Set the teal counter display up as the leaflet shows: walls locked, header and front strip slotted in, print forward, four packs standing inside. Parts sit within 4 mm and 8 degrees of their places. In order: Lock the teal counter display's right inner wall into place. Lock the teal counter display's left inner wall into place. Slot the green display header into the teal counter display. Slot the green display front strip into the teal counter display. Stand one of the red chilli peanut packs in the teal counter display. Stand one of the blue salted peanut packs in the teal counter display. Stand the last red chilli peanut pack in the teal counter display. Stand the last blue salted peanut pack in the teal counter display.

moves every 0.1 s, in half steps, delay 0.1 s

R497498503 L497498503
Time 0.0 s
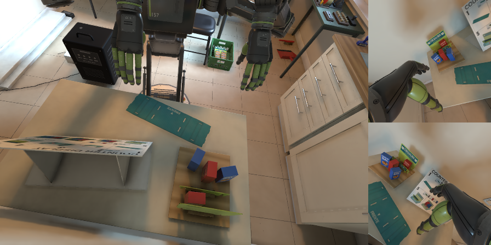C559 R478594352500600501499501400096t515488623i521606624m504606625r487607622l472604602e411573405 L564599360500600500499500600096t515512623i521394624m504394625r487393622l472396602e611590428

B500503497
B501509488
B502518476
B503528464
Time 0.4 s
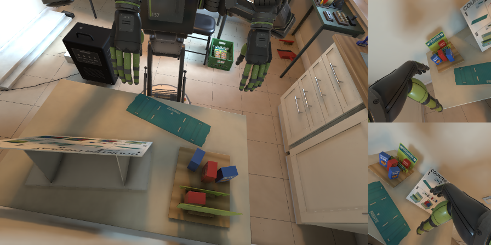C559 R476594353501600501496501400096t515488623i521606624m504606625r487607622l472604602e412573408 L562599357500600500503500600096t515512623i521394624m504394625r487393622l472396602e613590423

B504537454
B505544446
B506549439
B507552433
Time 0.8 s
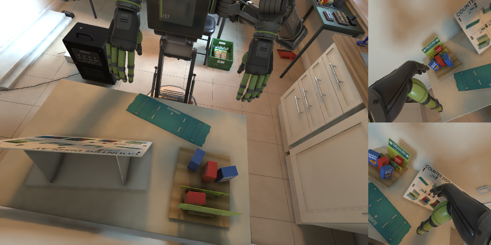C559 R474594354500600501482501402096t515488623i521606624m504606625r487607622l472604602e417573415 L560599347500600500516500599096t515512623i521394624m504394625r487393622l472396602e618590409

B507555429
B508556428
B508556428
B507554431
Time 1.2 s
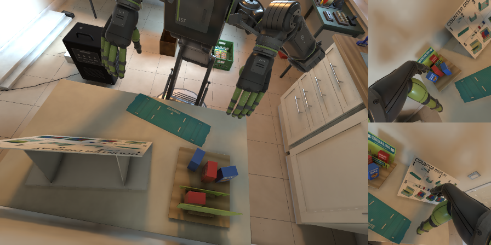C559 R470594357500600501461501408096t515488623i521606624m504606625r487607622l472604602e428573429 L553599332500600500537500593096t515512623i521394624m504394625r487393622l472396602e622590380

L497496503 B506552434
B506546441
B505539450
B504533459
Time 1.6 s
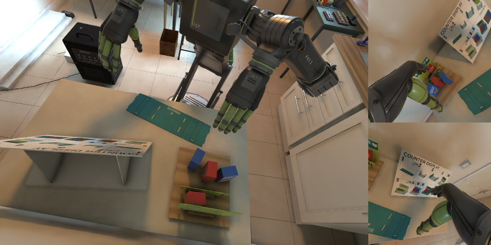C559 R468594360500600501443501418096t515488623i521606624m504606625r487607622l472604602e442573442 L543599318500600501556500583096t515512623i521394624m504394625r487393622l472396602e620590347

B502524469
B501514481
B500506492
hold
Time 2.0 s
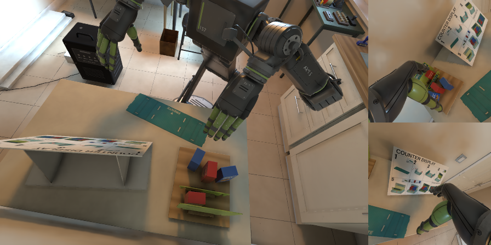C559 R467594362501600501437501422096t515488623i521606624m504606625r487607622l472604602e447573445 L539599315500600500561500579096t515512623i521394624m504394625r487393622l472396602e617590338

hold
hold
hold
R503498500 L503498500
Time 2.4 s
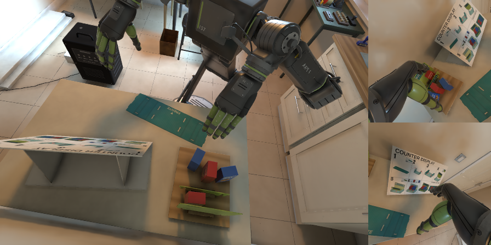C559 R466594362501600501437501422096t515488623i521606624m504606625r487607622l472604602e447573445 L538599315500600500561500579096t515512623i521394624m504394625r487393622l472396602e618590339

Ri499500500m500493500r500499500
Ri497500500m500467494r500480501l501492504
Ri495500500m501445473r501448487l503463506
Ri495500500m502450457r502438457l507439486
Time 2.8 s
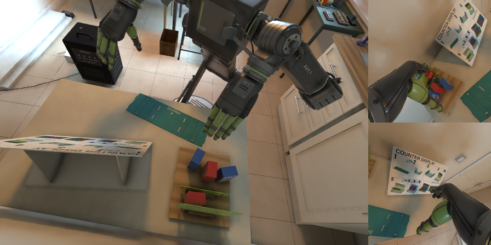C559 R466594362501600501437501422085t515488623i518605624m504570617r488580621l473590608e447573445 L539599315500600500561500579096t515512623i521394624m504394625r487393622l472396602e618590339

Rm502474461r502460447l506448460
Rl504475456 L500498503
Rm500498493r501499488l500497475
Rm500499495r500500498l501500492
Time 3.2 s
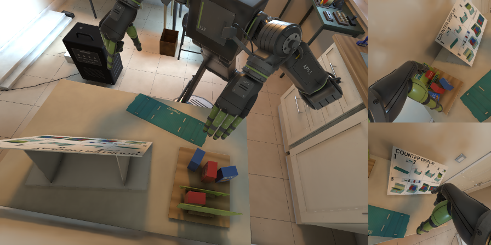C559 R466594362501600501437501422072t515488623i515605624m506544578r490540569l478539565e447573445 L538599315500600500561500579096t515512623i521394624m504394625r487393622l472396602e618590339

Rr500500498l501500498
Rr500500498l500500498
R502500504499500499500r500500498l500500498
R506502503500498494500r500500498l500500498
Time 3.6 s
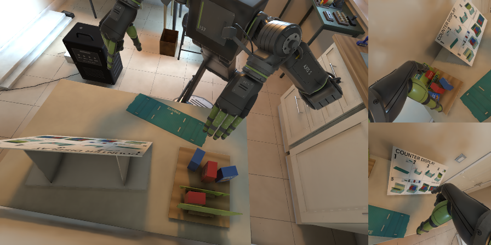C559 R467595362501600500437501422072t515488623i515605624m506543574r490540567l479539562e447573445 L538599315500600500561500579096t515512623i521394624m504394625r487393622l472396602e618590339

R511504502498496490500l500500498
R516506501498496487500e497504503
R521508500498494482500e497502503
R528510501497494476500e495506506
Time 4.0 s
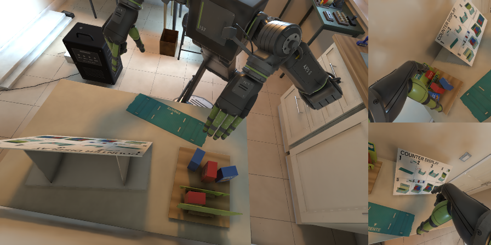C559 R471596362511599500441506420072t515488623i515605624m506543574r490540566l478539560e446574445 L538599315500600500561500579096t515512623i521394624m504394625r487393622l472396602e618590339

R537510501497494470500e493510507
R541510502496492466500e492512509
R545506503495492463500e491514510
R551502503496494456500e491516510
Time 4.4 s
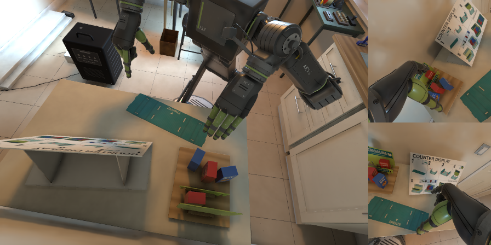C559 R481598361535594498448518416072t515488623i515605624m506543574r490540566l478539560e444576447 L538599315500600500561500579096t515512623i521394624m504394625r487393622l472396602e618590339

R557496506496494451500e491516510
R559492510496496448500e489520512
R560484511499498445500e488522516
R560476511501498439500e491518513
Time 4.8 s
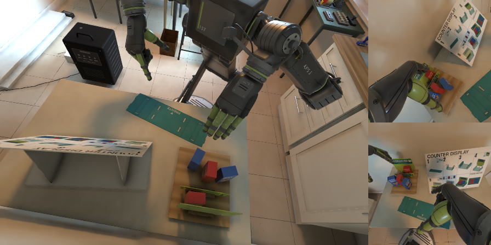C559 R495596362568573498461535415072t515488623i515605624m506543574r490540566l478539560e442580450 L538599315500600500561500579096t515512623i521394624m504394625r487393622l472396602e618590339

R556466513503500435500e491518513
R550460513505504432500e491520513
R545454513508506429500e491524513
R536448511512508427500e490528517
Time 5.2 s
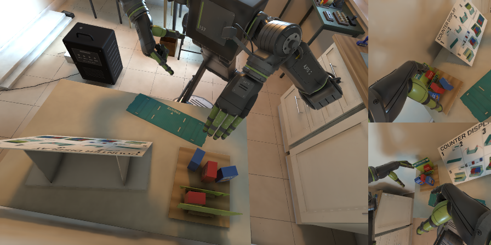C559 R506588364593537499479551417072t515488623i515605624m506543574r490540566l478539560e440583453 L538599315500600500561500579096t515512623i521394624m504394625r487393622l472396602e618590339

R523444507516510423500e491524516
R509444502520512421500e492524515
R494446495526516421500e492524517
R478452488529518421500e492528517
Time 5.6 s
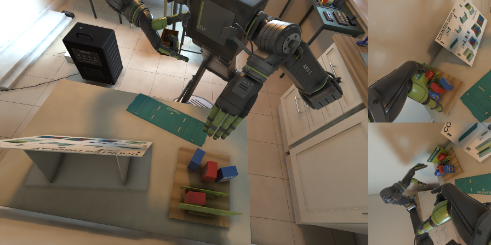C559 R510572363596473488510568427072t515488623i515605624m506543574r490540566l478539560e438589458 L538599315500600500561500579096t515512623i521394624m504394625r487393622l472396602e618590339

R461460481533520419500e492528517 Le500498500
R444470476536524419500e494524519 Le500500500
R432490471541526419500e494526519
R422506467546526420500e495522517
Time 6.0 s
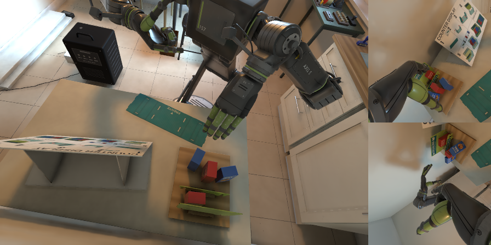C559 R499565357566434464538571441072t515488623i515605624m506543574r490540566l478539560e437593461 L538599315500600500561500579096t515512623i521394624m504394625r487393622l472396602e618590339

R413524465549528423500e497520516
R406544466550530427500e495518520
R407562472552532428500e497518519
R406578479553534432500
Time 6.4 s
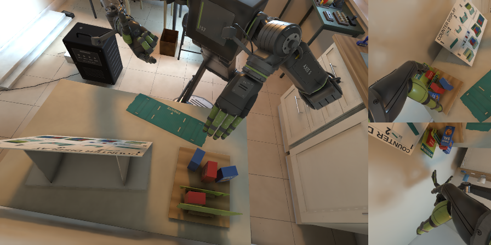C559 R477572348512432428566560454072t515488623i515605624m506543574r490540566l478539560e435597466 L538599315500600500561500579096t515512623i521394624m504394625r487393622l472396602e618590339

R409588490554534438500
R412600501557534441500e497502521
R419604515558532445500e497500521
R431608529559530450500e497498521
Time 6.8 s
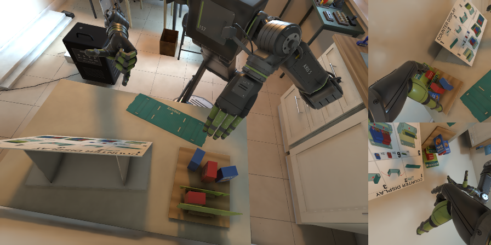C559 R453598346463480409580543458072t515488623i515605624m506543574r490540566l478539560e434599472 L538599315500600500561500579096t515512623i521394624m504394625r487393622l472396602e618590339

R440610543557530452500e497496521
R450604555557528452500e497494524
R463602564557524455500e498498520
R476594571555520458500e498494520
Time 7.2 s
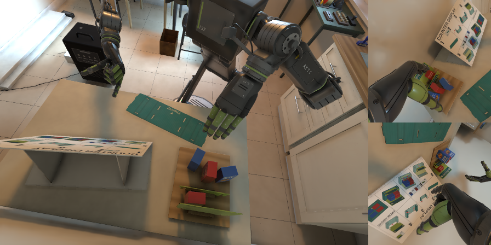C559 R441625358447535422584532457072t515488623i515605624m506543574r490540566l478539560e434598478 L538599315500600500561500579096t515512623i521394624m504394625r487393622l472396602e618590339

R490586577553518456500
R501572579550516457500
R511562580546512458500
R518550578542508460500
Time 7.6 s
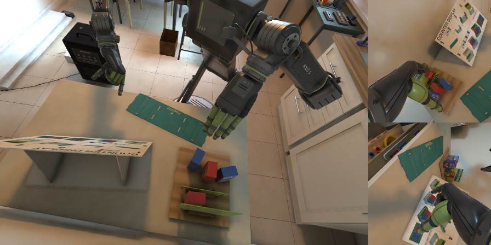C559 R441642374456572446588522457072t515488623i515605624m506543574r490540566l478539560e434598481 L538599315500600500561500579096t515512623i521394624m504394625r487393622l472396602e618590339

R522536574538506461500e499496516
R523526570535506464500e501496514
R526516564531504466500e501500511
R525510558527502468500e501500511
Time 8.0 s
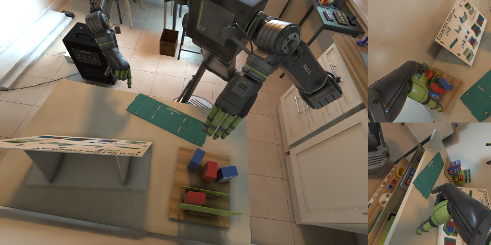C559 R447651392481594474590506457072t515488623i515605624m506543574r490540566l478539560e434598487 L538598315500600500561500579096t515512623i521394624m504394625r487393622l472396602e618590339

R524506551524500471500e500504508
R520496543520500475500e500498506
R520496537517500478500e500498506
R517496532513500482500
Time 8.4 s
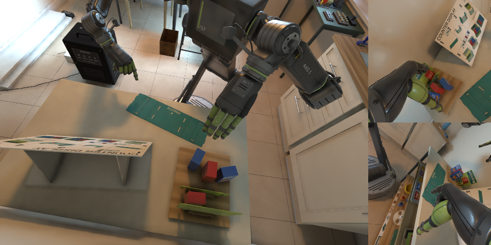C559 R453651403500599489590495457072t515488623i515605624m506543574r490540566l478539560e434598489 L538599315500600500561500579096t515512623i521394624m504394625r487393622l472396602e618590339

R514494526511500485500
R511494518508500488500
R506496511504500493500
R505496507503500497500
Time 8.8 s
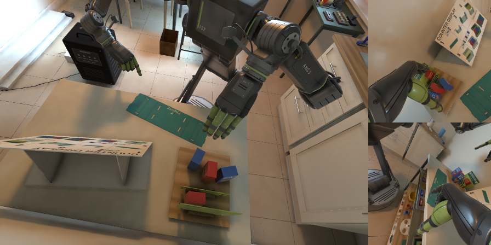C559 R455651407509599495589490456072t515488623i515605624m506543574r490540566l478539560e434599491 L538599315500600500561500579096t515512623i521394624m504394625r487393622l472396602e618590339

hold
R501498501
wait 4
R503496503
hold
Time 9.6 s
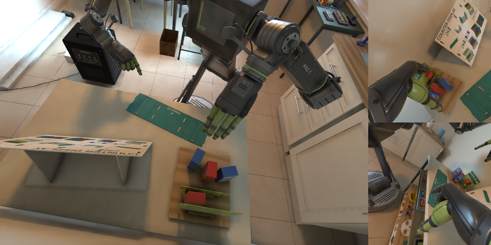C559 R455651407509599496589490456072t515488623i515605624m506543574r490540566l478539560e434599491 L538599315500600500561500579096t515512623i521394624m504394625r487393622l472396602e618590339

hold
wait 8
R506506478t500504501i500492501 L496516513500512500500t500496501i500504501m500505500r500505500l500503502
R513516453t500512501i500483498 L493536523500524500500t500489501i500512501m500512500r500512500l500509505
R519526431500498500500t500512501i500484496e499510426 L491548527501530499500t500488501i500514501m500512500r500512500
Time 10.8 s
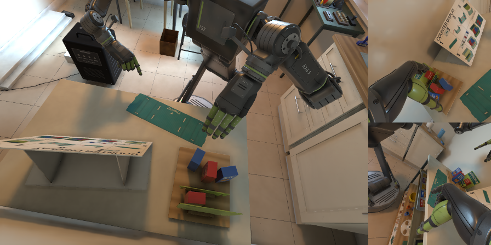C559 R456652404509599495589490456066t515490624i515600625m506543574r490540566l478539560e434600486 L537601317500600500566500575096t515509624i521398625m504397625r488397622l472397603e620592339

R523530418t500511499i500485486e504514415 L490550529501534499500t500487500i500511500m500512500r500512500l501509504
R524530414t500510493i501488485e510516412 L489550530501534499500t500488500i500511500m500512500r500512500l501510503
R524530420t500512486i501489489e514516416 L489550530499534499500t500488500i500511500m500512500r500512500l500510502
R519530434t501511484i501497496 L490552532500534497500t500498500i500499500m500501500r500506500l500506501
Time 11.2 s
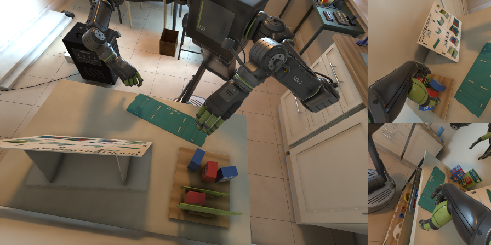C559 R461659386510599496590490457038t516507621i516578609m506543574r490540566l478539560e436603467 L535613323502600500583498556064t515493624i521414626m504414625r488413622l473411609e623598340

R515528448t501511489i501496500 L489550533501534499500t500490500i500503500m500502500r500505500l500505500
R508530470t499501500i500496499 L489548533501534499500t500497500i500504500m500505500r500504500l500504500
R504530490t499506501i501490497m500500498r500501498l501501498 L489550533501534499500t500497500i500504500m500505500r500503500
R500518500t500502498i500499500m500501500r500501500l501500500 L487550532500534500500t500498500i500501500m500501500
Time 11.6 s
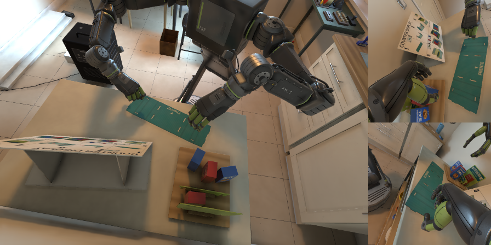C559 R464666376509599496590490457026t516517610i517572607m506543574r490540566l478539560e439607458 L532624329504600500594496533051t515485625i521419626m504419625r488420622l473418609e624603341

Rt501501496m500500501r500500501 L487550532500534500500t501485498i500507499m500503499
Rm500500501l500500501 L489550533501532499500t500501500i500501500m500501500
Rt501502499 L489550530500532497500t500504500i500501500m500502500
Rt500503500 L489550530500534497500i500498500
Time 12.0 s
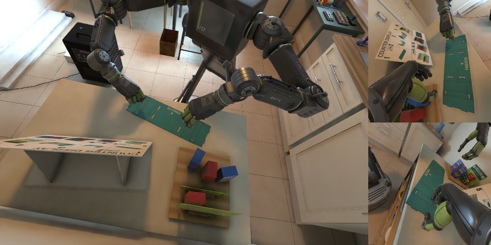C559 R464668376509599496590490457024t517519606i517572608m506544574r490540566l479539560e439608458 L529636336505600499600495507043t516480624i521423625m504421625r488421622l472419609e623608341

L487550532501534499500e484516499
L487550532501534499500
L489548530500534500500
R501498501 L489548530500534500500
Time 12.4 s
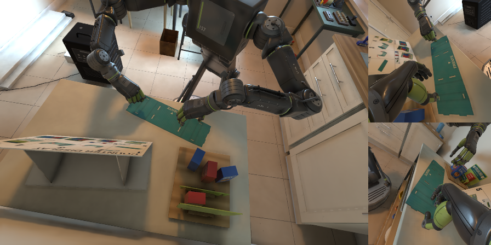C559 R463667376509599496590490457021t516522606i517572608m506544574r490540566l479539560e439607458 L527646341506600498599494484048t515485624i521422625m504422625r488421622l472419609e620611341

L490544526500532500500
L491542524500526497500
L494538519500518497500
L496536513500510500500
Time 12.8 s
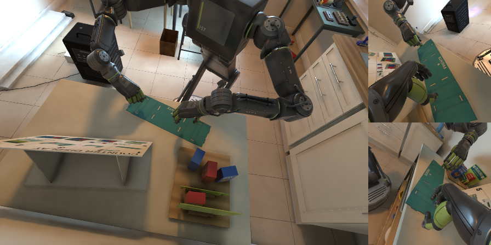C559 R464668376509599496590490457021t516522606i517572608m506544574r490540566l479539560e439607458 L524658347507600497591493460048t515485624i521422625m504422625r488421622l472419609e615617341

L499534507
L502520504
hold
L500498503
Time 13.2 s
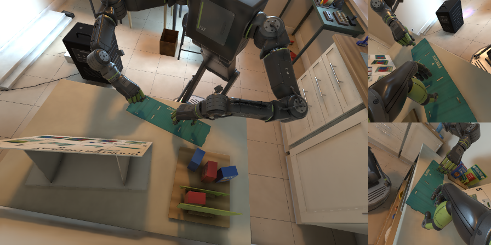C559 R464667376509599496590490457021t516522606i517572608m506544574r490540566l479539560e439607458 L524664348506600497590493457048t515485624i521422625m504422625r488421622l472419609e615619342

L500498503
hold
hold
L501498501
hold
L503496503
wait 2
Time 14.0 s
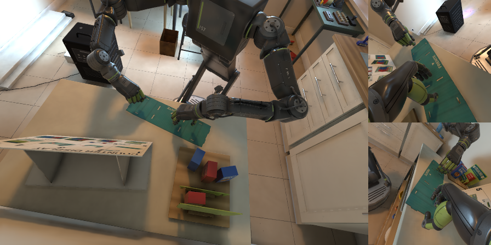C559 R464667376509599496590490457021t516522606i517572608m506544574r490540566l479539560e439607458 L524664349506600497590493457048t515485624i521422625m504422625r488421622l472419609e615619342

hold
R502512504 L500514500
R502528504 L501532499500502500500
R502532504 L503532500
R502526504 L501522501
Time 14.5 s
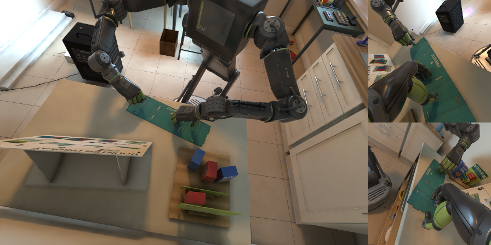C559 R464672376509599496590490457021t516522606i517572608m506544574r490540566l479539560e439610458 L524668348507600497590493456048t515485624i521422625m504422625r488421622l472419609e615621343

R504518501 L501514501m500499500
R507512498499502499500
R508506497
R508506497 Li500497501m500498501
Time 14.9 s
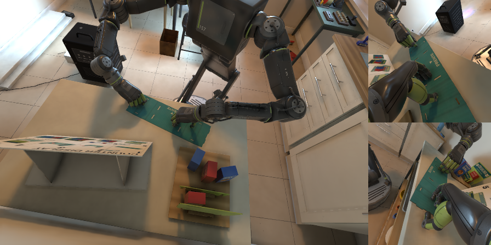C559 R464675376509599495589489456022t516521606i517572608m506544574r490540566l479539560e440612458 L524669348505600497590494457047t515485624i521424625m504423625r488421622l472419609e615622343

R511506497 Lm500497501
R511506497t500501501 Li500496501
R513506498 Li500495501
R511506499501498499500t500502501 Lm499496501
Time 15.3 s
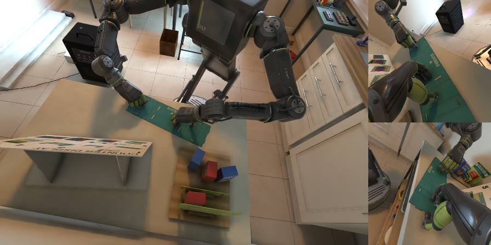C559 R465675376509599495589490456022t517520606i517572608m506544574r490540566l479539560e440612457 L523669348505600497590495456046t515485624i521425625m504423625r488421622l472419609e615622343

Li500493501
hold
Rt500503501 Li499492501m500496501
R510508498
Rt500504501 Li499491501
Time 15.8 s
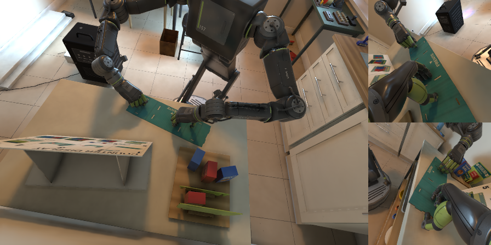C559 R465674376509600495589490456023t517520607i517572608m506544574r490540566l479539560e440611457 L524669348505600497590495456047t515485624i521424625m504422625r488421622l472419609e615622343

R510506498
R508502500495498490500t500505500e500506503 Li500491501m500496501
R506498500492498482500 Li500490501m500497502
R504496501490500478500t500507499
R504492501489500476500
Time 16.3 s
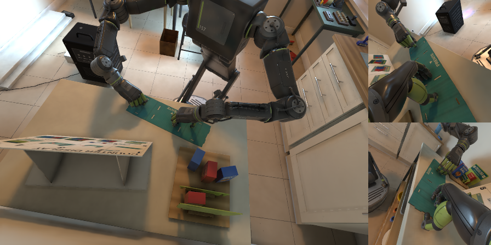C559 R465674376516598492588482457024t517519607i517572608m506544574r490540566l479539560e440614459 L524669348505600498590495456048t515485624i521423625m504421625r488421622l472419609e616622343

R504488501489498476500 Li499490501
R504486501489498476500t500508498
R506486500487500475500
R507486498489500474500 Lm500497501
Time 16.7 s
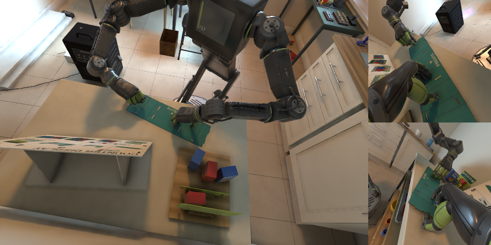C559 R465671376532593484584464459023t516520607i517572608m506544574r490540566l479539560e441619461 L524669348505600498590495456048t515485624i521422626m504421626r488421622l472419609e616621343

R507486498487498475500t500509498 Li500490500
R510486498489498479500t501509498
R515484495494498486500e508520497 Lm500497500
R522482490 Li500489500
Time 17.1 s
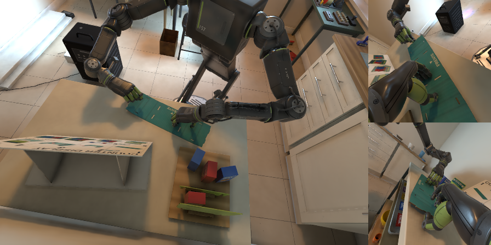C559 R465668376547585477577448462022t516521606i517572608m506544574r490540566l479539560e442623462 L524669348505600497590495456048t515485624i521423626m504422626r488421622l472419609e616622343

R529482489503498506500
R535482486508498515500
R539482484511500521500
R538486485512500522500 Li500488500
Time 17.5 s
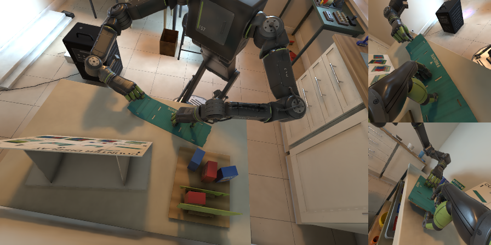C559 R468665374543588479579452461020t516523605i517572608m506544574r490540566l479539560e441621462 L524669348505600497590494456048t515485624i521423625m504421625r488421622l472419609e616622343

R520496493509498517500t501502502
R493498505505500510500t500496502 Lm499500501
R478506512t500494501 Lm499502501
R474508514
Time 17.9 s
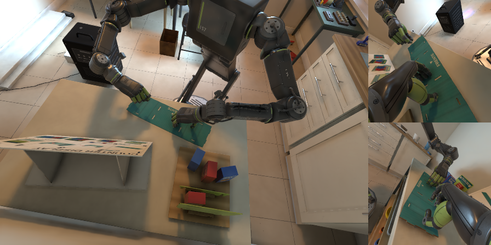C559 R472664373531594485584466459016t517527606i517572608m506544574r490540566l479539560e440616460 L524669348504600498590495456051t515485624i521420625m504418625r488421622l472419609e616622343

R483506509t500497500 L503514503i500493500m499502501
hold
Li500494500
Lm500501500
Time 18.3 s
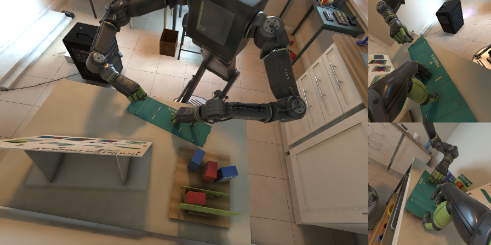C559 R468665375531594485584466459021t517522606i517572608m506544574r490540566l479539560e440617461 L524669348504600497590495456050t515485624i521419625m504421625r488421622l472419609e616622343

Li500495500
Li500496500
Lm500502500
Li500497501m500502501
R499498501
R494502503503500508500 Li500497501
R490506505506500517500 Li500498500
R489510506511498524500e495472490
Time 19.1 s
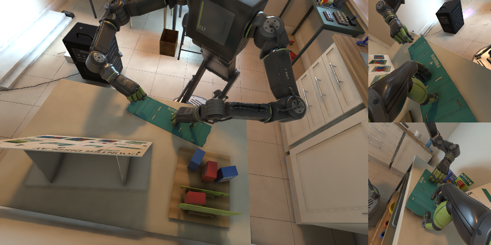C559 R466666375525596487586472458021t517522606i517572608m506544574r490540566l479539560e440615461 L523669348504600498590495456049t515485624i521420626m504422626r488421622l472419609e616622343

R489514506514498526500e496468486
R492516503509500519500
R496520502505500513500 Li501499501
R501524501
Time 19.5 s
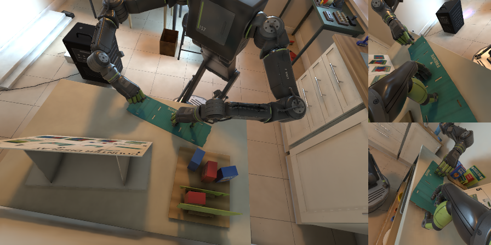C559 R464670377511599495590488457021t517522606i517572608m506544574r490540566l479539560e439611459 L523669348504600497590495456049t515485624i521420625m504422625r488421622l472419609e616622343

R506526497
R506520497501500501500 Li500499500
R507512498
R510506498 Li501500500
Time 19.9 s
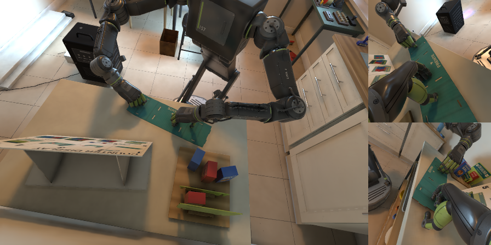C559 R464675376510599496590489457021t517522606i517572607m506544574r490540566l479539560e440613458 L523669348504600498590495456049t515485624i521420626m504422626r488421622l472419609e616622343

R513504498 Li500500501m501500500
R514504496i500501500 Li500501500
R513504495 Lm500499500
R510504498
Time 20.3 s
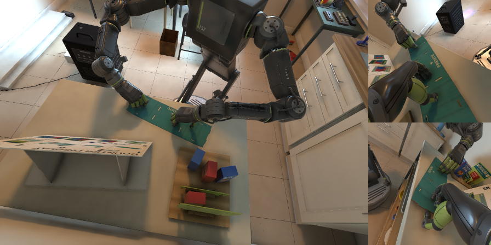C559 R466675375509599496590490457021t517522606i517572607m506544574r490540566l479539560e441613457 L523669348504600498590495457049t515485624i521420625m505422625r488421622l472419609e616622343

hold
Li500502501
hold
Rt500500501
Ri500500501
R504502501500500497500
R503500500495500490500 Li501502500
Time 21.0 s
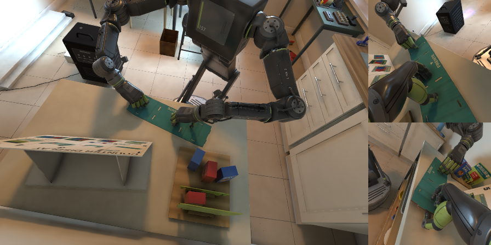C559 R467675375509599495590490457021t517521606i517572608m506544574r490540566l479539560e441614457 L523669348504600498590495457049t515485624i521421626m504422625r488421622l472419609e616622343

R501496501492500485500t500500501 Li501503500
R501492501491500481500
R501488501490500478500 Li500503500
R501486501489500476500i500500499
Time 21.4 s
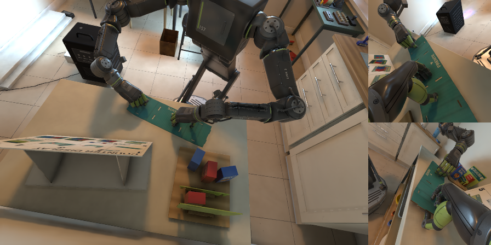C559 R467673375521597490588477458022t517521607i517572608m506544574r490540566l479539560e441618459 L523669348504600498590495457049t515485624i522421626m504422625r488421622l472419609e616622343

R501486501489500476500e503514506 Li500503500
R500486503489500476500t500501499 Li500504500
R499486501489500476500
R501488501489500476500
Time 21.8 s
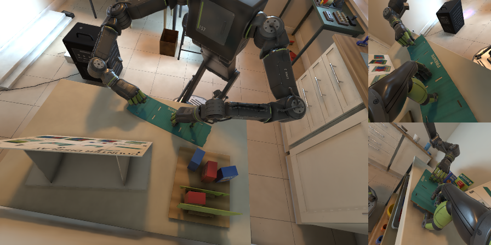C559 R468671375536592483583460460022t517521607i517572607m506544574r490540566l479539560e441620460 L523669348504600498590495457049t515485624i521421625m504422625r488421622l472419609e616622343

R503488500489500479500
R507484498494500489500
R513482495
R518480492505500507500 Li499504500
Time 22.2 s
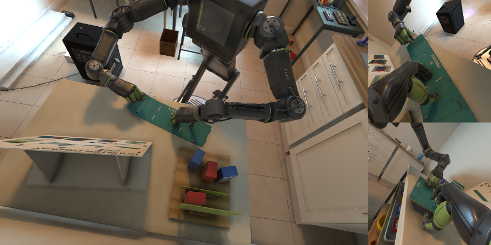C559 R468668374548584477576446463021t517522607i517572607m506544574r490540566l479539560e443624461 L523669348504600498590495457049t515485624i521421625m504422625r488421622l472419609e616622343

R524480492509500517500
R526480489511500524500
R526484489511500524500 Li500504500m500499500
R513492495506500517500
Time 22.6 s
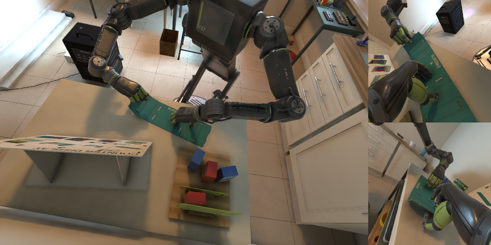C559 R473664372537591482582459460022t517521606i517572607m506544574r490540566l479539560e441618459 L523669349504600498590495457048t515485624i521421625m504422625r488421622l472419609e615622343

R494500503505500510500 Li500505500
R482506511t500501499 Lm500499500
R478508512e497496506
R485504508 Lm500499500
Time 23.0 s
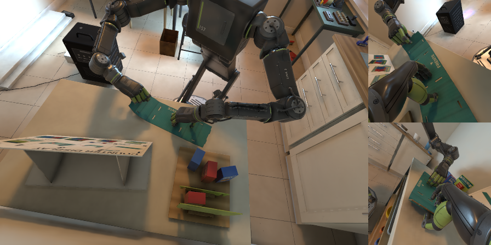C559 R471664373531594486585466459022t517521606i517572607m506544574r490540566l479539560e441617459 L523669348504600498590495457049t515485624i521421625m504422625r488421622l472419609e615622343

hold
hold
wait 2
R501498501t500500501
Ri500500501 Lm500501500
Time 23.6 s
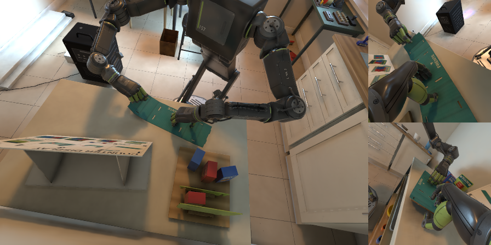C559 R469665374531594485585465459021t517522606i517572607m506544574r490540566l479539560e440616460 L523669349504600498590495457049t515485624i521422625m504421625r488421622l472419609e615622343

Rt500498504i499504506m500500504r500500501
Rt501491512i500514515m499503520r500498512l500499504
Rt500480517i501525516m498524542r499508537l501500525
Rt496474513i503527509m498555544r496541552l497523545
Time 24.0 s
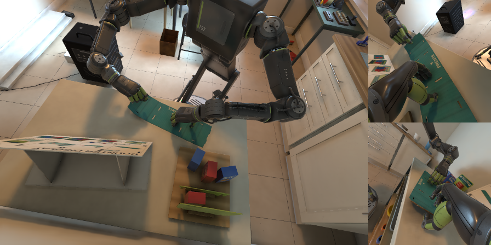C559 R469665374531594485585465459033t517515615i516583620m505544589r490538575l479538563e440616460 L523669349504600498590495457048t515485624i521422625m504422625r488421622l472419609e615622343

Rt499477504i505516501m499552527r498567539l492558538 Li501504500
Rt499487498m500534507l492561515
Ri502502500m500516500r501523501l496536498
Rr500509498l500513495
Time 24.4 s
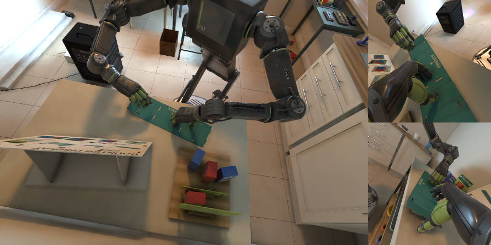C559 R469665374531594485585465459096t515490623i521605624m504600626r487602623l472595606e440616460 L523669348504600498590495457048t515485624i521422625m504422625r488421622l472419609e615622343

Rl501504498
Rt500499500l501503498
Rt500502501i500498501m500498500r500499500l501500500
R501500501t500502501l500499501
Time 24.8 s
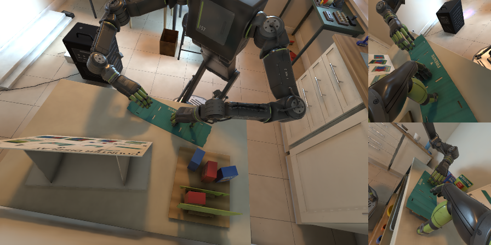C559 R469665374531594485585465459096t515488623i521606624m504606626r487607621l472602603e440616460 L523669348504600498590495457048t515485624i521422625m504422625r488421622l472419609e615622343

R503500503t500504501i500499500m500499499l500502500 Li500504500
R503500506t500505502i500498501m500501500r500496500l500499501 Li499504501
R503500506t500503501i500497501m500499500r500499500l500499500
R502502504t500504501i500497501r500495500l500497502
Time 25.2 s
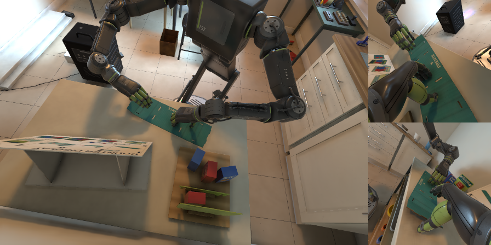C559 R469665374531594485585466459096t515492624i521603625m504605625r488604622l472602604e440616461 L523669348504600498590495457048t515485624i521422625m504422625r488421622l472419609e615622343

R502502504t500510501i500494501m500496500r500494500l500497502 Li500503500
Rt500504500i500496500m500495500r500495500l500497502
R501500501t500501499i500497499m500495500r500496500
R501500501499500499500t500500499i500498499m500495500r500496500l500497501
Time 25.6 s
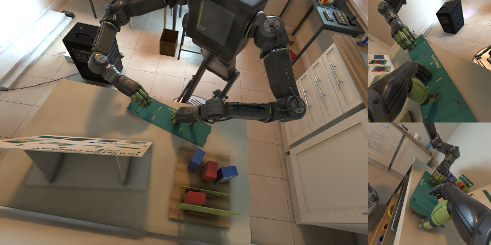C559 R470666375531594485585465459084t515500625i521597626m504600625r488598622l472598606e440617461 L523669349504600498590495457048t515485624i521422626m504422625r488421622l472419609e615622343

R500500500t500502500i500497500m500495500r500496500l500497502
R500500500t500504500i500495500m500495500r500496500
Rt500504500i500495500m500495500r500496500
R501500501t500504500i500496500m500495500r500496500l500496501 Li501503499
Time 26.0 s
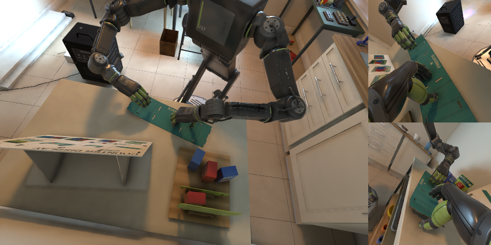C559 R469666375532594485584465460078t515501625i521593626m504594625r488593622l472594607e440617462 L523669349504600498590495457048t515485624i521422626m504422625r488421622l472419609e615622343

R501502501t500501500i500499500m500499500r500495500l500497501
Rt500509500i500495500m500498500l500497501
Rt501518499i500490500m500495500r500496500l500499500 Li500503500m500499500
R503502500499500499500t501519499i500490500m500494500r500497500l499499500
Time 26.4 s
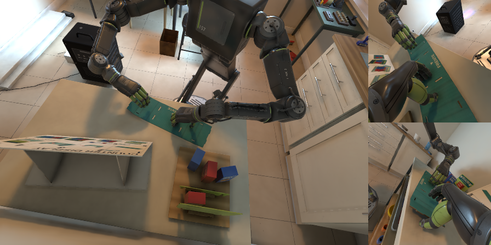C559 R469667375532594485584465460065t515508625i521587625m504590625r488587622l473587610e440617462 L523669348504600498590495457048t515485624i521422625m504422625r488421622l472419609e615622343

Rt501523496i500486499m500490499r500495500l499498499 Lm500499501
Rt500508499i500494500m500494500r500493500l499496499
R500500500t499489501i500501500m500494500l500496499 Li500503501
Rt498482502
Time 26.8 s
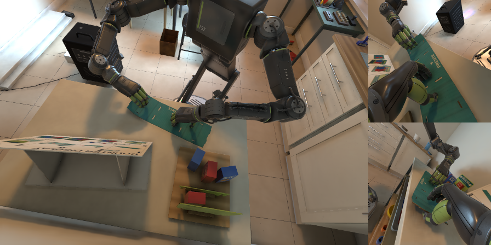C559 R469667375532593484584464460035t516528623i521574625m504580625r488580622l473581610e440618462 L523669348504600498590495457048t515485624i521421625m504422625r488421622l472419609e615622343

R501500501t499490501i501500500m500499500l500501500
R501502501503500503500t500503500i500498500r500497500l500498500
R500502500503500506500t501511499i500495500m500499500r500495500l500495500
R500502500502500507500t501517497i500493499m500497499 Lm500499500
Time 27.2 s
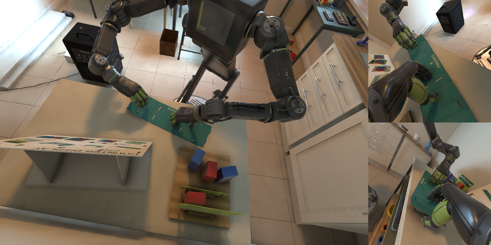C559 R469668375531594485585466459045t515517624i521576625m504579625r488577622l473580610e440618461 L523669348504600498590495457048t515485624i521421626m504422625r488421622l472419609e616622343

R501502501503500508500t502523495i500489498m500495499r500496500l500496500
R501502501505500510500t501515496i500493498
R501500501505500510500t501510497i500495499m500497500 Li500503500
R503500500506500511500t500501500i499500500m500499500
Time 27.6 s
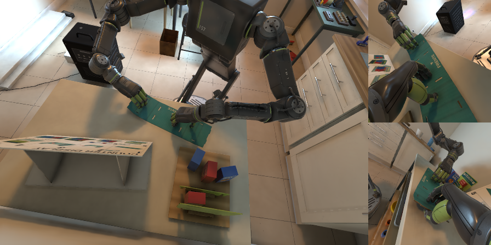C559 R469669376526596487586471459018t516537620i521566624m504574624r488573622l473575610e440616461 L523669348504600498590495457049t515485624i521422626m504422625r488421622l472419609e616622343

R506502500508500518500
R508504497513500525500t500505499i500498500m500499500
R510504495514500529500t501505499e500464473
R511502497513500525500t501511496i500492498m500493499r500494500l500494500e502468474
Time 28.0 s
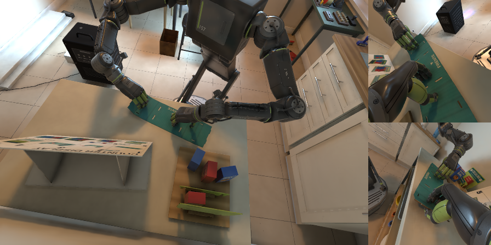C559 R469670376511599495590488457015t516538620i521565623m504573624r488572622l473574610e440610457 L523669348504600498590495457048t515485624i521422625m504422625r488421622l472419609e615622343

R510502498508500518500t501511496i500492498m500493499r500493500l500493500e502478483
R510502498505500513500t501511496i500492498m500494499
R508502497505500510500t501512496i500492499m500497500r500497500l500497499
R511502497508498512500i500493499m500498500r500498500l500497500
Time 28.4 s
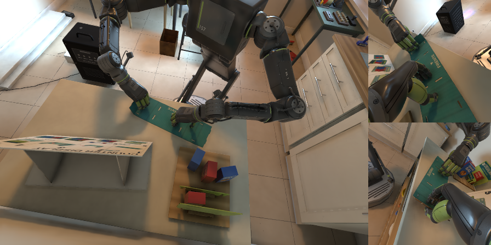C559 R470669375499600500590501457009t516540620i521561623m504566623r488566622l472568610e440607455 L523669348504600498590495457049t515485624i521422625m504421625r488421622l472419609e615622343

R514502496509498519500t501513495i500494499m500498500r500497500
R515502495513500525500t501514495i500494499m500497500r500497500l500497500
R518500495513500528500t501515495
R518502495514500529500t501515494m500498500r500498500l500498500
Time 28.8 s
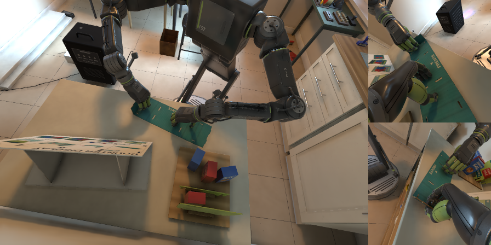C559 R471669375483598509588519458004t516540621i521556623m504563623r488562622l472564609e442601448 L523669349504600498590495457048t515485624i521422625m504422625r488421622l472419609e615622343

R518502495516500530500t501516494i499495498m500498500r500497500l500497500
R514502496511500524500i499494498m500498500
Rt502516494i500493498 Li500501500
Ri500492498r500498500l500498500
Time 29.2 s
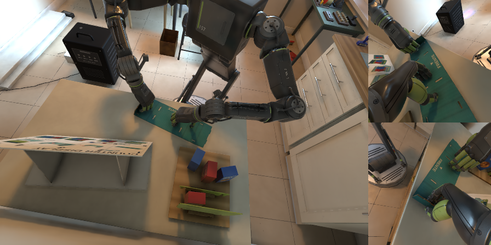C559 R472669374464592517583539460000t516542621i520556623m504560623r488559622l472561609e446597441 L523669348504600498590495457048t515485624i521422625m504422625r488421622l472419609e615622343

Ri500492497m500498500 Lm499499501
R506502500t502516493i499491497m500497500r500498500l500498500
Rt502517493
Rr500499500
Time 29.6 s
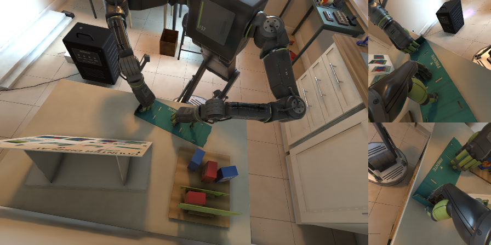C559 R472669374464592517583539460000t516542622i520556624m504558623r488557622l472559609e446597441 L523669349504600498590495457048t515485624i521422625m504422625r488421622l472419609e615622343

Li500501501
Rt501514494i500492497r500499500l500499500
Rt501512495i500493498 Li500500501m500498501
R503502500495498490500t501510496i500494498m500501500e495504509
R501500501490498478500t501508497i500495499m500502501
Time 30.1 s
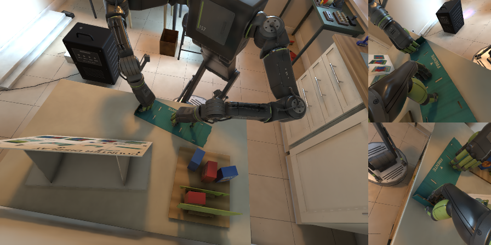C559 R472669374465592516583539460000t516542622i520555624m504557623r488557622l472558609e445597442 L523669348504600498590495456048t515485624i521422626m504422626r488421622l472419609e616621343

R499498501487500469500t500505498i500498499
R499500501486500468500t500504499i500498499
R499500501486500468500t500502500i500499500
R499498501484500467500t500501500i500501500m500500499r500501500l500501500 Lm500499500
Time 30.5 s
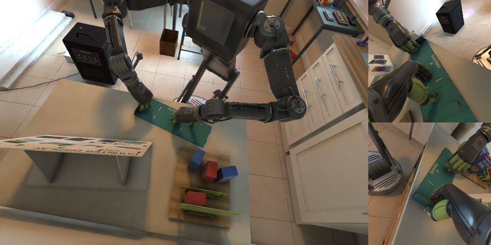C559 R472669374485599507589516458002t516540623i521555624m504559624r488556622l472558609e441603450 L523669348504600498590495456048t515485624i521422626m504421626r488421622l472419609e616621343

R499500501484500467500t500499499i500504500m500502499r500503500l500503500 Li501499499
R497502503484500470500t500503499i500501500m500497499r500501500l500501500
R499500501487500472500t500502499i500502500m500499500r500502500l500502500
R501500501489500476500t500501499i500503500m500501500r500503500l500503500 Lm500499501
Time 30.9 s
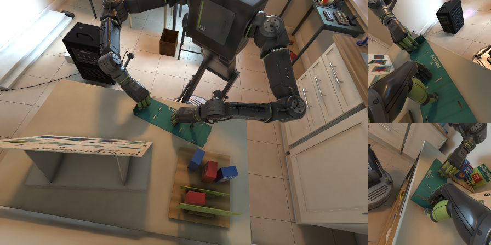C559 R472669374508600496590491457006t516537623i521557624m504558623r488558622l472560609e440611456 L523669348504600498590495457048t515485624i521422625m504421625r488421622l472419609e616621343

R506500500491500483500t499492500i500508501m500508501r500509500l500508500e500518508 Li500499501
R507500498494500489500t499494500i500504501m500504501r500505500l500506500
R506500497t499488500i500509501m500508502r500509500l501509500
R506500497498500496500t499493500i500504500m500503501r500503500l501504500
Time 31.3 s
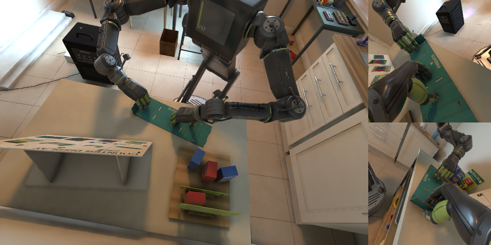C559 R473669374518598491588480458019t515529624i521563625m504564624r488565622l472566609e440614458 L523669348504600497590495457048t515485624i521422625m504421625r488421622l472419609e616622343

R507498498498500493500t500493500i500505500m500505501r500504500l500504500
R506500500497500492500t500501501i500499500m500500501r500499500l500499500
R507500498495500493500t501505500m500499500
R507502498497500492500t501513498i500495499m500497499r500496500l500496500
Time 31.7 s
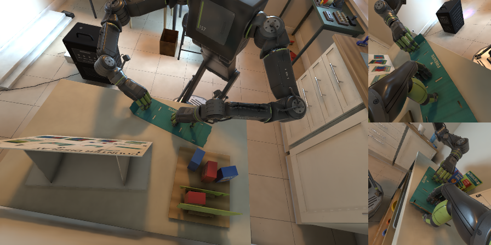C559 R474669373523597489587474458031t515521624i521567625m504568626r488569622l472570609e441616458 L523669348504600497590495457049t515485624i521422625m504421625r488421622l472419609e616622343

R508504497495500490500t502519496i500493498m500496498r500494500l500495500 Li500499501m500500501
R510504498497500492500t502524493i500490497m500495498
R511502497500500497500t502518495i500494498m500497499
R508500497500500506500t501515495i500494498m500497499
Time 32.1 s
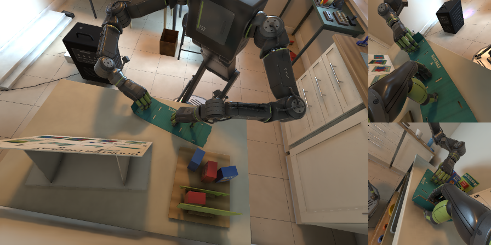C559 R475669373529595487586469459011t516536622i521561623m504563624r488563622l472565609e441618458 L523669348504600498590495457048t515485624i521423626m504422625r488421622l472419609e616622343

R511502497506500517500t501512496i500494498
R513504495513500525500t501515495i500492498m500496499r500498500l500497500 Li500498500
R513506495516498530500t502516495r500497500l500496500e501462469 Li500497500
R513506495516498533500t502516494i500492499m500496500r500497500l500496500e503456467
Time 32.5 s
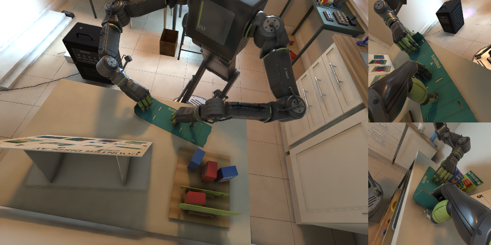C559 R476670372516598493589482457007t516537622i521558623m504560623r488561622l472563609e441612455 L523669348504600497590495457048t515485624i521423625m504422625r488421622l472419609e616621343

R514502496514500532500t502517493r500497500l500497500e505460464 Lm500499501
R515500495514500532500t501517493i499493498m500497500r500497500l500497500e510460463
R515500495514500532500t501515495i499495499r500497500e514460458 Lm500499501
R517498494514500532500t501513496i500498500m500499501 Li500497501
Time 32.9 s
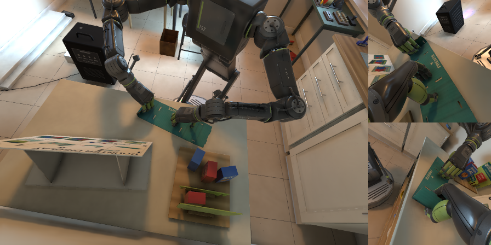C559 R476670372492600504590508457001t516538622i521553622m504556622r488557622l472559609e443603447 L523669348504600497590495456048t515485624i521422625m504422625r488421622l472419609e616621343

R518498492514500532500t501511497i500500501m500501502l501499500
R521498492514500532500t501508497i500503501m500502501l501499500
R525498490513500528500t500505499i500505502m500504502 Li500496500
R529498489509498519500t500502500i500506502
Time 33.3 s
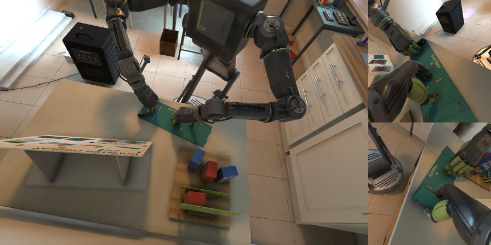C559 R478670371472595513586531459001t516536623i520552622m504554623r488556622l473558609e446598440 L523669348504600497590495457047t515485624i521423626m504422626r488421622l472419609e616621343

R525500490505498513500t500502499m500505502 Lm499497500
Rt500503499i500506502 Li500494501
R507500498500500500500t500505498i501507502
Rt500505499 Li500494501m500497501
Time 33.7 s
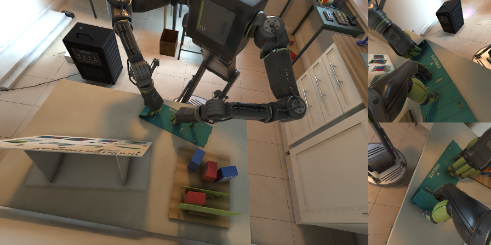C559 R481669370462591517582541461011t516528625i520553623m504555623r488556622l473558609e451595434 L524669348505600497590495457047t515485624i521423625m504422625r488421622l472419609e616621343

Rt500506499 Li500493501
Rt500509498i500505502
Rt500511498i500504502
Li500492501
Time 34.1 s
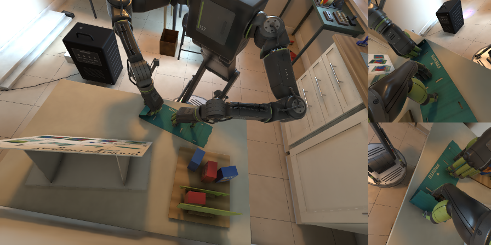C559 R481669370463591518582541461012t516527625i521554623m504556623r488556622l473558609e451595434 L524669348505600498590495457048t515485624i521423625m504421625r488421622l472419609e616621343

Rt500510498
Lm501498501
R506502500t500507498i500505502
R511502497t500506498 Li500491500
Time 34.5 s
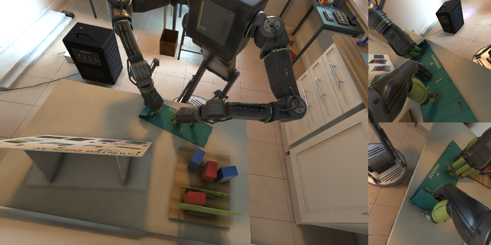C559 R481669370463591518582541461012t516528625i521554623m504556623r488556622l473558609e451595434 L524669348505600498590495457048t515485624i521423626m504421625r488421622l472419609e616621343

R515502495i500506502
R514502494t500507498
Rt500510498
Rt500513497i500505501 Li499491500
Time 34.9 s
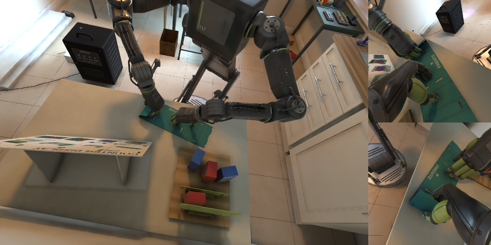C559 R482669369463591518582541461016t516524625i520553623m504556623r488556622l473558609e451595433 L524669348505600497590495457048t515485624i521422625m504421625r488421622l472419609e616621343

Rt500514497
Rt500515497
Rt500516496i500503501m500502501
Rt500517496i500502501l500499500 Li500493501
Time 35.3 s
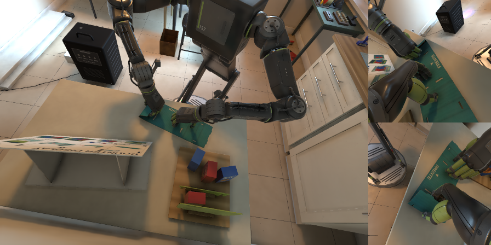C559 R482669369463591518582541461015t516525625i520554623m505556623r488556622l473558609e451595433 L524669348505600497590495457049t515485624i521420625m504421625r488421622l472419609e616621343

hold
Rt500517496
Li500494501
Lm500499501
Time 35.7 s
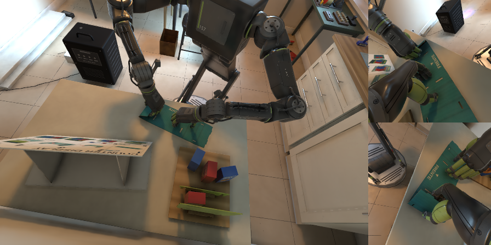C559 R482669369463591518582541461014t516526625i520554623m505556623r488556622l473557609e451595433 L524669348504600497590495457049t515485624i521420625m504421625r488421622l472419609e616621343

hold
Li501494500
R503498500498500496500t500518495i500501501m500501501
R493494505495500490500t501521494i500499500 Lm499498500
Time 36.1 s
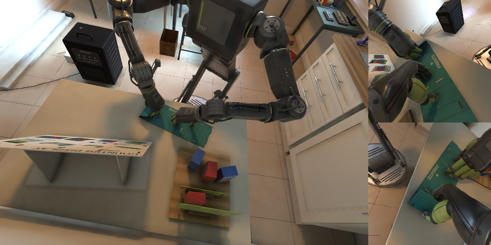C559 R482669369463591518582541461014t516526625i520554623m505556623r488556622l472557609e451595433 L524669348504600497590495457049t515485624i521421626m504422626r488421622l472419609e616621343

R485490508491500483500e476506532
R483486509487500475500t501519495i500498500m500498500r500498500l500499499e471510541 Li501495500
R488484508489500479500t500516495i500498500 Li501495501e496502499
R500482503498500496500l500499500 Li500495501m500499501
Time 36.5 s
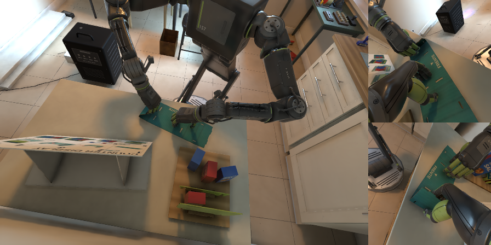C559 R479668370474596513586529459005t517535624i520553623m505556624r488555622l473557609e447597440 L524669348504600497590495457049t515485624i521421625m504421625r488421622l472419609e616622343

R513476495506500511500t501512496i500498499m500498500r500498500l500501500
R521478489510500522500i500497499l501500500 Li500495501
R525476487510500525500
R529478486510500522500t501512496i500496499r500499500
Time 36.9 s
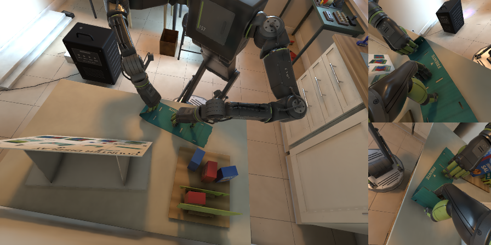C559 R481664369466593516584537461000t516538623i521553623m505554624r488553622l473557609e450591435 L524669348504600497590495457049t515485624i521421626m504421626r488421622l472419609e616621343

R526482489t500507498i500498500 Li500496500
R515490495498500496500t500501500i500500499r500500499
R503496500494500486500t500499500i500502500m500502500r500502500l500502500
R499500501492500485500t500499499
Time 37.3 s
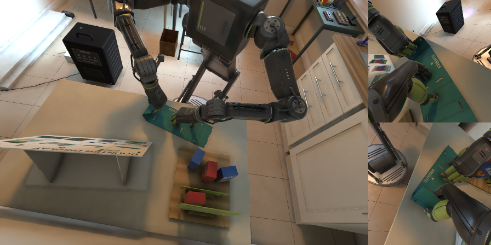C559 R484661368461590519582543462001t516537624i521552624m505553624r488552622l473557609e453590432 L524669348504600498590495457050t515485624i521420626m504421625r488421622l472419609e616621343

R497500503492500485500t500501499 Li500497500
R493500505489500482500t500500499i500503500m500503500r500503500l500503500
R489502506491500481500t500497500i500507501m500508501r500507499l500505500 Lm501500500
R488504508492500482500t499496500i500508501m500508501r500507499l500509500 Li500498501
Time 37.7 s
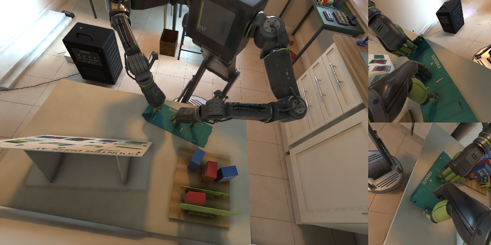C559 R484661368474596512587528459009t516532624i521556624m505557624r488556622l473560609e447595439 L524669348504600497590495457049t515485624i521421625m504421625r488421622l472419609e616621343

R489504506491500483500t499494500i500509501m500509501r500511500l500509500
R490504508492500482500t499494500i500507501
R492504506491500481500t499492500i500507501m500506500r500508500l500505500
R490504505489500479500r500504500 Lm499500500
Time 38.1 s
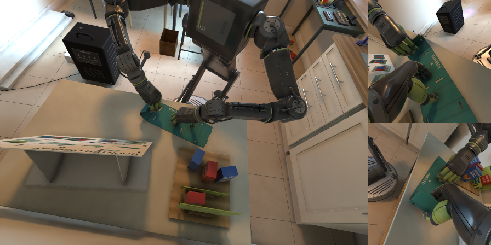C559 R482663369488599506590513458027t515524624i521566625m504567625r488567622l473570609e444600445 L524669348504600498590495457049t515485624i521421626m505421625r488421622l472419609e616621343

R492506506490500478500i500505500m500505500r500505500l500505500
R493506505492500482500t500500501 Li501498500
R494506503492500482500t500498500i500505500m500505500r500505500l500504500
R499506501489500479500r500503500e495524520
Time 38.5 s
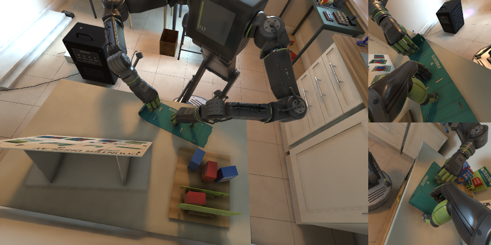C559 R481664369503600498590497458037t515520625i521572625m504572625r488573621l473575609e442607450 L524669348504600498590495457049t515485624i521421625m504421625r488421622l472419609e616621343

R500506503490500478500t500496500i500505500m500504500r500504500l500504500
R501504501490500478500
R506504500489500479500t501496500i500505500m500504500r500505500l500505500 Li501499501
R506506500491500481500
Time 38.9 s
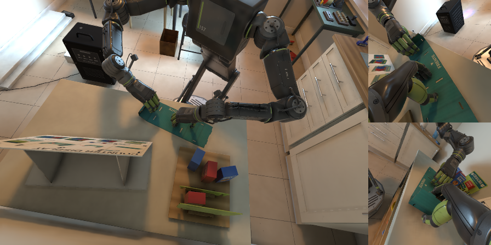C559 R481665369518598492589480458045t514517624i521577625m504577625r488577621l473579609e442612453 L523669348504600498590495457049t515485624i521421625m504421625r488421622l472419609e616621343

R504504498492500482500t500495500i500504500m500505500r500505500l500504500
R507500498492500485500i500503500l500503500 Lm501500500
R510496498492500485500t500495500i500504500m500505500r500504500
R511492497492500485500l500502500
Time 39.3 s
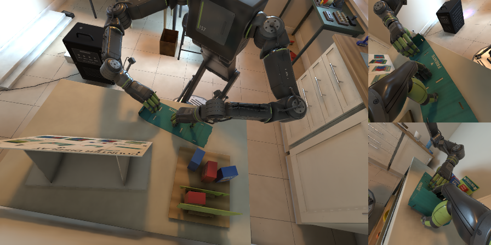C559 R483666368532593485585464460055t515512624i521582625m504582625r488583621l473584609e443619456 L523669348504600498590495457049t515485624i521421625m504421625r488421622l472419609e616621343

R514488496492500485500t500495500i500505500m500505500r500504500l500505500 Li500499501
R515482495494500486500 Lm499500500
R517478494494500486500t500496500i500505500m500504500r500505500
R518474492494500486500i500503500l500502499
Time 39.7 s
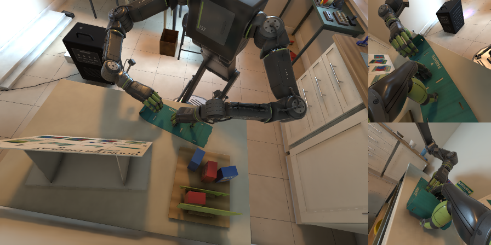C559 R486664367541589480580454462067t515505624i521587625m504587625r488587621l472590609e444622456 L523669348504600498590495457048t515485624i521422626m504421625r488421622l472419609e616621343

R521476492495500487500t500499500i500502500m500502500r500503500l500503499 Li500498500
R525480490497500492500i500501500e504498490
R529484489t500505501i500499500m500499500r500494500l500495501
R531494487500498503500t501511501i500497500m500498500
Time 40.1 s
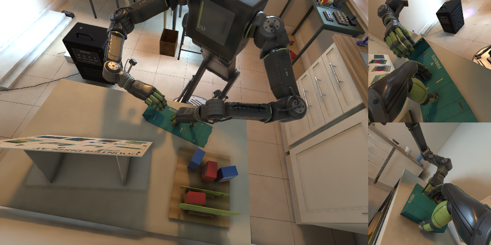C559 R490659365549584477576446464076t515499624i521590626m504590625r488591622l472593608e444623455 L523669348504600498590495457048t515485624i521422625m504421625r488421622l472419609e616621343

R526500489t501518501i500494500m500496500
R515500495500500503500
Rt500502500i500502500m500501500r500504500l500502500
Rt500496499 Lm501500500
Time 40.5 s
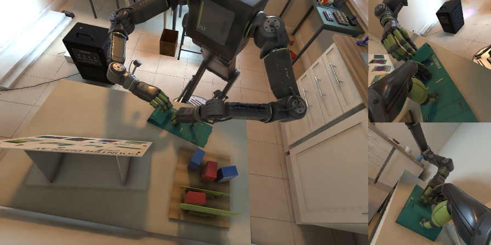C559 R495658363548585478577447464062t515509625i521585626m504586625r488584622l472586609e445622453 L523669348504600498590495457049t515485624i521422625m504421625r488421622l472419609e616621343

Rt500495499
Rt500497500l500502499
Rt500498500 Li501498501
hold
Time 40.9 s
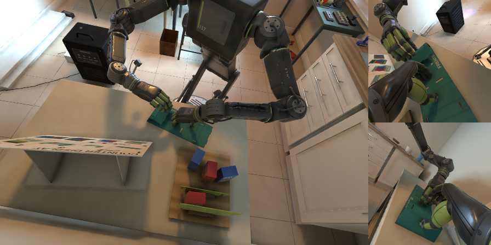C559 R495658363547585477577448464069t515504624i521588626m504588625r488588622l472589609e445622453 L523669348504600498590495457049t515485624i521421625m505421625r488421622l472419609e616621343

Rl501499501 Lm499500500
Rt500501500
hold
R503502500502500504500t500504500i500499500m500499500r500495500l500496500
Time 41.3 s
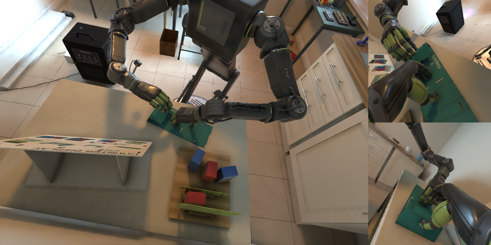C559 R495658363547585478577448464070t515503624i521588626m504588625r488588622l473589609e445622453 L523669348504600498590495457049t515485624i521422626m504421625r488421622l472419609e616621343

R504506498508500512500t500510500i500496500m500498500
R504508498511500521500
R507508498513500525500t500509500i500496500m500497500r500497500l499498500
R507506498511500526500t500508500i500496500m500496500r500496500l499497500
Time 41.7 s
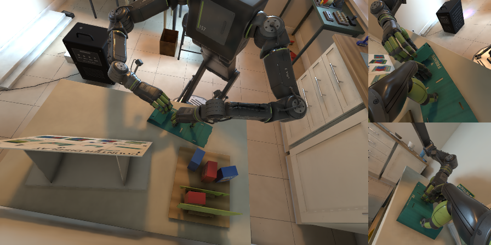C559 R495660363539590482582457461062t515509624i521585626m504587625r488584622l473585609e445619451 L523669348504600498590495457049t515485624i521422626m504421625r488421622l472419609e616621343

R506508497513500528500m500496500r500496500l500496500e500456473
R504508498511500526500t500507500i500496500m500496500r500496500l500496500
R503506500510500522500t500506500i500496500m500496500r500496500l500497500 Li501498500
R500504500509500519500t500506500i500496500m500496500r500496500l500497500
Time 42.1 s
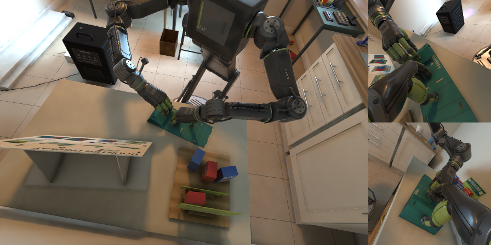C559 R495662363520598491588478459052t515514624i521581626m504582625r488579622l472581609e445610446 L523669348504600498590495457049t515485624i521422626m504421625r488421622l472419609e616621343

R500504503508500515500t500506500i500497500m500496500r500496500l500497500 Li500498500
R496504504506500514500t500506500i500497500m500497500r500496500l500496500
R493504505506500517500t500506499i500496499m500497499r500496500l500496500
R496504504509500519500t500503500i500498500m500498500r500498500l500498500 Lm501500500
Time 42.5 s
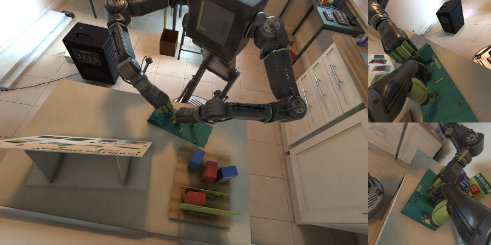C559 R494663363506600498590494457041t516521624i521576626m504577625r488574622l472576609e446604441 L523669348504600498590495457049t515485624i521421625m504421625r488421622l472419609e616621343

R497506503511500524500t499499500i500500499m499500500r500502500l500502500 Li500499501
R499508501513500528500t500495500i500503500m500502500r500506500l500505500e520462466 Lm501500501
R501508501511500526500t500494500m500503500r500506500l500506500
R499506501510500522500t500497501i500500501m500499501r500501500l500501500
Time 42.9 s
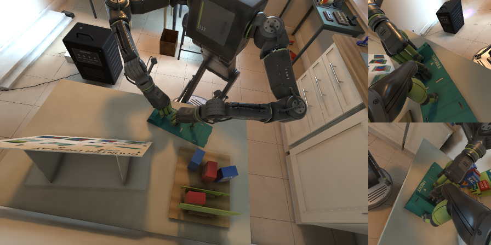C559 R493665364487599506590515458043t515519624i521577625m504577625r488576622l472578609e450597435 L524669348504600498590495457049t515485624i521421625m505421625r488421622l472419609e616621343

R497504503506500514500t500501500i500500501m500500501r500495500l500496500 Lm499500500
R494500503503500508500t500508499i500497500m500499500r500495500
R493498505501500501500t500509498m500499499
R494496503500500497500t500508499i500496499m500498499r500498500l500498500
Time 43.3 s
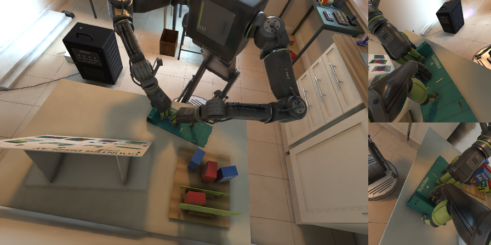C559 R492666364478597510588525459044t515518624i521577626m504577626r488574622l472576609e452595433 L524669348504600498590495457049t515485624i521421626m504421625r488421622l472419609e616621343

R496496504498500496500t500507499i500495499
R496496504497500497500t500507499i500494499m500498500l500498500 Li501499500
Rt500508499i500494499m500498500r500499500
Rt501509499m500497500r500498500l500498500
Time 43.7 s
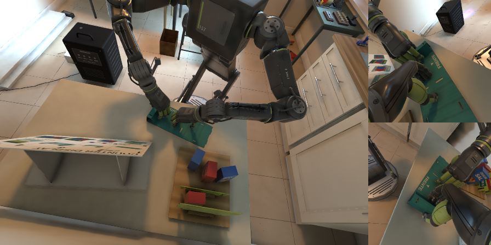C559 R491665365480597510588523458036t515523624i521574625m504575625r488572622l472574609e450595434 L523669348504600498590495457049t515485624i521421625m504422625r488421622l472419609e616621343

Rt501510498i500494499
Rt501511498i500493499m500497500r500498500l500498500
Rt501512497i500492499m500496499r500498500l500498500
Rt500511498r500498500 Li501500501
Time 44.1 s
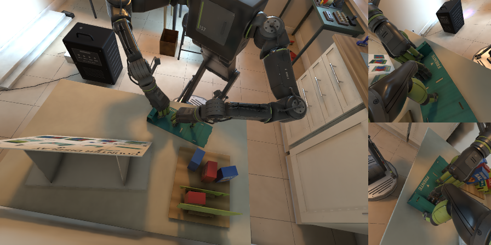C559 R490665365480597509588522458030t516526624i521571625m504572625r488570622l472572609e450595435 L523669348504600498590495457048t515485624i521421625m504422625r488421622l472419609e616621343

Rt500508499i500495500m500498500r500498500l500498500
Rt500505499i500498500m500500501r500498500
Rt500503500i500499500 Lm501500500
R497498503498500496500t500501500r500499500
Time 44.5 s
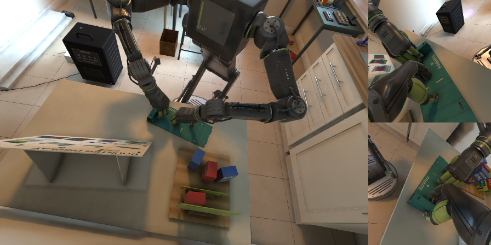C559 R490665365480597509588522458028t515527624i521570625m504570625r488568622l472570609e450595435 L523669348504600498590495457048t515485624i521422625m504422625r488421622l472419609e616621343

R492496506495500490500m500499499 Li500499500
R490498508498500496500
R493502505505500507500 Lm499500500
R497506503505500510500m500499500
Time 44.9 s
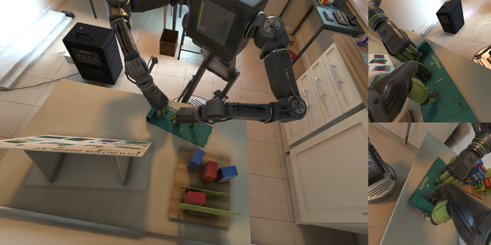C559 R489665365482598508589520458029t515526624i521570625m504570624r488568622l472569609e449596436 L523669348504600498590495457048t515485624i521422625m505422625r488421622l472419609e616621343

R500510503502500507500
R500510503t500503499 Li500500501
Rt500504499i500498500
hold
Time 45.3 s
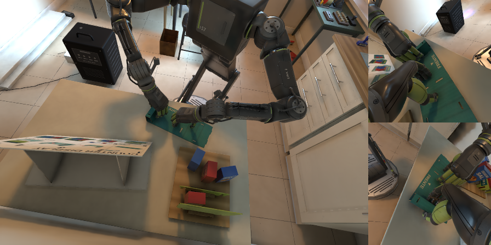C559 R489666366478597510588524459029t515526624i521570625m504569624r488568622l472569609e450596435 L524669348504600498590495457049t515485624i521421625m504422625r488421622l472419609e616621343

Rt500505499
hold
Rt500506499
Ri500497499 Li501500500
Rt501507499m500499500
Rt501505499i500499500m500501500r500501500l500502500
R499502501501500499500i500499500r500502500 Li501501501
R501502501500500497500
R503500500498500496500t500503499i500501500m500503500r500503500l500502500
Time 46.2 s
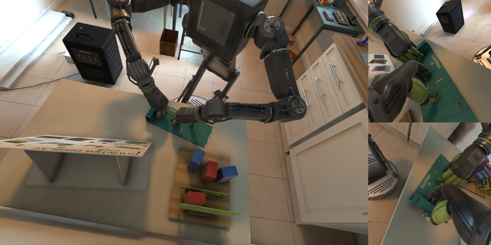C559 R489667366479597510588523459029t515526624i521570625m504571624r488570622l472571609e450596435 L523669348504600498590495457048t515485624i521422626m504422625r488421622l472419609e616621343

R503496500498500496500t500505499i500499500m500501500r500500499l500499500
R506492500498500496500m500498500r500499500l500499500
R508488500497500497500t500505499m500496500
R507486498i500498499
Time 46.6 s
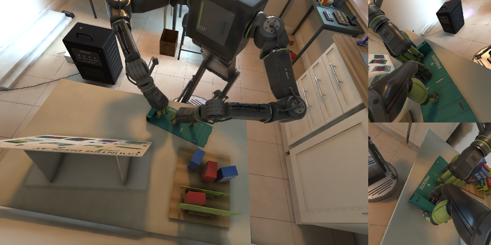C559 R490666365482598509589520458030t515526624i521571625m504571624r488570622l472571609e449597436 L523669348504600498590495457048t515485624i521422626m504422625r488421622l472419609e616621343

Rt501506498i500498499 Li500499500
Ri500498499
Rm500497499
Ri500498500
Rt500507499
Ri500497500m500496499 Lm501500500
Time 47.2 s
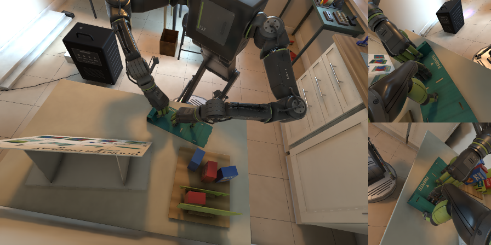C559 R490665365482598508589520458029t516526624i521570625m504570625r488569622l472571609e449596436 L523669348504600498590495457048t515485624i521422625m504422625r488421622l472419609e616621343

Li500499500
Rt500507498
Ri499498499
Rt500508498i499498499m500496498
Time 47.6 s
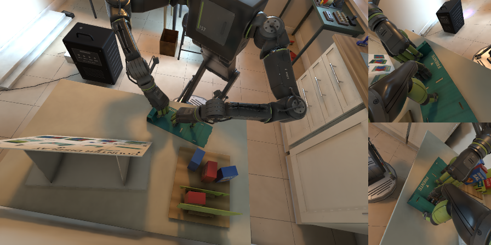C559 R490665365482598508589520458028t516526624i521570625m504569625r488569622l472571609e449596436 L523669348504600498590495457049t515485624i521421625m504422625r488421622l472419609e616621343

R497496503498500496500 Li500500501m500500501
R492496506497500492500t500504499i500501500m500499500r500497500l501497500e491502513
R492498506499500499500t500507499i500499500
R495502506505500510500t501512497i500495499m500498500
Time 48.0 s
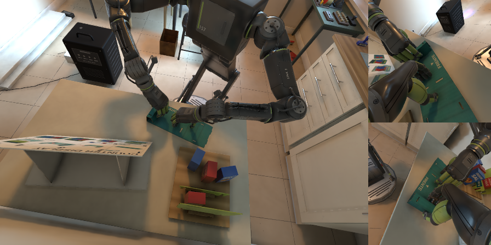C559 R489665365486599507589516458028t516527624i521570624m504569624r488568622l472569609e448596438 L523669348504600498590495457048t515485624i521422625m504422625r488421622l472419609e616621343

R499508501505500510500t501514496i500493499m500496499r500497499
R499512501t501512497r500496499
Rt501511498r500497499
R497510503501500501500t500510498i500496500m500498500
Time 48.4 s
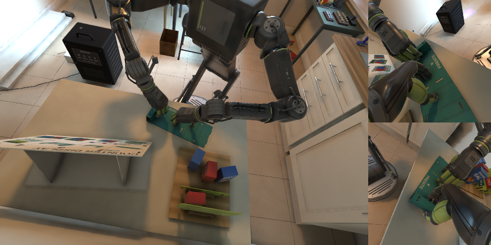C559 R489665365481598508589521458024t516529623i521568624m504568624r488567622l473568609e449595436 L524669348504600497590495457049t515485624i521421625m504421625r488421622l472419609e616621343

Rt500509498i500497500
Rt500507498i500499500m500499500r500499500
Rt500504499i500500499m500500501
Rt500503499i500501500m500501501r500500501
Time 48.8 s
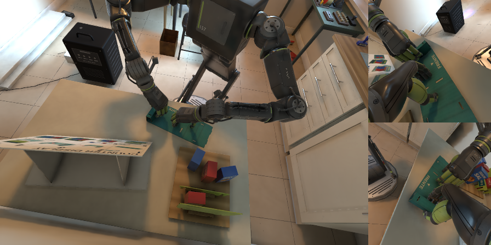C559 R489666365481598509589521459023t516529624i521568625m504567624r488566621l473568609e449596436 L523669348504600497590495457049t515485624i521422625m504422625r488421622l472419609e616621343

Rt500502499
Rt500504500m500499500r500499500
Rt500505499i500498500r500498499
Rt500506499
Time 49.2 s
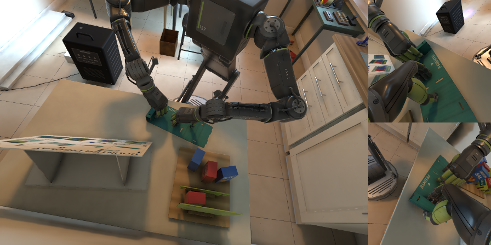C559 R489666365481598509588521459025t515528624i521568625m504568625r487566622l473568609e449596436 L523669348504600498590495457048t515485624i521422625m504422625r488421622l472419609e616621343

Rt500508498i500497499m500498499 Lm499499500
R499500504503500503500t501511497i500496499m500497499
R499500504502500504500
R500498503t501512497i500495499m500496499l500498500 Lm500499500
R500498503t501511497
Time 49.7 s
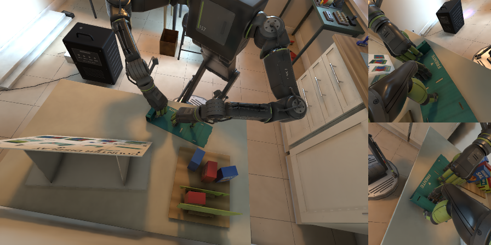C559 R488666366479597510588523459022t515530623i521568624m504568625r487566622l473568609e449595436 L523669348504600498590495457048t515485624i521422625m503422625r488421622l472419609e616621343

R500502503i500494499
R501504501
R500504503t501509498i500495499
Ri500496499
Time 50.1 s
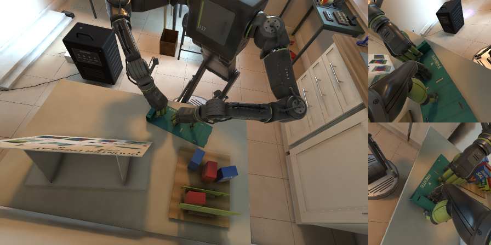C559 R488666366479597509588523459022t515530623i521567625m504567625r487566622l473566609e450595436 L523669348504600498590495457049t515485624i521422625m504421625r488421622l472419609e616621343

Rt501508498 Lm501500500
Rm500497499
Ri500497500
Rt501507499
hold
Rm501498500
Rt501505499i500499500r500499500
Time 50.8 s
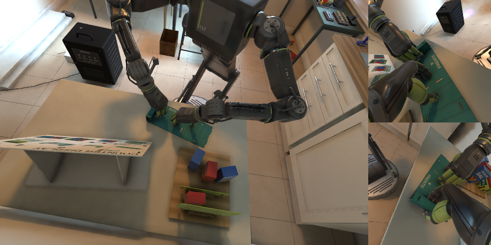C559 R489667366479597509588523459022t515530624i521567625m504567625r487566621l473566609e449596436 L524669348504600498590495457049t515485624i521421625m504421625r488421622l472419609e616621343

Rt500503499m500499500
R501502501500502497500t500501500i500499500m499500500r500499500
R501502501498502496500t500499500i500501500m499501500r500501500l500501500
R503502500498500496500t500497500i500504500m500504500r500504500l500504500
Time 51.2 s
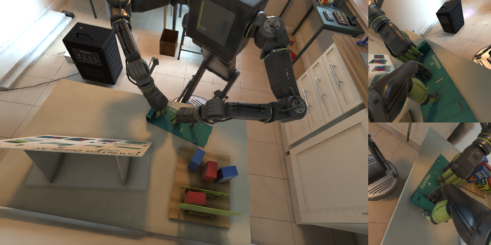C559 R489667366481598509588521458024t515528624i521567625m503567625r487566622l473566609e449596436 L523669348504600498590495457049t515485624i521422625m505421625r488421622l472419609e616621343

R504500501497500494500t500500499i500501500m500501500r500502500l500501500
R506498500497500494500t500499500i500502500m500502500r500503500l500503500
Rt500495500i500502500m500502500r500505500l500507500
R503498500t500495500i500503500m500503500
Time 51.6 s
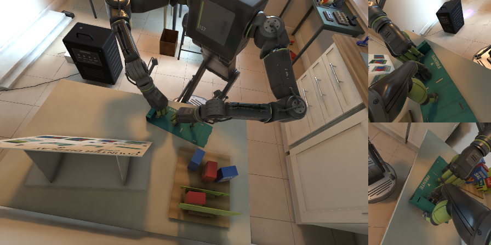C559 R490667365484598508589518458031t515524624i521570625m503570625r487570622l473571609e449597437 L523669348504600498590495457049t515485624i521422625m505421625r488421622l472419609e616621343

Rt500495500
Rt500498500
Ri500501500
Rt500501500
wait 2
R499480501497500494500
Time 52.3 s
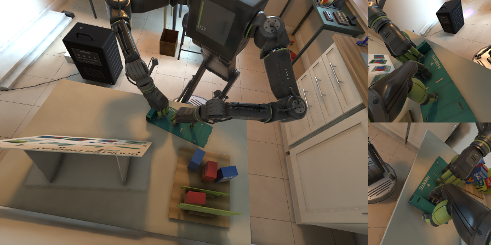C559 R490667365484598508589518458037t515521624i521573625m503572625r487573622l473575609e449597437 L523669348504600498590495457049t515485624i521422625m505421625r488421622l472419609e616621343

R497462503495500490500
R492456506495500487500 Lm499500500
R488462508495500487500
R481482512e487494520
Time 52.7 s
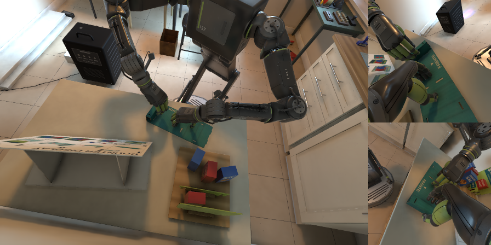C559 R489660366491599504590510457037t515521624i521573625m503572625r487573622l473575609e447597440 L523669348504600498590495457049t515485624i521422625m504421625r488421622l472419609e616621343

R477500514
R485508508
R494508503m501500500
R496514502500500500500
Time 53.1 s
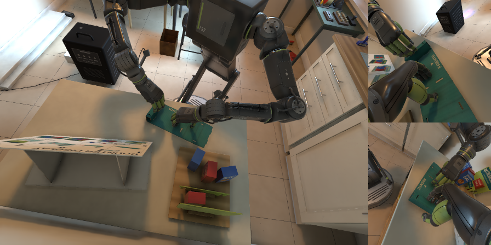C559 R486659367493600503590508457037t515521624i521573625m504573625r487573622l473575609e444597443 L524669348504600498590495457049t515485624i521421625m504421625r488421622l472419609e616622343

R496518502m500500501
R496516504m500500502
Li501501500
hold
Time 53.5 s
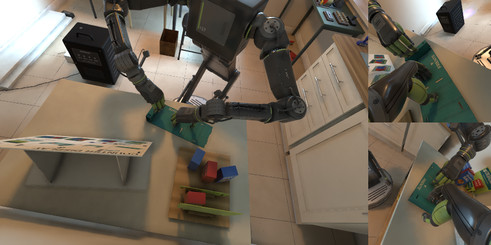C559 R486660367494600502590506457037t515521624i521573625m504572624r487573622l473575609e444598444 L524669348504600498590495457049t515485624i521421625m504421625r488421622l472419609e616622343

Rm500501502
Ri500500501m499501503
hold
Li501501501m501500501
hold
R496512504t500499500i500501500m499502502 L506510503
R499500501m499503502 L507490501
R506488500t500498500i500503499m500505502r500502500l500503500 L513468498
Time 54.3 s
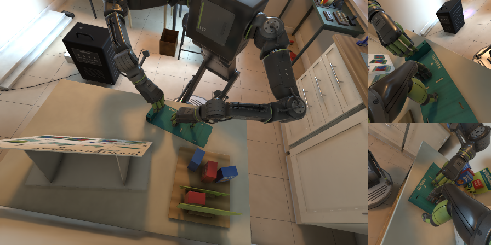C559 R486659367494600502590506457036t515521624i521573626m504572625r487573622l473575609e444598444 L524669348504600497590495457049t515485624i521421626m504422626r488421622l472419609e615622343

R515492495t500498500m500505501 L533460484502500504500i500501500
R522504493500500500500t500497500i500503500m500504499r500504500l500504500 L564470469505500510500i499500499m499500499e571472514
R520522496t500497500m500501498 L587486458506500514500
R511534499t500497500i500503500m500501499r500503500l500503500 L591496453506498517500
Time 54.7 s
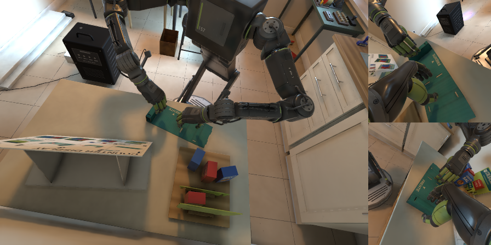C559 R488659366494600503590507457043t515519624i521576625m504577627r487576622l473578609e445597442 L531663344502600499590497457048t515485624i522422626m504422626r488421622l472419609e624617344

R503544503499500499500 L582504458508498515500
R497544503l500501500 L562502467506500511500
R496536502 L532500483
R499524501500500500500 L510498495501500501500
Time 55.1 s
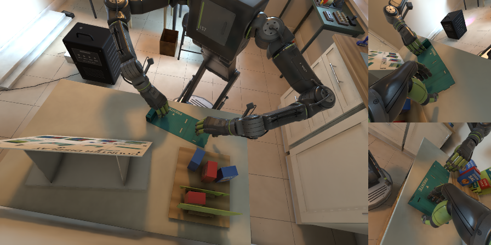C559 R490669365494600503590506457047t515516624i521578625m504578625r487579622l472581609e446603441 L550663335490599504590510457048t515485624i521422625m504422625r488421622l472419609e641612351

R497516503500500503500
Rm500502500
Rm500503500
Ri499502501m500503501
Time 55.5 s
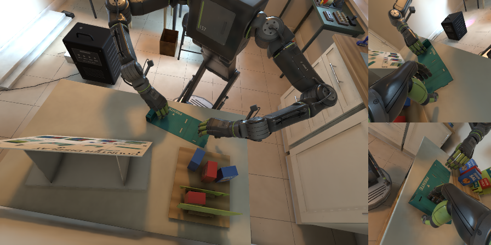C559 R490669365495600502590505457046t515516624i522577625m504577625r487579622l472581609e447604441 L550663334490599504590511457048t515485624i521422625m504422625r488421622l472419609e641612351

Ri499503501m500503501
hold
Ri499504501m500503501 L497498503
Ri498504501
Rm500503501
Ri498505501
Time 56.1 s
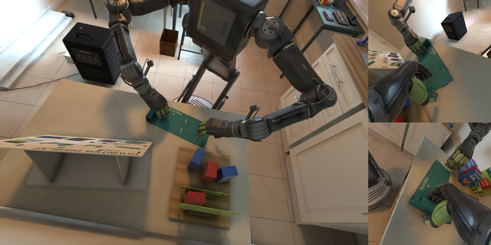C559 R490669365495600502590505458047t515516624i521577625m504578625r487579622l472581609e447604441 L550663335490599504590511457048t515485624i521422625m504422625r488421622l472419609e641612351

Rm500503501
hold
Ri498506501m500503501 L499500501i500498501m500501500
Lt500506501i499491502m500510497r500506498l500502500
Lt500516501i497484501m501528479r500523488l503517497
Lt500523499i495478498m502532460r502538465l506537482
Ri498507501 Lt500520498i496483497m502521461r503531456l506539460
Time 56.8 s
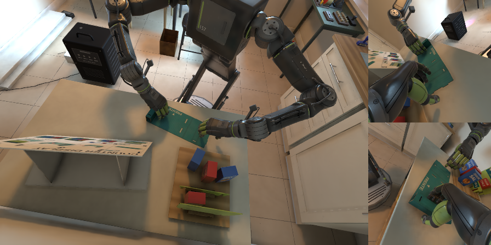C559 R490669365495600502590505458047t515516624i521577625m504578625r487579622l472581609e447604441 L550663335490599504590511457055t515496625i519409627m504443611r488438614l474431608e641613351

Li497490498m501507473r502513461l503521457
Rm501503501 Li499496499m501502491l501505474
Lm500500495r500499492
Lr500500498l501500498
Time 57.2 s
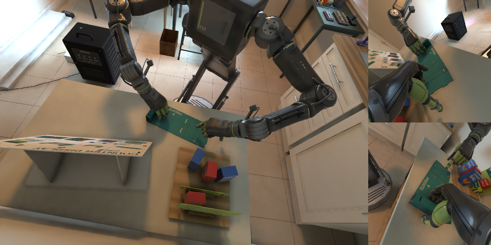C559 R490669365495600502590505458047t515516624i521577626m504579626r487579622l472581609e447604441 L550663335490599504590511457071t515512623i515394624m506457576r490460567l479462563e641613351

Ri499508500 Lt500485501i500511501r500500498l500499496
L499502501t500484501i500511502m500500499r500500499
L499504501t500487498i500513500
L499504501t500491492i500513490
Ri499508501m499501501 L500502500t501489484i500512486
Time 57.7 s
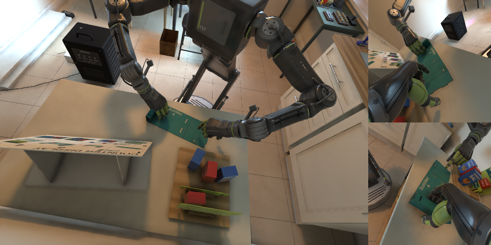C559 R490669365495600502590505458048t515516624i521578625m505579625r487579622l472581609e447604441 L550664335490599504590511457050t515496624i515407625m506456575r490460566l479461560e641613351

L500504500t501490485i501510484
L499504501t500489490i501510491
Rm499501500 L499504501t499499499i500501499m500500499
Lt500493498i501506498m500500497r500499498l500500498
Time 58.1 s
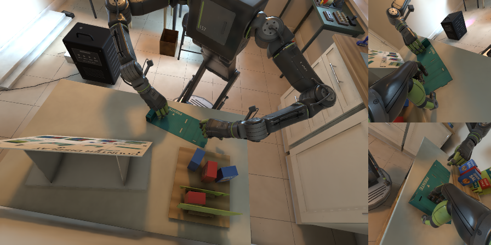C559 R490669365495600502590505458048t515516624i521578626m504579626r487579622l472581609e447604441 L550665335490599504590511457026t516482607i516425608m506456575r490460566l479461559e641613351

Rm499501500 L500504500t500499499i500503499m501500500r500499500l501500500
Ri500508500 L499504501t501494498i501508497m500500499r500500498l500500499
L499504501t500501500i500501500m500500501r500500501l500500501
L499504501t500497499i500504499m500500499r500500499l500500499
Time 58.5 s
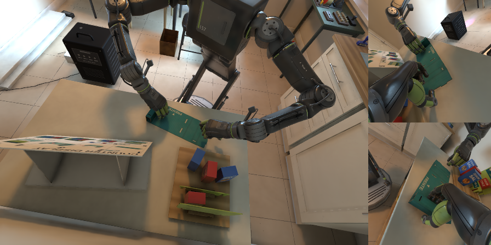C559 R490669365495600502590505458048t515516624i521578625m504580625r487579622l472581609e447604441 L550666335490599504590511457019t516478606i517430607m506456573r490460565l479461558e641614351

Rm500500501 L500504500t500501500i499497501m500500501r500500501l500500501
Rm500499500 L500504500
hold
L499502501i500499500
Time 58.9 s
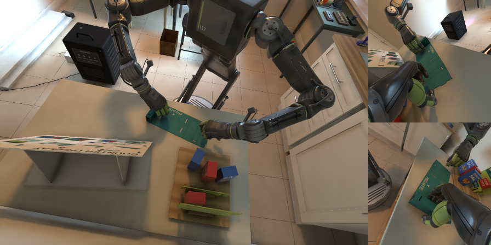C559 R490669365495600502590505458048t515516624i521578625m504579625r487579622l472581609e447604441 L550667335490599505590511457020t516478606i517429607m506457574r490460566l478461559e641614351

L499504501
Rm500499501
hold
hold
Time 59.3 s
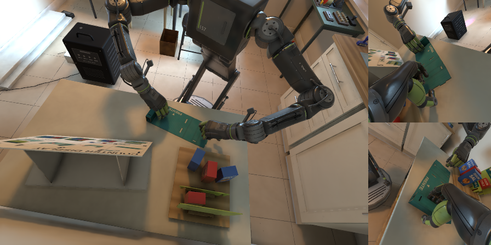C559 R490669365495600502590505458048t515516624i521578625m504579625r487579622l472581609e447604441 L549668335490599504590511457021t516479606i517428607m506456574r490460566l478461559e640614351

hold
hold
Rm500499501
hold
hold
Rm500498500
hold
Ri499508501
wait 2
Rm500501500 L497512503
L496526504
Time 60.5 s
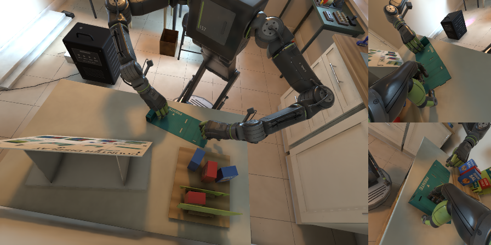C559 R490669365495600502590505457047t515516624i521579626m504577625r487579622l472581609e447604441 L549669335490599504590511457021t516479606i517428607m506456574r490460566l478461559e640615351

L494528503
L494522503
L494514503
L493508505
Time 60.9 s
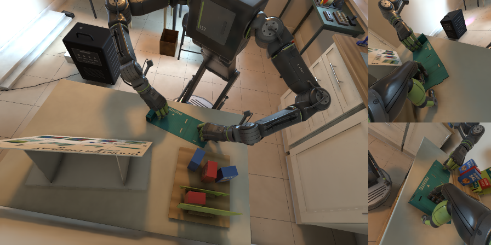C559 R490669365495600502590505458048t515516624i521579626m504578625r487579622l472581609e447604441 L548674335490599504590511457021t517479606i517428607m506456574r490460566l478461559e639617351

L492504506
L490504508t500500501
Ri500507500 L489504506
L490504508
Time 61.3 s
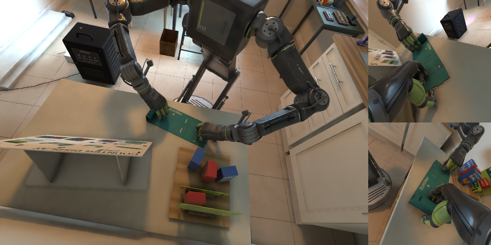C559 R490669365495600502590505457048t515516624i521579625m504578625r487579622l472581609e447604441 L547674336490599504590510457021t516478606i517428607m506456574r490460566l478461559e638618351

hold
L496504504
Lt501500501
Ri500507501
hold
Lt501499502
hold
L497500503505500507500
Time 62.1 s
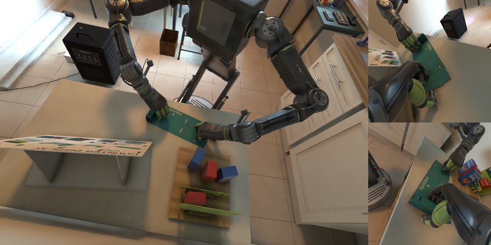C559 R490669365495600502590505457048t515516624i521579625m504578625r487579622l472581609e447604441 L546674336490599504590510457022t517479606i517428607m506456574r490460566l478461559e638618350

Rm500501500 L497496503509500517500
R499516504 L500492503511500521500
Ri499506501 L500490503511500521500t500497500e513502509
L497488503512500522500e512500508
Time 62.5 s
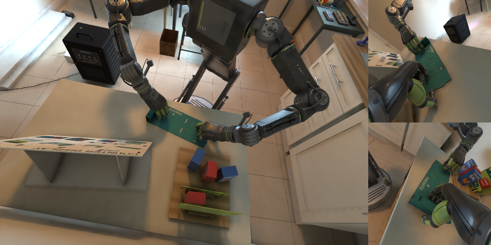C559 R490669365495600502590505457048t515516624i521578625m504579625r487579622l472581609e447604441 L546672336479597509588523458023t517480608i517428607m506456574r490460566l478461559e640618352

L497486503511500524500t501496499
L497486503513500525500t501495498
L497486503514500526500
Rm500499500 L496486504513500525500t501494498
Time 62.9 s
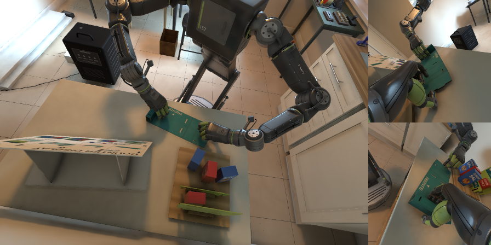C559 R490669365495600502590505457048t515516624i521578625m504579625r487579622l472581609e447604441 L546670336463591518582541461024t517481608i517428607m506456574r490460566l478461559e642620355

L495486506511500521500t500493498
Ri500508501 L489484509506500514500
L482482511502502504500
Ri500510501 L475480515497502492500t501493499
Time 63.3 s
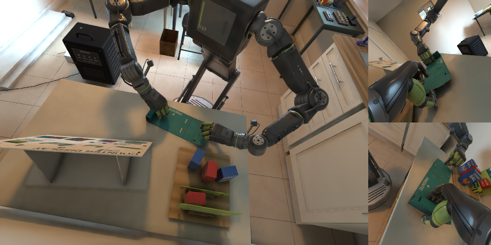C559 R490669365495600502590505457047t515516624i521576625m504578625r487579622l472581609e447604441 L545667336452585522577553464023t516480606i517428607m506456574r490460566l478461559e643621356

L471480517492500485500
Ri500512501 L468480520489500479500
Ri500513501 L468484520489502476500
Ri500514500 L484494512494502483500t502494500
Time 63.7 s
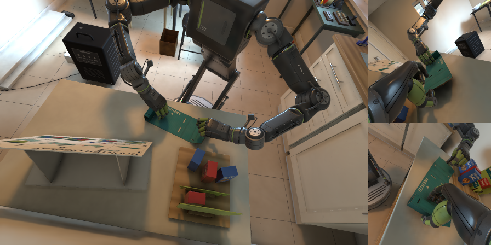C559 R490669365495600502590505457046t515515624i521575625m504578625r487579622l472581609e446604441 L541663338461590518582543461021t516478605i517428607m506456574r490460566l478461559e641619353

L503504503497500492500t502497501
Ri500514500 L519506491t500503501
L526508489t499505501
L518504492
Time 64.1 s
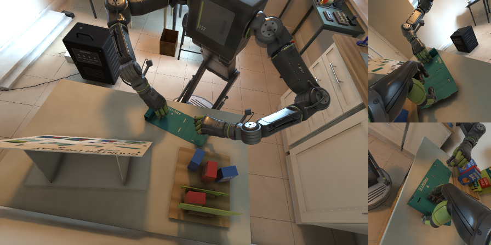C559 R489669365495600502590505457047t515515624i521577625m504578625r487579622l472581609e446604441 L541664339469594515585534460017t518474606i517428607m506456574r490460566l478461559e640617352

Rm500501500
Ri500514501
Rm500501501
Ri500515501
hold
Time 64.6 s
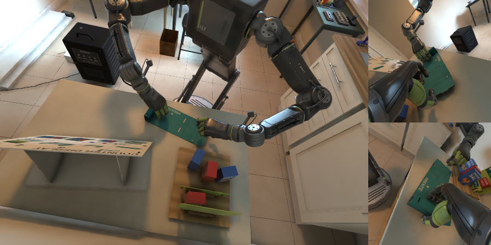C559 R489669365495600502590505457047t515515624i521577625m504578625r487579622l472581609e447604441 L543664337469594515585534460021t517478606i517428607m506456574r490460566l478461559e641617353

hold
Ri500516500
L501498501
L503498500
Ri500517500
Rm499501500
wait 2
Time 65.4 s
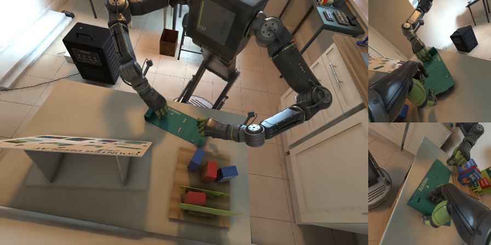C559 R489669365495600502590505457048t515515624i521578625m504578625r487579622l472581609e447604441 L544664337469594515585535460021t517478606i517428607m506456574r490460566l478461559e642617353

Ri501515500m500501500 L504504498495500490500
L510508495492500482500
L511510494489502476500
L513514495487502475500
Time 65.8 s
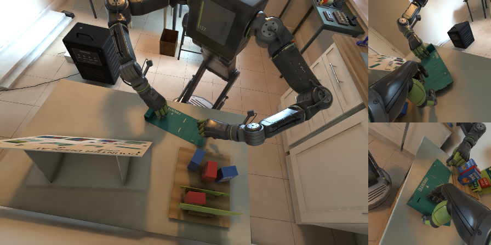C559 R489669365495600502590505457049t515515624i521580625m504579625r487579622l472581609e447604441 L545666336478597511587525459021t517478606i517428607m506456574r490460566l478461559e641616352

Ri500513500 L508516497491500481500
Rm500499500 L504520498492500488500
Ri500512500 L500522500
L497524503
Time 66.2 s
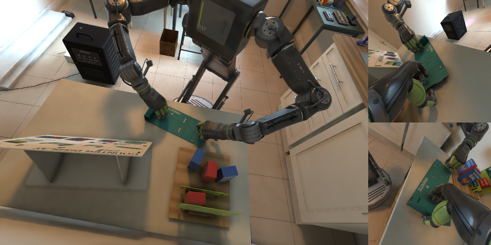C559 R489669365495600502590505457049t515515624i521581625m504578625r487579622l472581609e447604441 L547671335490599504590511457021t517478606i517428607m506456574r490460566l478461559e638616350

Ri500511500 L494520503e493502496
L493514505
Ri500510500 L493504505
L492504506
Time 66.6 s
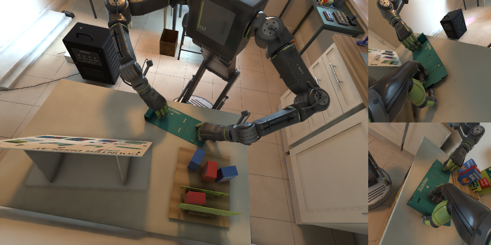C559 R489669365495600502590505457049t515515624i521581625m504578625r487579622l472581609e447604441 L546674336490599504590511457021t516478606i517428607m506456574r490460566l478461559e637617350

L490504508i500500501
Ri501509501 L490502508t500501501
Rm501501500
Ri501508501
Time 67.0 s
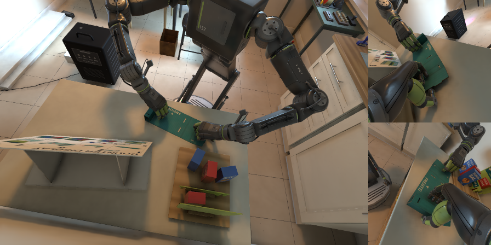C559 R489669365495600502590505457049t515515624i521580626m504578625r487579622l472581609e447604441 L544674336490599504590510457021t516478606i517428608m506456574r490460566l478461559e636617350

hold
hold
Ri500508500 L500498503505500507500
L500494503508500515500i499499500
L500490503511500521500t501500501i500499500
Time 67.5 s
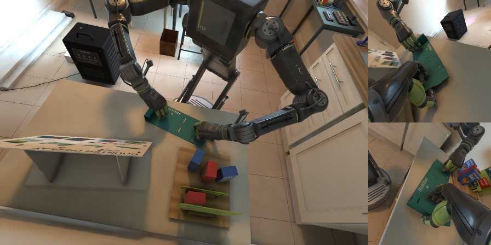C559 R489669365495600502590505457049t515515624i521580626m505579625r487579622l472581609e447604441 L544673336487599506589514457021t516479606i517428608m506456574r490460566l478461559e637618350

Ri500507500 L500488500512500522500
Ri500507501 L500488500511500524500
Rm499500500 L501488501511500524500i500501500
L501486501511500524500
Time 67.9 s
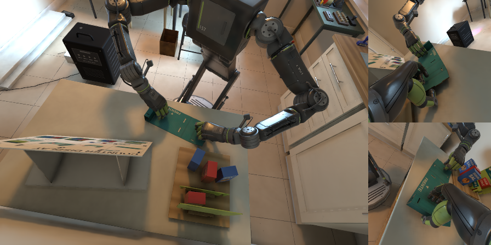C559 R490669365495600502590505457049t515515624i521579625m504579625r487579622l472581609e447604441 L544671337470594514585533459022t517479607i517427608m506456574r490460566l478461559e640619353

Ri500507500 L501486501513500525500t500499499
Ri500506500 L500488500512500522500t499499499
L497488500509500519500
L493484505506500511500
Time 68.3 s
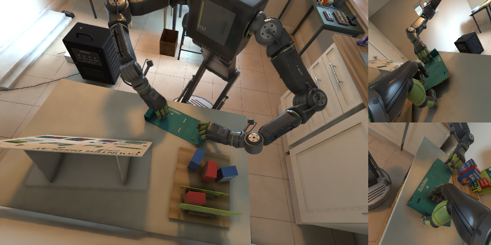C559 R490669365495600502590505457049t515515624i521579625m504579625r487579622l472581609e447604441 L543669337456587521579549462021t517479607i517428608m506456574r490460566l478461559e641622355

L489482509501500501500
Rm501500500 L482480511495500490500
L478480512491500483500
Rt501500500 L475480515488500478500
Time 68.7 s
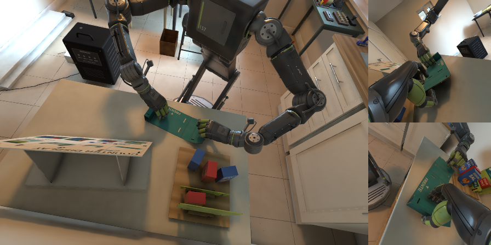C559 R490669365495600502590505457049t515515624i521579625m504578625r487579622l472581609e447604441 L540665338456587521578549462021t516479606i517428608m506456574r490460566l478461559e640621353

Ri500505501 L477484514489500476500
L489492506492500482500
L507500498
L521506492497500497500
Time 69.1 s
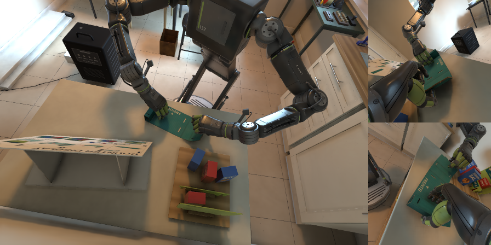C559 R490669365495600502590505457049t515515624i521579625m505578625r487579622l472581609e447604441 L538663340469594515584535459021t516479607i517428608m506456574r490460566l478461559e638618351

Ri501505501 L524508489
L514504494
Rt500501500 L506500500
hold
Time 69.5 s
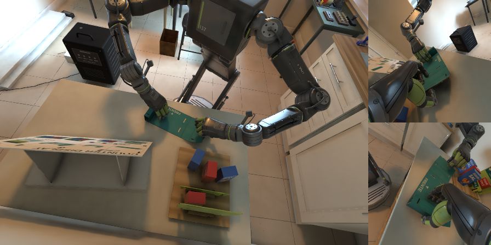C559 R490669365495600502590505457049t515515624i521579625m505578625r487579622l472581609e447604441 L542664338469594515585534459021t516479607i517428608m506456574r490460566l478461559e640618352

Ri500505501 L499498501
Rt499501500 Lt501499500
hold
hold
Lt500499499
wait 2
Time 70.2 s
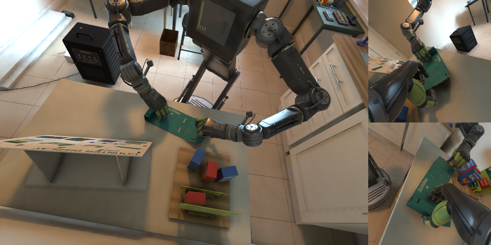C559 R490669365495600502590505457049t515515624i521579626m505578625r487579622l472581609e447604441 L542664338469594515585534459021t517478606i517428608m506456574r490460566l478461559e640618352

L497498503
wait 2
Ri500505500
Rt500502500 Lt500500501i500499500
Lt500502504i500496505m500500504r500500501
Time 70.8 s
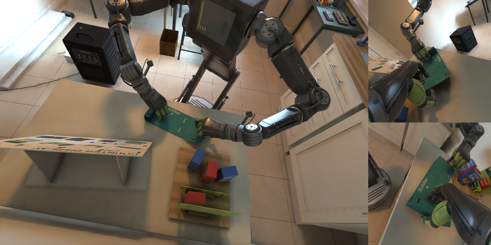C559 R490669365495600502590505457049t515515624i521579625m505578625r487579622l472581609e447604441 L542664338469594515585534459021t517478606i517428608m506456574r490460566l478461559e640618352

Ri500504501 Lt501509513i500486515m499496522r499501514l501502505
Lt500520517i501474516m498473543r498490539l501500526
Lt496526512i503473508m498448544r495455553l497476546
Lt498521504i505484501m499449526r498440539l492440537
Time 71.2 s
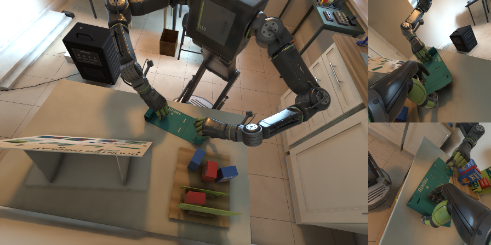C559 R490669365495600502590505457048t515515624i521579625m505578625r487579622l472581609e447604441 L542664338469594515585534459056t517495622i517405625m505443610r489457596l480464578e640618352

Lt500512500m500466508r500452514l490439515
Lt501505499i502498500m500483500r502479500l496464497
Lr500488498l501488495
Ri501504500 Lt499499500i500502501m500499499r500494499l502496498
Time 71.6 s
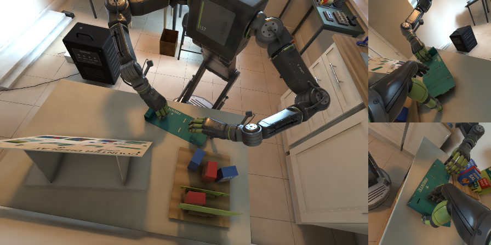C559 R490669365495600502590505457048t515515624i521579626m505578625r487579622l472581609e447604441 L541664338469594515585534459096t516511623i521395624m504397626r488402623l470401605e640618352

L501498501
L502500504t500496501i500504501m500504500r500503500l500501501
Ri500503501m499500500 L503500506t500493502i500502501m500501500
L503500506t500495501i500503500m500504500r500504500l500503502
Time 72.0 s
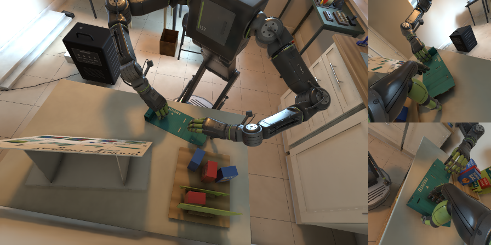C559 R490669365495600502590505457048t515515624i521579625m505578625r487579622l472581609e447604441 L542665338469594515585534459096t515510624i521397625m504397625r488396622l472398603e640618352

L503500506501500501500t500495501i500502501m500501500r500503500e503494500
L502500504t500490501i500505501m500502500r500504500l500503502
L500500503t500501500i500501500r500503500
L500502503t500494501i500504500m500503500r500504500l500503501
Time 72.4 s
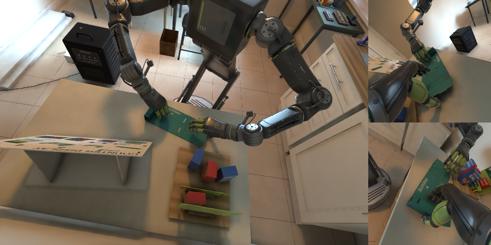C559 R490669365495600502590505457048t515515624i521579625m504578625r487579622l472581609e447604441 L543665339469594515584535459086t515501625i521401626m504399625r488401622l472401605e641617352

Lt500501499i500501499m500505500r500504500l500502501
L500502500t500500499i500502499m500505500r500505500l500502501
Ri501503501 Lt500502498i500502499m500505500
Lt500499499i500504500m500505500r500505500l500503501
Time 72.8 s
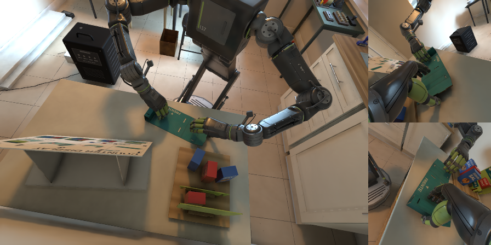C559 R490669365495600502590505457048t515515624i521579625m504578625r487579622l472581609e447604441 L543665339469594515585535459079t515499625i521405626m504404625r488406622l472406608e641617352

L500502503t500497499i500506500m500505500
Ri500502501 L500502503t499495500i500506500m500505500r500505500l500503501
L500502503500500503500t500494500i500505500m500505500l500503501
Lt500492501i500503500m500502500r500505500l500505501
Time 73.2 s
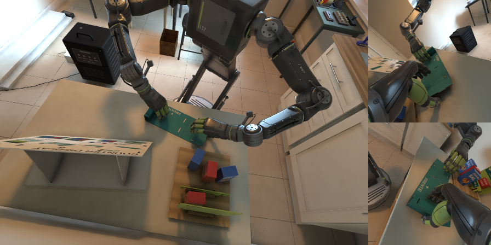C559 R490669365495600502590505457048t515515624i521578625m504578625r487579622l472581609e447604441 L543666339469594515585534459071t515497624i521411625m504410625r488412622l472409609e641617352

L499502501t501484500i500507500m500504500l500504500
L497502503t501483499i500508500m500505500r500504500l500504500
L499502501501500501500t501479497i500512499m500508499r500504500l500503500
Lt500487498i500507500m500505500
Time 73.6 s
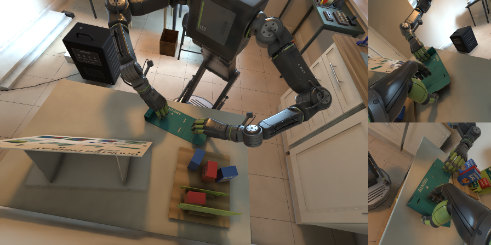C559 R490669365495600502590505457048t515515624i521578626m504578625r487579622l472581609e447604441 L543667339468594515584535459051t516483624i521418625m504415625r488417622l473415609e641617353

Lt500492498i500508499m500508499r500507500l500506500
Ri500503500 L500500503499500499500t499509502i500499501m500504501r500505500l500504500
L500502503497500494500t499513502l500503500
L500502500495500493500t499509502i500500501m500503501r500503500l500504500
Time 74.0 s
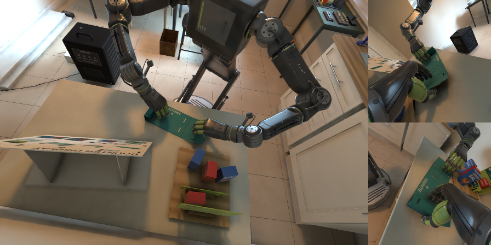C559 R490669365495600502590505457048t515515624i521578625m504578625r487579622l472581609e447604441 L543667339468594515584535459036t515476624i521426625m504424625r488424622l472421610e641617353

L500500500495500493500t500497500i500503500m500500499
Rt501502499 L501502501497500492500t500490499i500506499m500501499r500504500l500505500
L501502501497500492500t501483496i500509498m500503499
L497500503495500490500t501484496r500504500l500504500
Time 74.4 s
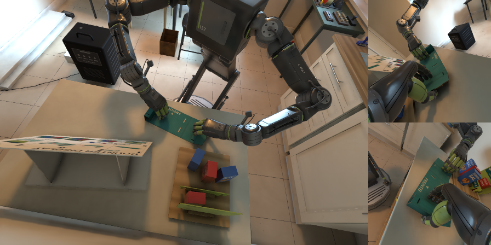C559 R490669365495600502590505457048t515515624i521579625m504578625r487579622l472581609e447604441 L544668338474596513586529459032t515474624i521430625m504425625r488427622l472426610e640617352

L496500504492500485500t501485495i500507498m500504499
Rt500502500 L496502504489502479500t500494499i500502500m500502500
Rm501500500 L493502507487502475500t500495500i500504500m500504500r500504500l500503500
Ri500502501 L492502506487500472500t501494499i500505499
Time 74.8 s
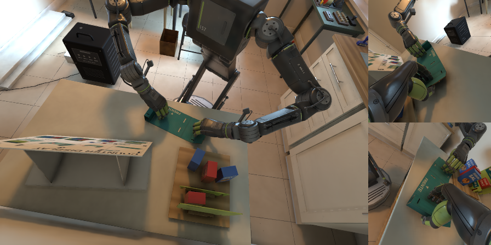C559 R490669365495600502590505457048t515515624i521579625m504578625r487579622l472581609e447604441 L544669338484598508589518457014t516461620i521436624m504429624r488431622l472429610e638616350

Rt500503501m501501501 L492502506488500478500t501490496i500506498m500504499
L492504506492500485500t501489496
Rm499500500 L492502506494500489500t501490496i500506498
L492502506494500489500t501488496i499507499m500503500r499503500l500503500
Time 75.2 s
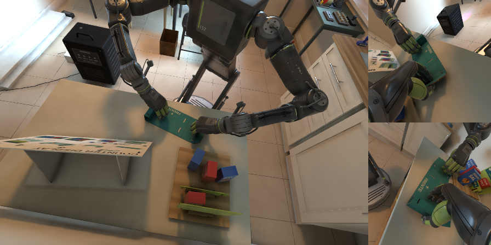C559 R490669365495600502590505457048t515515625i521578625m505578625r487579622l472581609e447604441 L543669339501600500590499457008t516459620i521439623m504434623r488434622l472431610e632616347

L490502508492500485500i499507499m500504500l500504500
L489500509490500478500t501488496i500506499r500503500
Rt500503499i501503501 L486500509487500472500t502486495i500506499m500503500r500503500l500503500
L486500509484502470500t502485494i500507498r500503500l500503500
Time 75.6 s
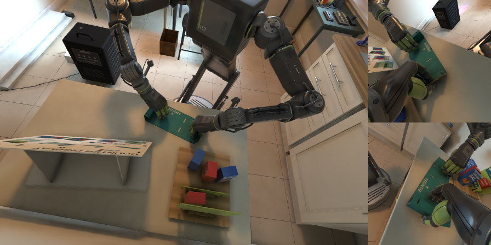C559 R490669365495600502590505457048t515515625i521578625m504578625r487579622l472581609e447604441 L542669339512599495589487457004t516459621i520442623m504437623r487437622l472435610e628616345

L486500509484502470500r500503500
L486500509485500472500t502484493i500507498m500501500l501503500
L490500508491500483500m500502499r500502500
Le486494495
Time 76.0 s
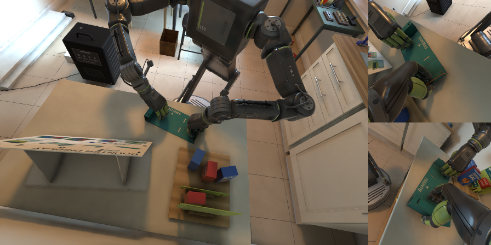C559 R490669365495600502590505457048t515515624i521578626m504578625r487579622l472581609e447604441 L540668340534592483583462460001t516457621i521443623m504440623r487441622l472439610e616615341

Lt501484494i499508498m500503500r500502500l500501500
L499500504501500499500i499508497
Li499509497l500501500
Lt502484493i500510496m500502499r500502500l500502500
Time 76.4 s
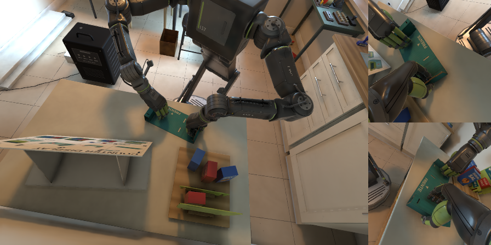C559 R490669365495600502590505457048t515515624i521578626m504578625r487579622l472581609e447604441 L540668340536592483583460460000t516457621i521443624m504442623r487442622l473440610e615614341

Lt502485494i500510497
Ri500502501 Lt502486494i500509497m500502500r501504499
Rt500501500i500505500m500502500r500502500l500502500 L500502503501500501500t501488495i499508497m500501500
R498516509t500499500 L501502501508500512500t501490496i499507497r500503499
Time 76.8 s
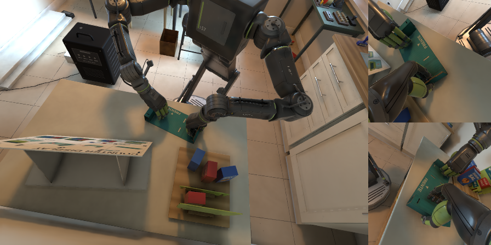C559 R490669365496600502590505457048t515515624i521578626m504578625r487579622l472581609e447604441 L540668340536592483583460460000t516457622i521443625m504442623r487443622l472442610e615614341

R495516509t500497500i500507500m500504500r500504500l500503500 L503500500513502525500t500492497i499505498m500499500r500502499
R495516509i500507500 L504500501514502529500t500495499i500503499m500498501
R495516509t500497500m501503500 L503500500516500530500t500497499i500502500r500501500
Ri500506500 L503500500516500530500t500498499i500501500m500501500r500500501
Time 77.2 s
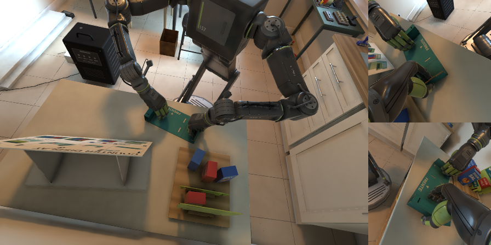C559 R489669365495600502590505457053t515513624i521581625m504581625r487582622l472584609e446604441 L540668340522597489587475457001t516458622i521444624m504441624r487444622l472442610e622615343

Ri500506501 L503500500514500529500t500499499i500499500m500501499r500498500l500499500
L503500500514500529500t500500499i500497500m500500499r500497500l500497500
Rm500501501 L503500500516500530500t500498499i500498500m500501500r500499500l500499500
Rm500500501 L501500499515498528500t501499499i500497500m500499500r500497500l500498500
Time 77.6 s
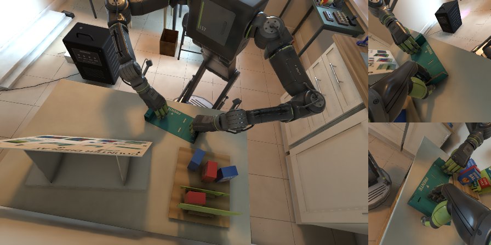C559 R489669365495600502590505457056t515512624i521583625m504583625r487583622l472585609e446604442 L541668340497600501590503456005t516462623i521442624m504441623r487442622l472440610e633616348

Rm500499500 L500500500512498522500t500505499i500494500m500495500r500492500l500492500
L499500501508500515500t500508501i500493501m500493501l500490500
L494500503505500510500t499510501i500493501m500493501r500492500
Rm499500500 L494500503502500507500t499511501i500494500m500494501r500495500l500495500
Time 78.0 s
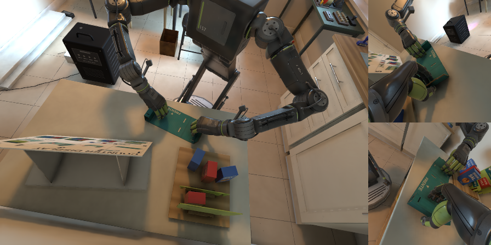C559 R489669365495600502590505457056t515512624i521582625m504583625r487583622l472585609e446604441 L540668340484598508589518457016t516468623i521437625m504437624r487435622l472433610e636617349

L494500503502500504500t499510501i500495500m500495501r500496500l500496500
L496498504502500504500t500504500
L496500504503500506500t500499500m500499500r500501500l500501500
L496502504505500507500t500492499i500502500m500501500
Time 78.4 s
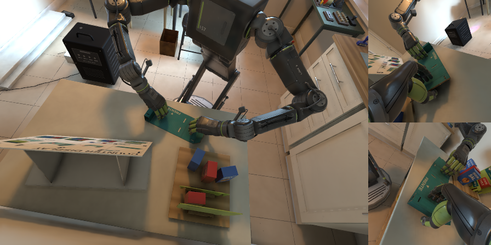C559 R489669365496600502590505457056t515512624i521583625m504583625r487583622l472585609e446604441 L539668340479597510588523458033t515478624i521430625m504431625r487430622l472428610e637618350

L493502505503500508500t501486498i500505499m500503499r500504500l500504500
L493502505503500508500t502480496i500509498m500505499r500505500l500505500
L493500505505500507500t502482495i500508498
Ri501505500 L492500506505500507500t502481494i500506498m500504499
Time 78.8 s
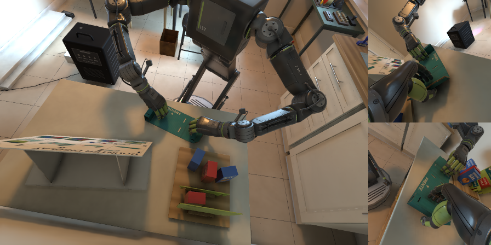C559 R489669365495600502590505457056t515512624i521582625m503583625r487583622l472585609e446604441 L538668340474596512586528458022t515471623i521435624m504433624r487434622l472432610e637619351

L488500510503500506500t501485495i500502499m500501499
Rm501500500 L486500512497502494500t501485495i500501500m500501500
Ri500508500 L488500510489502479500t501488495i500501500e479486484
L488502510487500472500m500501500
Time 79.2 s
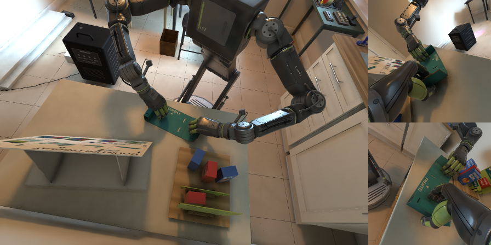C559 R489669365495600502590505457055t515512624i521581625m504583625r487583622l472585609e446604442 L537669341476596512587527458008t516463621i521443622m504437624r487436622l472434610e635619350

Ri500508501 L488502510486500471500t502484494i500503500m500504499r500503500l500503499
Rm500500501 L486502512484500470500
L485500511484500470500t502484495i500503500m500504500r500503500l500503500
L486498509486500471500i500503500m500503500r500502500l500502500
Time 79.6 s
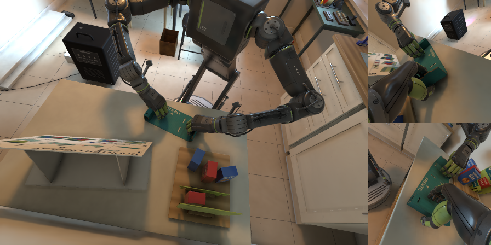C559 R489669365495600502590505457055t515512624i521581626m504583625r487583622l472585609e446604442 L536669341498600501590503457003t516461621i521444622m504440623r487439622l472437609e628617345

Ri500508500 L485496511486502471500t501484494i500504499r500503500l501503500
Rm500499500 L484496512486502471500t501485494i500505499m500503500l501503500
Ri500509500 L481496512484500470500t501486495r500503500
L482496511483500471500t501489496i499504499l500502500
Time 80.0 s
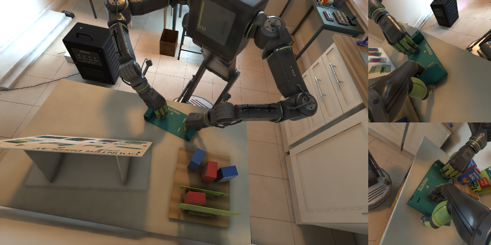C559 R489669365495600502590505457055t515512624i521581626m504583625r487583622l472585609e446604442 L535669342520598491588479457000t516459621i521445623m504443623r487442622l473440609e617616342

L481496512485500472500t501491497i499502499
L475496515489500479500t501493498i499500500m500498501
Ri500510500 L471496517494500489500t501495499i500498501
L478498512t500495498i501496501m500498501
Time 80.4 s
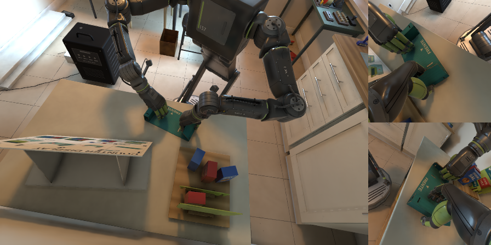C559 R489669365495600502590505457055t515512624i521581626m504583625r487583622l472585609e446604442 L532668344537591483582459460004t515464623i520446623m504443623r487443622l472441609e606615340

Lt500494498i501496501m500498501
Lt500494498
Ri500510500 Li500497501m500497501
Lt500492498i500498501m500498501
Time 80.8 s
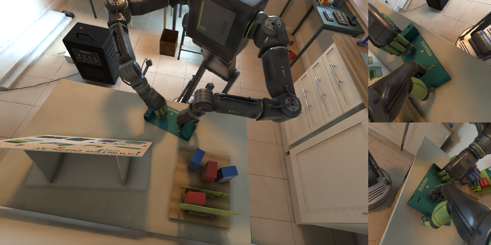C559 R489669365495600502590505457056t515512624i521581625m504583625r487583622l472585609e446604442 L531668344538591482582458461011t515469624i521443623m504443624r487443622l472441609e605615339

Ri500511500 Lt500490498i500499501
Lt501488497
hold
Li500499500
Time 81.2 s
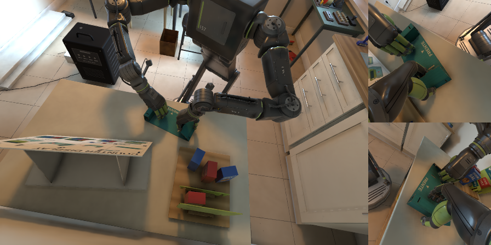C559 R489669365495600502590505457056t515512624i521582626m504583625r487583622l472585609e446604442 L531668344538591482582458461011t515469625i521444624m504442624r487443622l473441609e605615339

L503492500503500508500t501483495i500502499m500501500
Rm499498500 L513486495508502518500t501482494
L517486494511502524500t501482494i500503499m500502499r500501500
Ri500511499 L515486495512500522500t501485495r500502500
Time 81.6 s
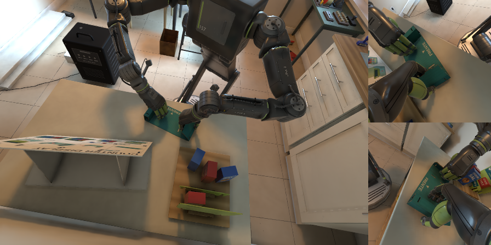C559 R489669365495600502590505457055t515512624i521582626m503582625r487583622l472585609e446604442 L533667343528595486585469458003t516462623i521446623m504443624r487443622l472441609e613615340

Rm500499500 L503480500505500510500t501488496
L492476506495500493500i500502500e480486492
Ri500511500 L481476509491500481500m500501500l500501500e448478485
L475476513487500475500i500504499r500501499e434482486
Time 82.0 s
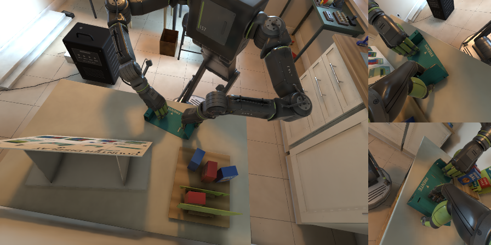C559 R489669365495600502590505457056t515512624i521583625m503581625r487583622l472585609e446604442 L533664343528595486585469458000t515460622i521445623m504444623r487445622l473441609e614614340

Rm501500500 L472476515488500478500
Rm501500501 L474478514491498483500t501491497r500501500
Rm501500501 L483486509499498499500t501493498i499502500r500501500
Ri500509501 L494494503505500513500t500495499i500501500
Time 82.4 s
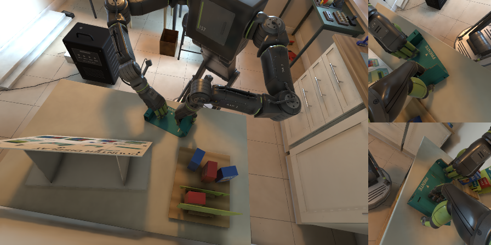C559 R488669365496600501590505457057t515512624i521584625m504582625r487583622l472585609e446604442 L528659346540590481581455461000t516460623i521446624m504444623r487445622l473442609e600611338

Ri500508500 L501498501506500517500t500498499
L503500500508500515500t500500499i500499499m500499500r500499500l500499500
Ri500507500 L506502497509500517500t500501499i500497500m500497500r500497500l500497500
Rm500501500 L510502495509500519500t500498499i500499500m500499500r500499500l500499500
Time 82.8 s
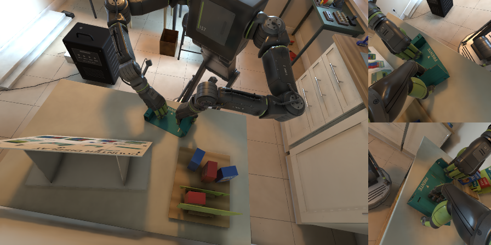C559 R488669365495600501590505457056t515512624i521584625m504582625r487583622l472585609e446604442 L528660345529595486585468458004t516464623i521445623m504443623r487445622l473440609e607613339

L511504497509500519500t500499499i500497500m500498500r500497500l500498500
L511504497509500517500t500505500i500493501m500494501r500491500l499493500
Ri500507500 L511504497509500517500t500508500i500491501m500491501r500489500l500492500
Ri500506500 L510506495509500519500t500509500i500492501m500492501r500491500l500491500
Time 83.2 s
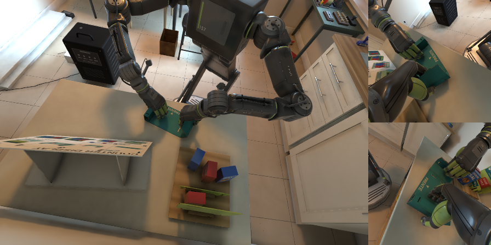C559 R488669365495600501590505457056t515512624i521584625m504582625r487583622l472585609e446604442 L530661345515599493588483456017t515469623i521438624m504437624r487436622l472434609e616615341

Rm500501500 L510508495509500519500t500510501i500493501m500493501r500493500l500493500
L510506495511498521500t500508501i500493501m500494501r500494500l500494500
L508506497509498519500t500504501i500494501m500495501r500495500l500496500
Ri500505501m500502501 L507508498508500518500t500503500i500494500m500494500r500495500l500495500
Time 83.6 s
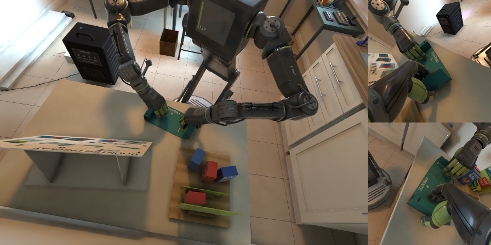C559 R488669365496600502590505457056t515512624i521584625m504582625r487583622l472585609e446604442 L531662344502600499590498457034t515479624i521430625m504430625r487429622l472426609e623616343

L503508500509500519500t500502500i500496500l500497500
L501506501512500522500t500504500i500495500m500495500r500496500l500496500
Ri500505500 L499506501512500522500r500497500l500497500
L497506503511500521500t500505500i500495500m500496500r500495500l500495500
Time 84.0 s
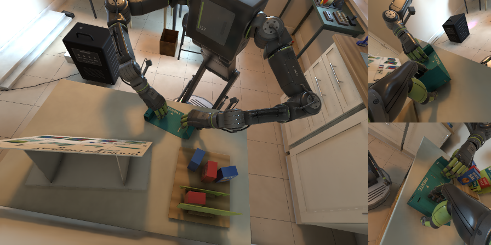C559 R489669365496600501590505457056t515512624i521583626m504582626r487583622l472585609e446604442 L531664344486599507589516457043t515482624i521424625m504424625r487424622l472422609e629618346

L496506502509500519500m500497500
L496506502508500518500t500505500i500495500m500495500r500495500l500496500
Ri500505500 L494502503506500517500i500497500l500497500e507508507
Rm499502500 L495498506508500515500t500505500i500496500m500495500r500496500l500496500
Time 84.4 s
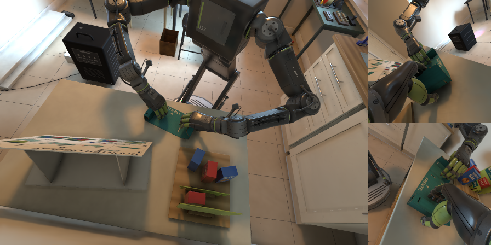C559 R489669365496600501590505457056t515512624i521583626m504582625r487583622l472585609e446604442 L530666345470594514585533458054t515488624i521418625m504418625r487418622l472416609e633622349

Ri500504500 L490494508508500515500i500497500r500497500l500497500
L488490508508500515500t500505500i500495500m500496500r500495500l500496500
L488484508508500515500m500497500
L485480508506500514500t500504500i500496500m500496500r500496500l500498500
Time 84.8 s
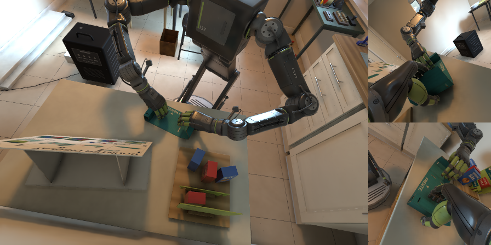C559 R489669365495600502590505457056t515512624i521583625m504582625r487583622l472585609e446604442 L527663346460589519580545461066t515494624i521413625m504414625r487413622l472410609e633625351

L483478509508500512500t500502500i500497500l500498499
Rm500502500 L481476512506500511500t500502500i500497500m500497500r500497500l500498499
L477478514505500510500l500497499
L474482514t500497500i500501500m500501500r500505500l500501500
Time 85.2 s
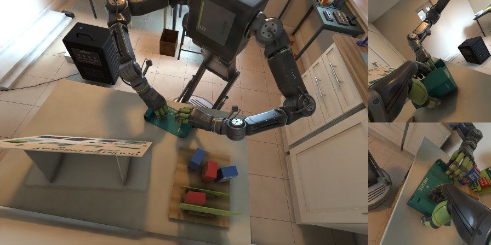C559 R489669365495600502590505457056t515512624i521583625m504583625r487583622l472585609e446604442 L523659348452585523576553463076t515501624i521410625m504410625r487409622l473411609e632627351

Ri501504501 L472492515500500500500t500490501i500504500m500503500r500507500l499503500
Rm501501501 L471498517497500497500t501484501i500507500m500504500
L481500512t501480500i500508500m500504499
Rm500499500 Lt500498500i500498500m500499500r500496500l500496500
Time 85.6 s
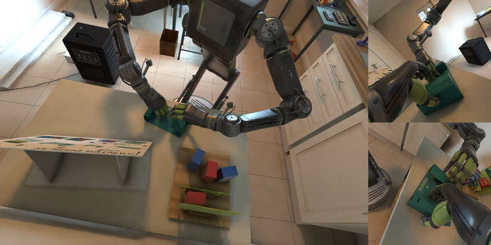C559 R489669365496600501590505457056t515512624i521582626m504584625r487583622l472585609e446604441 L518658350453585522577552462061t515492625i521417625m504414625r487416622l472414609e628628350

Rm500499500 Lt500503500l501498500
Lt500506500l501499500
Ri500505500 Lt500504500l500499500
Rm500499500 Ll500499500
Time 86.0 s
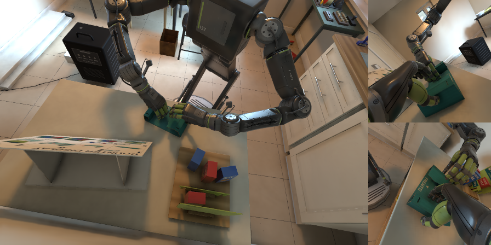C559 R489669365496600501590505457056t515512624i521582626m504583625r487583622l472585609e446604442 L518658350453585522577552462068t515495625i521412625m504412625r487412622l473411609e628628350

Ll500499500
hold
Ll500499500
Lt500499500
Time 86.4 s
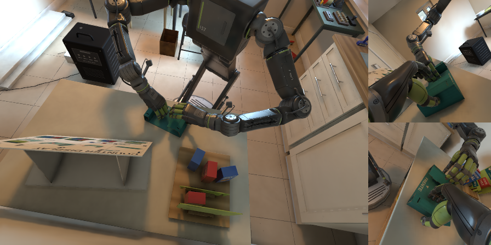C559 R489669365495600501590505457056t515512624i521582625m504583625r487583622l472585609e446604441 L518658350453585522577552462070t515497624i521412625m504412625r487412622l473410609e628628350

L499502501500500497500i500501500r500506500l500506500
Rm500498500 L499504501498500493500t500493500i500503500m500502500
Ri500505500 L497504503495502490500t500492500i500504500
L497504503492502488500t500492500i500504500m500503500r500502500l499501500e491482489
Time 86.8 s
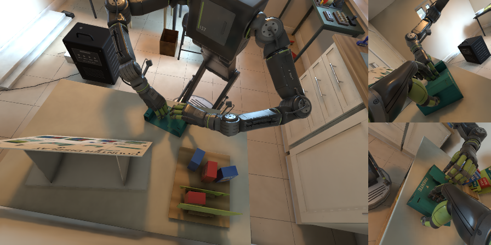C559 R489669365495600501590505457056t515512624i521582625m504583625r487583622l472585609e446604441 L518659350456587522578549462066t515495624i521414625m504413625r487417622l473416609e628627349

L497504503492500485500t500492500i500504500m500503500r500503500l499502500
L497504503492500485500t500493500i500504500m500504500r500504500l500503500
L497506503491500483500t500493500i500504500m500504500r500504500l500504500
Rm500499501 L497504503491500483500t500493500i500504500m500504500r500504500l500504500
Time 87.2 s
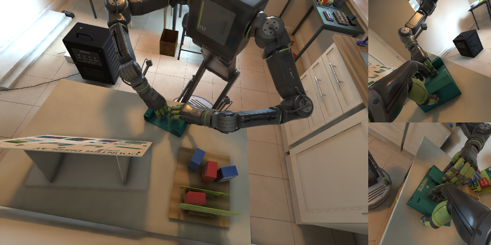C559 R489669365495600501590505457056t515512624i521582625m504582625r487583622l472585609e446604441 L518661350468594516584535459055t515488624i521420625m504418625r487421622l473419609e625622346

L497504503491500483500t500493500i500504500m500504500r500504500l500504500
L500504503492500485500t500493500i500504500m500504500r500504500l500504500
L500504503491500483500t500493499i500504499m500504499r500504500l500503500
L501504501489500479500t500493499i500504499m500504499r500504500l500504500
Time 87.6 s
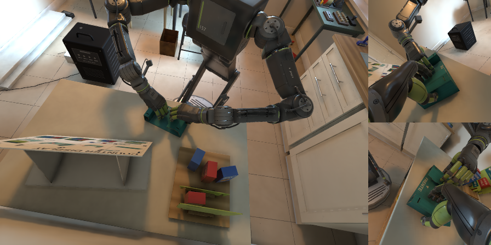C559 R489669365495600501590505457055t515512624i521582625m504582625r487583622l472585609e446604441 L519662350481598509588522457044t515483624i521425625m504423625r487426622l473424609e621620344

Ri500506501 L501504501487500475500t501500500i500499500m500501500r500497500l500497500
L499504501486500471500i500497501
L499504501486500471500t500504501i500495501m500498501r500494500l500495500
L499506501485500472500t500503500i500497500l500497500
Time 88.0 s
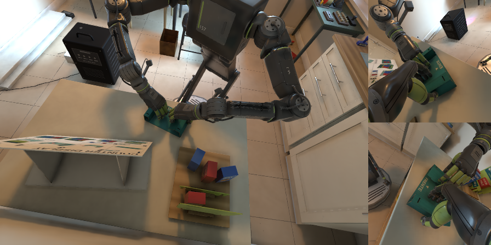C559 R489669365495600501590505457056t515512624i521582626m504583626r487583622l472585609e446604441 L520663350501600500590499456046t515484624i521423626m504423625r487423622l473421609e613616341

L499508501485500472500i500499500m500498500
L499506501486500474500e453482490
L500504500487500475500t500498500i500501500m500501500r500506500l500506500
L501504499491500481500t500491499i500504499m500503499
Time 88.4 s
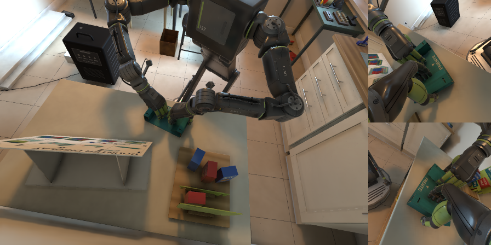C559 R489669365496600501590505457056t515512624i521582626m504583626r487583622l472585609e446604442 L520665349521597490587476457049t515486624i521422626m504422625r487423622l473421609e604613339

L503502500492500488500
Rm501499500 L504498498t500492499i500504500m500503500
Ri500506500 L504496498502500504500t500492499i500504500m500503500r500502500l500501500
L507494498506500511500t501492499i500505500m500504500
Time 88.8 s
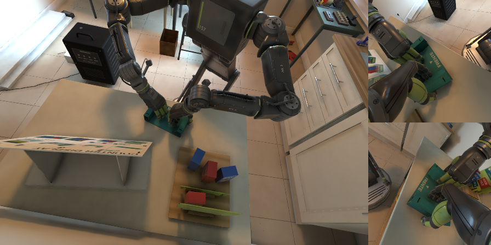C559 R489669365496600501590505457056t515512624i521583626m504583626r487583622l472585609e446604442 L521665349525596487586472458041t515480624i521425625m504424625r487427622l473425609e602612339

L507492498506500511500t501491499i500506499m500505499r500502500l500502500
Lt501489499i500506499m500506499r500503500l500503500
Lt500488498i500507499m500506499
Rm500499499 Lt500487497i500507499m500506498r500503499l500503500
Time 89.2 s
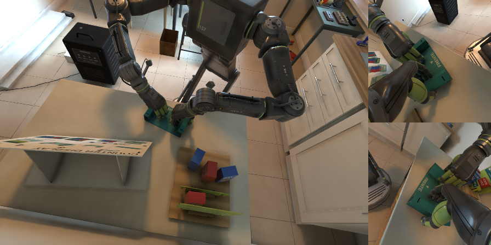C559 R489669365496600501590505457056t515512624i521582626m505582625r487583622l472585609e446604442 L522665348521597490587477457035t515478624i521428625m504427625r487430622l473428609e606613339

Lt501486497i499507499m500506499r500504499
Ri500505500m499500500 Lt501490498i499506499m500504499r500502499l500503500
Lt501494499i500503500m500503500
Lt500497499i500501500m500501500
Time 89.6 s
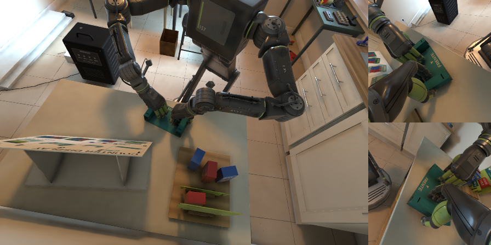C559 R489669365496600502590505457056t515512624i521583625m504582625r487583622l472585609e446604442 L522664348521597490587477457027t515473624i521431625m504431624r487432621l473431609e606613339

Lt500499500i500499500m500500501
Rm500501500 L501498501t500499500r500499500
Ri500504500 L504500498i500501500m500501500
L508502497497500497500t501493499i500504500m500503499
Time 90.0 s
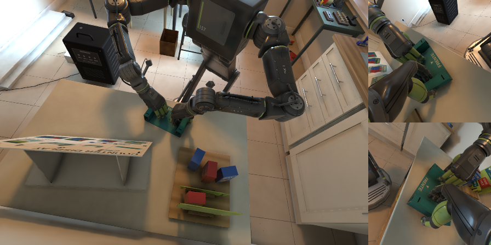C559 R489669365496600502590505457056t515512624i521583625m504582625r487583622l472585609e446604442 L522664348521597490587477457031t515475624i521430625m504430626r487432621l473432609e606613339

L508502497497500494500t501486497i500507499m500505498r501501500
L506502500497500494500t501483496i500508498m500505498
Lt501486496
Ri500503501 L500502503t501489497i500508498m500506499r500501500l500503500
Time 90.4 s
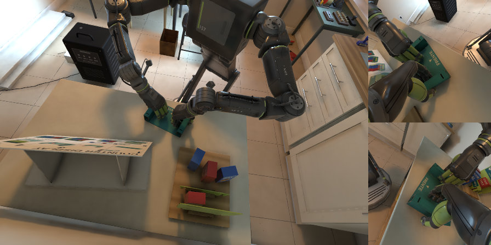C559 R489669365495600502590505457056t515512624i521583625m504582625r487583622l472585609e446604442 L523665348524596488587474458023t515470623i521433625m504432624r488432621l473432609e606613339

Rm501501501 L499504501t501492498i500507499
L501506501t501493499i500506499m500505499
L501506501t501493499i500504499m500503499
Ri501503500 Lt500494499i500502500m500501500
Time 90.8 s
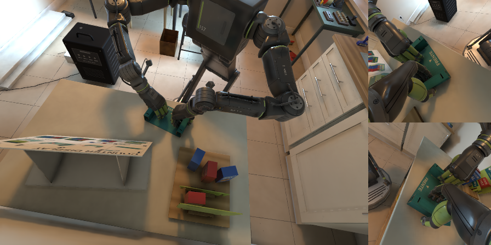C559 R489669365496600501590505457056t515512624i521583625m504582625r487583622l472585609e446604442 L523665348523597488587474458022t515471624i521434625m504434625r488433621l473434609e606613339

Lt500496499i500501500
Lt500498499i500499500m500500501r500499500
Rm499501501 Lt500499500
Lt500499500
Ri500503501m499502501 Lt500498500i500501500m500502499l500501500
hold
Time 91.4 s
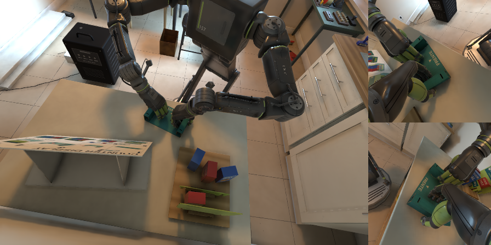C559 R489669365495600501590505457056t515512624i521583625m504582625r487583622l472585609e446604441 L523666348523596488587474458024t515472624i521433625m504433625r488432621l473435609e606613339

L501502501r500499500
L500506500t500499500m500501500
L500508500
Ri501502500
Lt500499500i500500501r500499500
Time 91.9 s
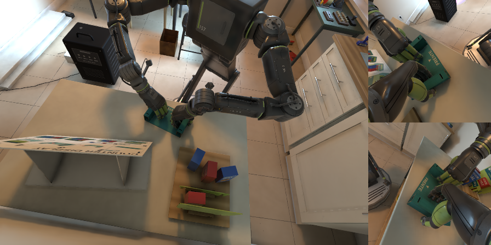C559 R489669365496600501590505457056t515512624i521583626m504582625r487583622l472585609e446604442 L523667348524596488587474458024t515472624i521433625m504433625r488431621l473435609e605614339

hold
Lt501500500
Li500500499r500499500
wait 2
Lr500499500
Rm499503500 Lt500499500
Li500501500
L503500500
Ri500501501
Lr500499500
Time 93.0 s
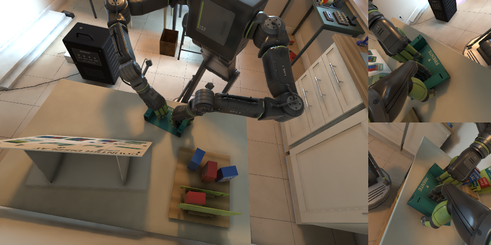C559 R489669365496600501590505457057t515512624i521583625m503584625r487583622l472585609e446604442 L523667348523596488587474458025t515472624i521432625m504433625r488429621l473435609e606614339

hold
Rm500500501
Lt499500500i499500500m500501500
L503500500501500501500t500501500i500500501m501500500l499499500
Rm500499500 L501500501503500503500t500502500i500499500m500499500r500501500l499496500
L500500500502500504500t500504500i500498500m500497500l500492500
L500498500502500504500t500503500i500499500m500498500r500502500l500494500
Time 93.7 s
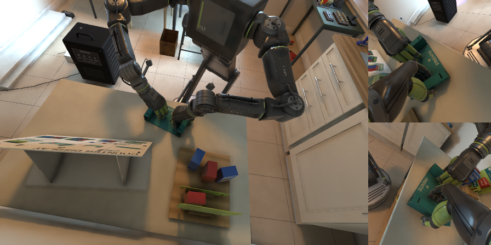C559 R489669365496600501590504457056t515512624i521582626m503584625r487583622l472585609e446604441 L523667348522597489587476457028t515474624i521431625m504431625r488429621l472431609e607614339

Rm501499500 L499498501503500506500t500505500i500496500m500495500r500498500l500493500
Rm501498500 Lm500497500
L500498503501500501500
hold
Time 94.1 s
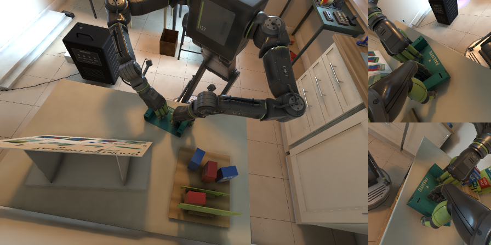C559 R489669365496600501590505457056t515512624i521582625m504582625r487583622l472585609e446604441 L523667348519598491588479457037t515479624i521427625m504427625r488427621l472424609e608614339

Ri500503500
Rm500501500
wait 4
L499498501
Rm499500500
hold
Ri501502500
Rm500501500
hold
L501484501503500506500
Rm500501501 L503466500505500513500
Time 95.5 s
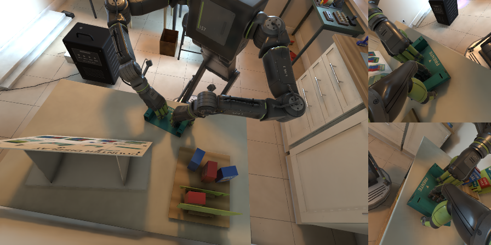C559 R489669365496600501590505457056t515512624i521582625m504582625r487583622l472585609e446604441 L523667348519598491588479457037t515479624i521427625m504427625r488427621l472424609e608614339

Ri500502501 L506456500506500514500
L510454495506500514500
L517470494505500510500
L524492489503500506500
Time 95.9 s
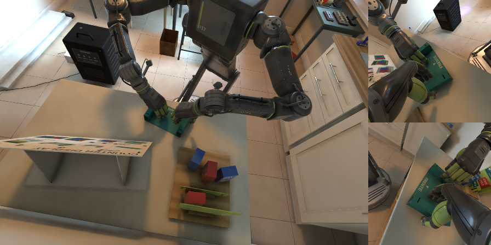C559 R489669365495600501590505457056t515512624i521582625m504582625r487583622l472585609e446604441 L524658347508600495589490456037t515479624i521427625m504427625r488427621l472424609e615612340

L519506491
L508510497
Rm500502501 L504514501
L503518500
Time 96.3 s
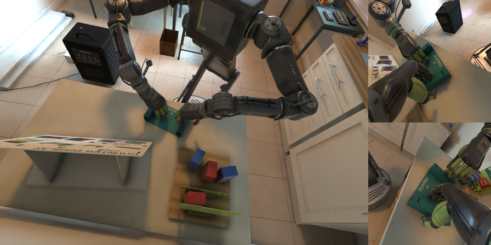C559 R489669365495600501590505457056t515512624i521582625m504582625r487583622l472585609e446604441 L527658346506600496590493456037t515479624i521426625m504428624r488427621l472424609e618612341

Li500501500m500499501
L506516500
Lm500498502
hold
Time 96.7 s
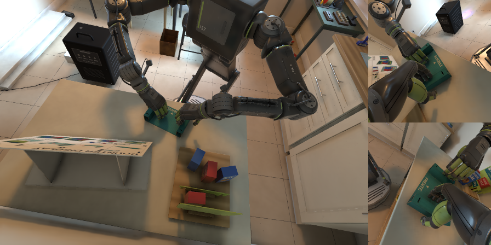C559 R489669365495600501590505457056t515512624i521583625m504583625r487583622l472585609e446604441 L527659346505600496590494456037t515479624i521427625m504428624r488427621l472424609e618613341

hold
R497498506506500508500t500502500i500500501m501500500r500499500l500499500e504484490 L506492500
R496480507508502510500t500507500i500497500m500498500r500497500l500497500 L504468498m500497503
R497462506t501512499i500492499m500495499 L501452493m500499501
R497450506502500504500t501511499r500496500l500497500 L502450489499498499500t500495500i500505500m500507499r500504500l500505500
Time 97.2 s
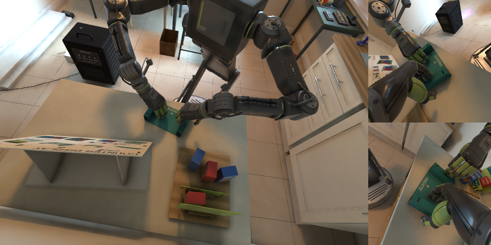C559 R488667366492600504590509456051t515516624i521581626m504582625r487581622l472582610e446600441 L527655345507600497590493456038t515479624i521427625m504425627r488427621l472424609e618610340

R496448507499500501500t500498500i500498500m500497500e497470503 L505460477500486500500m500508499e504474496
R496450507497500497500e493474507 L504470466499472501500t500495500i500505500m500507499r500504500l500505500e511480499
R495450506e496478507 L505476453499464501500t500496500i500504500r500504500l500504500e514490502
R490450505500500497500e495480509 L504476445499464501500t500496499e510490501
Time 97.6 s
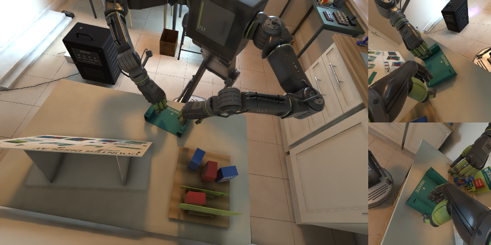C559 R487656367492600503590509456045t515517624i521578625m504578625r487578622l472580609e445594443 L528647338506600497595493469026t515474624i521433625m504433626r488431621l472430609e620606340

R475462513495506490500 L506476440497464503500t500498500m500501500e510488501
R459472522488512484500 L506474440497464503500t500496499i500502499m500502499
R448482528483514480500 L504474445497464503500t500502500i500501500m500501500
R441490530483514477500 L504474445497464503500t500501500i500499500
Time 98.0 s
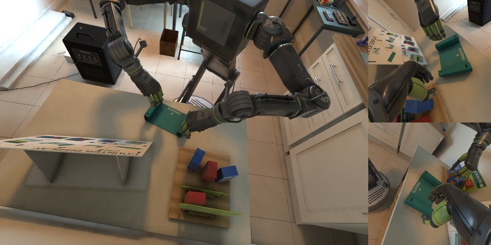C559 R482649368499600499588501452046t515516624i521578625m504578625r487578622l472580609e441594450 L530643326505600498600494493021t515471624i521435625m504435625r488434621l472432609e622604340

R441494530483516477500 L504474442497464503500
R439494528483516477500 L507474439497464503500
R439492528483516477500e488526567 L506474440497464503500
R441494530483516477500 L506474440497464503500
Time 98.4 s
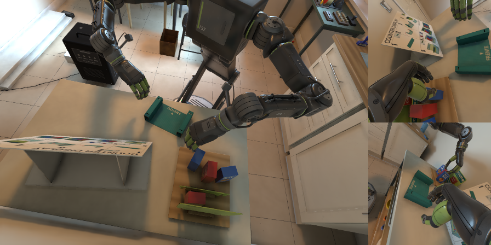C559 R469647374515598485580479443046t515516624i521578625m504578625r487578622l472580609e436601466 L531637313504600498598497521022t515472624i521434625m504435625r488434621l472432609e623602340

R441494530483516477500 L507474442497464503500
R443494530483514477500 L506474443497466503500
R449494527486512479500 L504474442497466503500e481482494
R459496522488510484500 L506474440497464503500
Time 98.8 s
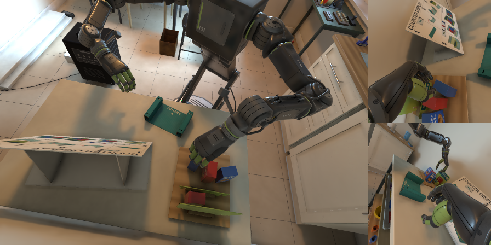C559 R455646380531590469565456438046t515516624i521578625m504578625r487578622l472580609e435608482 L532631298502600498587499550022t515472624i521434625m504435625r488434621l472432609e619599339

R479496511494506492500 L507474442497464503500
L507476442497464503500
R503498500500500500500 L508474440497464503500
L507474442497464503500
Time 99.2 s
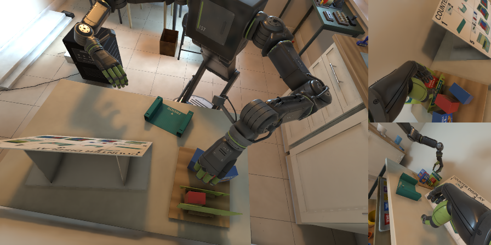C559 R451645382535587464560450438046t515516624i521578625m504578625r487578622l472580609e435609484 L533627286501600497572502569022t515472624i521434625m504435625r488434621l472432609e616597338

L507474442497464503500
L507474442496464502500
L506474443496464502500
L506476446497464503500
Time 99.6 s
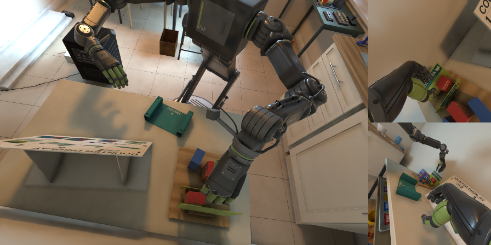C559 R451645382535587464560450438046t515516624i521578625m504578625r487578622l472580609e435610484 L535621270499600496547504588022t515472624i521434625m504435625r488434621l472432609e605594337

L505482453497466503500
L504488463497472503500
L503506473499484501500
L502520483
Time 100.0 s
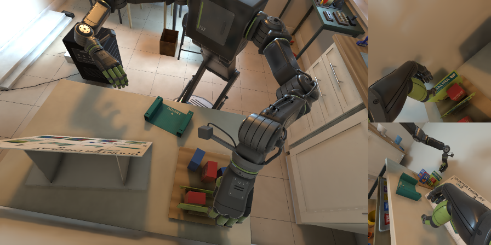C559 R451645382535587464560450438046t515516624i521578625m504578625r487578622l472580609e435610484 L536618261498600495527506596022t515472624i521434625m504435625r488434621l472432609e599591336

L504516493
L503504500
hold
hold
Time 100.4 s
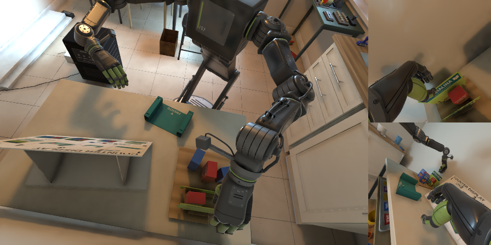C559 R451645382535587464560450438046t515516624i521578625m504578625r487578622l472580609e435610484 L536621258499600495525506597022t515472624i521434625m504435625r488434621l472432609e597592336

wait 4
L503498503
hold
hold
hold
L504514504499498499500
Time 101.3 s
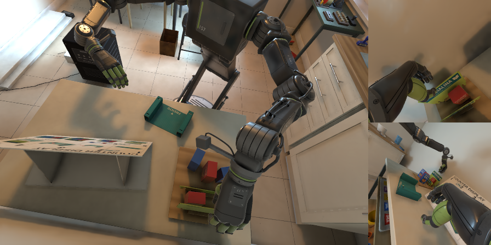C559 R451645382535587464560450438046t515516624i521578625m504578625r487578622l472580609e435610484 L536621258499600494525506597022t515472624i521434625m504435625r488434621l472432609e597592336

L507532507t500497500i500503500m500502500r500503500l500503500
L507538507t500496500i500502500
L504534504i500503500m500505500r500503500l500505500
L502528504t500497500i500504500m500505500r500504500l500505500e503508500
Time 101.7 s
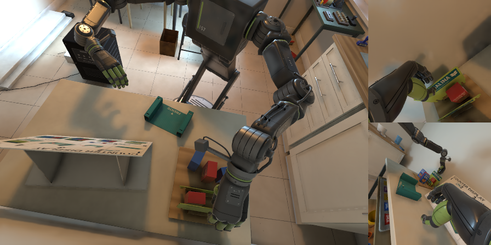C559 R451645382535587464560450438046t515516624i521578625m504578625r487578622l472580609e435610484 L537629259499600494524506597016t515468624i521437625m504438625r488437621l472435609e600596336

L502526504t500497501m500505500r500504500l500505500
L503512503i500504500m500505499r500504500l500505500
L501502501t500496500i500504500m500505500r500504500l500505500
Lt500494500i500504500m500505500r500504500l500505500
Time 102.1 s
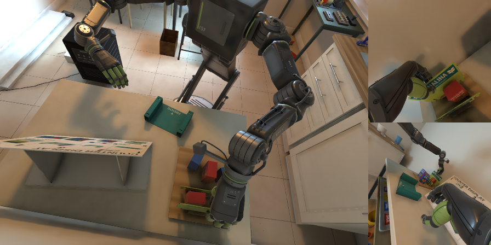C559 R451645382535587464560450438046t515516624i521578625m504578625r487578622l472580609e435610484 L537633259499600494524506597007t515465625i521442625m504444625r488441621l472442609e601597336

Lt500494500i500505500m500505500r500504500l500505500
Lt500495500i500505500r500504500
Lt500498500i500505500m500501500r500504500
L500496503t500493498i500502499m500502499r500507500l500504500
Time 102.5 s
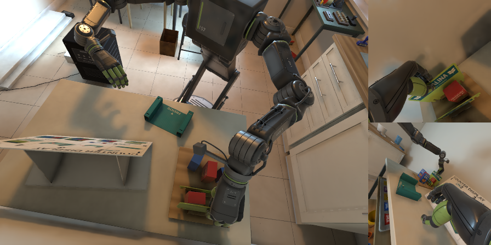C559 R451645382535587464560450438046t515516624i521578625m504578625r487578622l472580609e435610484 L537633259499600494524506597000t515461625i521446626m504448626r488446621l472447609e600597336

L500486503t501485495i499505498m500504498l500503500
L501472501t502479491i499508496m500506497
L503456503t502479491i499509496r500503498
L502446504500498500500t501479492i500511496m501507497r501505498l500501500
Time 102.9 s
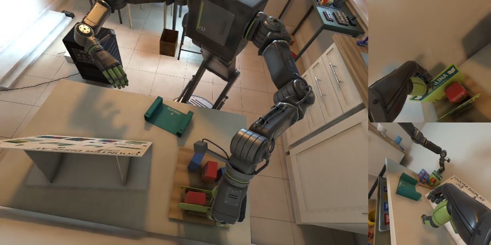C559 R451645382535587464560450438046t515516624i521578625m504578625r487578622l472580609e435610484 L537628259499600494524506597000t516458624i520446625m503448626r487449622l472450609e600595336

L500430503t501480492
L500414503t500481492i499512495r501503499
L500404506i498514494
L498406514
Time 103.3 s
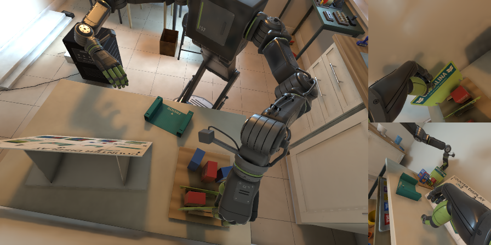C559 R451645382535587464560450438046t515516624i521578625m504578625r487578622l472580609e435610484 L537610259499600494523506597000t517458624i521445626m504449625r488452621l472451609e596587337

L485426540499504499500e493464505
L474450568499510499500e516480503
L467480587500512500500
L463502594501512501500
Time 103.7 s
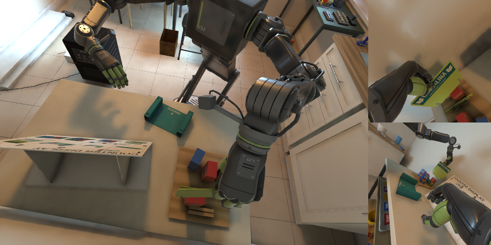C559 R451645382535587464560450438046t515516624i521578625m504578625r487578622l472580609e435610484 L533599269499600493528507596000t517458624i520445626m504449625r488452621l472451609e597582337

L461512597503514500500
L461512597501514499500t498482492r500501500
L461512597501514499500
L461512600501514501500e493504499
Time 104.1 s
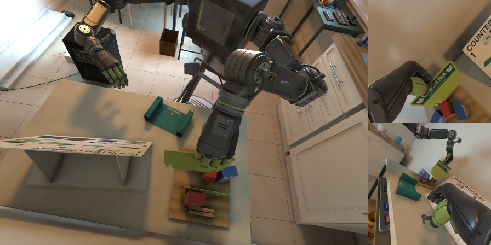C559 R451645382535587464560450438046t515516624i521578625m504578625r487578622l472580609e435610484 L524601290499600493537507592000t517458624i520445626m504449625r488452621l472451609e600585337

L461510600501514501500e487502499
L462510598503514500500e479502500
L461512597503514500500e473504500
R501498501 L462512595501512499500e469500501
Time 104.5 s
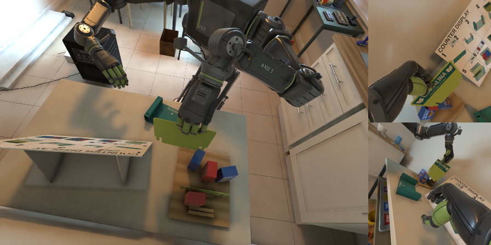C559 R451645382535587464560450438046t515516624i521578625m504578625r487578622l472580609e435610484 L513604314498600494548506587000t517458624i520445626m504449625r488452622l472451609e597586337

L462510595500512500500
L461510597500514500500
L462514595501514501500t497482493
L466522588503514500500
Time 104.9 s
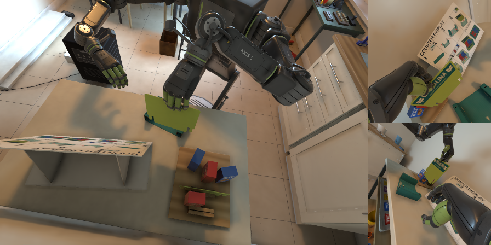C559 R451645382535587464560450438046t515516624i521578625m504578625r487578622l472580609e435610484 L504607335497600494556507582000t516458624i520445626m504449625r488452622l472451609e588587337

L476542565501510499500
L488558537
L497562516501502501500
L502554504e508528497
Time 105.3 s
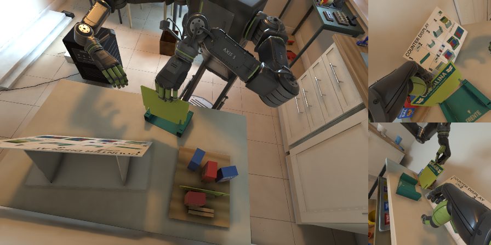C559 R451645382535587464560450438046t515516624i521578625m504578625r487578622l472580609e435610484 L500617344498600494560506580000t516458624i520445626m504449625r488452622l472451609e584590338

L504528498e506508500
L503506500e501504499
Le500502500
hold
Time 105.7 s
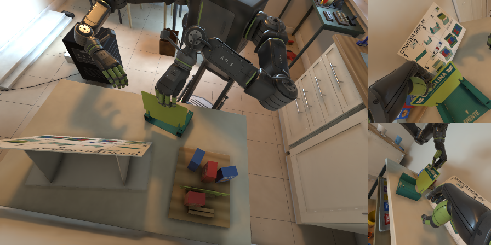C559 R451645382535587464560450438046t515516624i521578625m504578625r487578622l472580609e435610484 L500623344497600495560506579000t516458624i520445626m504449626r488452622l472451609e585594338

hold
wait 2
L504498501t496482492r500502499
hold
L506500503499506501500
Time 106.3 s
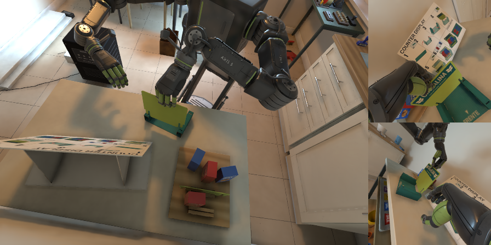C559 R451645382535587464560450438046t515516624i521578625m504578625r487578622l472580609e435610484 L500623345497600495560506579000t516458624i520445626m504449625r487453621l472451609e585594338

L509502502497510503500
L510504504497510503500
L507504504497508503500
L504502501
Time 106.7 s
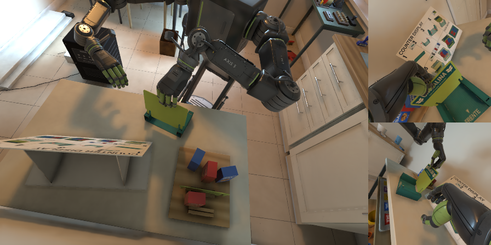C559 R451645382535587464560450438046t515516624i521578625m504578625r487578622l472580609e435610484 L501624345495600493565508575000t516458624i520445626m504449625r487453621l472451609e588595337

hold
hold
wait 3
L504498501
L506498500t496483493i500515494
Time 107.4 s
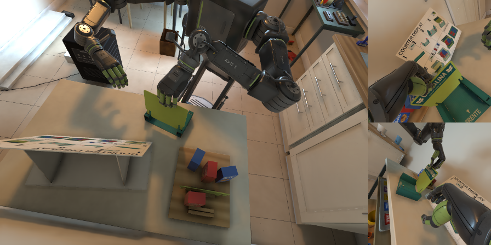C559 R451645382535587464560450438046t515516624i521578625m504578625r487578622l472580609e435610484 L501624345495600493566509575000t516458624i520445626m504449625r487453621l472451609e588595337

hold
hold
hold
L501498501t495482492i498513494
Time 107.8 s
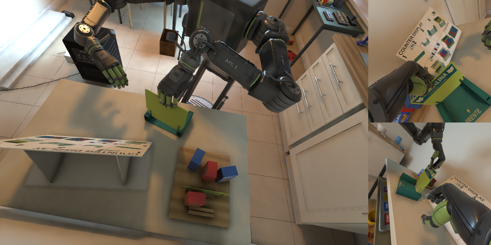C559 R451645382535587464560450438046t515516624i521578625m504578625r487578622l472580609e435610484 L501625345495600493566509575000t516458625i522446626m504449626r487452622l472451609e589595337

L500500500500502500500
L500502500
L501502499
L503502500
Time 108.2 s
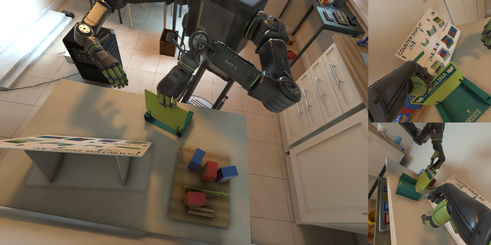C559 R451645382535587464560450438046t515516624i521578625m504578625r487578622l472580609e435610484 L501625345495600493567509574000t516458624i521446626m504449625r487452622l472451609e589596337

L503504500
L503506500
L503508500
L504508501
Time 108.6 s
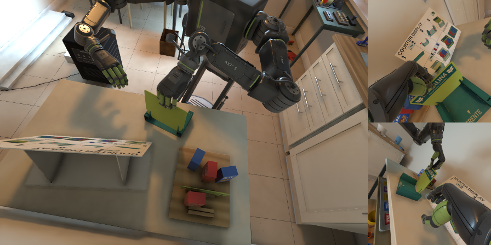C559 R451645382535587464560450438046t515516624i521578625m504578625r487578622l472580609e435610484 L501626344494600492566509574000t516458624i521446625m504449625r487452622l472451609e589596337

hold
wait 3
L503502500
L503496500
L501492501500498500500
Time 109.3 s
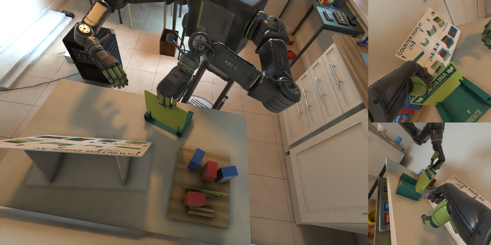C559 R451645382535587464560450438046t515516624i521578625m504578625r487578622l472580609e435610484 L501625344495600493567509574000t516458624i521446625m504449625r487452622l472451609e589596337

L503490503500496500500
L504492504501494499500t495483493r501503498
L503496503503492500500
hold
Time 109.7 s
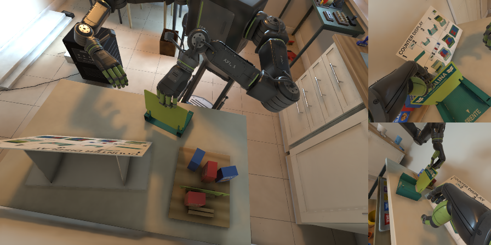C559 R451645382535587464560450438046t515516624i521578625m504578625r487578622l472580609e435610484 L501624345496600494563508577000t516459624i521446625m504449625r488452621l472451609e587595337

hold
hold
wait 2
L503500503
L503502500
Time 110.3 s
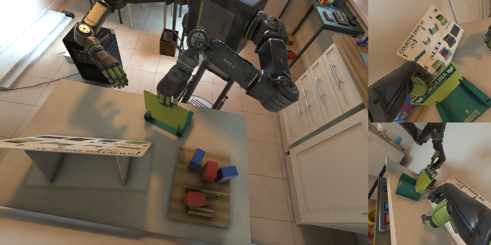C559 R451645382535587464560450438046t515516624i521578625m504578625r487578622l472580609e435610484 L501625345495600494563508578000t516459624i521446625m504449625r488452621l472451609e587595337

L503502500501502499500
L503502500
L501502499
L501504499
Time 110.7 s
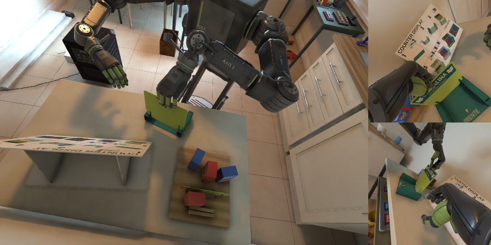C559 R451645382535587464560450438046t515516624i521578625m504578625r487578622l472580609e435610484 L500626345496600495564507577000t516459624i521446625m504449625r488452621l472451609e587596337

L503506500
L504506501
hold
hold
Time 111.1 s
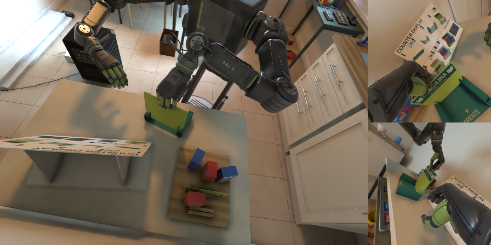C559 R451645382535587464560450438046t515516624i521578625m504578625r487578622l472580609e435610484 L501627345496600494563507577000t516459624i521446625m504449625r488452621l472451609e587597337

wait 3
L503512500
L503522500
L504530501i499514494r500501499
L501524501
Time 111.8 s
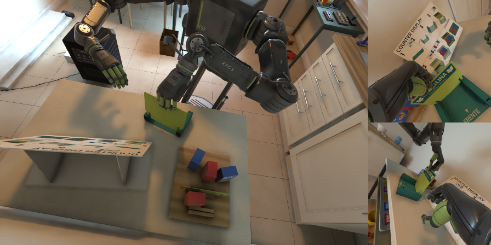C559 R451645382535587464560450438046t515516624i521578625m504578625r487578622l472580609e435610484 L501630345496600495563506577000t516459624i521446625m504449625r488452621l472451609e588599337

L501518501
L503510503
L504508501
L503508500
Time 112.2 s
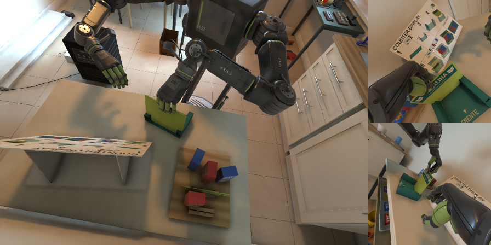C559 R451645382535587464560450438046t515516624i521578625m504578625r487578622l472580609e435610484 L501633345496600494563507577000t516459624i522446625m504449625r487452621l472451609e588600337

hold
hold
hold
hold
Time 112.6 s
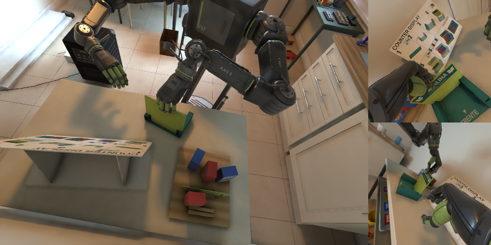C559 R451645382535587464560450438046t515516624i521578625m504578625r487578622l472580609e435610484 L500633345496600494563507577000t516459624i522446625m504449625r487452621l472451609e588600337

Lt496487495i498510496m500505498
L504506501t499496499i499504499m500502500r500501500
Lt500501500i500499500m500499500r500499500l500499500
Lt500503500i501497500m500497500r500496500l500496500
Lt500505500i501495500m500494500r499494500l500495500
Lt499510499i500488500m500488499r500489500l500485500
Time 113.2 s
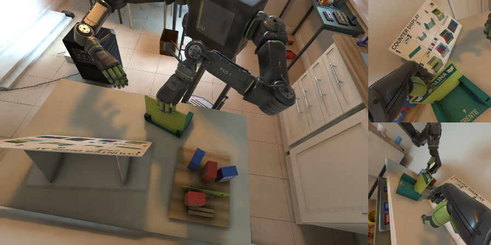C559 R451645382535587464560450438046t515516624i521578625m504578625r487578622l472580609e435610484 L501634345496600495563507577003t516462625i522443626m504446626r487448621l473447609e588601337

Li499492500m500490500r501492500
Lt499505500i499497500m500494500r501491501l500492500
Ll500497500
hold
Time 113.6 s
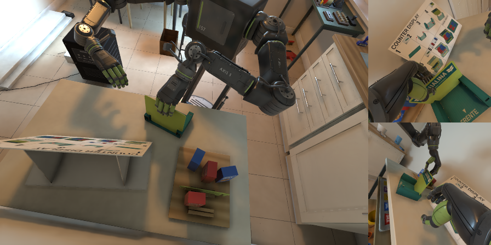C559 R451645382535587464560450438046t515516624i521578625m504578625r487578622l472580609e435610484 L501634345496600494563507577019t515470624i522436626m504436625r488437622l473435609e588601337

Lr500499500
hold
L503496500
L503488500
L503480500
L501472501e499484499
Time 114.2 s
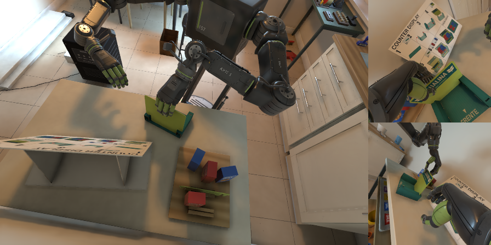C559 R451645382535587464560450438046t515516624i521578625m504578625r487578622l472580609e435610484 L501633344496600495563507577019t515470625i522436626m504436625r488436622l473434609e588600337

L501466501e496478499
Re500500497 L503464503e497478497
L504466498
L505468483501498501500
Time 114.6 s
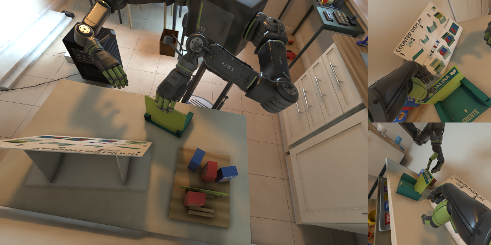C559 R451645382535587464560450438046t515516624i521578625m504578625r487578622l472580609e435609484 L501626345496600495564507577019t515470625i522436626m504436625r488436622l473434609e587595337

L511484464504496501500
L518496438506492500500
L523508415508486500500
L527514405510484501500
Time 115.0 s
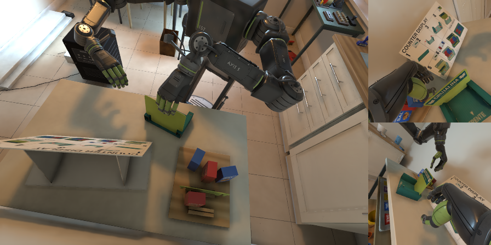C559 R451645382535587464560450438046t515516624i521578625m504578625r487578622l472580609e435609484 L503623334497600498560504580019t515470625i522436626m504436625r488436622l473434609e593595337

L527514405510486501500
L531514406508488500500
L535514411508486500500e523500499
L543516414509486502500
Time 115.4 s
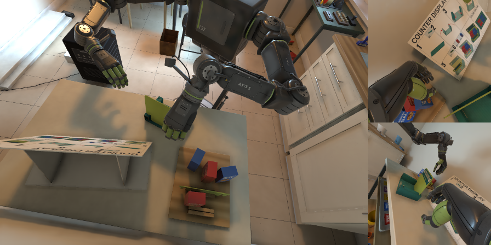C559 R451645382535587464560450438046t515516624i521578625m504578625r487578622l472580609e435610484 L509627314497600506551497586019t515470625i522436626m504436625r488436622l473434609e599597336

L550514415509486502500
L557514419508486500500
L564516426508486500500
L572516430508486500500
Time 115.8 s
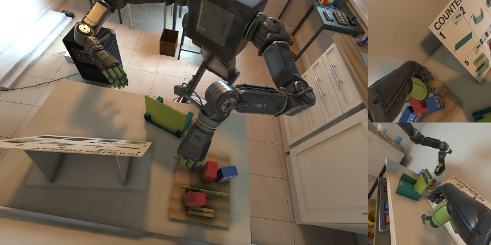C559 R451645382535587464560450438046t515516624i521578625m504578625r487578622l472580609e435610484 L521631295495599513541491591019t515470625i522436626m504436625r488436622l473434609e605599337

L575516436508486500500
L576514440508486500500e529496504
L575514444508486500500
L567516450508488500500
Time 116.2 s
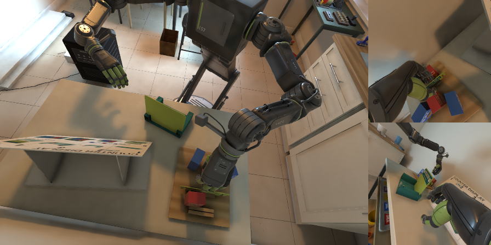C559 R451645382535587464560450438046t515516624i521578625m504578625r487578622l472580609e435609484 L537634281494598519532484593019t515470625i522436626m504436625r488436622l473434609e611598337

L556522459507490501500
L534524474503494500500
L517528491
L506520500
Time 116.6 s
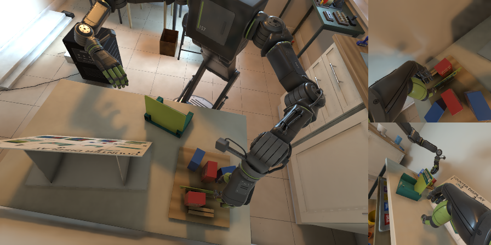C559 R451645382535587464560450438046t515516624i521578625m504578625r487578622l472580609e435609484 L547640274492597523526479594019t515470625i522436626m504436625r488436622l473434609e613601338

hold
hold
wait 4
L499496504
hold
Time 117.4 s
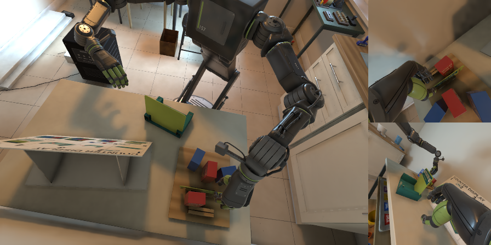C559 R451645382535587464560450438046t515516624i521578625m504578625r487578622l472580609e435609484 L548642274493597523526480594019t515470625i522436626m504436625r488436622l473434609e613601338

hold
hold
L497508503497506503500
L497518503494512503500
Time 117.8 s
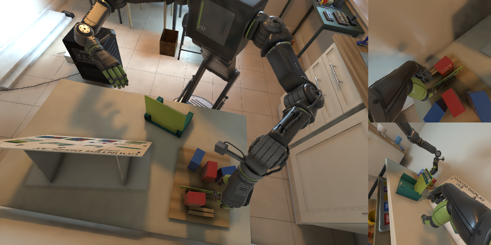C559 R451645382535587464560450438046t515516624i521578625m504578625r487578622l472580609e435609484 L547643274492597522528481594019t515470625i522436626m504436625r488436622l473434609e613602338

L499524504492516503500
L499526504492516503500
L500532503494512503500
L499532501t500498500i499501500m500501500r500501500l500501500
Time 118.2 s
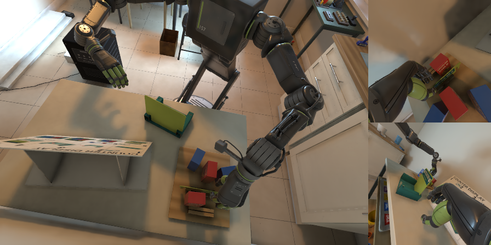C559 R451645382535587464560450438046t515516624i521578625m504578625r487578622l472580609e435609484 L547649274493598518538486591019t515470625i522436626m504436625r488436622l473434609e616605339

L501532501
L500528503t500494500i500506500m500505500r500505500l500505500
L500524503t500494500m500505500r500505500l500506500
L500518503t500494500i500506500m500505500r500505500l500506500
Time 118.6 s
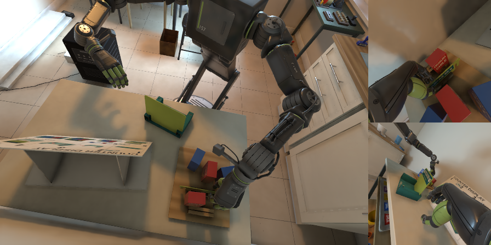C559 R451645382535587464560450438046t515516624i521578625m504578625r487578622l472580609e435609484 L547655274492598518538486591012t515466625i521440626m504439626r488439622l473438609e616607339

L503510503t500494500i500506500m500506500r500505500l500506500
Lt500495500i500506500m500506500r500505500l500506500
Lt500495500i500501500m500506500r500505500l500505500
L500498503t500494498i499505498m500501499r500507500l500505500
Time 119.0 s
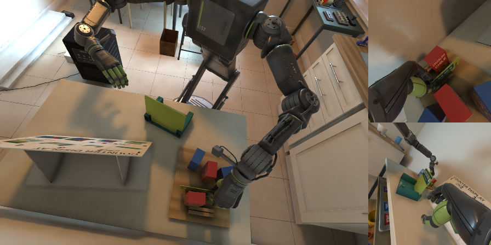C559 R451645382535587464560450438046t515516624i521578625m504578625r487578622l472580609e435609484 L547658274492598518538487591000t515461625i521444627m504446626r488446622l472445610e616608340

Lt501487495i499509496m501501498
Lt502481491i499513494m501503497
L500496503t502480492i499514495
L500484503t502481492i499514495m500504498
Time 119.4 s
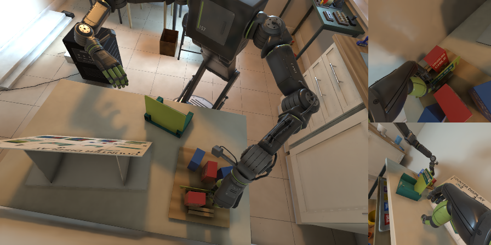C559 R451645382535587464560450438046t515516624i521578625m504578625r487578622l472580609e435609484 L547658274492598518538486591000t515458624i521444626m504447624r487451622l473449610e616608340

L500470503r501503498
L500458503
L503448503m500503499e497476494
L501430501t501484494i499513495m500502499r500501499e493470493
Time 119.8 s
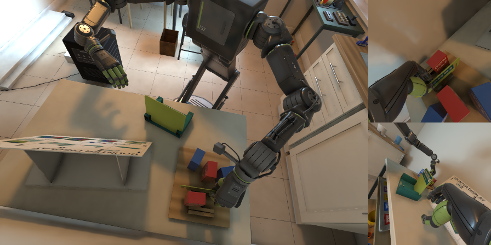C559 R451645382535587464560450438046t515516624i521578625m504578625r487578622l472580609e435609484 L547650274492598518538487591000t516458624i521445626m504448624r488452621l473449610e616605339

L500416503t500488496i500511496m500501500e491466495
L500408503
L503408506t501487495
L507416528500502500500
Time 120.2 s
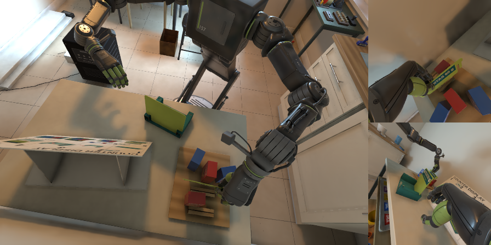C559 R451645382535587464560450438046t515516624i521578625m504578625r487578622l472580609e435609484 L547631274492598518538487591000t515458624i522445626m504447625r488451621l473449610e615597338

L514434553499504501500
L522468577496508502500
L527500592496510502500t501484494i498512496m500503499
L529518599496510502500t501482493i498513495
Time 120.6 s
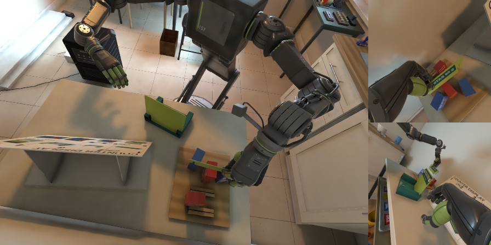C559 R451645382535587464560450438046t515516624i521578625m504578625r487578622l472580609e435609484 L551623289492599515543490590000t515458624i522445626m504447625r487451621l473449610e627596342

L527520601497508503500t501481492i498514494
L522520601497510503500
L515520603496510502500m501503498
L502522605494510503500
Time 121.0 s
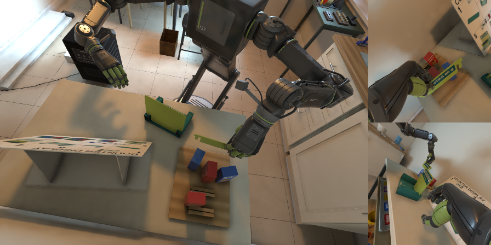C559 R451645382535587464560450438046t515516624i521578625m504578625r487578622l472580609e435609484 L555628311492599511549494587000t515458624i520445626m504447625r487451621l473449610e642597349

L491524602496512504500
L475524599497512503500
L463522594496512502500e485502489
L450522587496512502500
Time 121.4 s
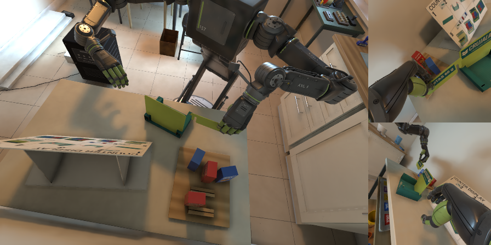C559 R451645382535587464560450438046t515516624i521578625m504578625r487578622l472580609e435609484 L550633332490599508557499582000t515458624i520445626m505447624r487451621l473449610e644598351

L439520582494510503500
L431520575494510503500t501485494i500512495m500502499
L427518569496510502500t501483493i500514495
L423518567496510502500t501485494i500513495e396522462
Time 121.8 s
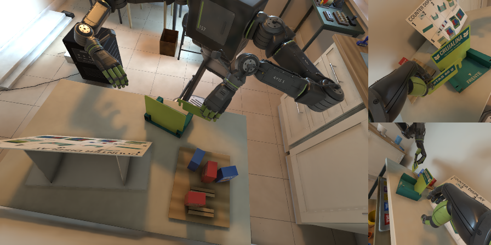C559 R451645382535587464560450438046t515516624i521578625m504578625r487578622l472580609e435609483 L535638348489599505563503578000t515458624i521445626m504447625r487450621l473449610e628603342

L427518566494510503500t500488496i499511496m500501500
L435518560494508503500
L447522549497506503500t500488495
L466528531497504503500
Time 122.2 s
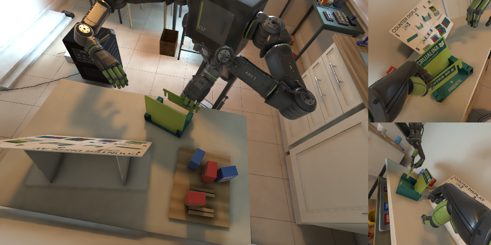C559 R451645382535587464560450438046t515516624i521578625m504578625r487578622l472580609e435609484 L520643361488599502567507574000t515458624i521445626m504447625r487450621l473449610e607608338

L487530515499502501500
L499520504
hold
hold
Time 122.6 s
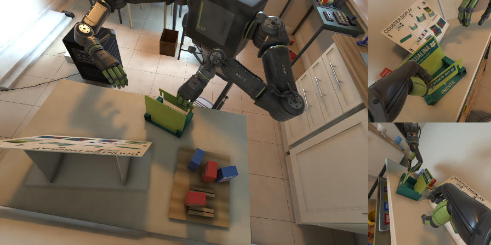C559 R451645382535587464560450438046t515516624i521578625m504578625r487578622l472580609e435609484 L517647362487599502568508573000t515458624i520445626m504447625r487450621l473449610e604611338

hold
L501498501
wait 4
L503498500
hold
hold
hold
L503504500500494503500
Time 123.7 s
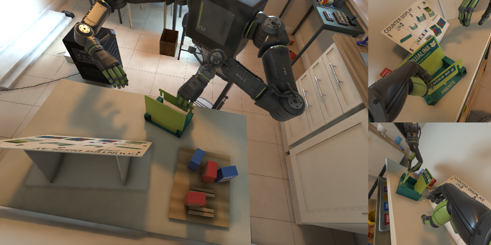C559 R451645382535587464560450438046t515516624i521578625m504578625r487578622l472580609e435609484 L517647362487599502568508573000t515458624i520445626m504447625r487450621l473449610e605611338

L504510501503488506500
L504512501503490506500
L503510500502492504500
L503512500
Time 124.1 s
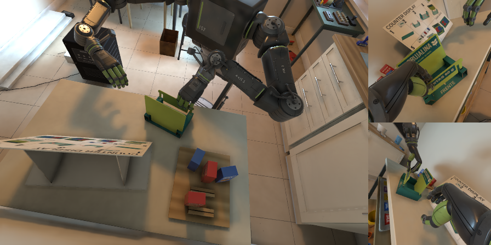C559 R451645382535587464560450438046t515516624i521578625m504578625r487578622l472580609e435609484 L518650362484599502563509578000t515458624i520445626m504447625r487450621l473449610e605614339

L501512501501498501500
L501506501
hold
hold
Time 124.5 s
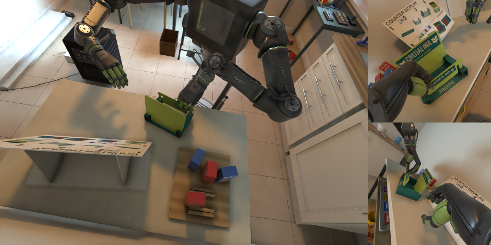C559 R451645382535587464560450438046t515516624i521578625m504578625r487578622l472580609e435609484 L518652362483599503561508579000t515458624i520445626m504447625r487450621l473449610e605615339

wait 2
L501500501
L501504501
L501504501
L503504500
L501504501
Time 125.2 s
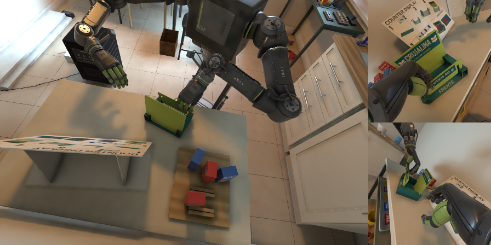C559 R451645382535587464560450438046t515516624i521578625m504578625r487578622l472580609e435609484 L518653362483599503561508579000t515458624i520445626m504447625r487450621l473449610e606616340

L501504501
hold
hold
hold
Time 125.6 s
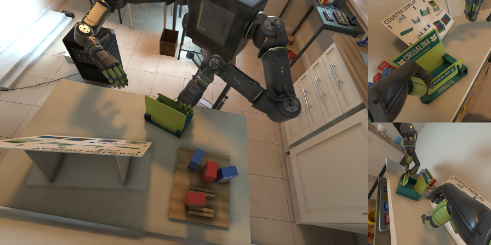C559 R451645382535587464560450438046t515516624i521578625m504578625r487578622l472580609e435609484 L518654362483599503561508579000t515458624i520445626m504447625r487450621l473449610e606616340

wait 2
L504508501
L504518501
L501522501
L501520501
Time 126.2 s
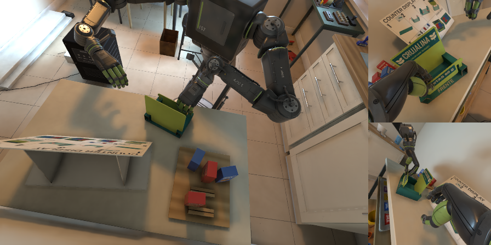C559 R451645382535587464560450438046t515516624i521578625m504578625r487578622l472580609e435609484 L518656362483599503561508579000t515458624i520445626m504447625r487450621l473449610e606618340

L501516501e501502501
L501514501
hold
hold
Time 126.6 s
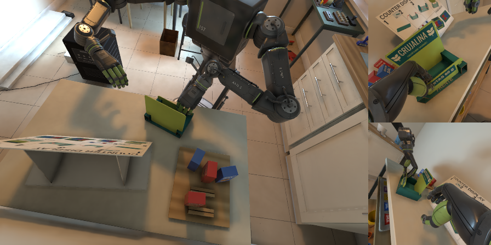C559 R451645382535587464560450438046t515516624i521578625m504578625r487578622l472580609e435609484 L518660362483598503561509579000t515458624i520445626m504447625r487451621l473449610e607619341

Lt500486495i500512495
Lt500485494i500513495m500502499
Lt501483493i499514494
Li498513495
Lt500487495i499510496
Lt500496499i500503499m500501500r500501500
Lt500501500i501499500m500499500r500499500l500499500
Lt500503500i501497500m500497500r500497500l500496500
Lt500505500i501495500m500494500r500496500l500495500
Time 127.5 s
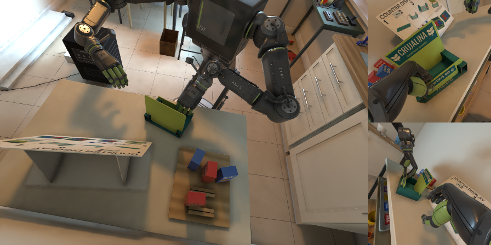C559 R451645382535587464560450438046t515516624i521578625m504578625r487578622l472580609e435609484 L518660362483599503561508579001t515460624i522443626m504446625r487449621l473448610e607619341

Lt500511500i500491499m500491500r500487500l500488500
Lt500509500i499493499r500489500l500491500
Lt500505500i499497499r500492500
Lr500497500l500496500
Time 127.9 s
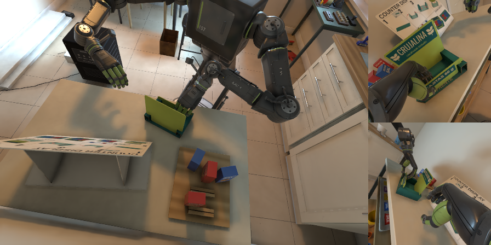C559 R451645382535587464560450438046t515516624i521578625m504578625r487578622l472580609e435609484 L518660362483599503561508579018t515469624i521436625m504437625r487438621l473438610e607619341

Li500501500
hold
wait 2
L503490500
L503482500
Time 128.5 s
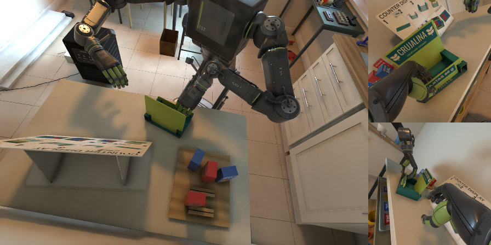C559 R451645382535587464560450438046t515516624i521578625m504578625r487578622l472580609e435609484 L518659362483599503561508579018t515470624i521437625m504437625r487436621l473434610e607619341

L501474501
L501468501
L501466501
L501470501
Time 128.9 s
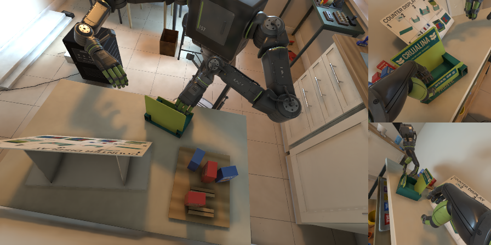C559 R451645382535587464560450438046t515516624i521578625m504578625r487578622l472580609e435609484 L518653362483598503561509579018t515470624i521437625m504437625r487436621l473434610e606616340

L501482501
L501492501
hold
L503498500
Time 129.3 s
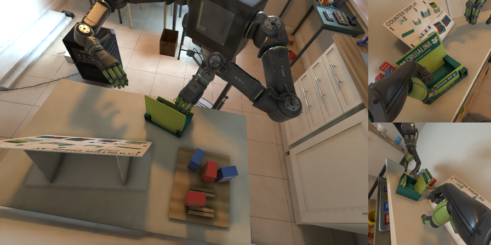C559 R451645382535587464560450438046t515516624i521578625m504578625r487578622l472580609e435609484 L518651362483599503561508579018t515470624i521437625m504437625r487436621l473434610e605615339

hold
Lt500505501i500494502m500497501r500501500
Lt499517503i501482503m500487503r501511493l501505498
Lt500531501i502469501m501472502r502524473l505520487
Lt500535498i502469498m502468501r502521458l507527468
Lt501526496i501479497m502474498r502511460l505518458
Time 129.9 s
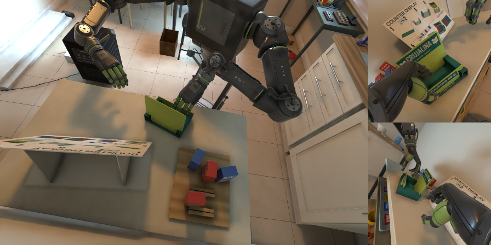C559 R451645382535587464560450438046t515516624i521578625m504578625r487578622l472580609e435609484 L518651362483599503561508579064t515493627i523411628m505416628r489456602l476450601e605615339

Li501488497m501483497r500501476l501505469
Lr500499491
Lr500500497l500500496
Lm500499500r500500498l500500498
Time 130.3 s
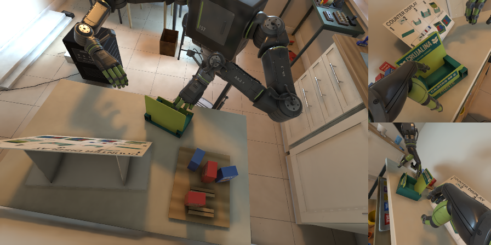C559 R451645382535587464560450438046t515516624i521578625m504578625r487578622l472580609e435609484 L518651362483599503561508579096t515512623i524394624m506394625r490461569l479461562e605615339

Lr500500498l500500498
L506492500t500490501i500513501m500510500r500499497l500500497
L513476495i500514501m500512500
L528464485498498496500t500492501i500506500m500512500
L550472469495490485500t499494500i500502500m500505500
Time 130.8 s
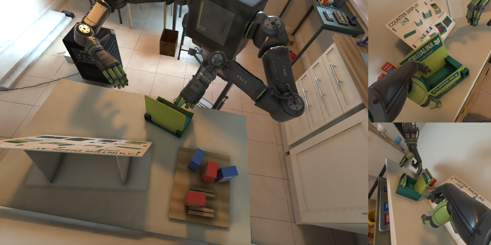C559 R451645382535587464560450438046t515516624i521578625m504578625r487578622l472580609e435609484 L521647361484599502561508579082t515503624i524407625m506405625r490460566l479461560e608612339

L569482457492484479500t500495500i500503500m500501500e538464497
L581486449492484476500t500497500i500502500m500501500
L585488445492484476500
L581488441492484476500
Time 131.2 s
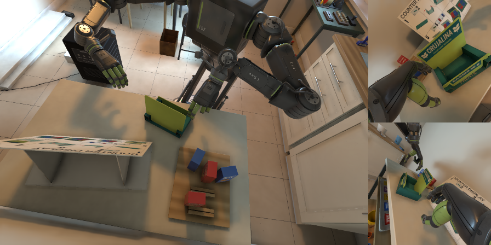C559 R451645382535587464560450438046t515516624i521578625m504578625r487578622l472580609e435609484 L535644351499600496553504585076t515498624i524408625m506407625r490460566l479461560e615606339

L572488433492484473500
L559488421492482471500
L540486412490480472500
L517488404490480472500e474482490
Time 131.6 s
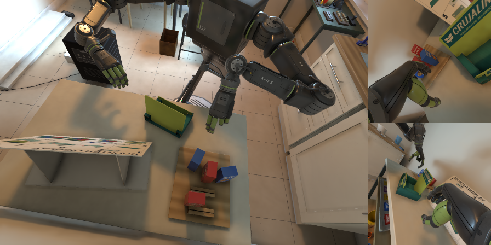C559 R451645382535587464560450438046t515516624i521578625m504578625r487578622l472580609e435609484 L552641332522597491540499592076t515498624i524408625m506408625r490460566l479461560e625602341

L498488401490482472500
L480488400489484474500
L468488401490484475500
L463488401489484476500
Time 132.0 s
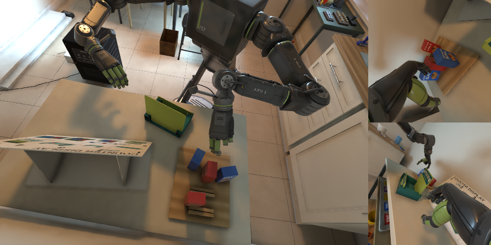C559 R451645382535587464560450438046t515516624i521578625m504578625r487578622l472580609e435609484 L550639310543590491526497596075t515498624i524408625m506408625r490460566l479461560e612599337

L463490410489486479500
L468490422489488482500
L477492442492492488500
L487494472495498493500
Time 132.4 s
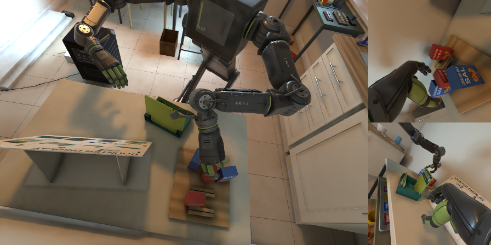C559 R451645382535587464560450438046t515516624i521578625m504578625r487578622l472580609e435609484 L544637292556582492516499599075t515498624i524408625m506408625r490460566l479461560e596598336

L498498496
hold
L501500501499500501500
hold
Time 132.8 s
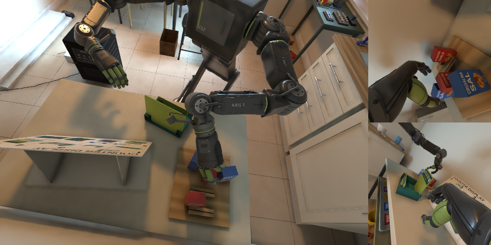C559 R451645382535587464560450438046t515516624i521578625m504578625r487578622l472580609e435609484 L543637291557582491517500599075t515498624i524408625m506408625r490460566l479461560e595598336

hold
hold
hold
L501512501e497498500
L501528501
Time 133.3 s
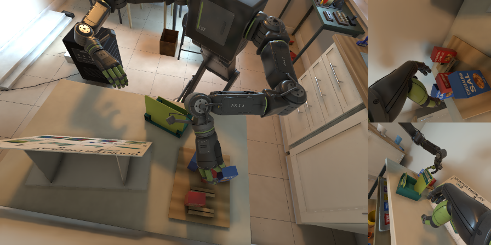C559 R451645382535587464560450438046t515516624i521578625m504578625r487578622l472580609e435609484 L543638291557582491517500599075t515498624i524408625m506408625r490460566l479461560e595598337

L501532501
L501530501
L500526500
L501522501
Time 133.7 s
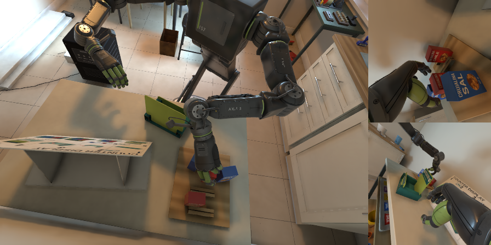C559 R451645382535587464560450438046t515516624i521578625m504578625r487578622l472580609e435609484 L543645291557582491517500599075t515498624i524408625m506408625r490460566l479461560e594601337

L503512503
hold
L501498501
Lt500493500i500506500m500506500
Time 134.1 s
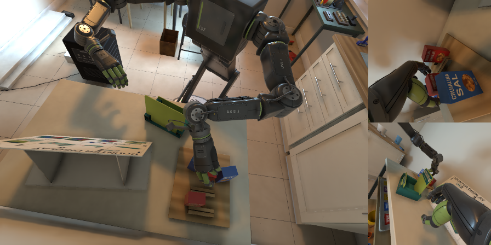C559 R451645382535587464560450438046t515516624i521578625m504578625r487578622l472580609e435609484 L543647291557582490517500599075t515498624i524408625m506408625r490460566l479461560e594602337

Lt500487500i500512500m500512500
Lt500488500i500512500m500512500
Lt500498500i500501500m500501500
Lt500496500i500501500m500501500r500500498l500500499
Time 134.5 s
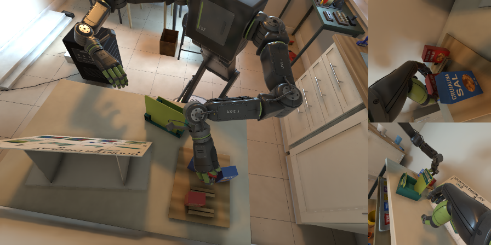C559 R451645382535587464560450438046t515516624i521578625m504578625r487578622l472580609e435609484 L543647291557582490517500599056t515488624i524417625m506417625r490460566l479461560e594602337

Lt500491499i499504500m500503499r500500497l501500497
Lt500489499i499507500m500506499r500500497
Lt500489499i500507500m500507499r500500497l501499497
Li500507499r500500497
Lr500500497l500500498
Lt501489499r500500497l500500498
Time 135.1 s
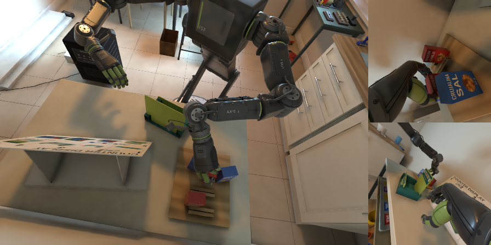C559 R451645382535587464560450438046t515516624i521578625m504578625r487578622l472580609e435609484 L543647291557582490517500599051t515486624i524419626m506419625r490460562l479460556e594602337

L501492501t501488499l500500498
L501468501r500499497l500499498
L501440501
L501416501
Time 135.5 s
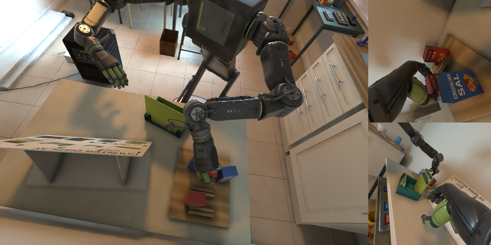C559 R451645382535587464560450438046t515516624i521578625m504578625r487578622l472580609e435609484 L543645291557582491517500599051t515486624i524420625m506419625r490460559l479460553e594601337

L502404504r500499499l500499499
L498402511e493450502
L494412519500504500500
L490436523500516500500r499499499l500499499
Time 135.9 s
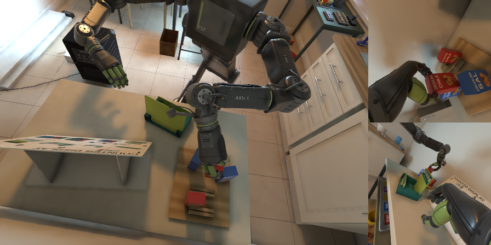C559 R451645382535587464560450438046t515516624i521578625m504578625r487578622l472580609e435610484 L542623293556582490517500599051t515486624i524420625m506419625r490459557l478459552e594589337

L487460529500530500500
L487476532500536500500
L486480536500536500500
L485482540500536500500
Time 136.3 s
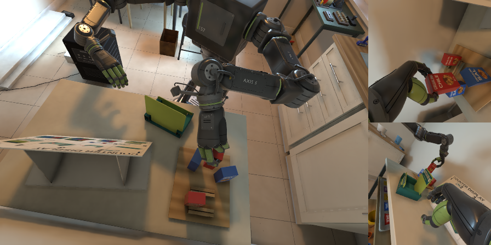C559 R451645382535587464560450438046t515516624i521578625m504578625r487578622l472580609e435610484 L539615298553582478539500592051t515486624i524420625m506419625r490458556l478458551e598587337

L484484542500536500500
L482484540500534500500
L482484540500534500500
L484484542500536500500
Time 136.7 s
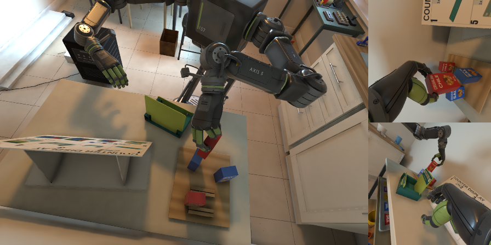C559 R451645382535587464560450438046t515516624i521578625m504578625r487578622l472580609e435610484 L534612307545582464562501578051t515486624i524420625m506419625r490458556l478458551e602587337

L485484540500536500500
L485484540503536500500e516494501
L482484540503536500500e516492501
L482486540500536500500e516496501
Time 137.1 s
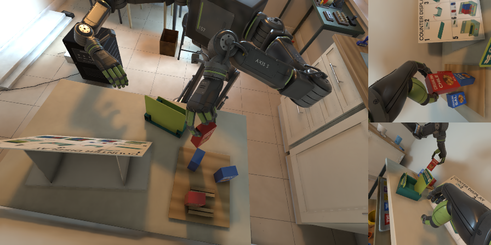C559 R451645382535587464560450438046t515516624i521578625m504578625r487578622l472580609e435609484 L530609314535582454579500561051t515486624i524420625m506419625r490458556l478458551e605586337

L485486540500536500500e514496502
L485482540501536501500e511498502
L483484539501536501500e510502501
L483486539500536500500e507500501
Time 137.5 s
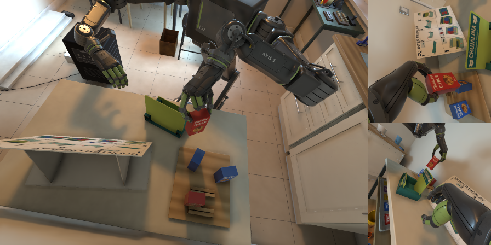C559 R451645382535587464560450438046t515516624i521578625m504578625r487578622l472580609e435609484 L525605323519582446594500533051t515486624i524420625m506419625r490458556l478458551e609585337

L483484539500536500500
L483484539500536500500
L485484540500534500500
L486484539501534501500
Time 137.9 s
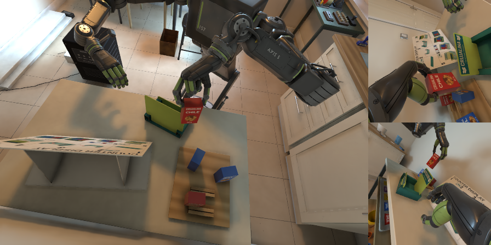C559 R451645382535587464560450438046t515516624i521578625m504578625r487578622l472580609e435609484 L520602332504581442600500506051t515486624i524420625m506419625r490458556l478458551e610585338

L485484538501536501500
L485486538500536500500
L485486535500536500500
L486492533503536500500
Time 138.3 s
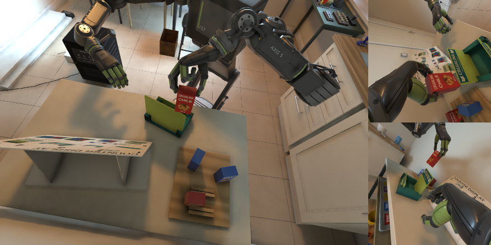C559 R451645382535587464560450438046t515516624i521578625m504578625r487578622l472580609e435609484 L516600339490581443598500482051t515486624i524420625m506419625r490458556l478458551e610585338

L489498530503534500500
L489514527500528500500
L490532526500522500500
L494554519500512500500e510526498
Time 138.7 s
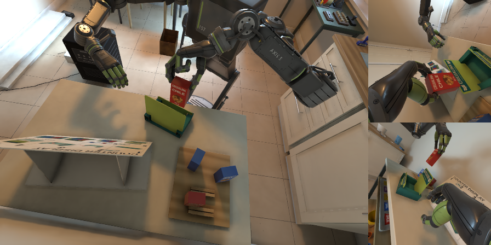C559 R451645382535587464560450438046t515516624i521578625m504578625r487578622l472580609e435609484 L512602346475582448590500456051t515486624i524420625m506419625r490458556l478458551e610589337

L499570507e513526501
L501576501
L501576501
L503576503
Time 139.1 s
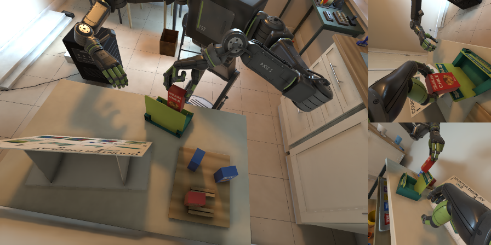C559 R451645382535587464560450438046t515516624i521578625m504578625r487578622l472580609e435609484 L511615348474582449589500454051t515486624i524420625m506419625r490458556l478458551e612593337

L504576501
L501570501
L501558501
L501534501
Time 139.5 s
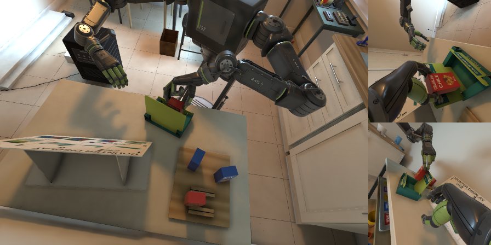C559 R451645382535587464560450438046t515516624i521578625m504578625r487578622l472580609e435609484 L511634348474582449589500454051t515486624i524420625m506419625r490458556l478458551e615603339

hold
hold
hold
hold
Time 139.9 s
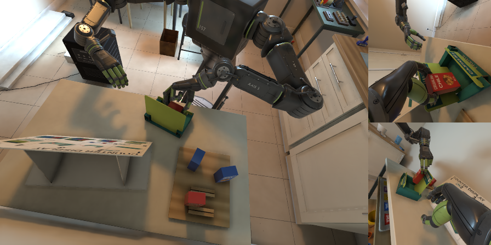C559 R451645382535587464560450438046t515516624i521578625m504578625r487578622l472580609e435609484 L511637348474582449589500454051t515486624i524420625m506419625r490458556l478458551e615604339

L504510501499500501500
L504524501497500503500
L504532501
L503536500
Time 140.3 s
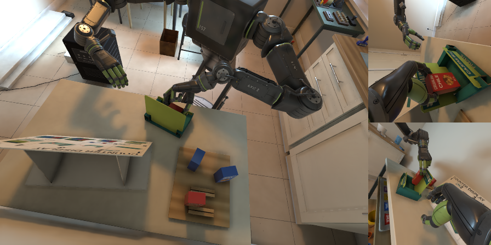C559 R451645382535587464560450438046t515516624i521578625m504578625r487578622l472580609e435609484 L511641348473581448589500454051t515486624i524420625m506419625r490458556l478458551e616607339

L503532500
L501526501
L501520501
L501514501
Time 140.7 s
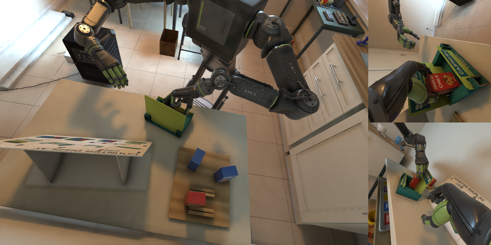C559 R451645382535587464560450438046t515516624i521578625m504578625r487578622l472580609e435609484 L511648347473581448589500454051t515486624i524420625m506419625r490458556l478458551e617610340

L501506501
L501500501
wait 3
Lt501494500i500503500m500503500
Lt499500500i500501500m500501500
Lt500502500i500498500m500498500
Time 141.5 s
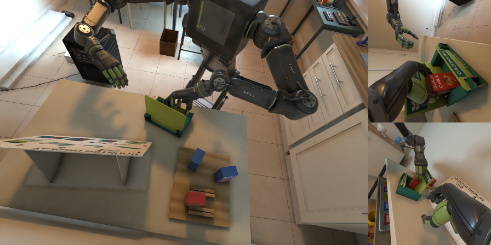C559 R451645382535587464560450438046t515516624i521578625m504578625r487578622l472580609e435609484 L511649347473581448589500454052t515486625i524419625m506419625r490458556l478458551e617611340

Lt500504500i500496500m500496500
Lt500506500i500494500m500494500r500501502l500501501
Lt500505500r501503503l501502505
Li500498500m500498500r500501506l500501503
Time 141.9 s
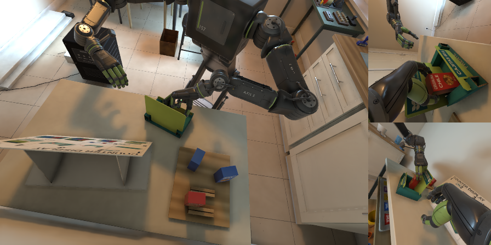C559 R451645382535587464560450438046t515516624i521578625m504578625r487578622l472580609e435609484 L511649347473581448589500454062t515492625i524414625m506414625r490459557l478458552e617611340

Lr500500504l501502505
Lt500499500r500501503l501501504
Lr500500502
L501492501r500500502
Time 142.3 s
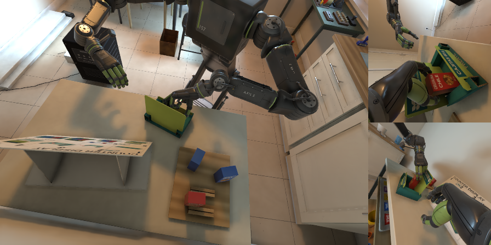C559 R451645382535587464560450438046t515516624i521578625m504578625r487578622l472580609e435609484 L511649347473581448589500454065t515493625i524413625m506413625r490461562l479461558e617611340

L503482503r500500502l500500502
L503468503r500500502
L503458500r500500502
L518456498500498500500t500506500i500494500m500495500
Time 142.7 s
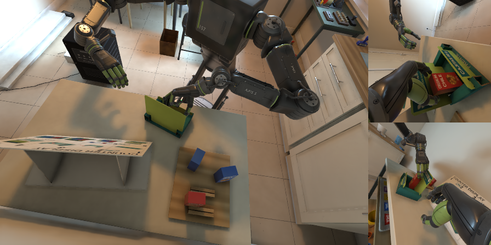C559 R451645382535587464560450438046t515516624i521578625m504578625r487578622l472580609e435609484 L511644347473581448589500454064t515492625i524413625m506413625r490460565l479461560e617609340

L549464493500492500500
L577476486500484500500
L596488484500480500500m500498500
L605496479500478500500
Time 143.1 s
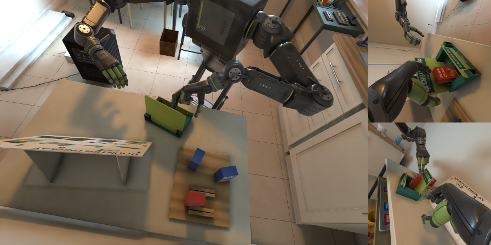C559 R451645382535587464560450438046t515516624i521578625m504578625r487578622l472580609e435609484 L523638345477581446592500461075t515498625i524408625m506408625r490460566l479461560e626604342

L604498475503478500500
L599500466503478500500
L591498450500476500500
L576498434501474499500
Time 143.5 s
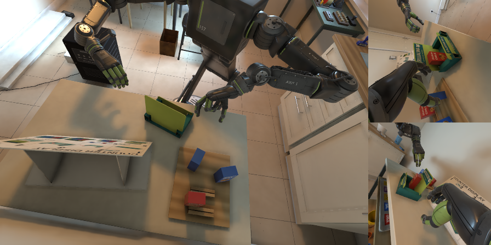C559 R451645382535587464560450438046t515516624i521578625m504578625r487578622l472580609e435609484 L549637337488581443598501480076t515498625i524408625m506408625r490460566l479461560e653597357

L557498417501472499500
L538498405500474500500
L521498397500476500500
L509498395500478500500
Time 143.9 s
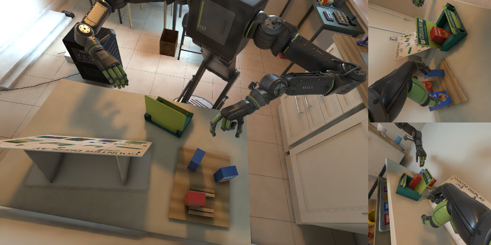C559 R451645382535587464560450438046t515516624i521578625m504578625r487578622l472580609e435609483 L559637316499582443600501500076t515498625i524408625m506408625r490460566l479461560e656595360

L503496395499478499500
L501496404499480499500
L500496419499484499500e465508471
L500496443499488499500e473500479
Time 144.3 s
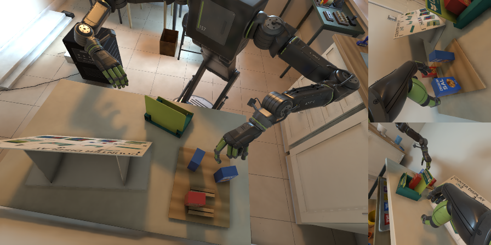C559 R451645382535587464560450438046t515516624i521578625m504578625r487578622l472580609e435609484 L560638294508582444599500514076t515498625i524408625m506408625r490460566l479461560e648598354

L500494476
hold
L502496504499500501500
L500498503
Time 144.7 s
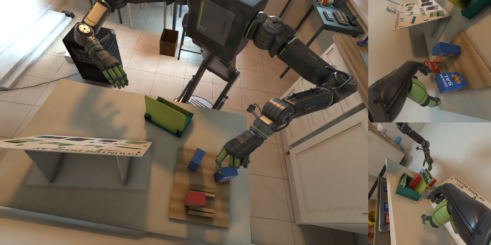C559 R451645382535587464560450438046t515516624i521578625m504578625r487578622l472580609e435609484 L560637291510582444599500517076t515498625i524408625m506408625r490460566l479461560e647598352

hold
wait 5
L500496503
L499496504
hold
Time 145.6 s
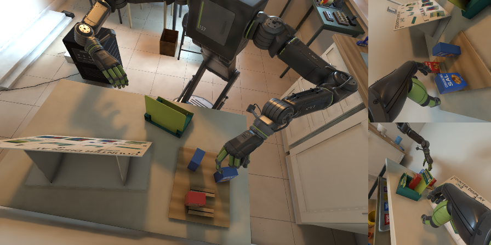C559 R451645382535587464560450438046t515516624i521578625m504578625r487578622l472580609e435609484 L560637291509582443599500517076t515498625i524408625m506408625r490460566l479461560e647598353

hold
hold
L501512499
L503526497
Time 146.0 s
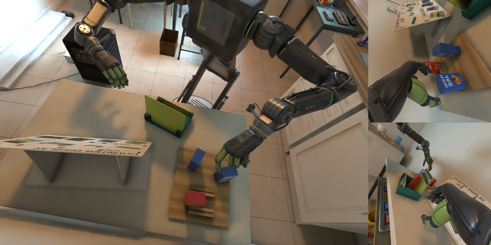C559 R451645382535587464560450438046t515516624i521578625m504578625r487578622l472580609e435609484 L559637291509582443599500517076t515498625i524408625m506408625r490460566l479461560e647598353

L501532499
L500528500
L501524501
L500520503
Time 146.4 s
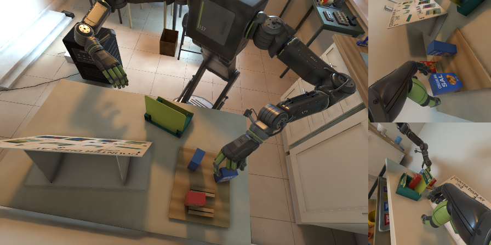C559 R451645382535587464560450438046t515516624i521578625m504578625r487578622l472580609e435609484 L560645290509582443599500517076t515498625i524408625m506408625r490460566l479461560e647600352

L500512503
hold
hold
Lt500495500i500507500m500506500
Lt500489500i500513500m500512500
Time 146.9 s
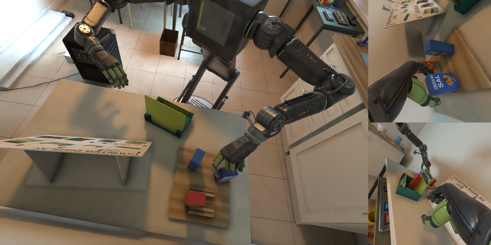C559 R451645382535587464560450438046t515516624i521578625m504578625r487578622l472580609e435609484 L560647290509582443599500517076t515498625i524408625m506408625r490460566l479461560e646600352

Li500513500m500512500
Lt500490500i500505500m500505500
Lt500498500i500504500m500505500
Lt500500499i499502500m500502500
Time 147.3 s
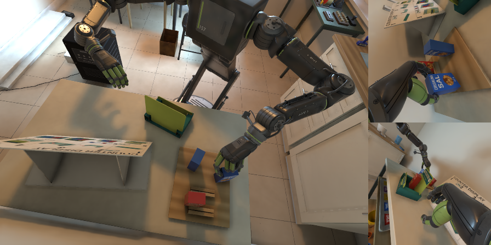C559 R451645382535587464560450438046t515516624i521578625m504578625r487578622l472580609e435609484 L560647291509582443599500517054t515488625i524420625m506419625r490460566l479461560e646600352

Lt500496499i499505500m500504499r500499498l500500498
Lt500490499i499505500m500504499r500500497l501500497
Lt500489500r500500497
Lt501487499i500507499m500506499r500500497l501499497
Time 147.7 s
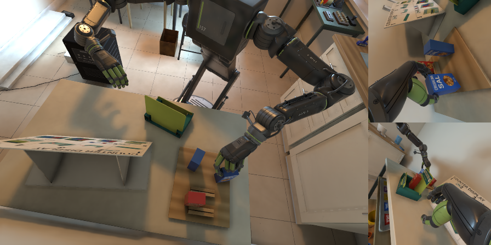C559 R451645382535587464560450438046t515516624i521578625m504578625r487578622l472580609e435609484 L560647290509582443599500517052t515488624i523421626m506421625r490460564l479461558e646600352

Li500508499m500507499r500500497
Lr500500497l500500498
Lr500500497l500500498
L501494501
L500474503r500499497l500499498
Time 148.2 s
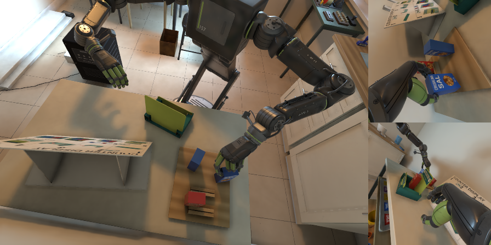C559 R451645382535587464560450438046t515516624i521578625m504578625r487578622l472580609e435609484 L560647290509582443599500517051t515488624i524422625m507422625r490460559l479460554e647600352

L499452507
L497446527499502499500
L492450550499508499500t500488499r500499499l500499498
L488458576501514499500
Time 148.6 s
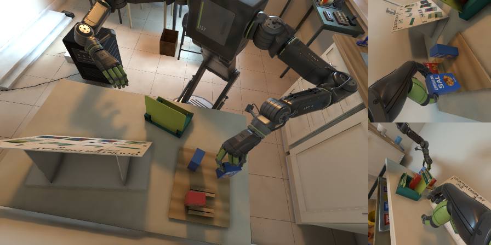C559 R451645382535587464560450438046t515516624i521578625m504578625r487578622l472580609e435609484 L559637296508581443599500514051t515488624i524422625m507422625r490459557l478459552e648598353

L485468594501516499500
L482474603500518497500r499498499
L479476603500518497500
L476476600501518499500
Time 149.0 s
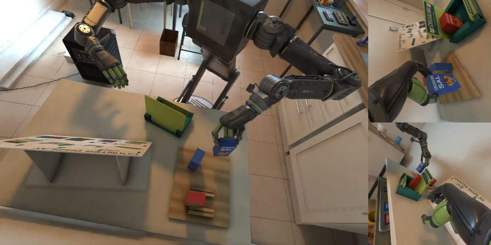C559 R451645382535587464560450438046t515516624i521578625m504578625r487578622l472580609e435609484 L555631314503581442600498502051t515488624i524422625m507422625r490457556l478458551e651596355

L469476596501518499500
L459474593500520497500
L446472586500522497500
L434472575501520499500e428496451
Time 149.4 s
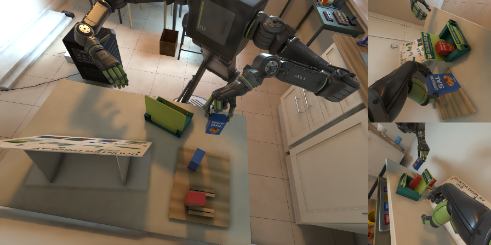C559 R451645382535587464560450438046t515516624i521578625m504578625r487578622l472580609e435609483 L547626335495581442599497488051t515488624i524422625m507422625r490457556l478458551e647596353

L424474566501520499500
L416474554499520499500
L410474543499520499500
L405474533499520499500
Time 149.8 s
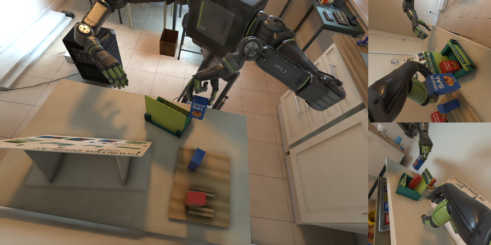C559 R451645382535587464560450438046t515516624i521578625m504578625r487578622l472580609e435609483 L526620348487581444596495471051t515488624i524422625m507422625r490457556l478458551e622596340

L405476527499518499500
L405476524500518500500
L409482523500518500500
L423508519500514500500e428498499
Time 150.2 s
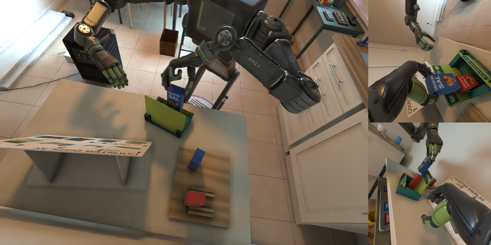C559 R451645382535587464560450438046t515516624i521578625m504578625r487578622l472580609e435609484 L504616354480582446591494458051t515488624i524422625m507422625r490457556l478458551e599594336

L441536514500510500500
L469558507500506500500
L493570502
L504568501500502503500
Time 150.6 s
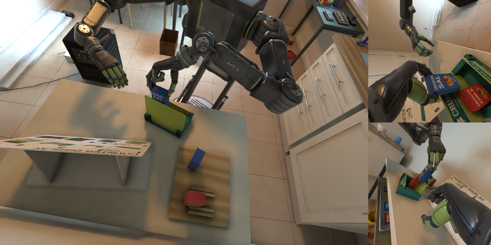C559 R451645382535587464560450438046t515516624i521578625m504578625r487578622l472580609e435609484 L495628355479582447588493454051t515488624i524422625m507422625r490457556l478458551e592599337

L506556500
L503532500
L503508500
hold
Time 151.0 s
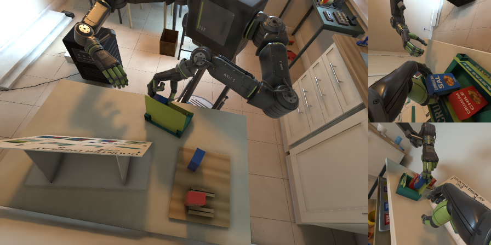C559 R451645382535587464560450438046t515516624i521578625m504578625r487578622l472580609e435609484 L495636355477582447588494453051t515488624i524422625m507422625r490457556l478458551e593604337

hold
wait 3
L504498498
hold
hold
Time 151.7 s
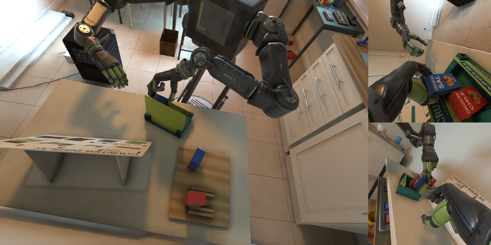C559 R451645382535587464560450438046t515516624i521578625m504578625r487578622l472580609e435609484 L495636355477582447588494453051t515488624i524422625m507422625r490457556l478458551e594604337

hold
L499510504499500499500
L495524506
L496534504
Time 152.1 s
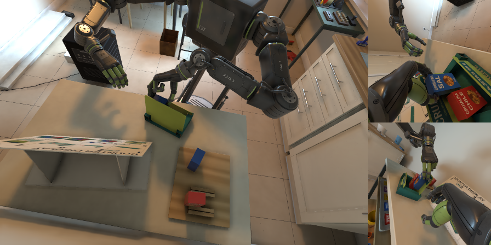C559 R451645382535587464560450438046t515516624i521578625m504578625r487578622l472580609e435609484 L494639355478582447588493453051t515488624i524422625m507422625r490457556l478458551e593606337

L500536503
L501534501
L501530501
L503522503
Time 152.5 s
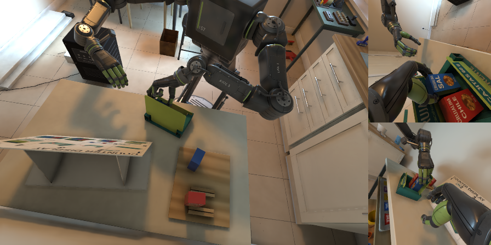C559 R451645382535587464560450438046t515516624i521578625m504578625r487578622l472580609e435609484 L494647356478582447588493453051t515488624i524422625m507422625r490457556l478458551e593610338

L504514501
L503506500
hold
L501500501
hold
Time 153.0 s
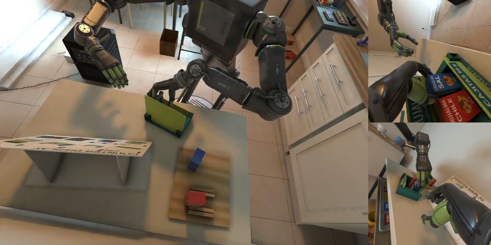C559 R451645382535587464560450438046t515516624i521578625m504578625r487578622l472580609e435609484 L494649356478582447588493453051t515488624i524422625m507422625r490457556l478458551e593612338

hold
Lt502491499i500505499m499504499
Lt501497500i500502500m500501500
Lt500501500i500499500m500499500
Lt500503500i500496500m500496500
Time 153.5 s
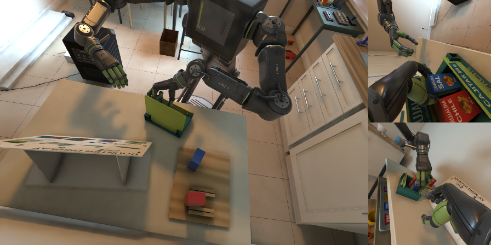C559 R451645382535587464560450438046t515516624i521578625m504578625r487578622l472580609e435609484 L494649356478582447588493453053t515490624i524422625m506421625r490457556l478458551e593612338

L503500500t500504500i500495500m500495500
hold
hold
hold
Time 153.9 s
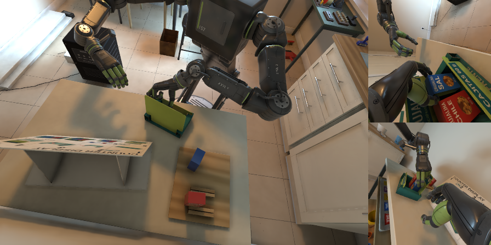C559 R451645382535587464560450438046t515516624i521578625m504578625r487578622l472580609e435609484 L494649356478582447588493453061t515493624i524417625m506417625r490457556l478458551e593612338

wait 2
L503496500
L503486500
L501474501
L503462503
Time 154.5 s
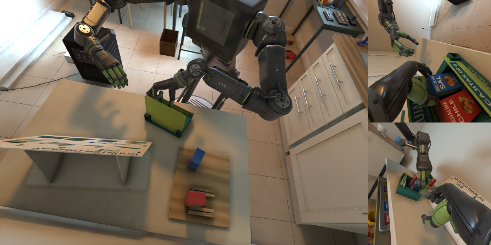C559 R451645382535587464560450438046t515516624i521578625m504578625r487578622l472580609e435609484 L494646355478582447588493453062t515493624i524417625m506417625r490457556l478458551e593610338

L503448503
L503428500t500498500i500498500m500499500r500502502l500501502
L503412497500498500500t500504500i500493500m500493500r500501504l500501503e488448495
L509414481503496500500t500506500i500491500m500491500r500503504l501502506e503448494
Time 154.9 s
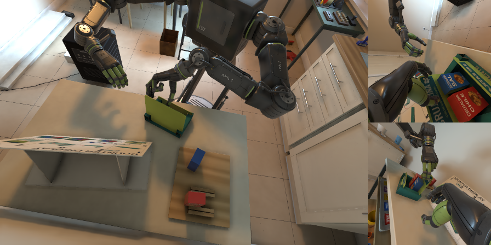C559 R451645382535587464560450438046t515516624i521578625m504578625r487578622l472580609e435609484 L494632355478582446588493454064t515493624i524414625m506415625r490458558l478459552e592602337

L518428460504494498500r500501506l500501504e521458495
L529460432507492498500r500500504l500500502
L538494410511488499500r500500504l500500502
L541514402513486498500
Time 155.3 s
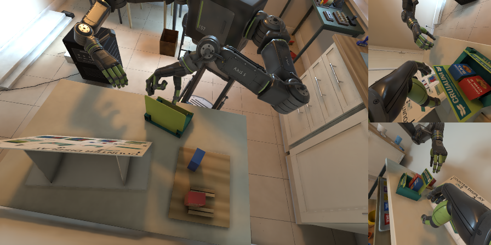C559 R451645382535587464560450438046t515516624i521578625m504578625r487578622l472580609e435609484 L500623342482585450591495459076t515499624i524408625m506408625r490459564l478460557e600597336

L539514403511486499500r500500502
L538514405510488501500l501500501
L539516406511488499500r500500501l501500501
L539516406510486498500
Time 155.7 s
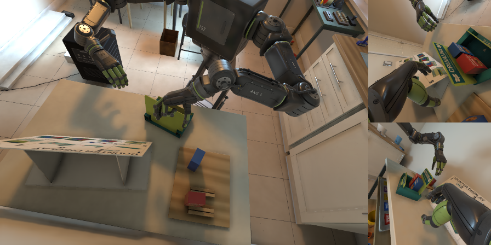C559 R451645382535587464560450438046t515516624i521578625m504578625r487578622l472580609e435609484 L508626323487589456594497467076t515499624i524408625m506408625r490459565l478460558e607599337

L538514405510486498500l500501501
L539516403511486499500
L539516403510486498500
L538516405508488500500
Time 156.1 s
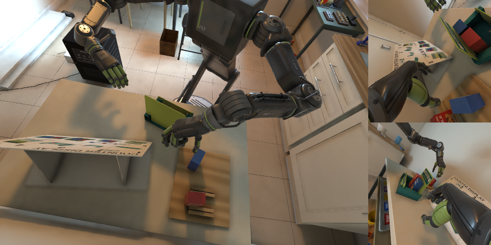C559 R451645382535587464560450438046t515516624i521578625m504578625r487578622l472580609e435609484 L518631299493593463597499478076t515499624i524408625m506408625r490460566l478461559e611601338

L537516406508488500500e481494497
L539514406510486498500e471490496
L538512408510486498500
L535512413508488500500
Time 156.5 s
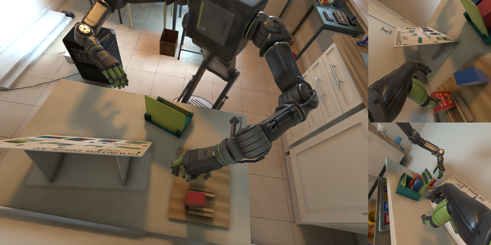C559 R451645382535587464560450438046t515516624i521578625m504578625r487578622l472580609e435609484 L526635278496596471599500487077t515499624i524408625m506408625r490460566l478461559e605600337

L528510428506490500500
L518504460503494500500
hold
hold
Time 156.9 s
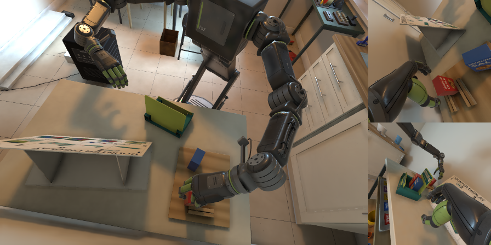C559 R451645382535587464560450438046t515516624i521578625m504578625r487578622l472580609e435609484 L530637268497597475600501492077t515499624i524408625m506408625r490460566l478461559e597599337

hold
hold
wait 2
L500498503
L499498504
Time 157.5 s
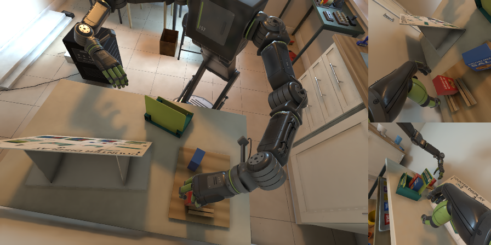C559 R451645382535587464560450438046t515516624i521578625m504578625r487578622l472580609e435609484 L530637268498596474600500492077t515499624i524408625m506408625r490460566l478461559e597599336

hold
hold
L502498504
hold
L501500501
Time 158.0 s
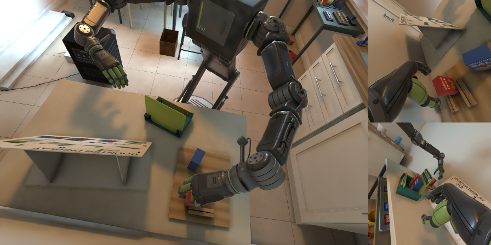C559 R451645382535587464560450438046t515516624i521578625m504578625r487578622l472580609e435609484 L530637269498596474600500492077t515499624i524408625m506408625r490460566l478461559e597599337

L501512501
L500526500
L501532499
L501530499
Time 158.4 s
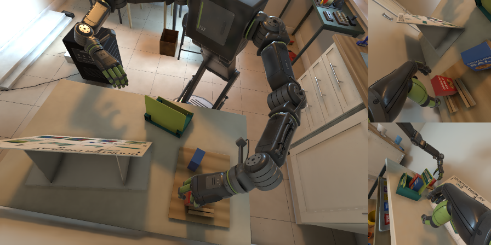C559 R451645382535587464560450438046t515516624i521578625m504578625r487578622l472580609e435609484 L530641268498597474600500492077t515499624i524408625m506408625r490460566l478461559e596602337

L501528501
L503522503500498500500
L503512503
L503502503500500500500
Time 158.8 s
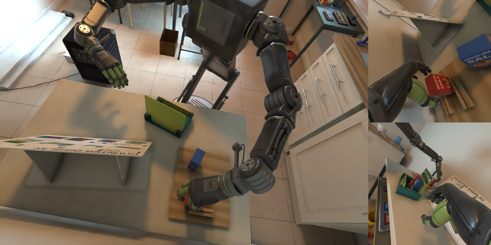C559 R451645382535587464560450438046t515516624i521578625m504578625r487578622l472580609e435609484 L530647268498597474600500492077t515499624i524408625m506408625r490460566l478461559e596604337

hold
L500496503
Lt500494500i500506500m500506500
Lt500488500i500512500m500512500
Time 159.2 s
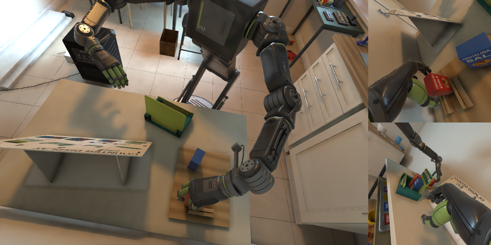C559 R451645382535587464560450438046t515516624i521578625m504578625r487578622l472580609e435609484 L530647268498597474600500492074t515498624i524409625m506409625r490460566l478461559e596604337

Lt500488500i500512500m500512500
Lt500499500i500501500m500502500
Lt500496500i499501500m500501500r500500499l501500499
Lt501492499i499503499m500503499r500500497l501499498
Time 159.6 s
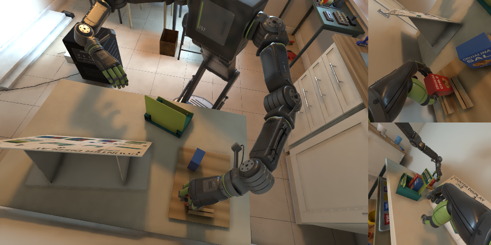C559 R451645382535587464560450438046t515516624i521578625m504578625r487578622l472580609e435609484 L530647268498597474600500492057t515490624i524417625m506417625r490460566l478461559e596604337

Lt501488499i499507500m500506499l501499497
Li500506500m500506499r500500497
Lt500489499i500507500m500507499r500500497l501500498
Lr500500497l500500498
Lr500500497l500500498
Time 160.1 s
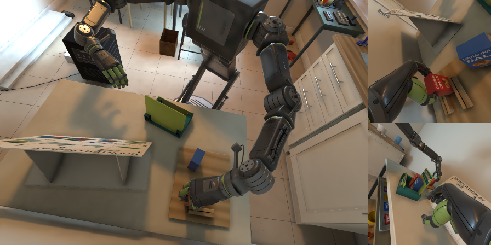C559 R451645382535587464560450438046t515516624i521578625m504578625r487578622l472580609e435609484 L530647268498597474600500492051t515486624i524420626m507420625r490460562l479460556e596604337

Lr500499497l500500498
hold
L502492504r500499498l500499498
L502468504
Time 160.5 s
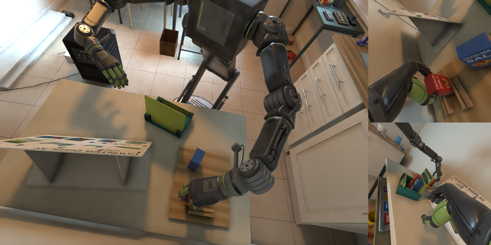C559 R451645382535587464560450438046t515516624i521578625m504578625r487578622l472580609e435609484 L530647268498597474600500492051t515486624i524420626m507420625r490459558l479460553e596604337

L501438501
L500416503r500499498l500499499
L500404506
Re500502494 L506402514e499450499
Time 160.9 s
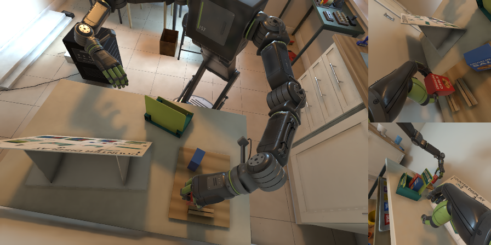C559 R451645382535587464560450438046t515516624i521578625m504578625r487578622l472580609e435609484 L530634268498597474600500492051t515486624i524420626m507420625r490458557l478459552e596599337

L514412529500502500500e521460498
L528438555500506500500e558488499
L538466577500510500500e584510503
L545486593501512499500e594516510
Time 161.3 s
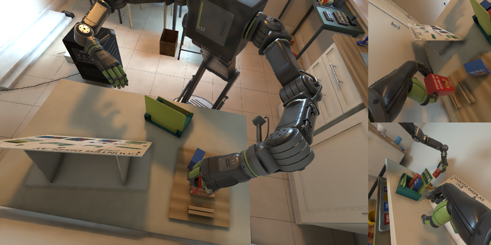C559 R451645382535587464560450438046t515516624i521578625m504578625r487578622l472580609e435610484 L534618276497596474599500489051t515486624i524420626m507420625r490458556l478458551e603592336

L544492597503512500500e591510515
L542496600503512500500
L537498602503512500500
L525496604501512501500
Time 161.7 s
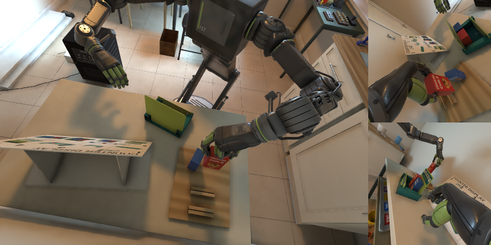C559 R451645382535587464560450438046t515516624i521578625m504578625r487578622l472580609e435609484 L543616297495596474598499480051t515486624i524420626m507420625r490458556l478458551e623594340

L511494604501514501500
L495494606503514500500
L479494603501514499500
L462494598501514499500
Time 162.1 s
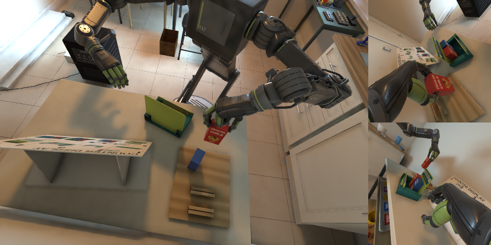C559 R451645382535587464560450438046t515516624i521578625m504578625r487578622l472580609e435609484 L543615323493596475595499469051t515486624i524420626m507420625r490458556l478458551e634595345

L448494593501512501500e465494485
L438494587501512501500e451492480
L433494582501512501500
L432496578500512500500
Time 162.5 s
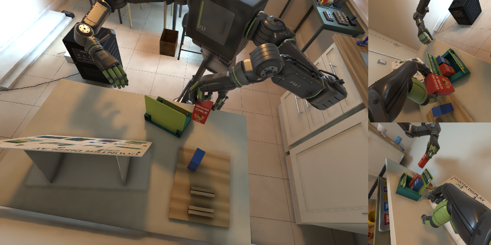C559 R451645382535587464560450438046t515516624i521578625m504578625r487578622l472580609e435609484 L531614340490597476592500462051t515486624i524420626m507420625r490458556l478458551e628594342

L433500577500512500500
L445520566500510500500
L461544549500508500500
L479564527501504501500e489524498
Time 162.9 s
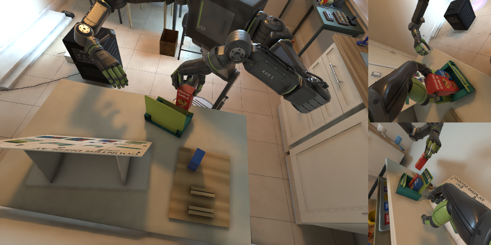C559 R451645382535587464560450438046t515516624i521578625m504578625r487578622l472580609e435609484 L516619355489597477589499454051t515486624i524420626m507420625r490458556l478458551e610596337

L493572510
L503568503
L504556501
L503536500
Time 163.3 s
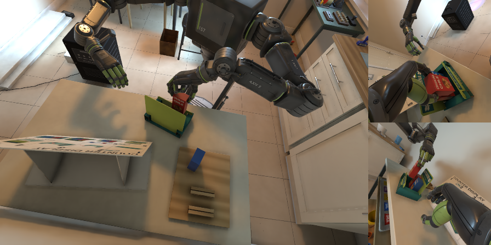C559 R451645382535587464560450438046t515516624i521578625m504578625r487578622l472580609e435610484 L515633357489597477589500454051t515486624i524420626m507420625r490458556l478458551e611601337

hold
hold
hold
hold
Lt502488499r499499500
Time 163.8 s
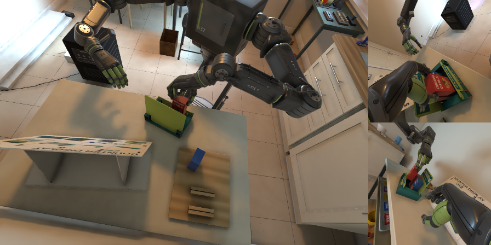C559 R451645382535587464560450438046t515516624i521578625m504578625r487578622l472580609e435610484 L515636357488597477589500454051t515486624i524420626m507420625r490458556l478458551e612603338

hold
L503498500
hold
L503498500
hold
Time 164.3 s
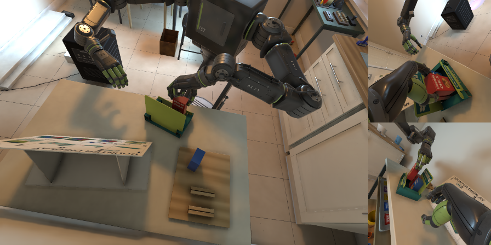C559 R451645382535587464560450438046t515516624i521578625m504578625r487578622l472580609e435610484 L515636356488597477589500454051t516486624i524420626m507420625r490457556l478458551e612603338

hold
L503510500500502500500
L503524500500504500500
L503534500t500488498
L501536499
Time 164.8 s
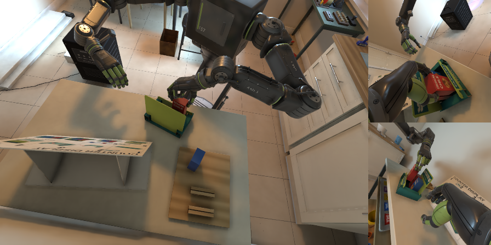C559 R451645382535587464560450438046t515516624i521578625m504578625r487578622l472580609e435610484 L515640356488597478588500452051t516486624i524420626m507420625r490457556l478458551e613605338

L503534500
L503530500
L501522501
L501514501
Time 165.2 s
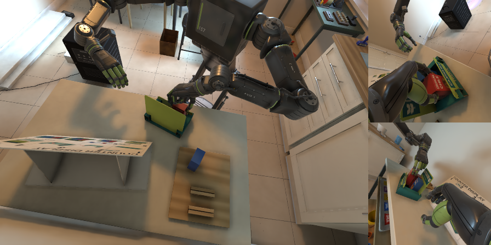C559 R451645382535587464560450438046t515516624i521578625m504578625r487578622l472580609e435610484 L515648356488597478588500452051t516486624i524420626m507420625r490457556l478458551e614608339

L502506504
L503500503501502501500
hold
hold
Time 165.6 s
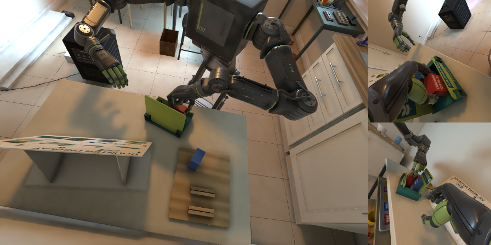C559 R451645382535587464560450438046t515516624i521578625m504578625r487578622l472580609e435610484 L516649356488597478588500452051t515486624i524420626m507420625r490457556l478458551e614609339

hold
L500496503
L499492504
L499496504
L500502503
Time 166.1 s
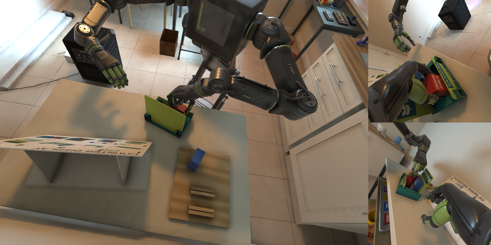C559 R451645382535587464560450438046t515516624i521578625m504578625r487578622l472580609e435610484 L515649356488597478587500451051t515486624i524420626m507420625r490457556l478458551e614609339

hold
Lt500489499
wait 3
Lt500494500i500503500m500503500
Lt501500500i500500501m500501500
Lt500502500i500498500m500498500
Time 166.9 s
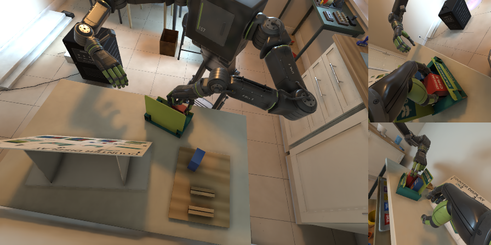C559 R451645382535587464560450438046t515516624i521578625m504578625r487578622l472580609e435610484 L515649356487597478587500451054t515488624i524419626m507419625r490457556l478458551e614609339

Lt500504500i500496500m500496500
Lt500505500i500494499m500494500r500501502l500501501
Lr500501504l500501504
Li500498500m500498500l500501503
Lr500501506l501501505
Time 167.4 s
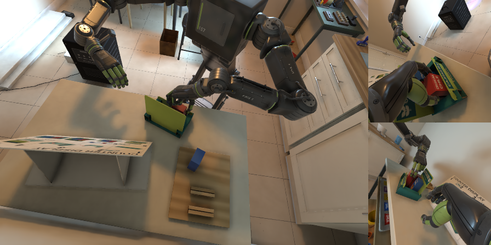C559 R451645382535587464560450438046t515516624i521578625m504578625r487578622l472580609e435610484 L515649356487597478587500451064t515493624i524413625m507414625r490458560l478460554e614609339

Ll501501504
Lr500501505l501501504
L501492501r500500502
L501482501r500500502
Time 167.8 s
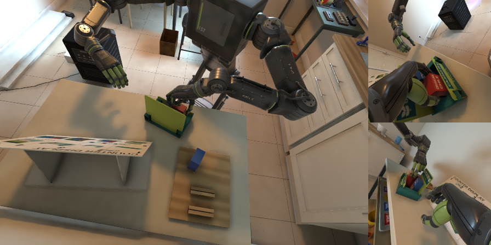C559 R451645382535587464560450438046t515516624i521578625m504578625r487578622l472580609e435610484 L515649356488597478587500451064t515493624i524414626m507414625r490460565l479461559e614609339

L503472503
L503464503
L508460497499496499500t500506500i500494500m500494500
L519462491497492500500
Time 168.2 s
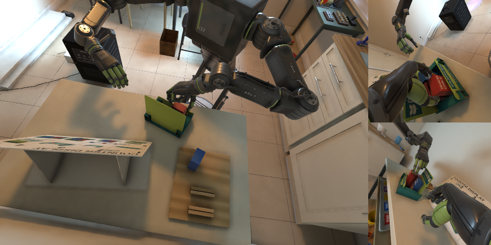C559 R451645382535587464560450438046t515516624i521578625m504578625r487578622l472580609e435610484 L516641356488597477588500452067t515494624i524412626m507412625r490459566l479461559e614606338

L533474487497484500500
L542484484496474499500
L546492479494468497500
L548496476494466497500
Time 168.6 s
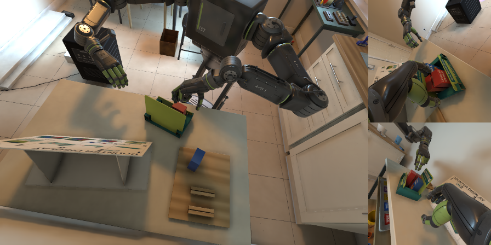C559 R451645382535587464560450438046t515516624i521578625m504578625r487578622l472580609e435610484 L524638352493596473595498469076t515499624i524408626m507408625r490459566l479461559e622603340

L553498475494466497500
L554498476493466499500
L551498473493466499500
L547498472494466497500e532486513
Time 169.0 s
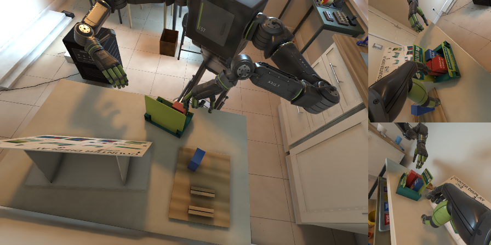C559 R451645382535587464560450438046t515516624i521578625m504578625r487578622l472580609e435610484 L535638347501595468600496492076t515499624i524408626m507408625r490459566l479461559e629602343

L540498471494466497500
L531498469494466497500
L525500466494466497500
L518498465493466496500
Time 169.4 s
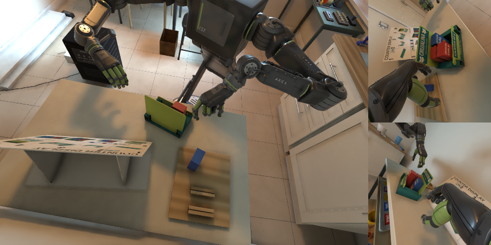C559 R451645382535587464560450438046t515516624i521578625m504578625r487578622l472580609e435610484 L544638339512593466598495521076t515499624i524408626m507408625r490459566l479461559e635600345

L510498463493466496500
L502498459493466499500
L496498456493466499500
L491498457493466496500
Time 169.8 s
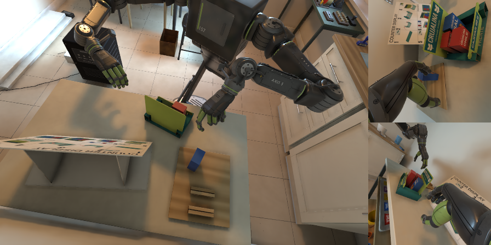C559 R451645382535587464560450438046t515516624i521578625m504578625r487578622l472580609e435610484 L545638329523591466588495546076t515499624i524408626m507408625r490459566l479461559e630601343

L482496454493466496500
L475496450493466499500
L471498449493466499500
L471498449491468498500
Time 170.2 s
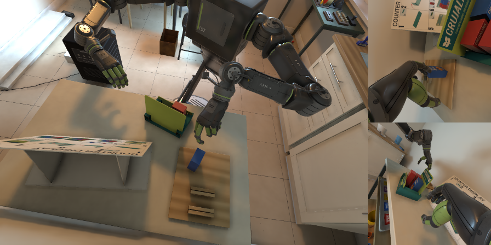C559 R451645382535587464560450438046t515516624i521578625m504578625r487578622l472580609e435610484 L540637318533589470573496568076t515499624i524408626m507408625r490459566l479461559e617602339

L471496449491468498500e434498489
L468496449493466499500e433492490
L471496452493468499500
L475496459493474499500
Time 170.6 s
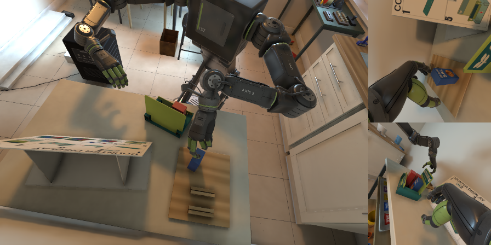C559 R451645382535587464560450438046t515516624i521578625m504578625r487578622l472580609e435610484 L534637307542587475553498585076t515499624i524408626m507408625r490459566l479461559e603602337

L483496471496482499500
L494498489497492500500
L501498499
hold
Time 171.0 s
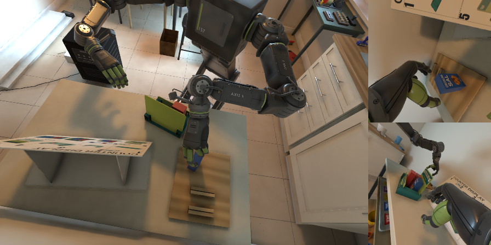C559 R451645382535587464560450438046t515516624i521578625m504578625r487578622l472580609e435610484 L531637303544587477546500589076t515499624i524408626m507408625r490459566l479461559e598602337

L503498503500500500500
L501498501
hold
hold
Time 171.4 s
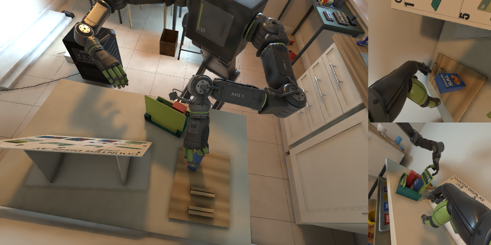C559 R451645382535587464560450438046t515516624i521578625m504578625r487578622l472580609e435610484 L531637303545587477546500589076t515499624i524408626m507408625r490459566l479461559e597602337

hold
Re501494496 L503510500503500508500e510500501
L504524498508502515500
L507530498508502515500
L506532500506500511500
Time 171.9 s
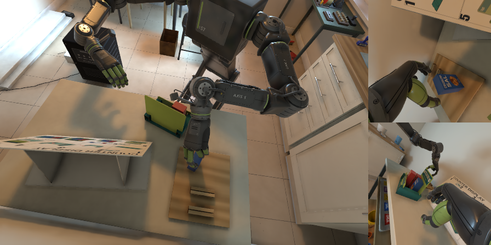C559 R451645382535587464560450438046t515516624i521578625m504578625r487578622l472580609e435609484 L531639303540589479546500589076t515499624i524408626m507408625r490459566l479461559e600602337

L503526500505500507500
L501526501
L501516501
hold
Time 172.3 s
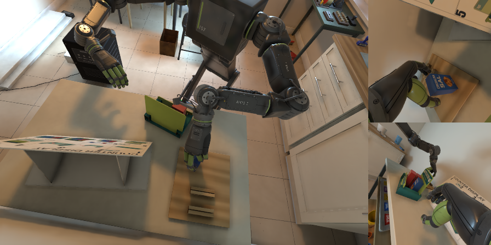C559 R451645382535587464560450438046t515516624i521578625m504578625r487578622l472580609e435610484 L532647303535592482547499588076t515499624i524408626m507408625r490459566l479461559e603606337

hold
Lt500492500i500505500m500506500
Lt500486500i500511500m500512500
Lt500487500m500512500
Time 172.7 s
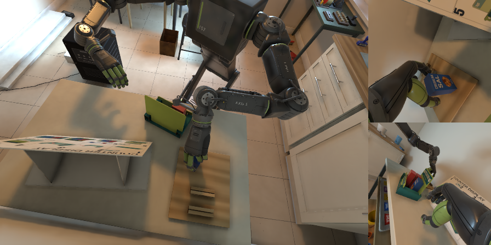C559 R451645382535587464560450438046t515516624i521578625m504578625r487578622l472580609e435609484 L532647303535592482547500588063t515492624i524413626m507414625r490459566l479461559e603606337

Lt500495500i500509500m500505500
Lt500502500
Lt500499500i500500499m500501500
Lt500493499i499500499m499503499r500500499l500500499
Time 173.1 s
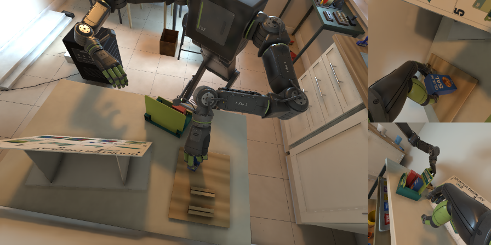C559 R451645382535587464560450438046t515516624i521578625m504578625r487578622l472580609e435609484 L532647303535592482547500588055t515489624i524420626m507419625r490459566l479461559e603606337

Lt501488499i499502500m499505499r500500497l501500497
Lt501488499i499504500m500506499
Li500507500m500507499r500500497l501499497
Lt500489499m500508499r500500497
Ll500500498
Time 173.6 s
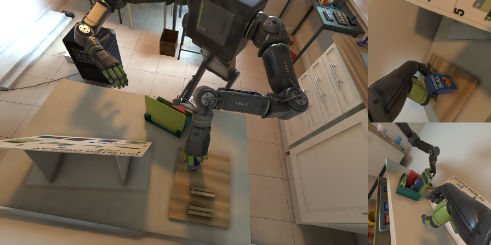C559 R451645382535587464560450438046t515516624i521578625m504578625r487578622l472580609e435609484 L532647303535592482547500588051t515486624i524419625m506420625r490460562l479460556e603606337

Lr500500497l500500498
L501492501
L501470501r500499497l500499498
L503446503
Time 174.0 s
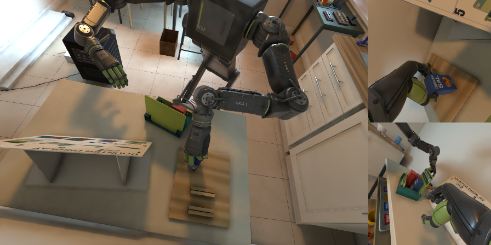C559 R451645382535587464560450438046t515516624i521578625m504578625r487578622l472580609e435609484 L532645302535592482547500588051t515486624i524420625m506420625r490459559l479460553e603605337

L506432517500504500500
L510430531500510500500r500499498l500499498
L513448545499520499500
L517468556499530499500e536484503
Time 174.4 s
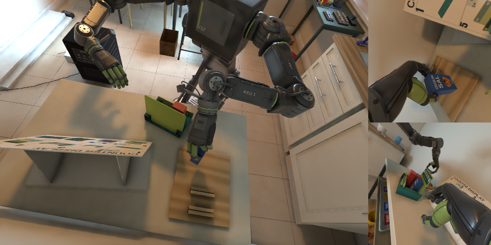C559 R451645382535587464560450438046t515516624i521578625m504578625r487578622l472580609e435609484 L533632308533592479554500584051t515486624i524420625m506420625r490458557l478459551e606600337

L520478564501534499500r500499499e543486504
L520482570501536499500
L519486571503536497500
L518482570501534499500
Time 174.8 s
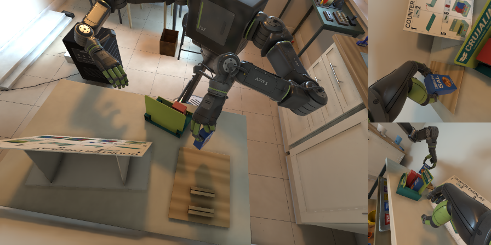C559 R451645382535587464560450438046t515516624i521578625m504578625r487578622l472580609e435610484 L537628323527592470575499567051t515486624i524420625m506420625r490457556l478458551e615598338

L513484569501534499500
L510484566501534499500
L503484562501534499500
L496484558503536497500
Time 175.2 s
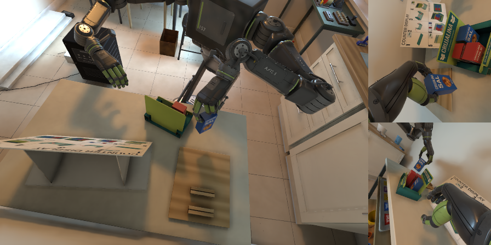C559 R451645382535587464560450438046t515516624i521578625m504578625r487578622l472580609e435609484 L538625337520591464589498545051t515486624i524420625m506420625r490457556l478458551e620597339

L487482553503536497500
L481484550501534499500
L473484548501534499500e481488494
L468484544501534499500
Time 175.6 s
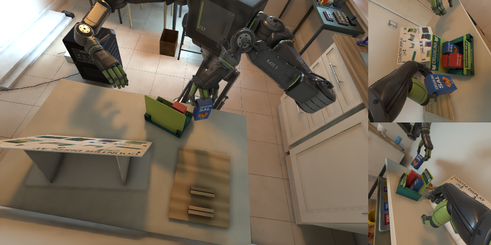C559 R451645382535587464560450438046t515516624i521578625m504578625r487578622l472580609e435609484 L533621348511591461598496519051t515486624i524420625m506420625r490457556l478458551e617595338

L459482539501534499500
L452484538501534499500
L445482534500536500500
L443482530500536500500t499488499
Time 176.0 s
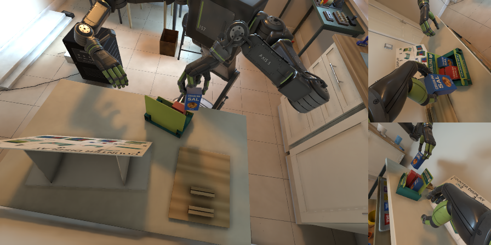C559 R451645382535587464560450438046t515516624i521578625m504578625r487578622l472580609e435609484 L524619355503591460600495496051t515486624i524420625m506420625r490457556l478458551e610594337

L442484528501534499500
L439484528501534499500
L443488527500536500500
L449498524501534501500
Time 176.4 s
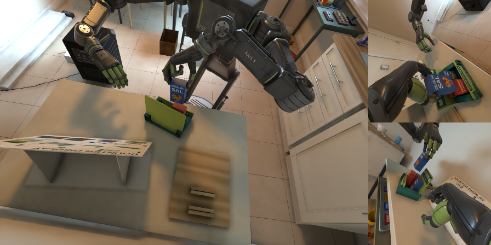C559 R451645382535587464560450438046t515516624i521578625m504578625r487578622l472580609e435609484 L510615361493592461595494469051t514486624i524420625m506420625r490457556l478458551e598593336

L458520519501524501500
L471540514500514500500
L485558508500508500500
L497568503e510534501
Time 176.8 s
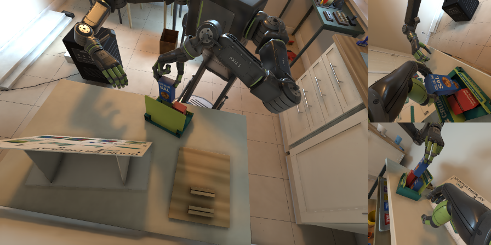C559 R451645382535587464560450438046t515516624i521578625m504578625r487578622l472580609e435609484 L500622364488592463589493454051t514486624i524420625m506420625r490457556l478458551e590597337

L504566501
L504556501
L503532503
hold
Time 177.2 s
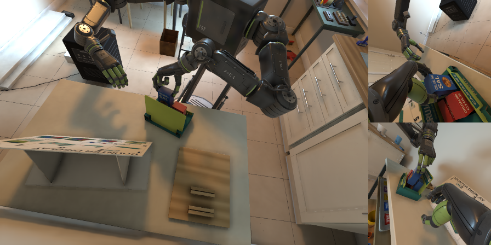C559 R451645382535587464560450438046t515516624i521578625m504578625r487578622l472580609e435609484 L500636365487592463588493454051t514486624i524420625m506420625r490457556l478458551e592604337

hold
L503496500
hold
Lt501488499i499505500
hold
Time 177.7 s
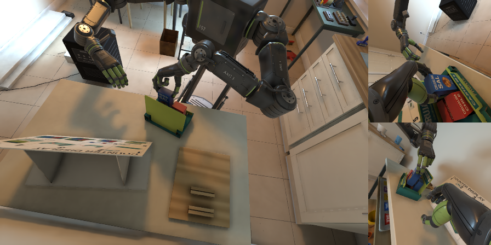C559 R451645382535587464560450438046t515516624i521578625m504578625r487578622l472580609e435609484 L500636365487592463588494454051t514486624i524420626m506420625r490457556l478458551e592605337

hold
L500510503
L497524506
L497534506
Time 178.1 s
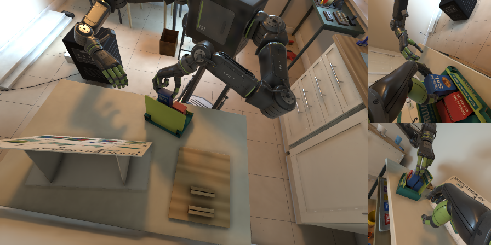C559 R451645382535587464560450438046t515516624i521578625m504578625r487578622l472580609e435609484 L500639365487592463588494454051t514486624i523420626m506420625r490457556l478458551e592606338

L499536504
L503534503
L504530501
L503522500
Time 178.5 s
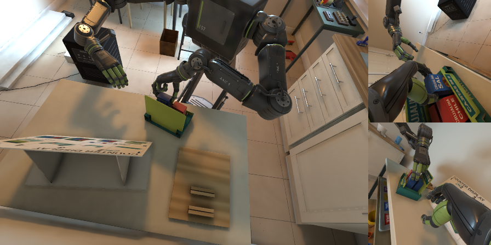C559 R451645382535587464560450438046t515516624i521578625m504578625r487578622l472580609e435609484 L499646365487592463588493454051t514486624i523420626m506420625r490457556l478458551e593611339

L501516501
hold
hold
hold
hold
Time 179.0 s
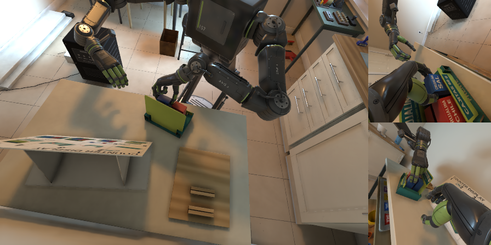C559 R451645382535587464560450438046t515516624i521578625m504578625r487578622l472580609e435609484 L499649365487592463588494454051t514486624i523420626m506420625r490457556l478458551e593612339

L503500500
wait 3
Lt501494500i500502500m500503500
Lt501500500i500501500m500501500
Lt500502500i500498500m500498500
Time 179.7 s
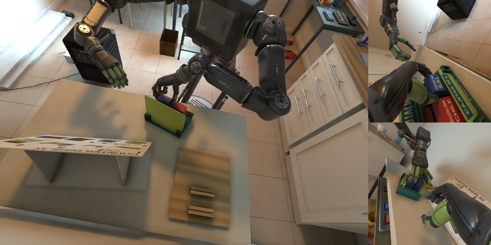C559 R451645382535587464560450438046t515516624i521578625m504578625r487578622l472580609e435609484 L499649365487592463588494454052t514487625i523420626m506420626r490457556l478458551e593612339

Lt500504500i500495500m500496500
Lm500496500
Lm500497500
hold
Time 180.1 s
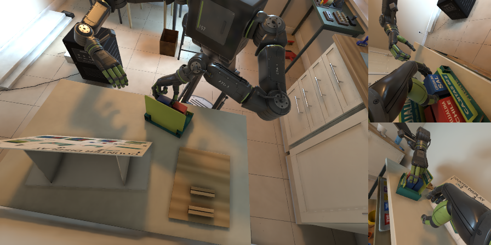C559 R451645382535587464560450438046t515516624i521578625m504578625r487578622l472580609e435609484 L499649365487592463588493454060t514491625i523415626m506416626r490457556l478458551e593612339

hold
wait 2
L503492500
L503482500
L504472501
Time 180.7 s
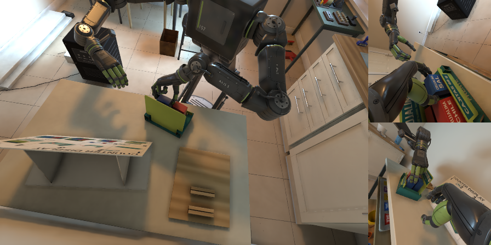C559 R451645382535587464560450438046t515516624i521578625m504578625r487578622l472580609e435609484 L499648365487592463588494454061t514491625i523415626m506415626r490457556l478458551e593612339

L503464503
L506456503t500513500i500488500m500487500r500500503l500501504
L514448502t501519499i500479499m500478500r500501504l500501503
L534444504t501518498r500502507l501502505
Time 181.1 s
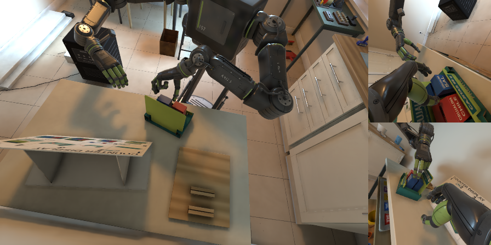C559 R451645382535587464560450438046t515516624i521578625m504578625r487578622l472580609e435609484 L501638366487592463588494454085t515503625i523403626m506403626r490458558l478459553e592607338

L558442507r500501504l500500503
L574444511r500500503l500500503
L581444512r500500502l500500503
L577450510l500500502e562466500
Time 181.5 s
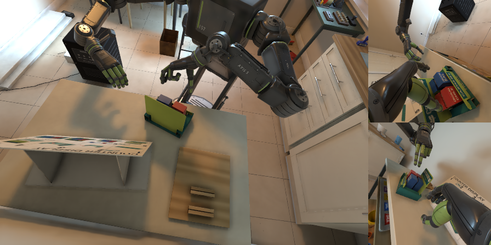C559 R451645382535587464560450438046t515516624i521578625m504578625r487578622l472580609e435609484 L515626368486592462588494454096t515512623i523395624m506394626r490459563l478460557e603600337

L563460508r500500502l501500501
L540474507501500499500r500500502l501500501
L519488503
Lr500501501l500501501
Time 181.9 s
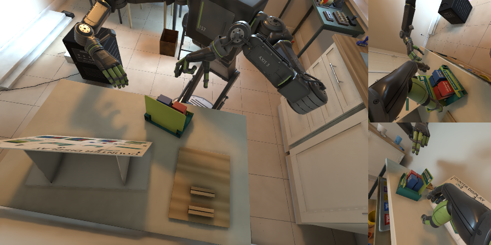C559 R451645382535587464560450438046t515516624i521578625m504578625r487578622l472580609e435610484 L524620369487592463588494453096t515512623i523395624m506394626r490459566l479460559e612596337

hold
hold
hold
hold
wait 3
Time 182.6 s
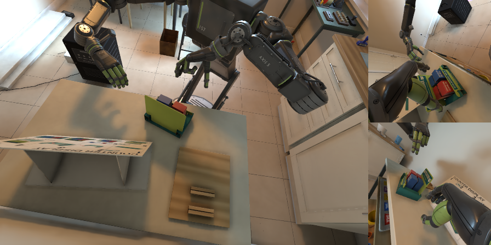C559 R451645382535587464560450438046t515516624i521578625m504578625r487578622l472580609e435610484 L524620369487592463588494453096t515512623i523395624m506394626r490460566l478461560e611596337

L501498501
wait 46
R524510495497502497500
R546524491494502495500
R562534489493502493500
R567536485493502493500e511542497
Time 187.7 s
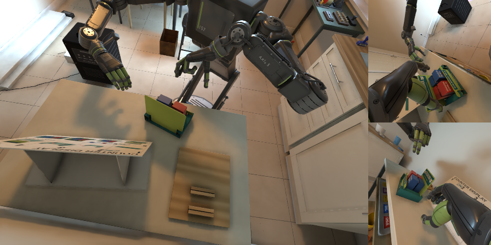C559 R458649380537585461558447439046t515516624i521578625m504578625r487578622l472580609e436614484 L524620369487592463588494453096t515512623i523395624m506394626r490460566l478461560e611596337

R569536484493502493500
R567536485493502493500
R562532486493502493500
R552526488494502495500
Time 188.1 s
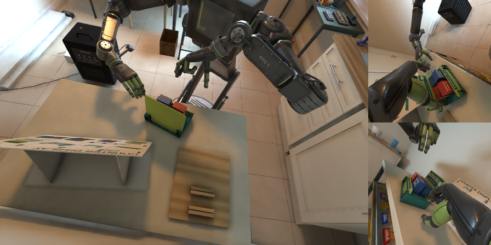C559 R473657376541580457554441441046t515516624i521578625m504578625r487578622l472580609e439623483 L524620369487592463588494453096t515512623i523395624m506394626r490460566l478461560e611596337

R539520490e514532491
R532514491
R529512492
R525510493
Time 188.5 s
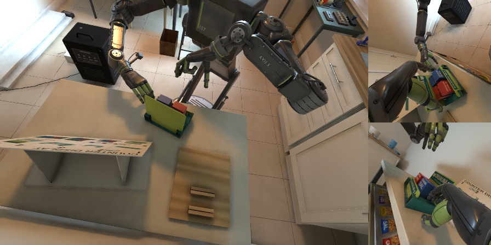C559 R481662374542579455553439442046t515516624i521578625m504578625r487578622l472580609e441628481 L524620369487592463588494453096t515512623i523395624m506394626r490460566l478461560e611596337

R517506496
R506500500
hold
hold
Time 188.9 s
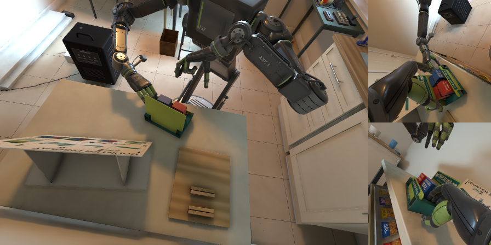C559 R483663373542579455553439442046t515516624i521578625m504578625r487578622l472580609e441629480 L524620369487592463588494453096t515512623i523395624m506394626r490460566l478461560e611596337

hold
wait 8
R504500498
R507500498
R507500498
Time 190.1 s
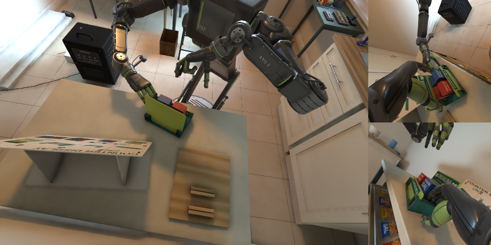C559 R484663372542579455553439442046t515516624i521578625m504578625r487578622l472580609e441629480 L524620369487592463588494453096t515512623i523395624m506394626r490460566l478461560e611596337

R507498498
R507498498
R508498500
R507498501
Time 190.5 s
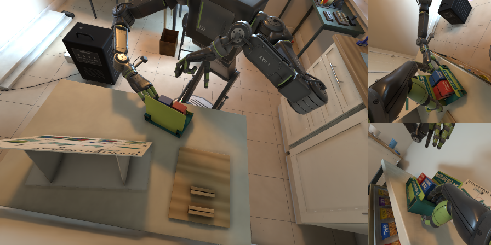C559 R485663372541579455553439442046t515516624i521577625m504578625r487578622l472580609e442629479 L524620369487592463588494453096t515512623i523395624m506394626r490460566l478461560e611596337

R507500501
hold
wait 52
R499496501
R486490509
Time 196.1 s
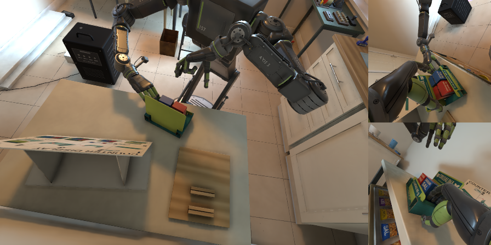C559 R486664372542579455553439442046t515516624i521577625m504578625r487578622l472580609e442629479 L524620369487592463588494453096t515512623i523395624m506394626r490460566l478461560e611596337

R474484514
R468480517
R464478519t500493500i500506500m500506500r500507500l500506500
R459472522t500482500i500518500m500518500r500517500l500514498
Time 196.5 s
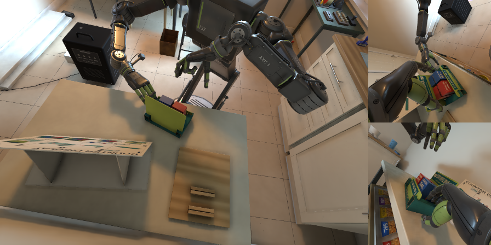C559 R480660374542579455553439442047t515516624i521578625m504578625r487578622l472581610e441627482 L524620369487592463588494453096t515512623i523395624m506394626r490460566l478461560e611596337

R453466525t500474499i500524500m500522501r501523501l500520494e490476523
R449460527t500479499m500521500r500518500l501513495e490472523
R446456527i500508499r500510499l500509495e491472522
R448456528i500504499r500506499l500505497e492476520
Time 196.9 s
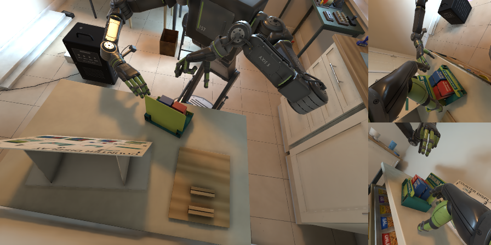C559 R469653380541579455553438442096t515489623i521603625m504603626r488602622l473600604e438621488 L524620369487592463588494453096t515512623i523395624m506394626r490460566l478461560e611596337

R448456528e492476520
R449458527l499503498e494478516
R459466522e496482510
R478480512
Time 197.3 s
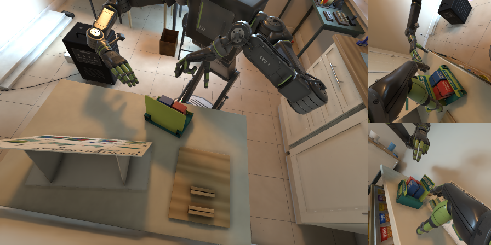C559 R457644385542579455553438442096t515488623i521604625m504606626r488607622l473602604e437617492 L524620369487592463588494453096t515512623i523395624m506394626r490460566l478461560e611596337

R496492504
hold
hold
hold
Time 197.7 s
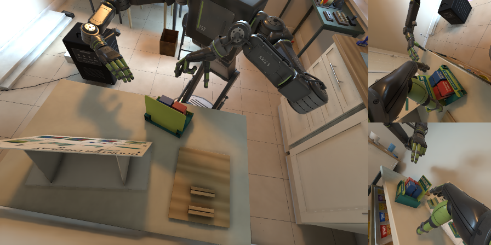C559 R455642386542579455553438442096t515488623i521604625m504606626r488607622l473601604e437616492 L524620369487592463588494453096t515512623i523395624m506394626r490460566l478461560e611596337

hold
hold
hold
hold
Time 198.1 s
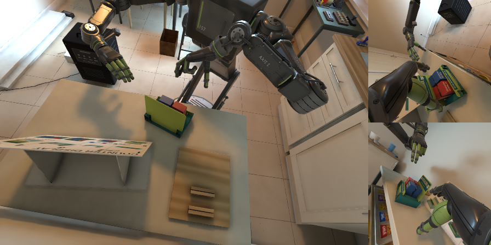C559 R455642386542579455553438442096t515488623i521604625m504606626r488607622l473601604e437616492 L524620369487592463588494453096t515512623i523395624m506394626r490460566l478461560e611596337

hold
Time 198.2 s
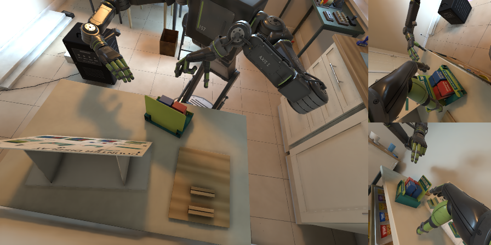C559 R455642386542579455553438442096t515488623i521604625m504606626r488607622l473601604e437616492 L524620369487592463588494453096t515512623i523395624m506394626r490460566l478461560e611596337

hold
hold
hold
hold
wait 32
done
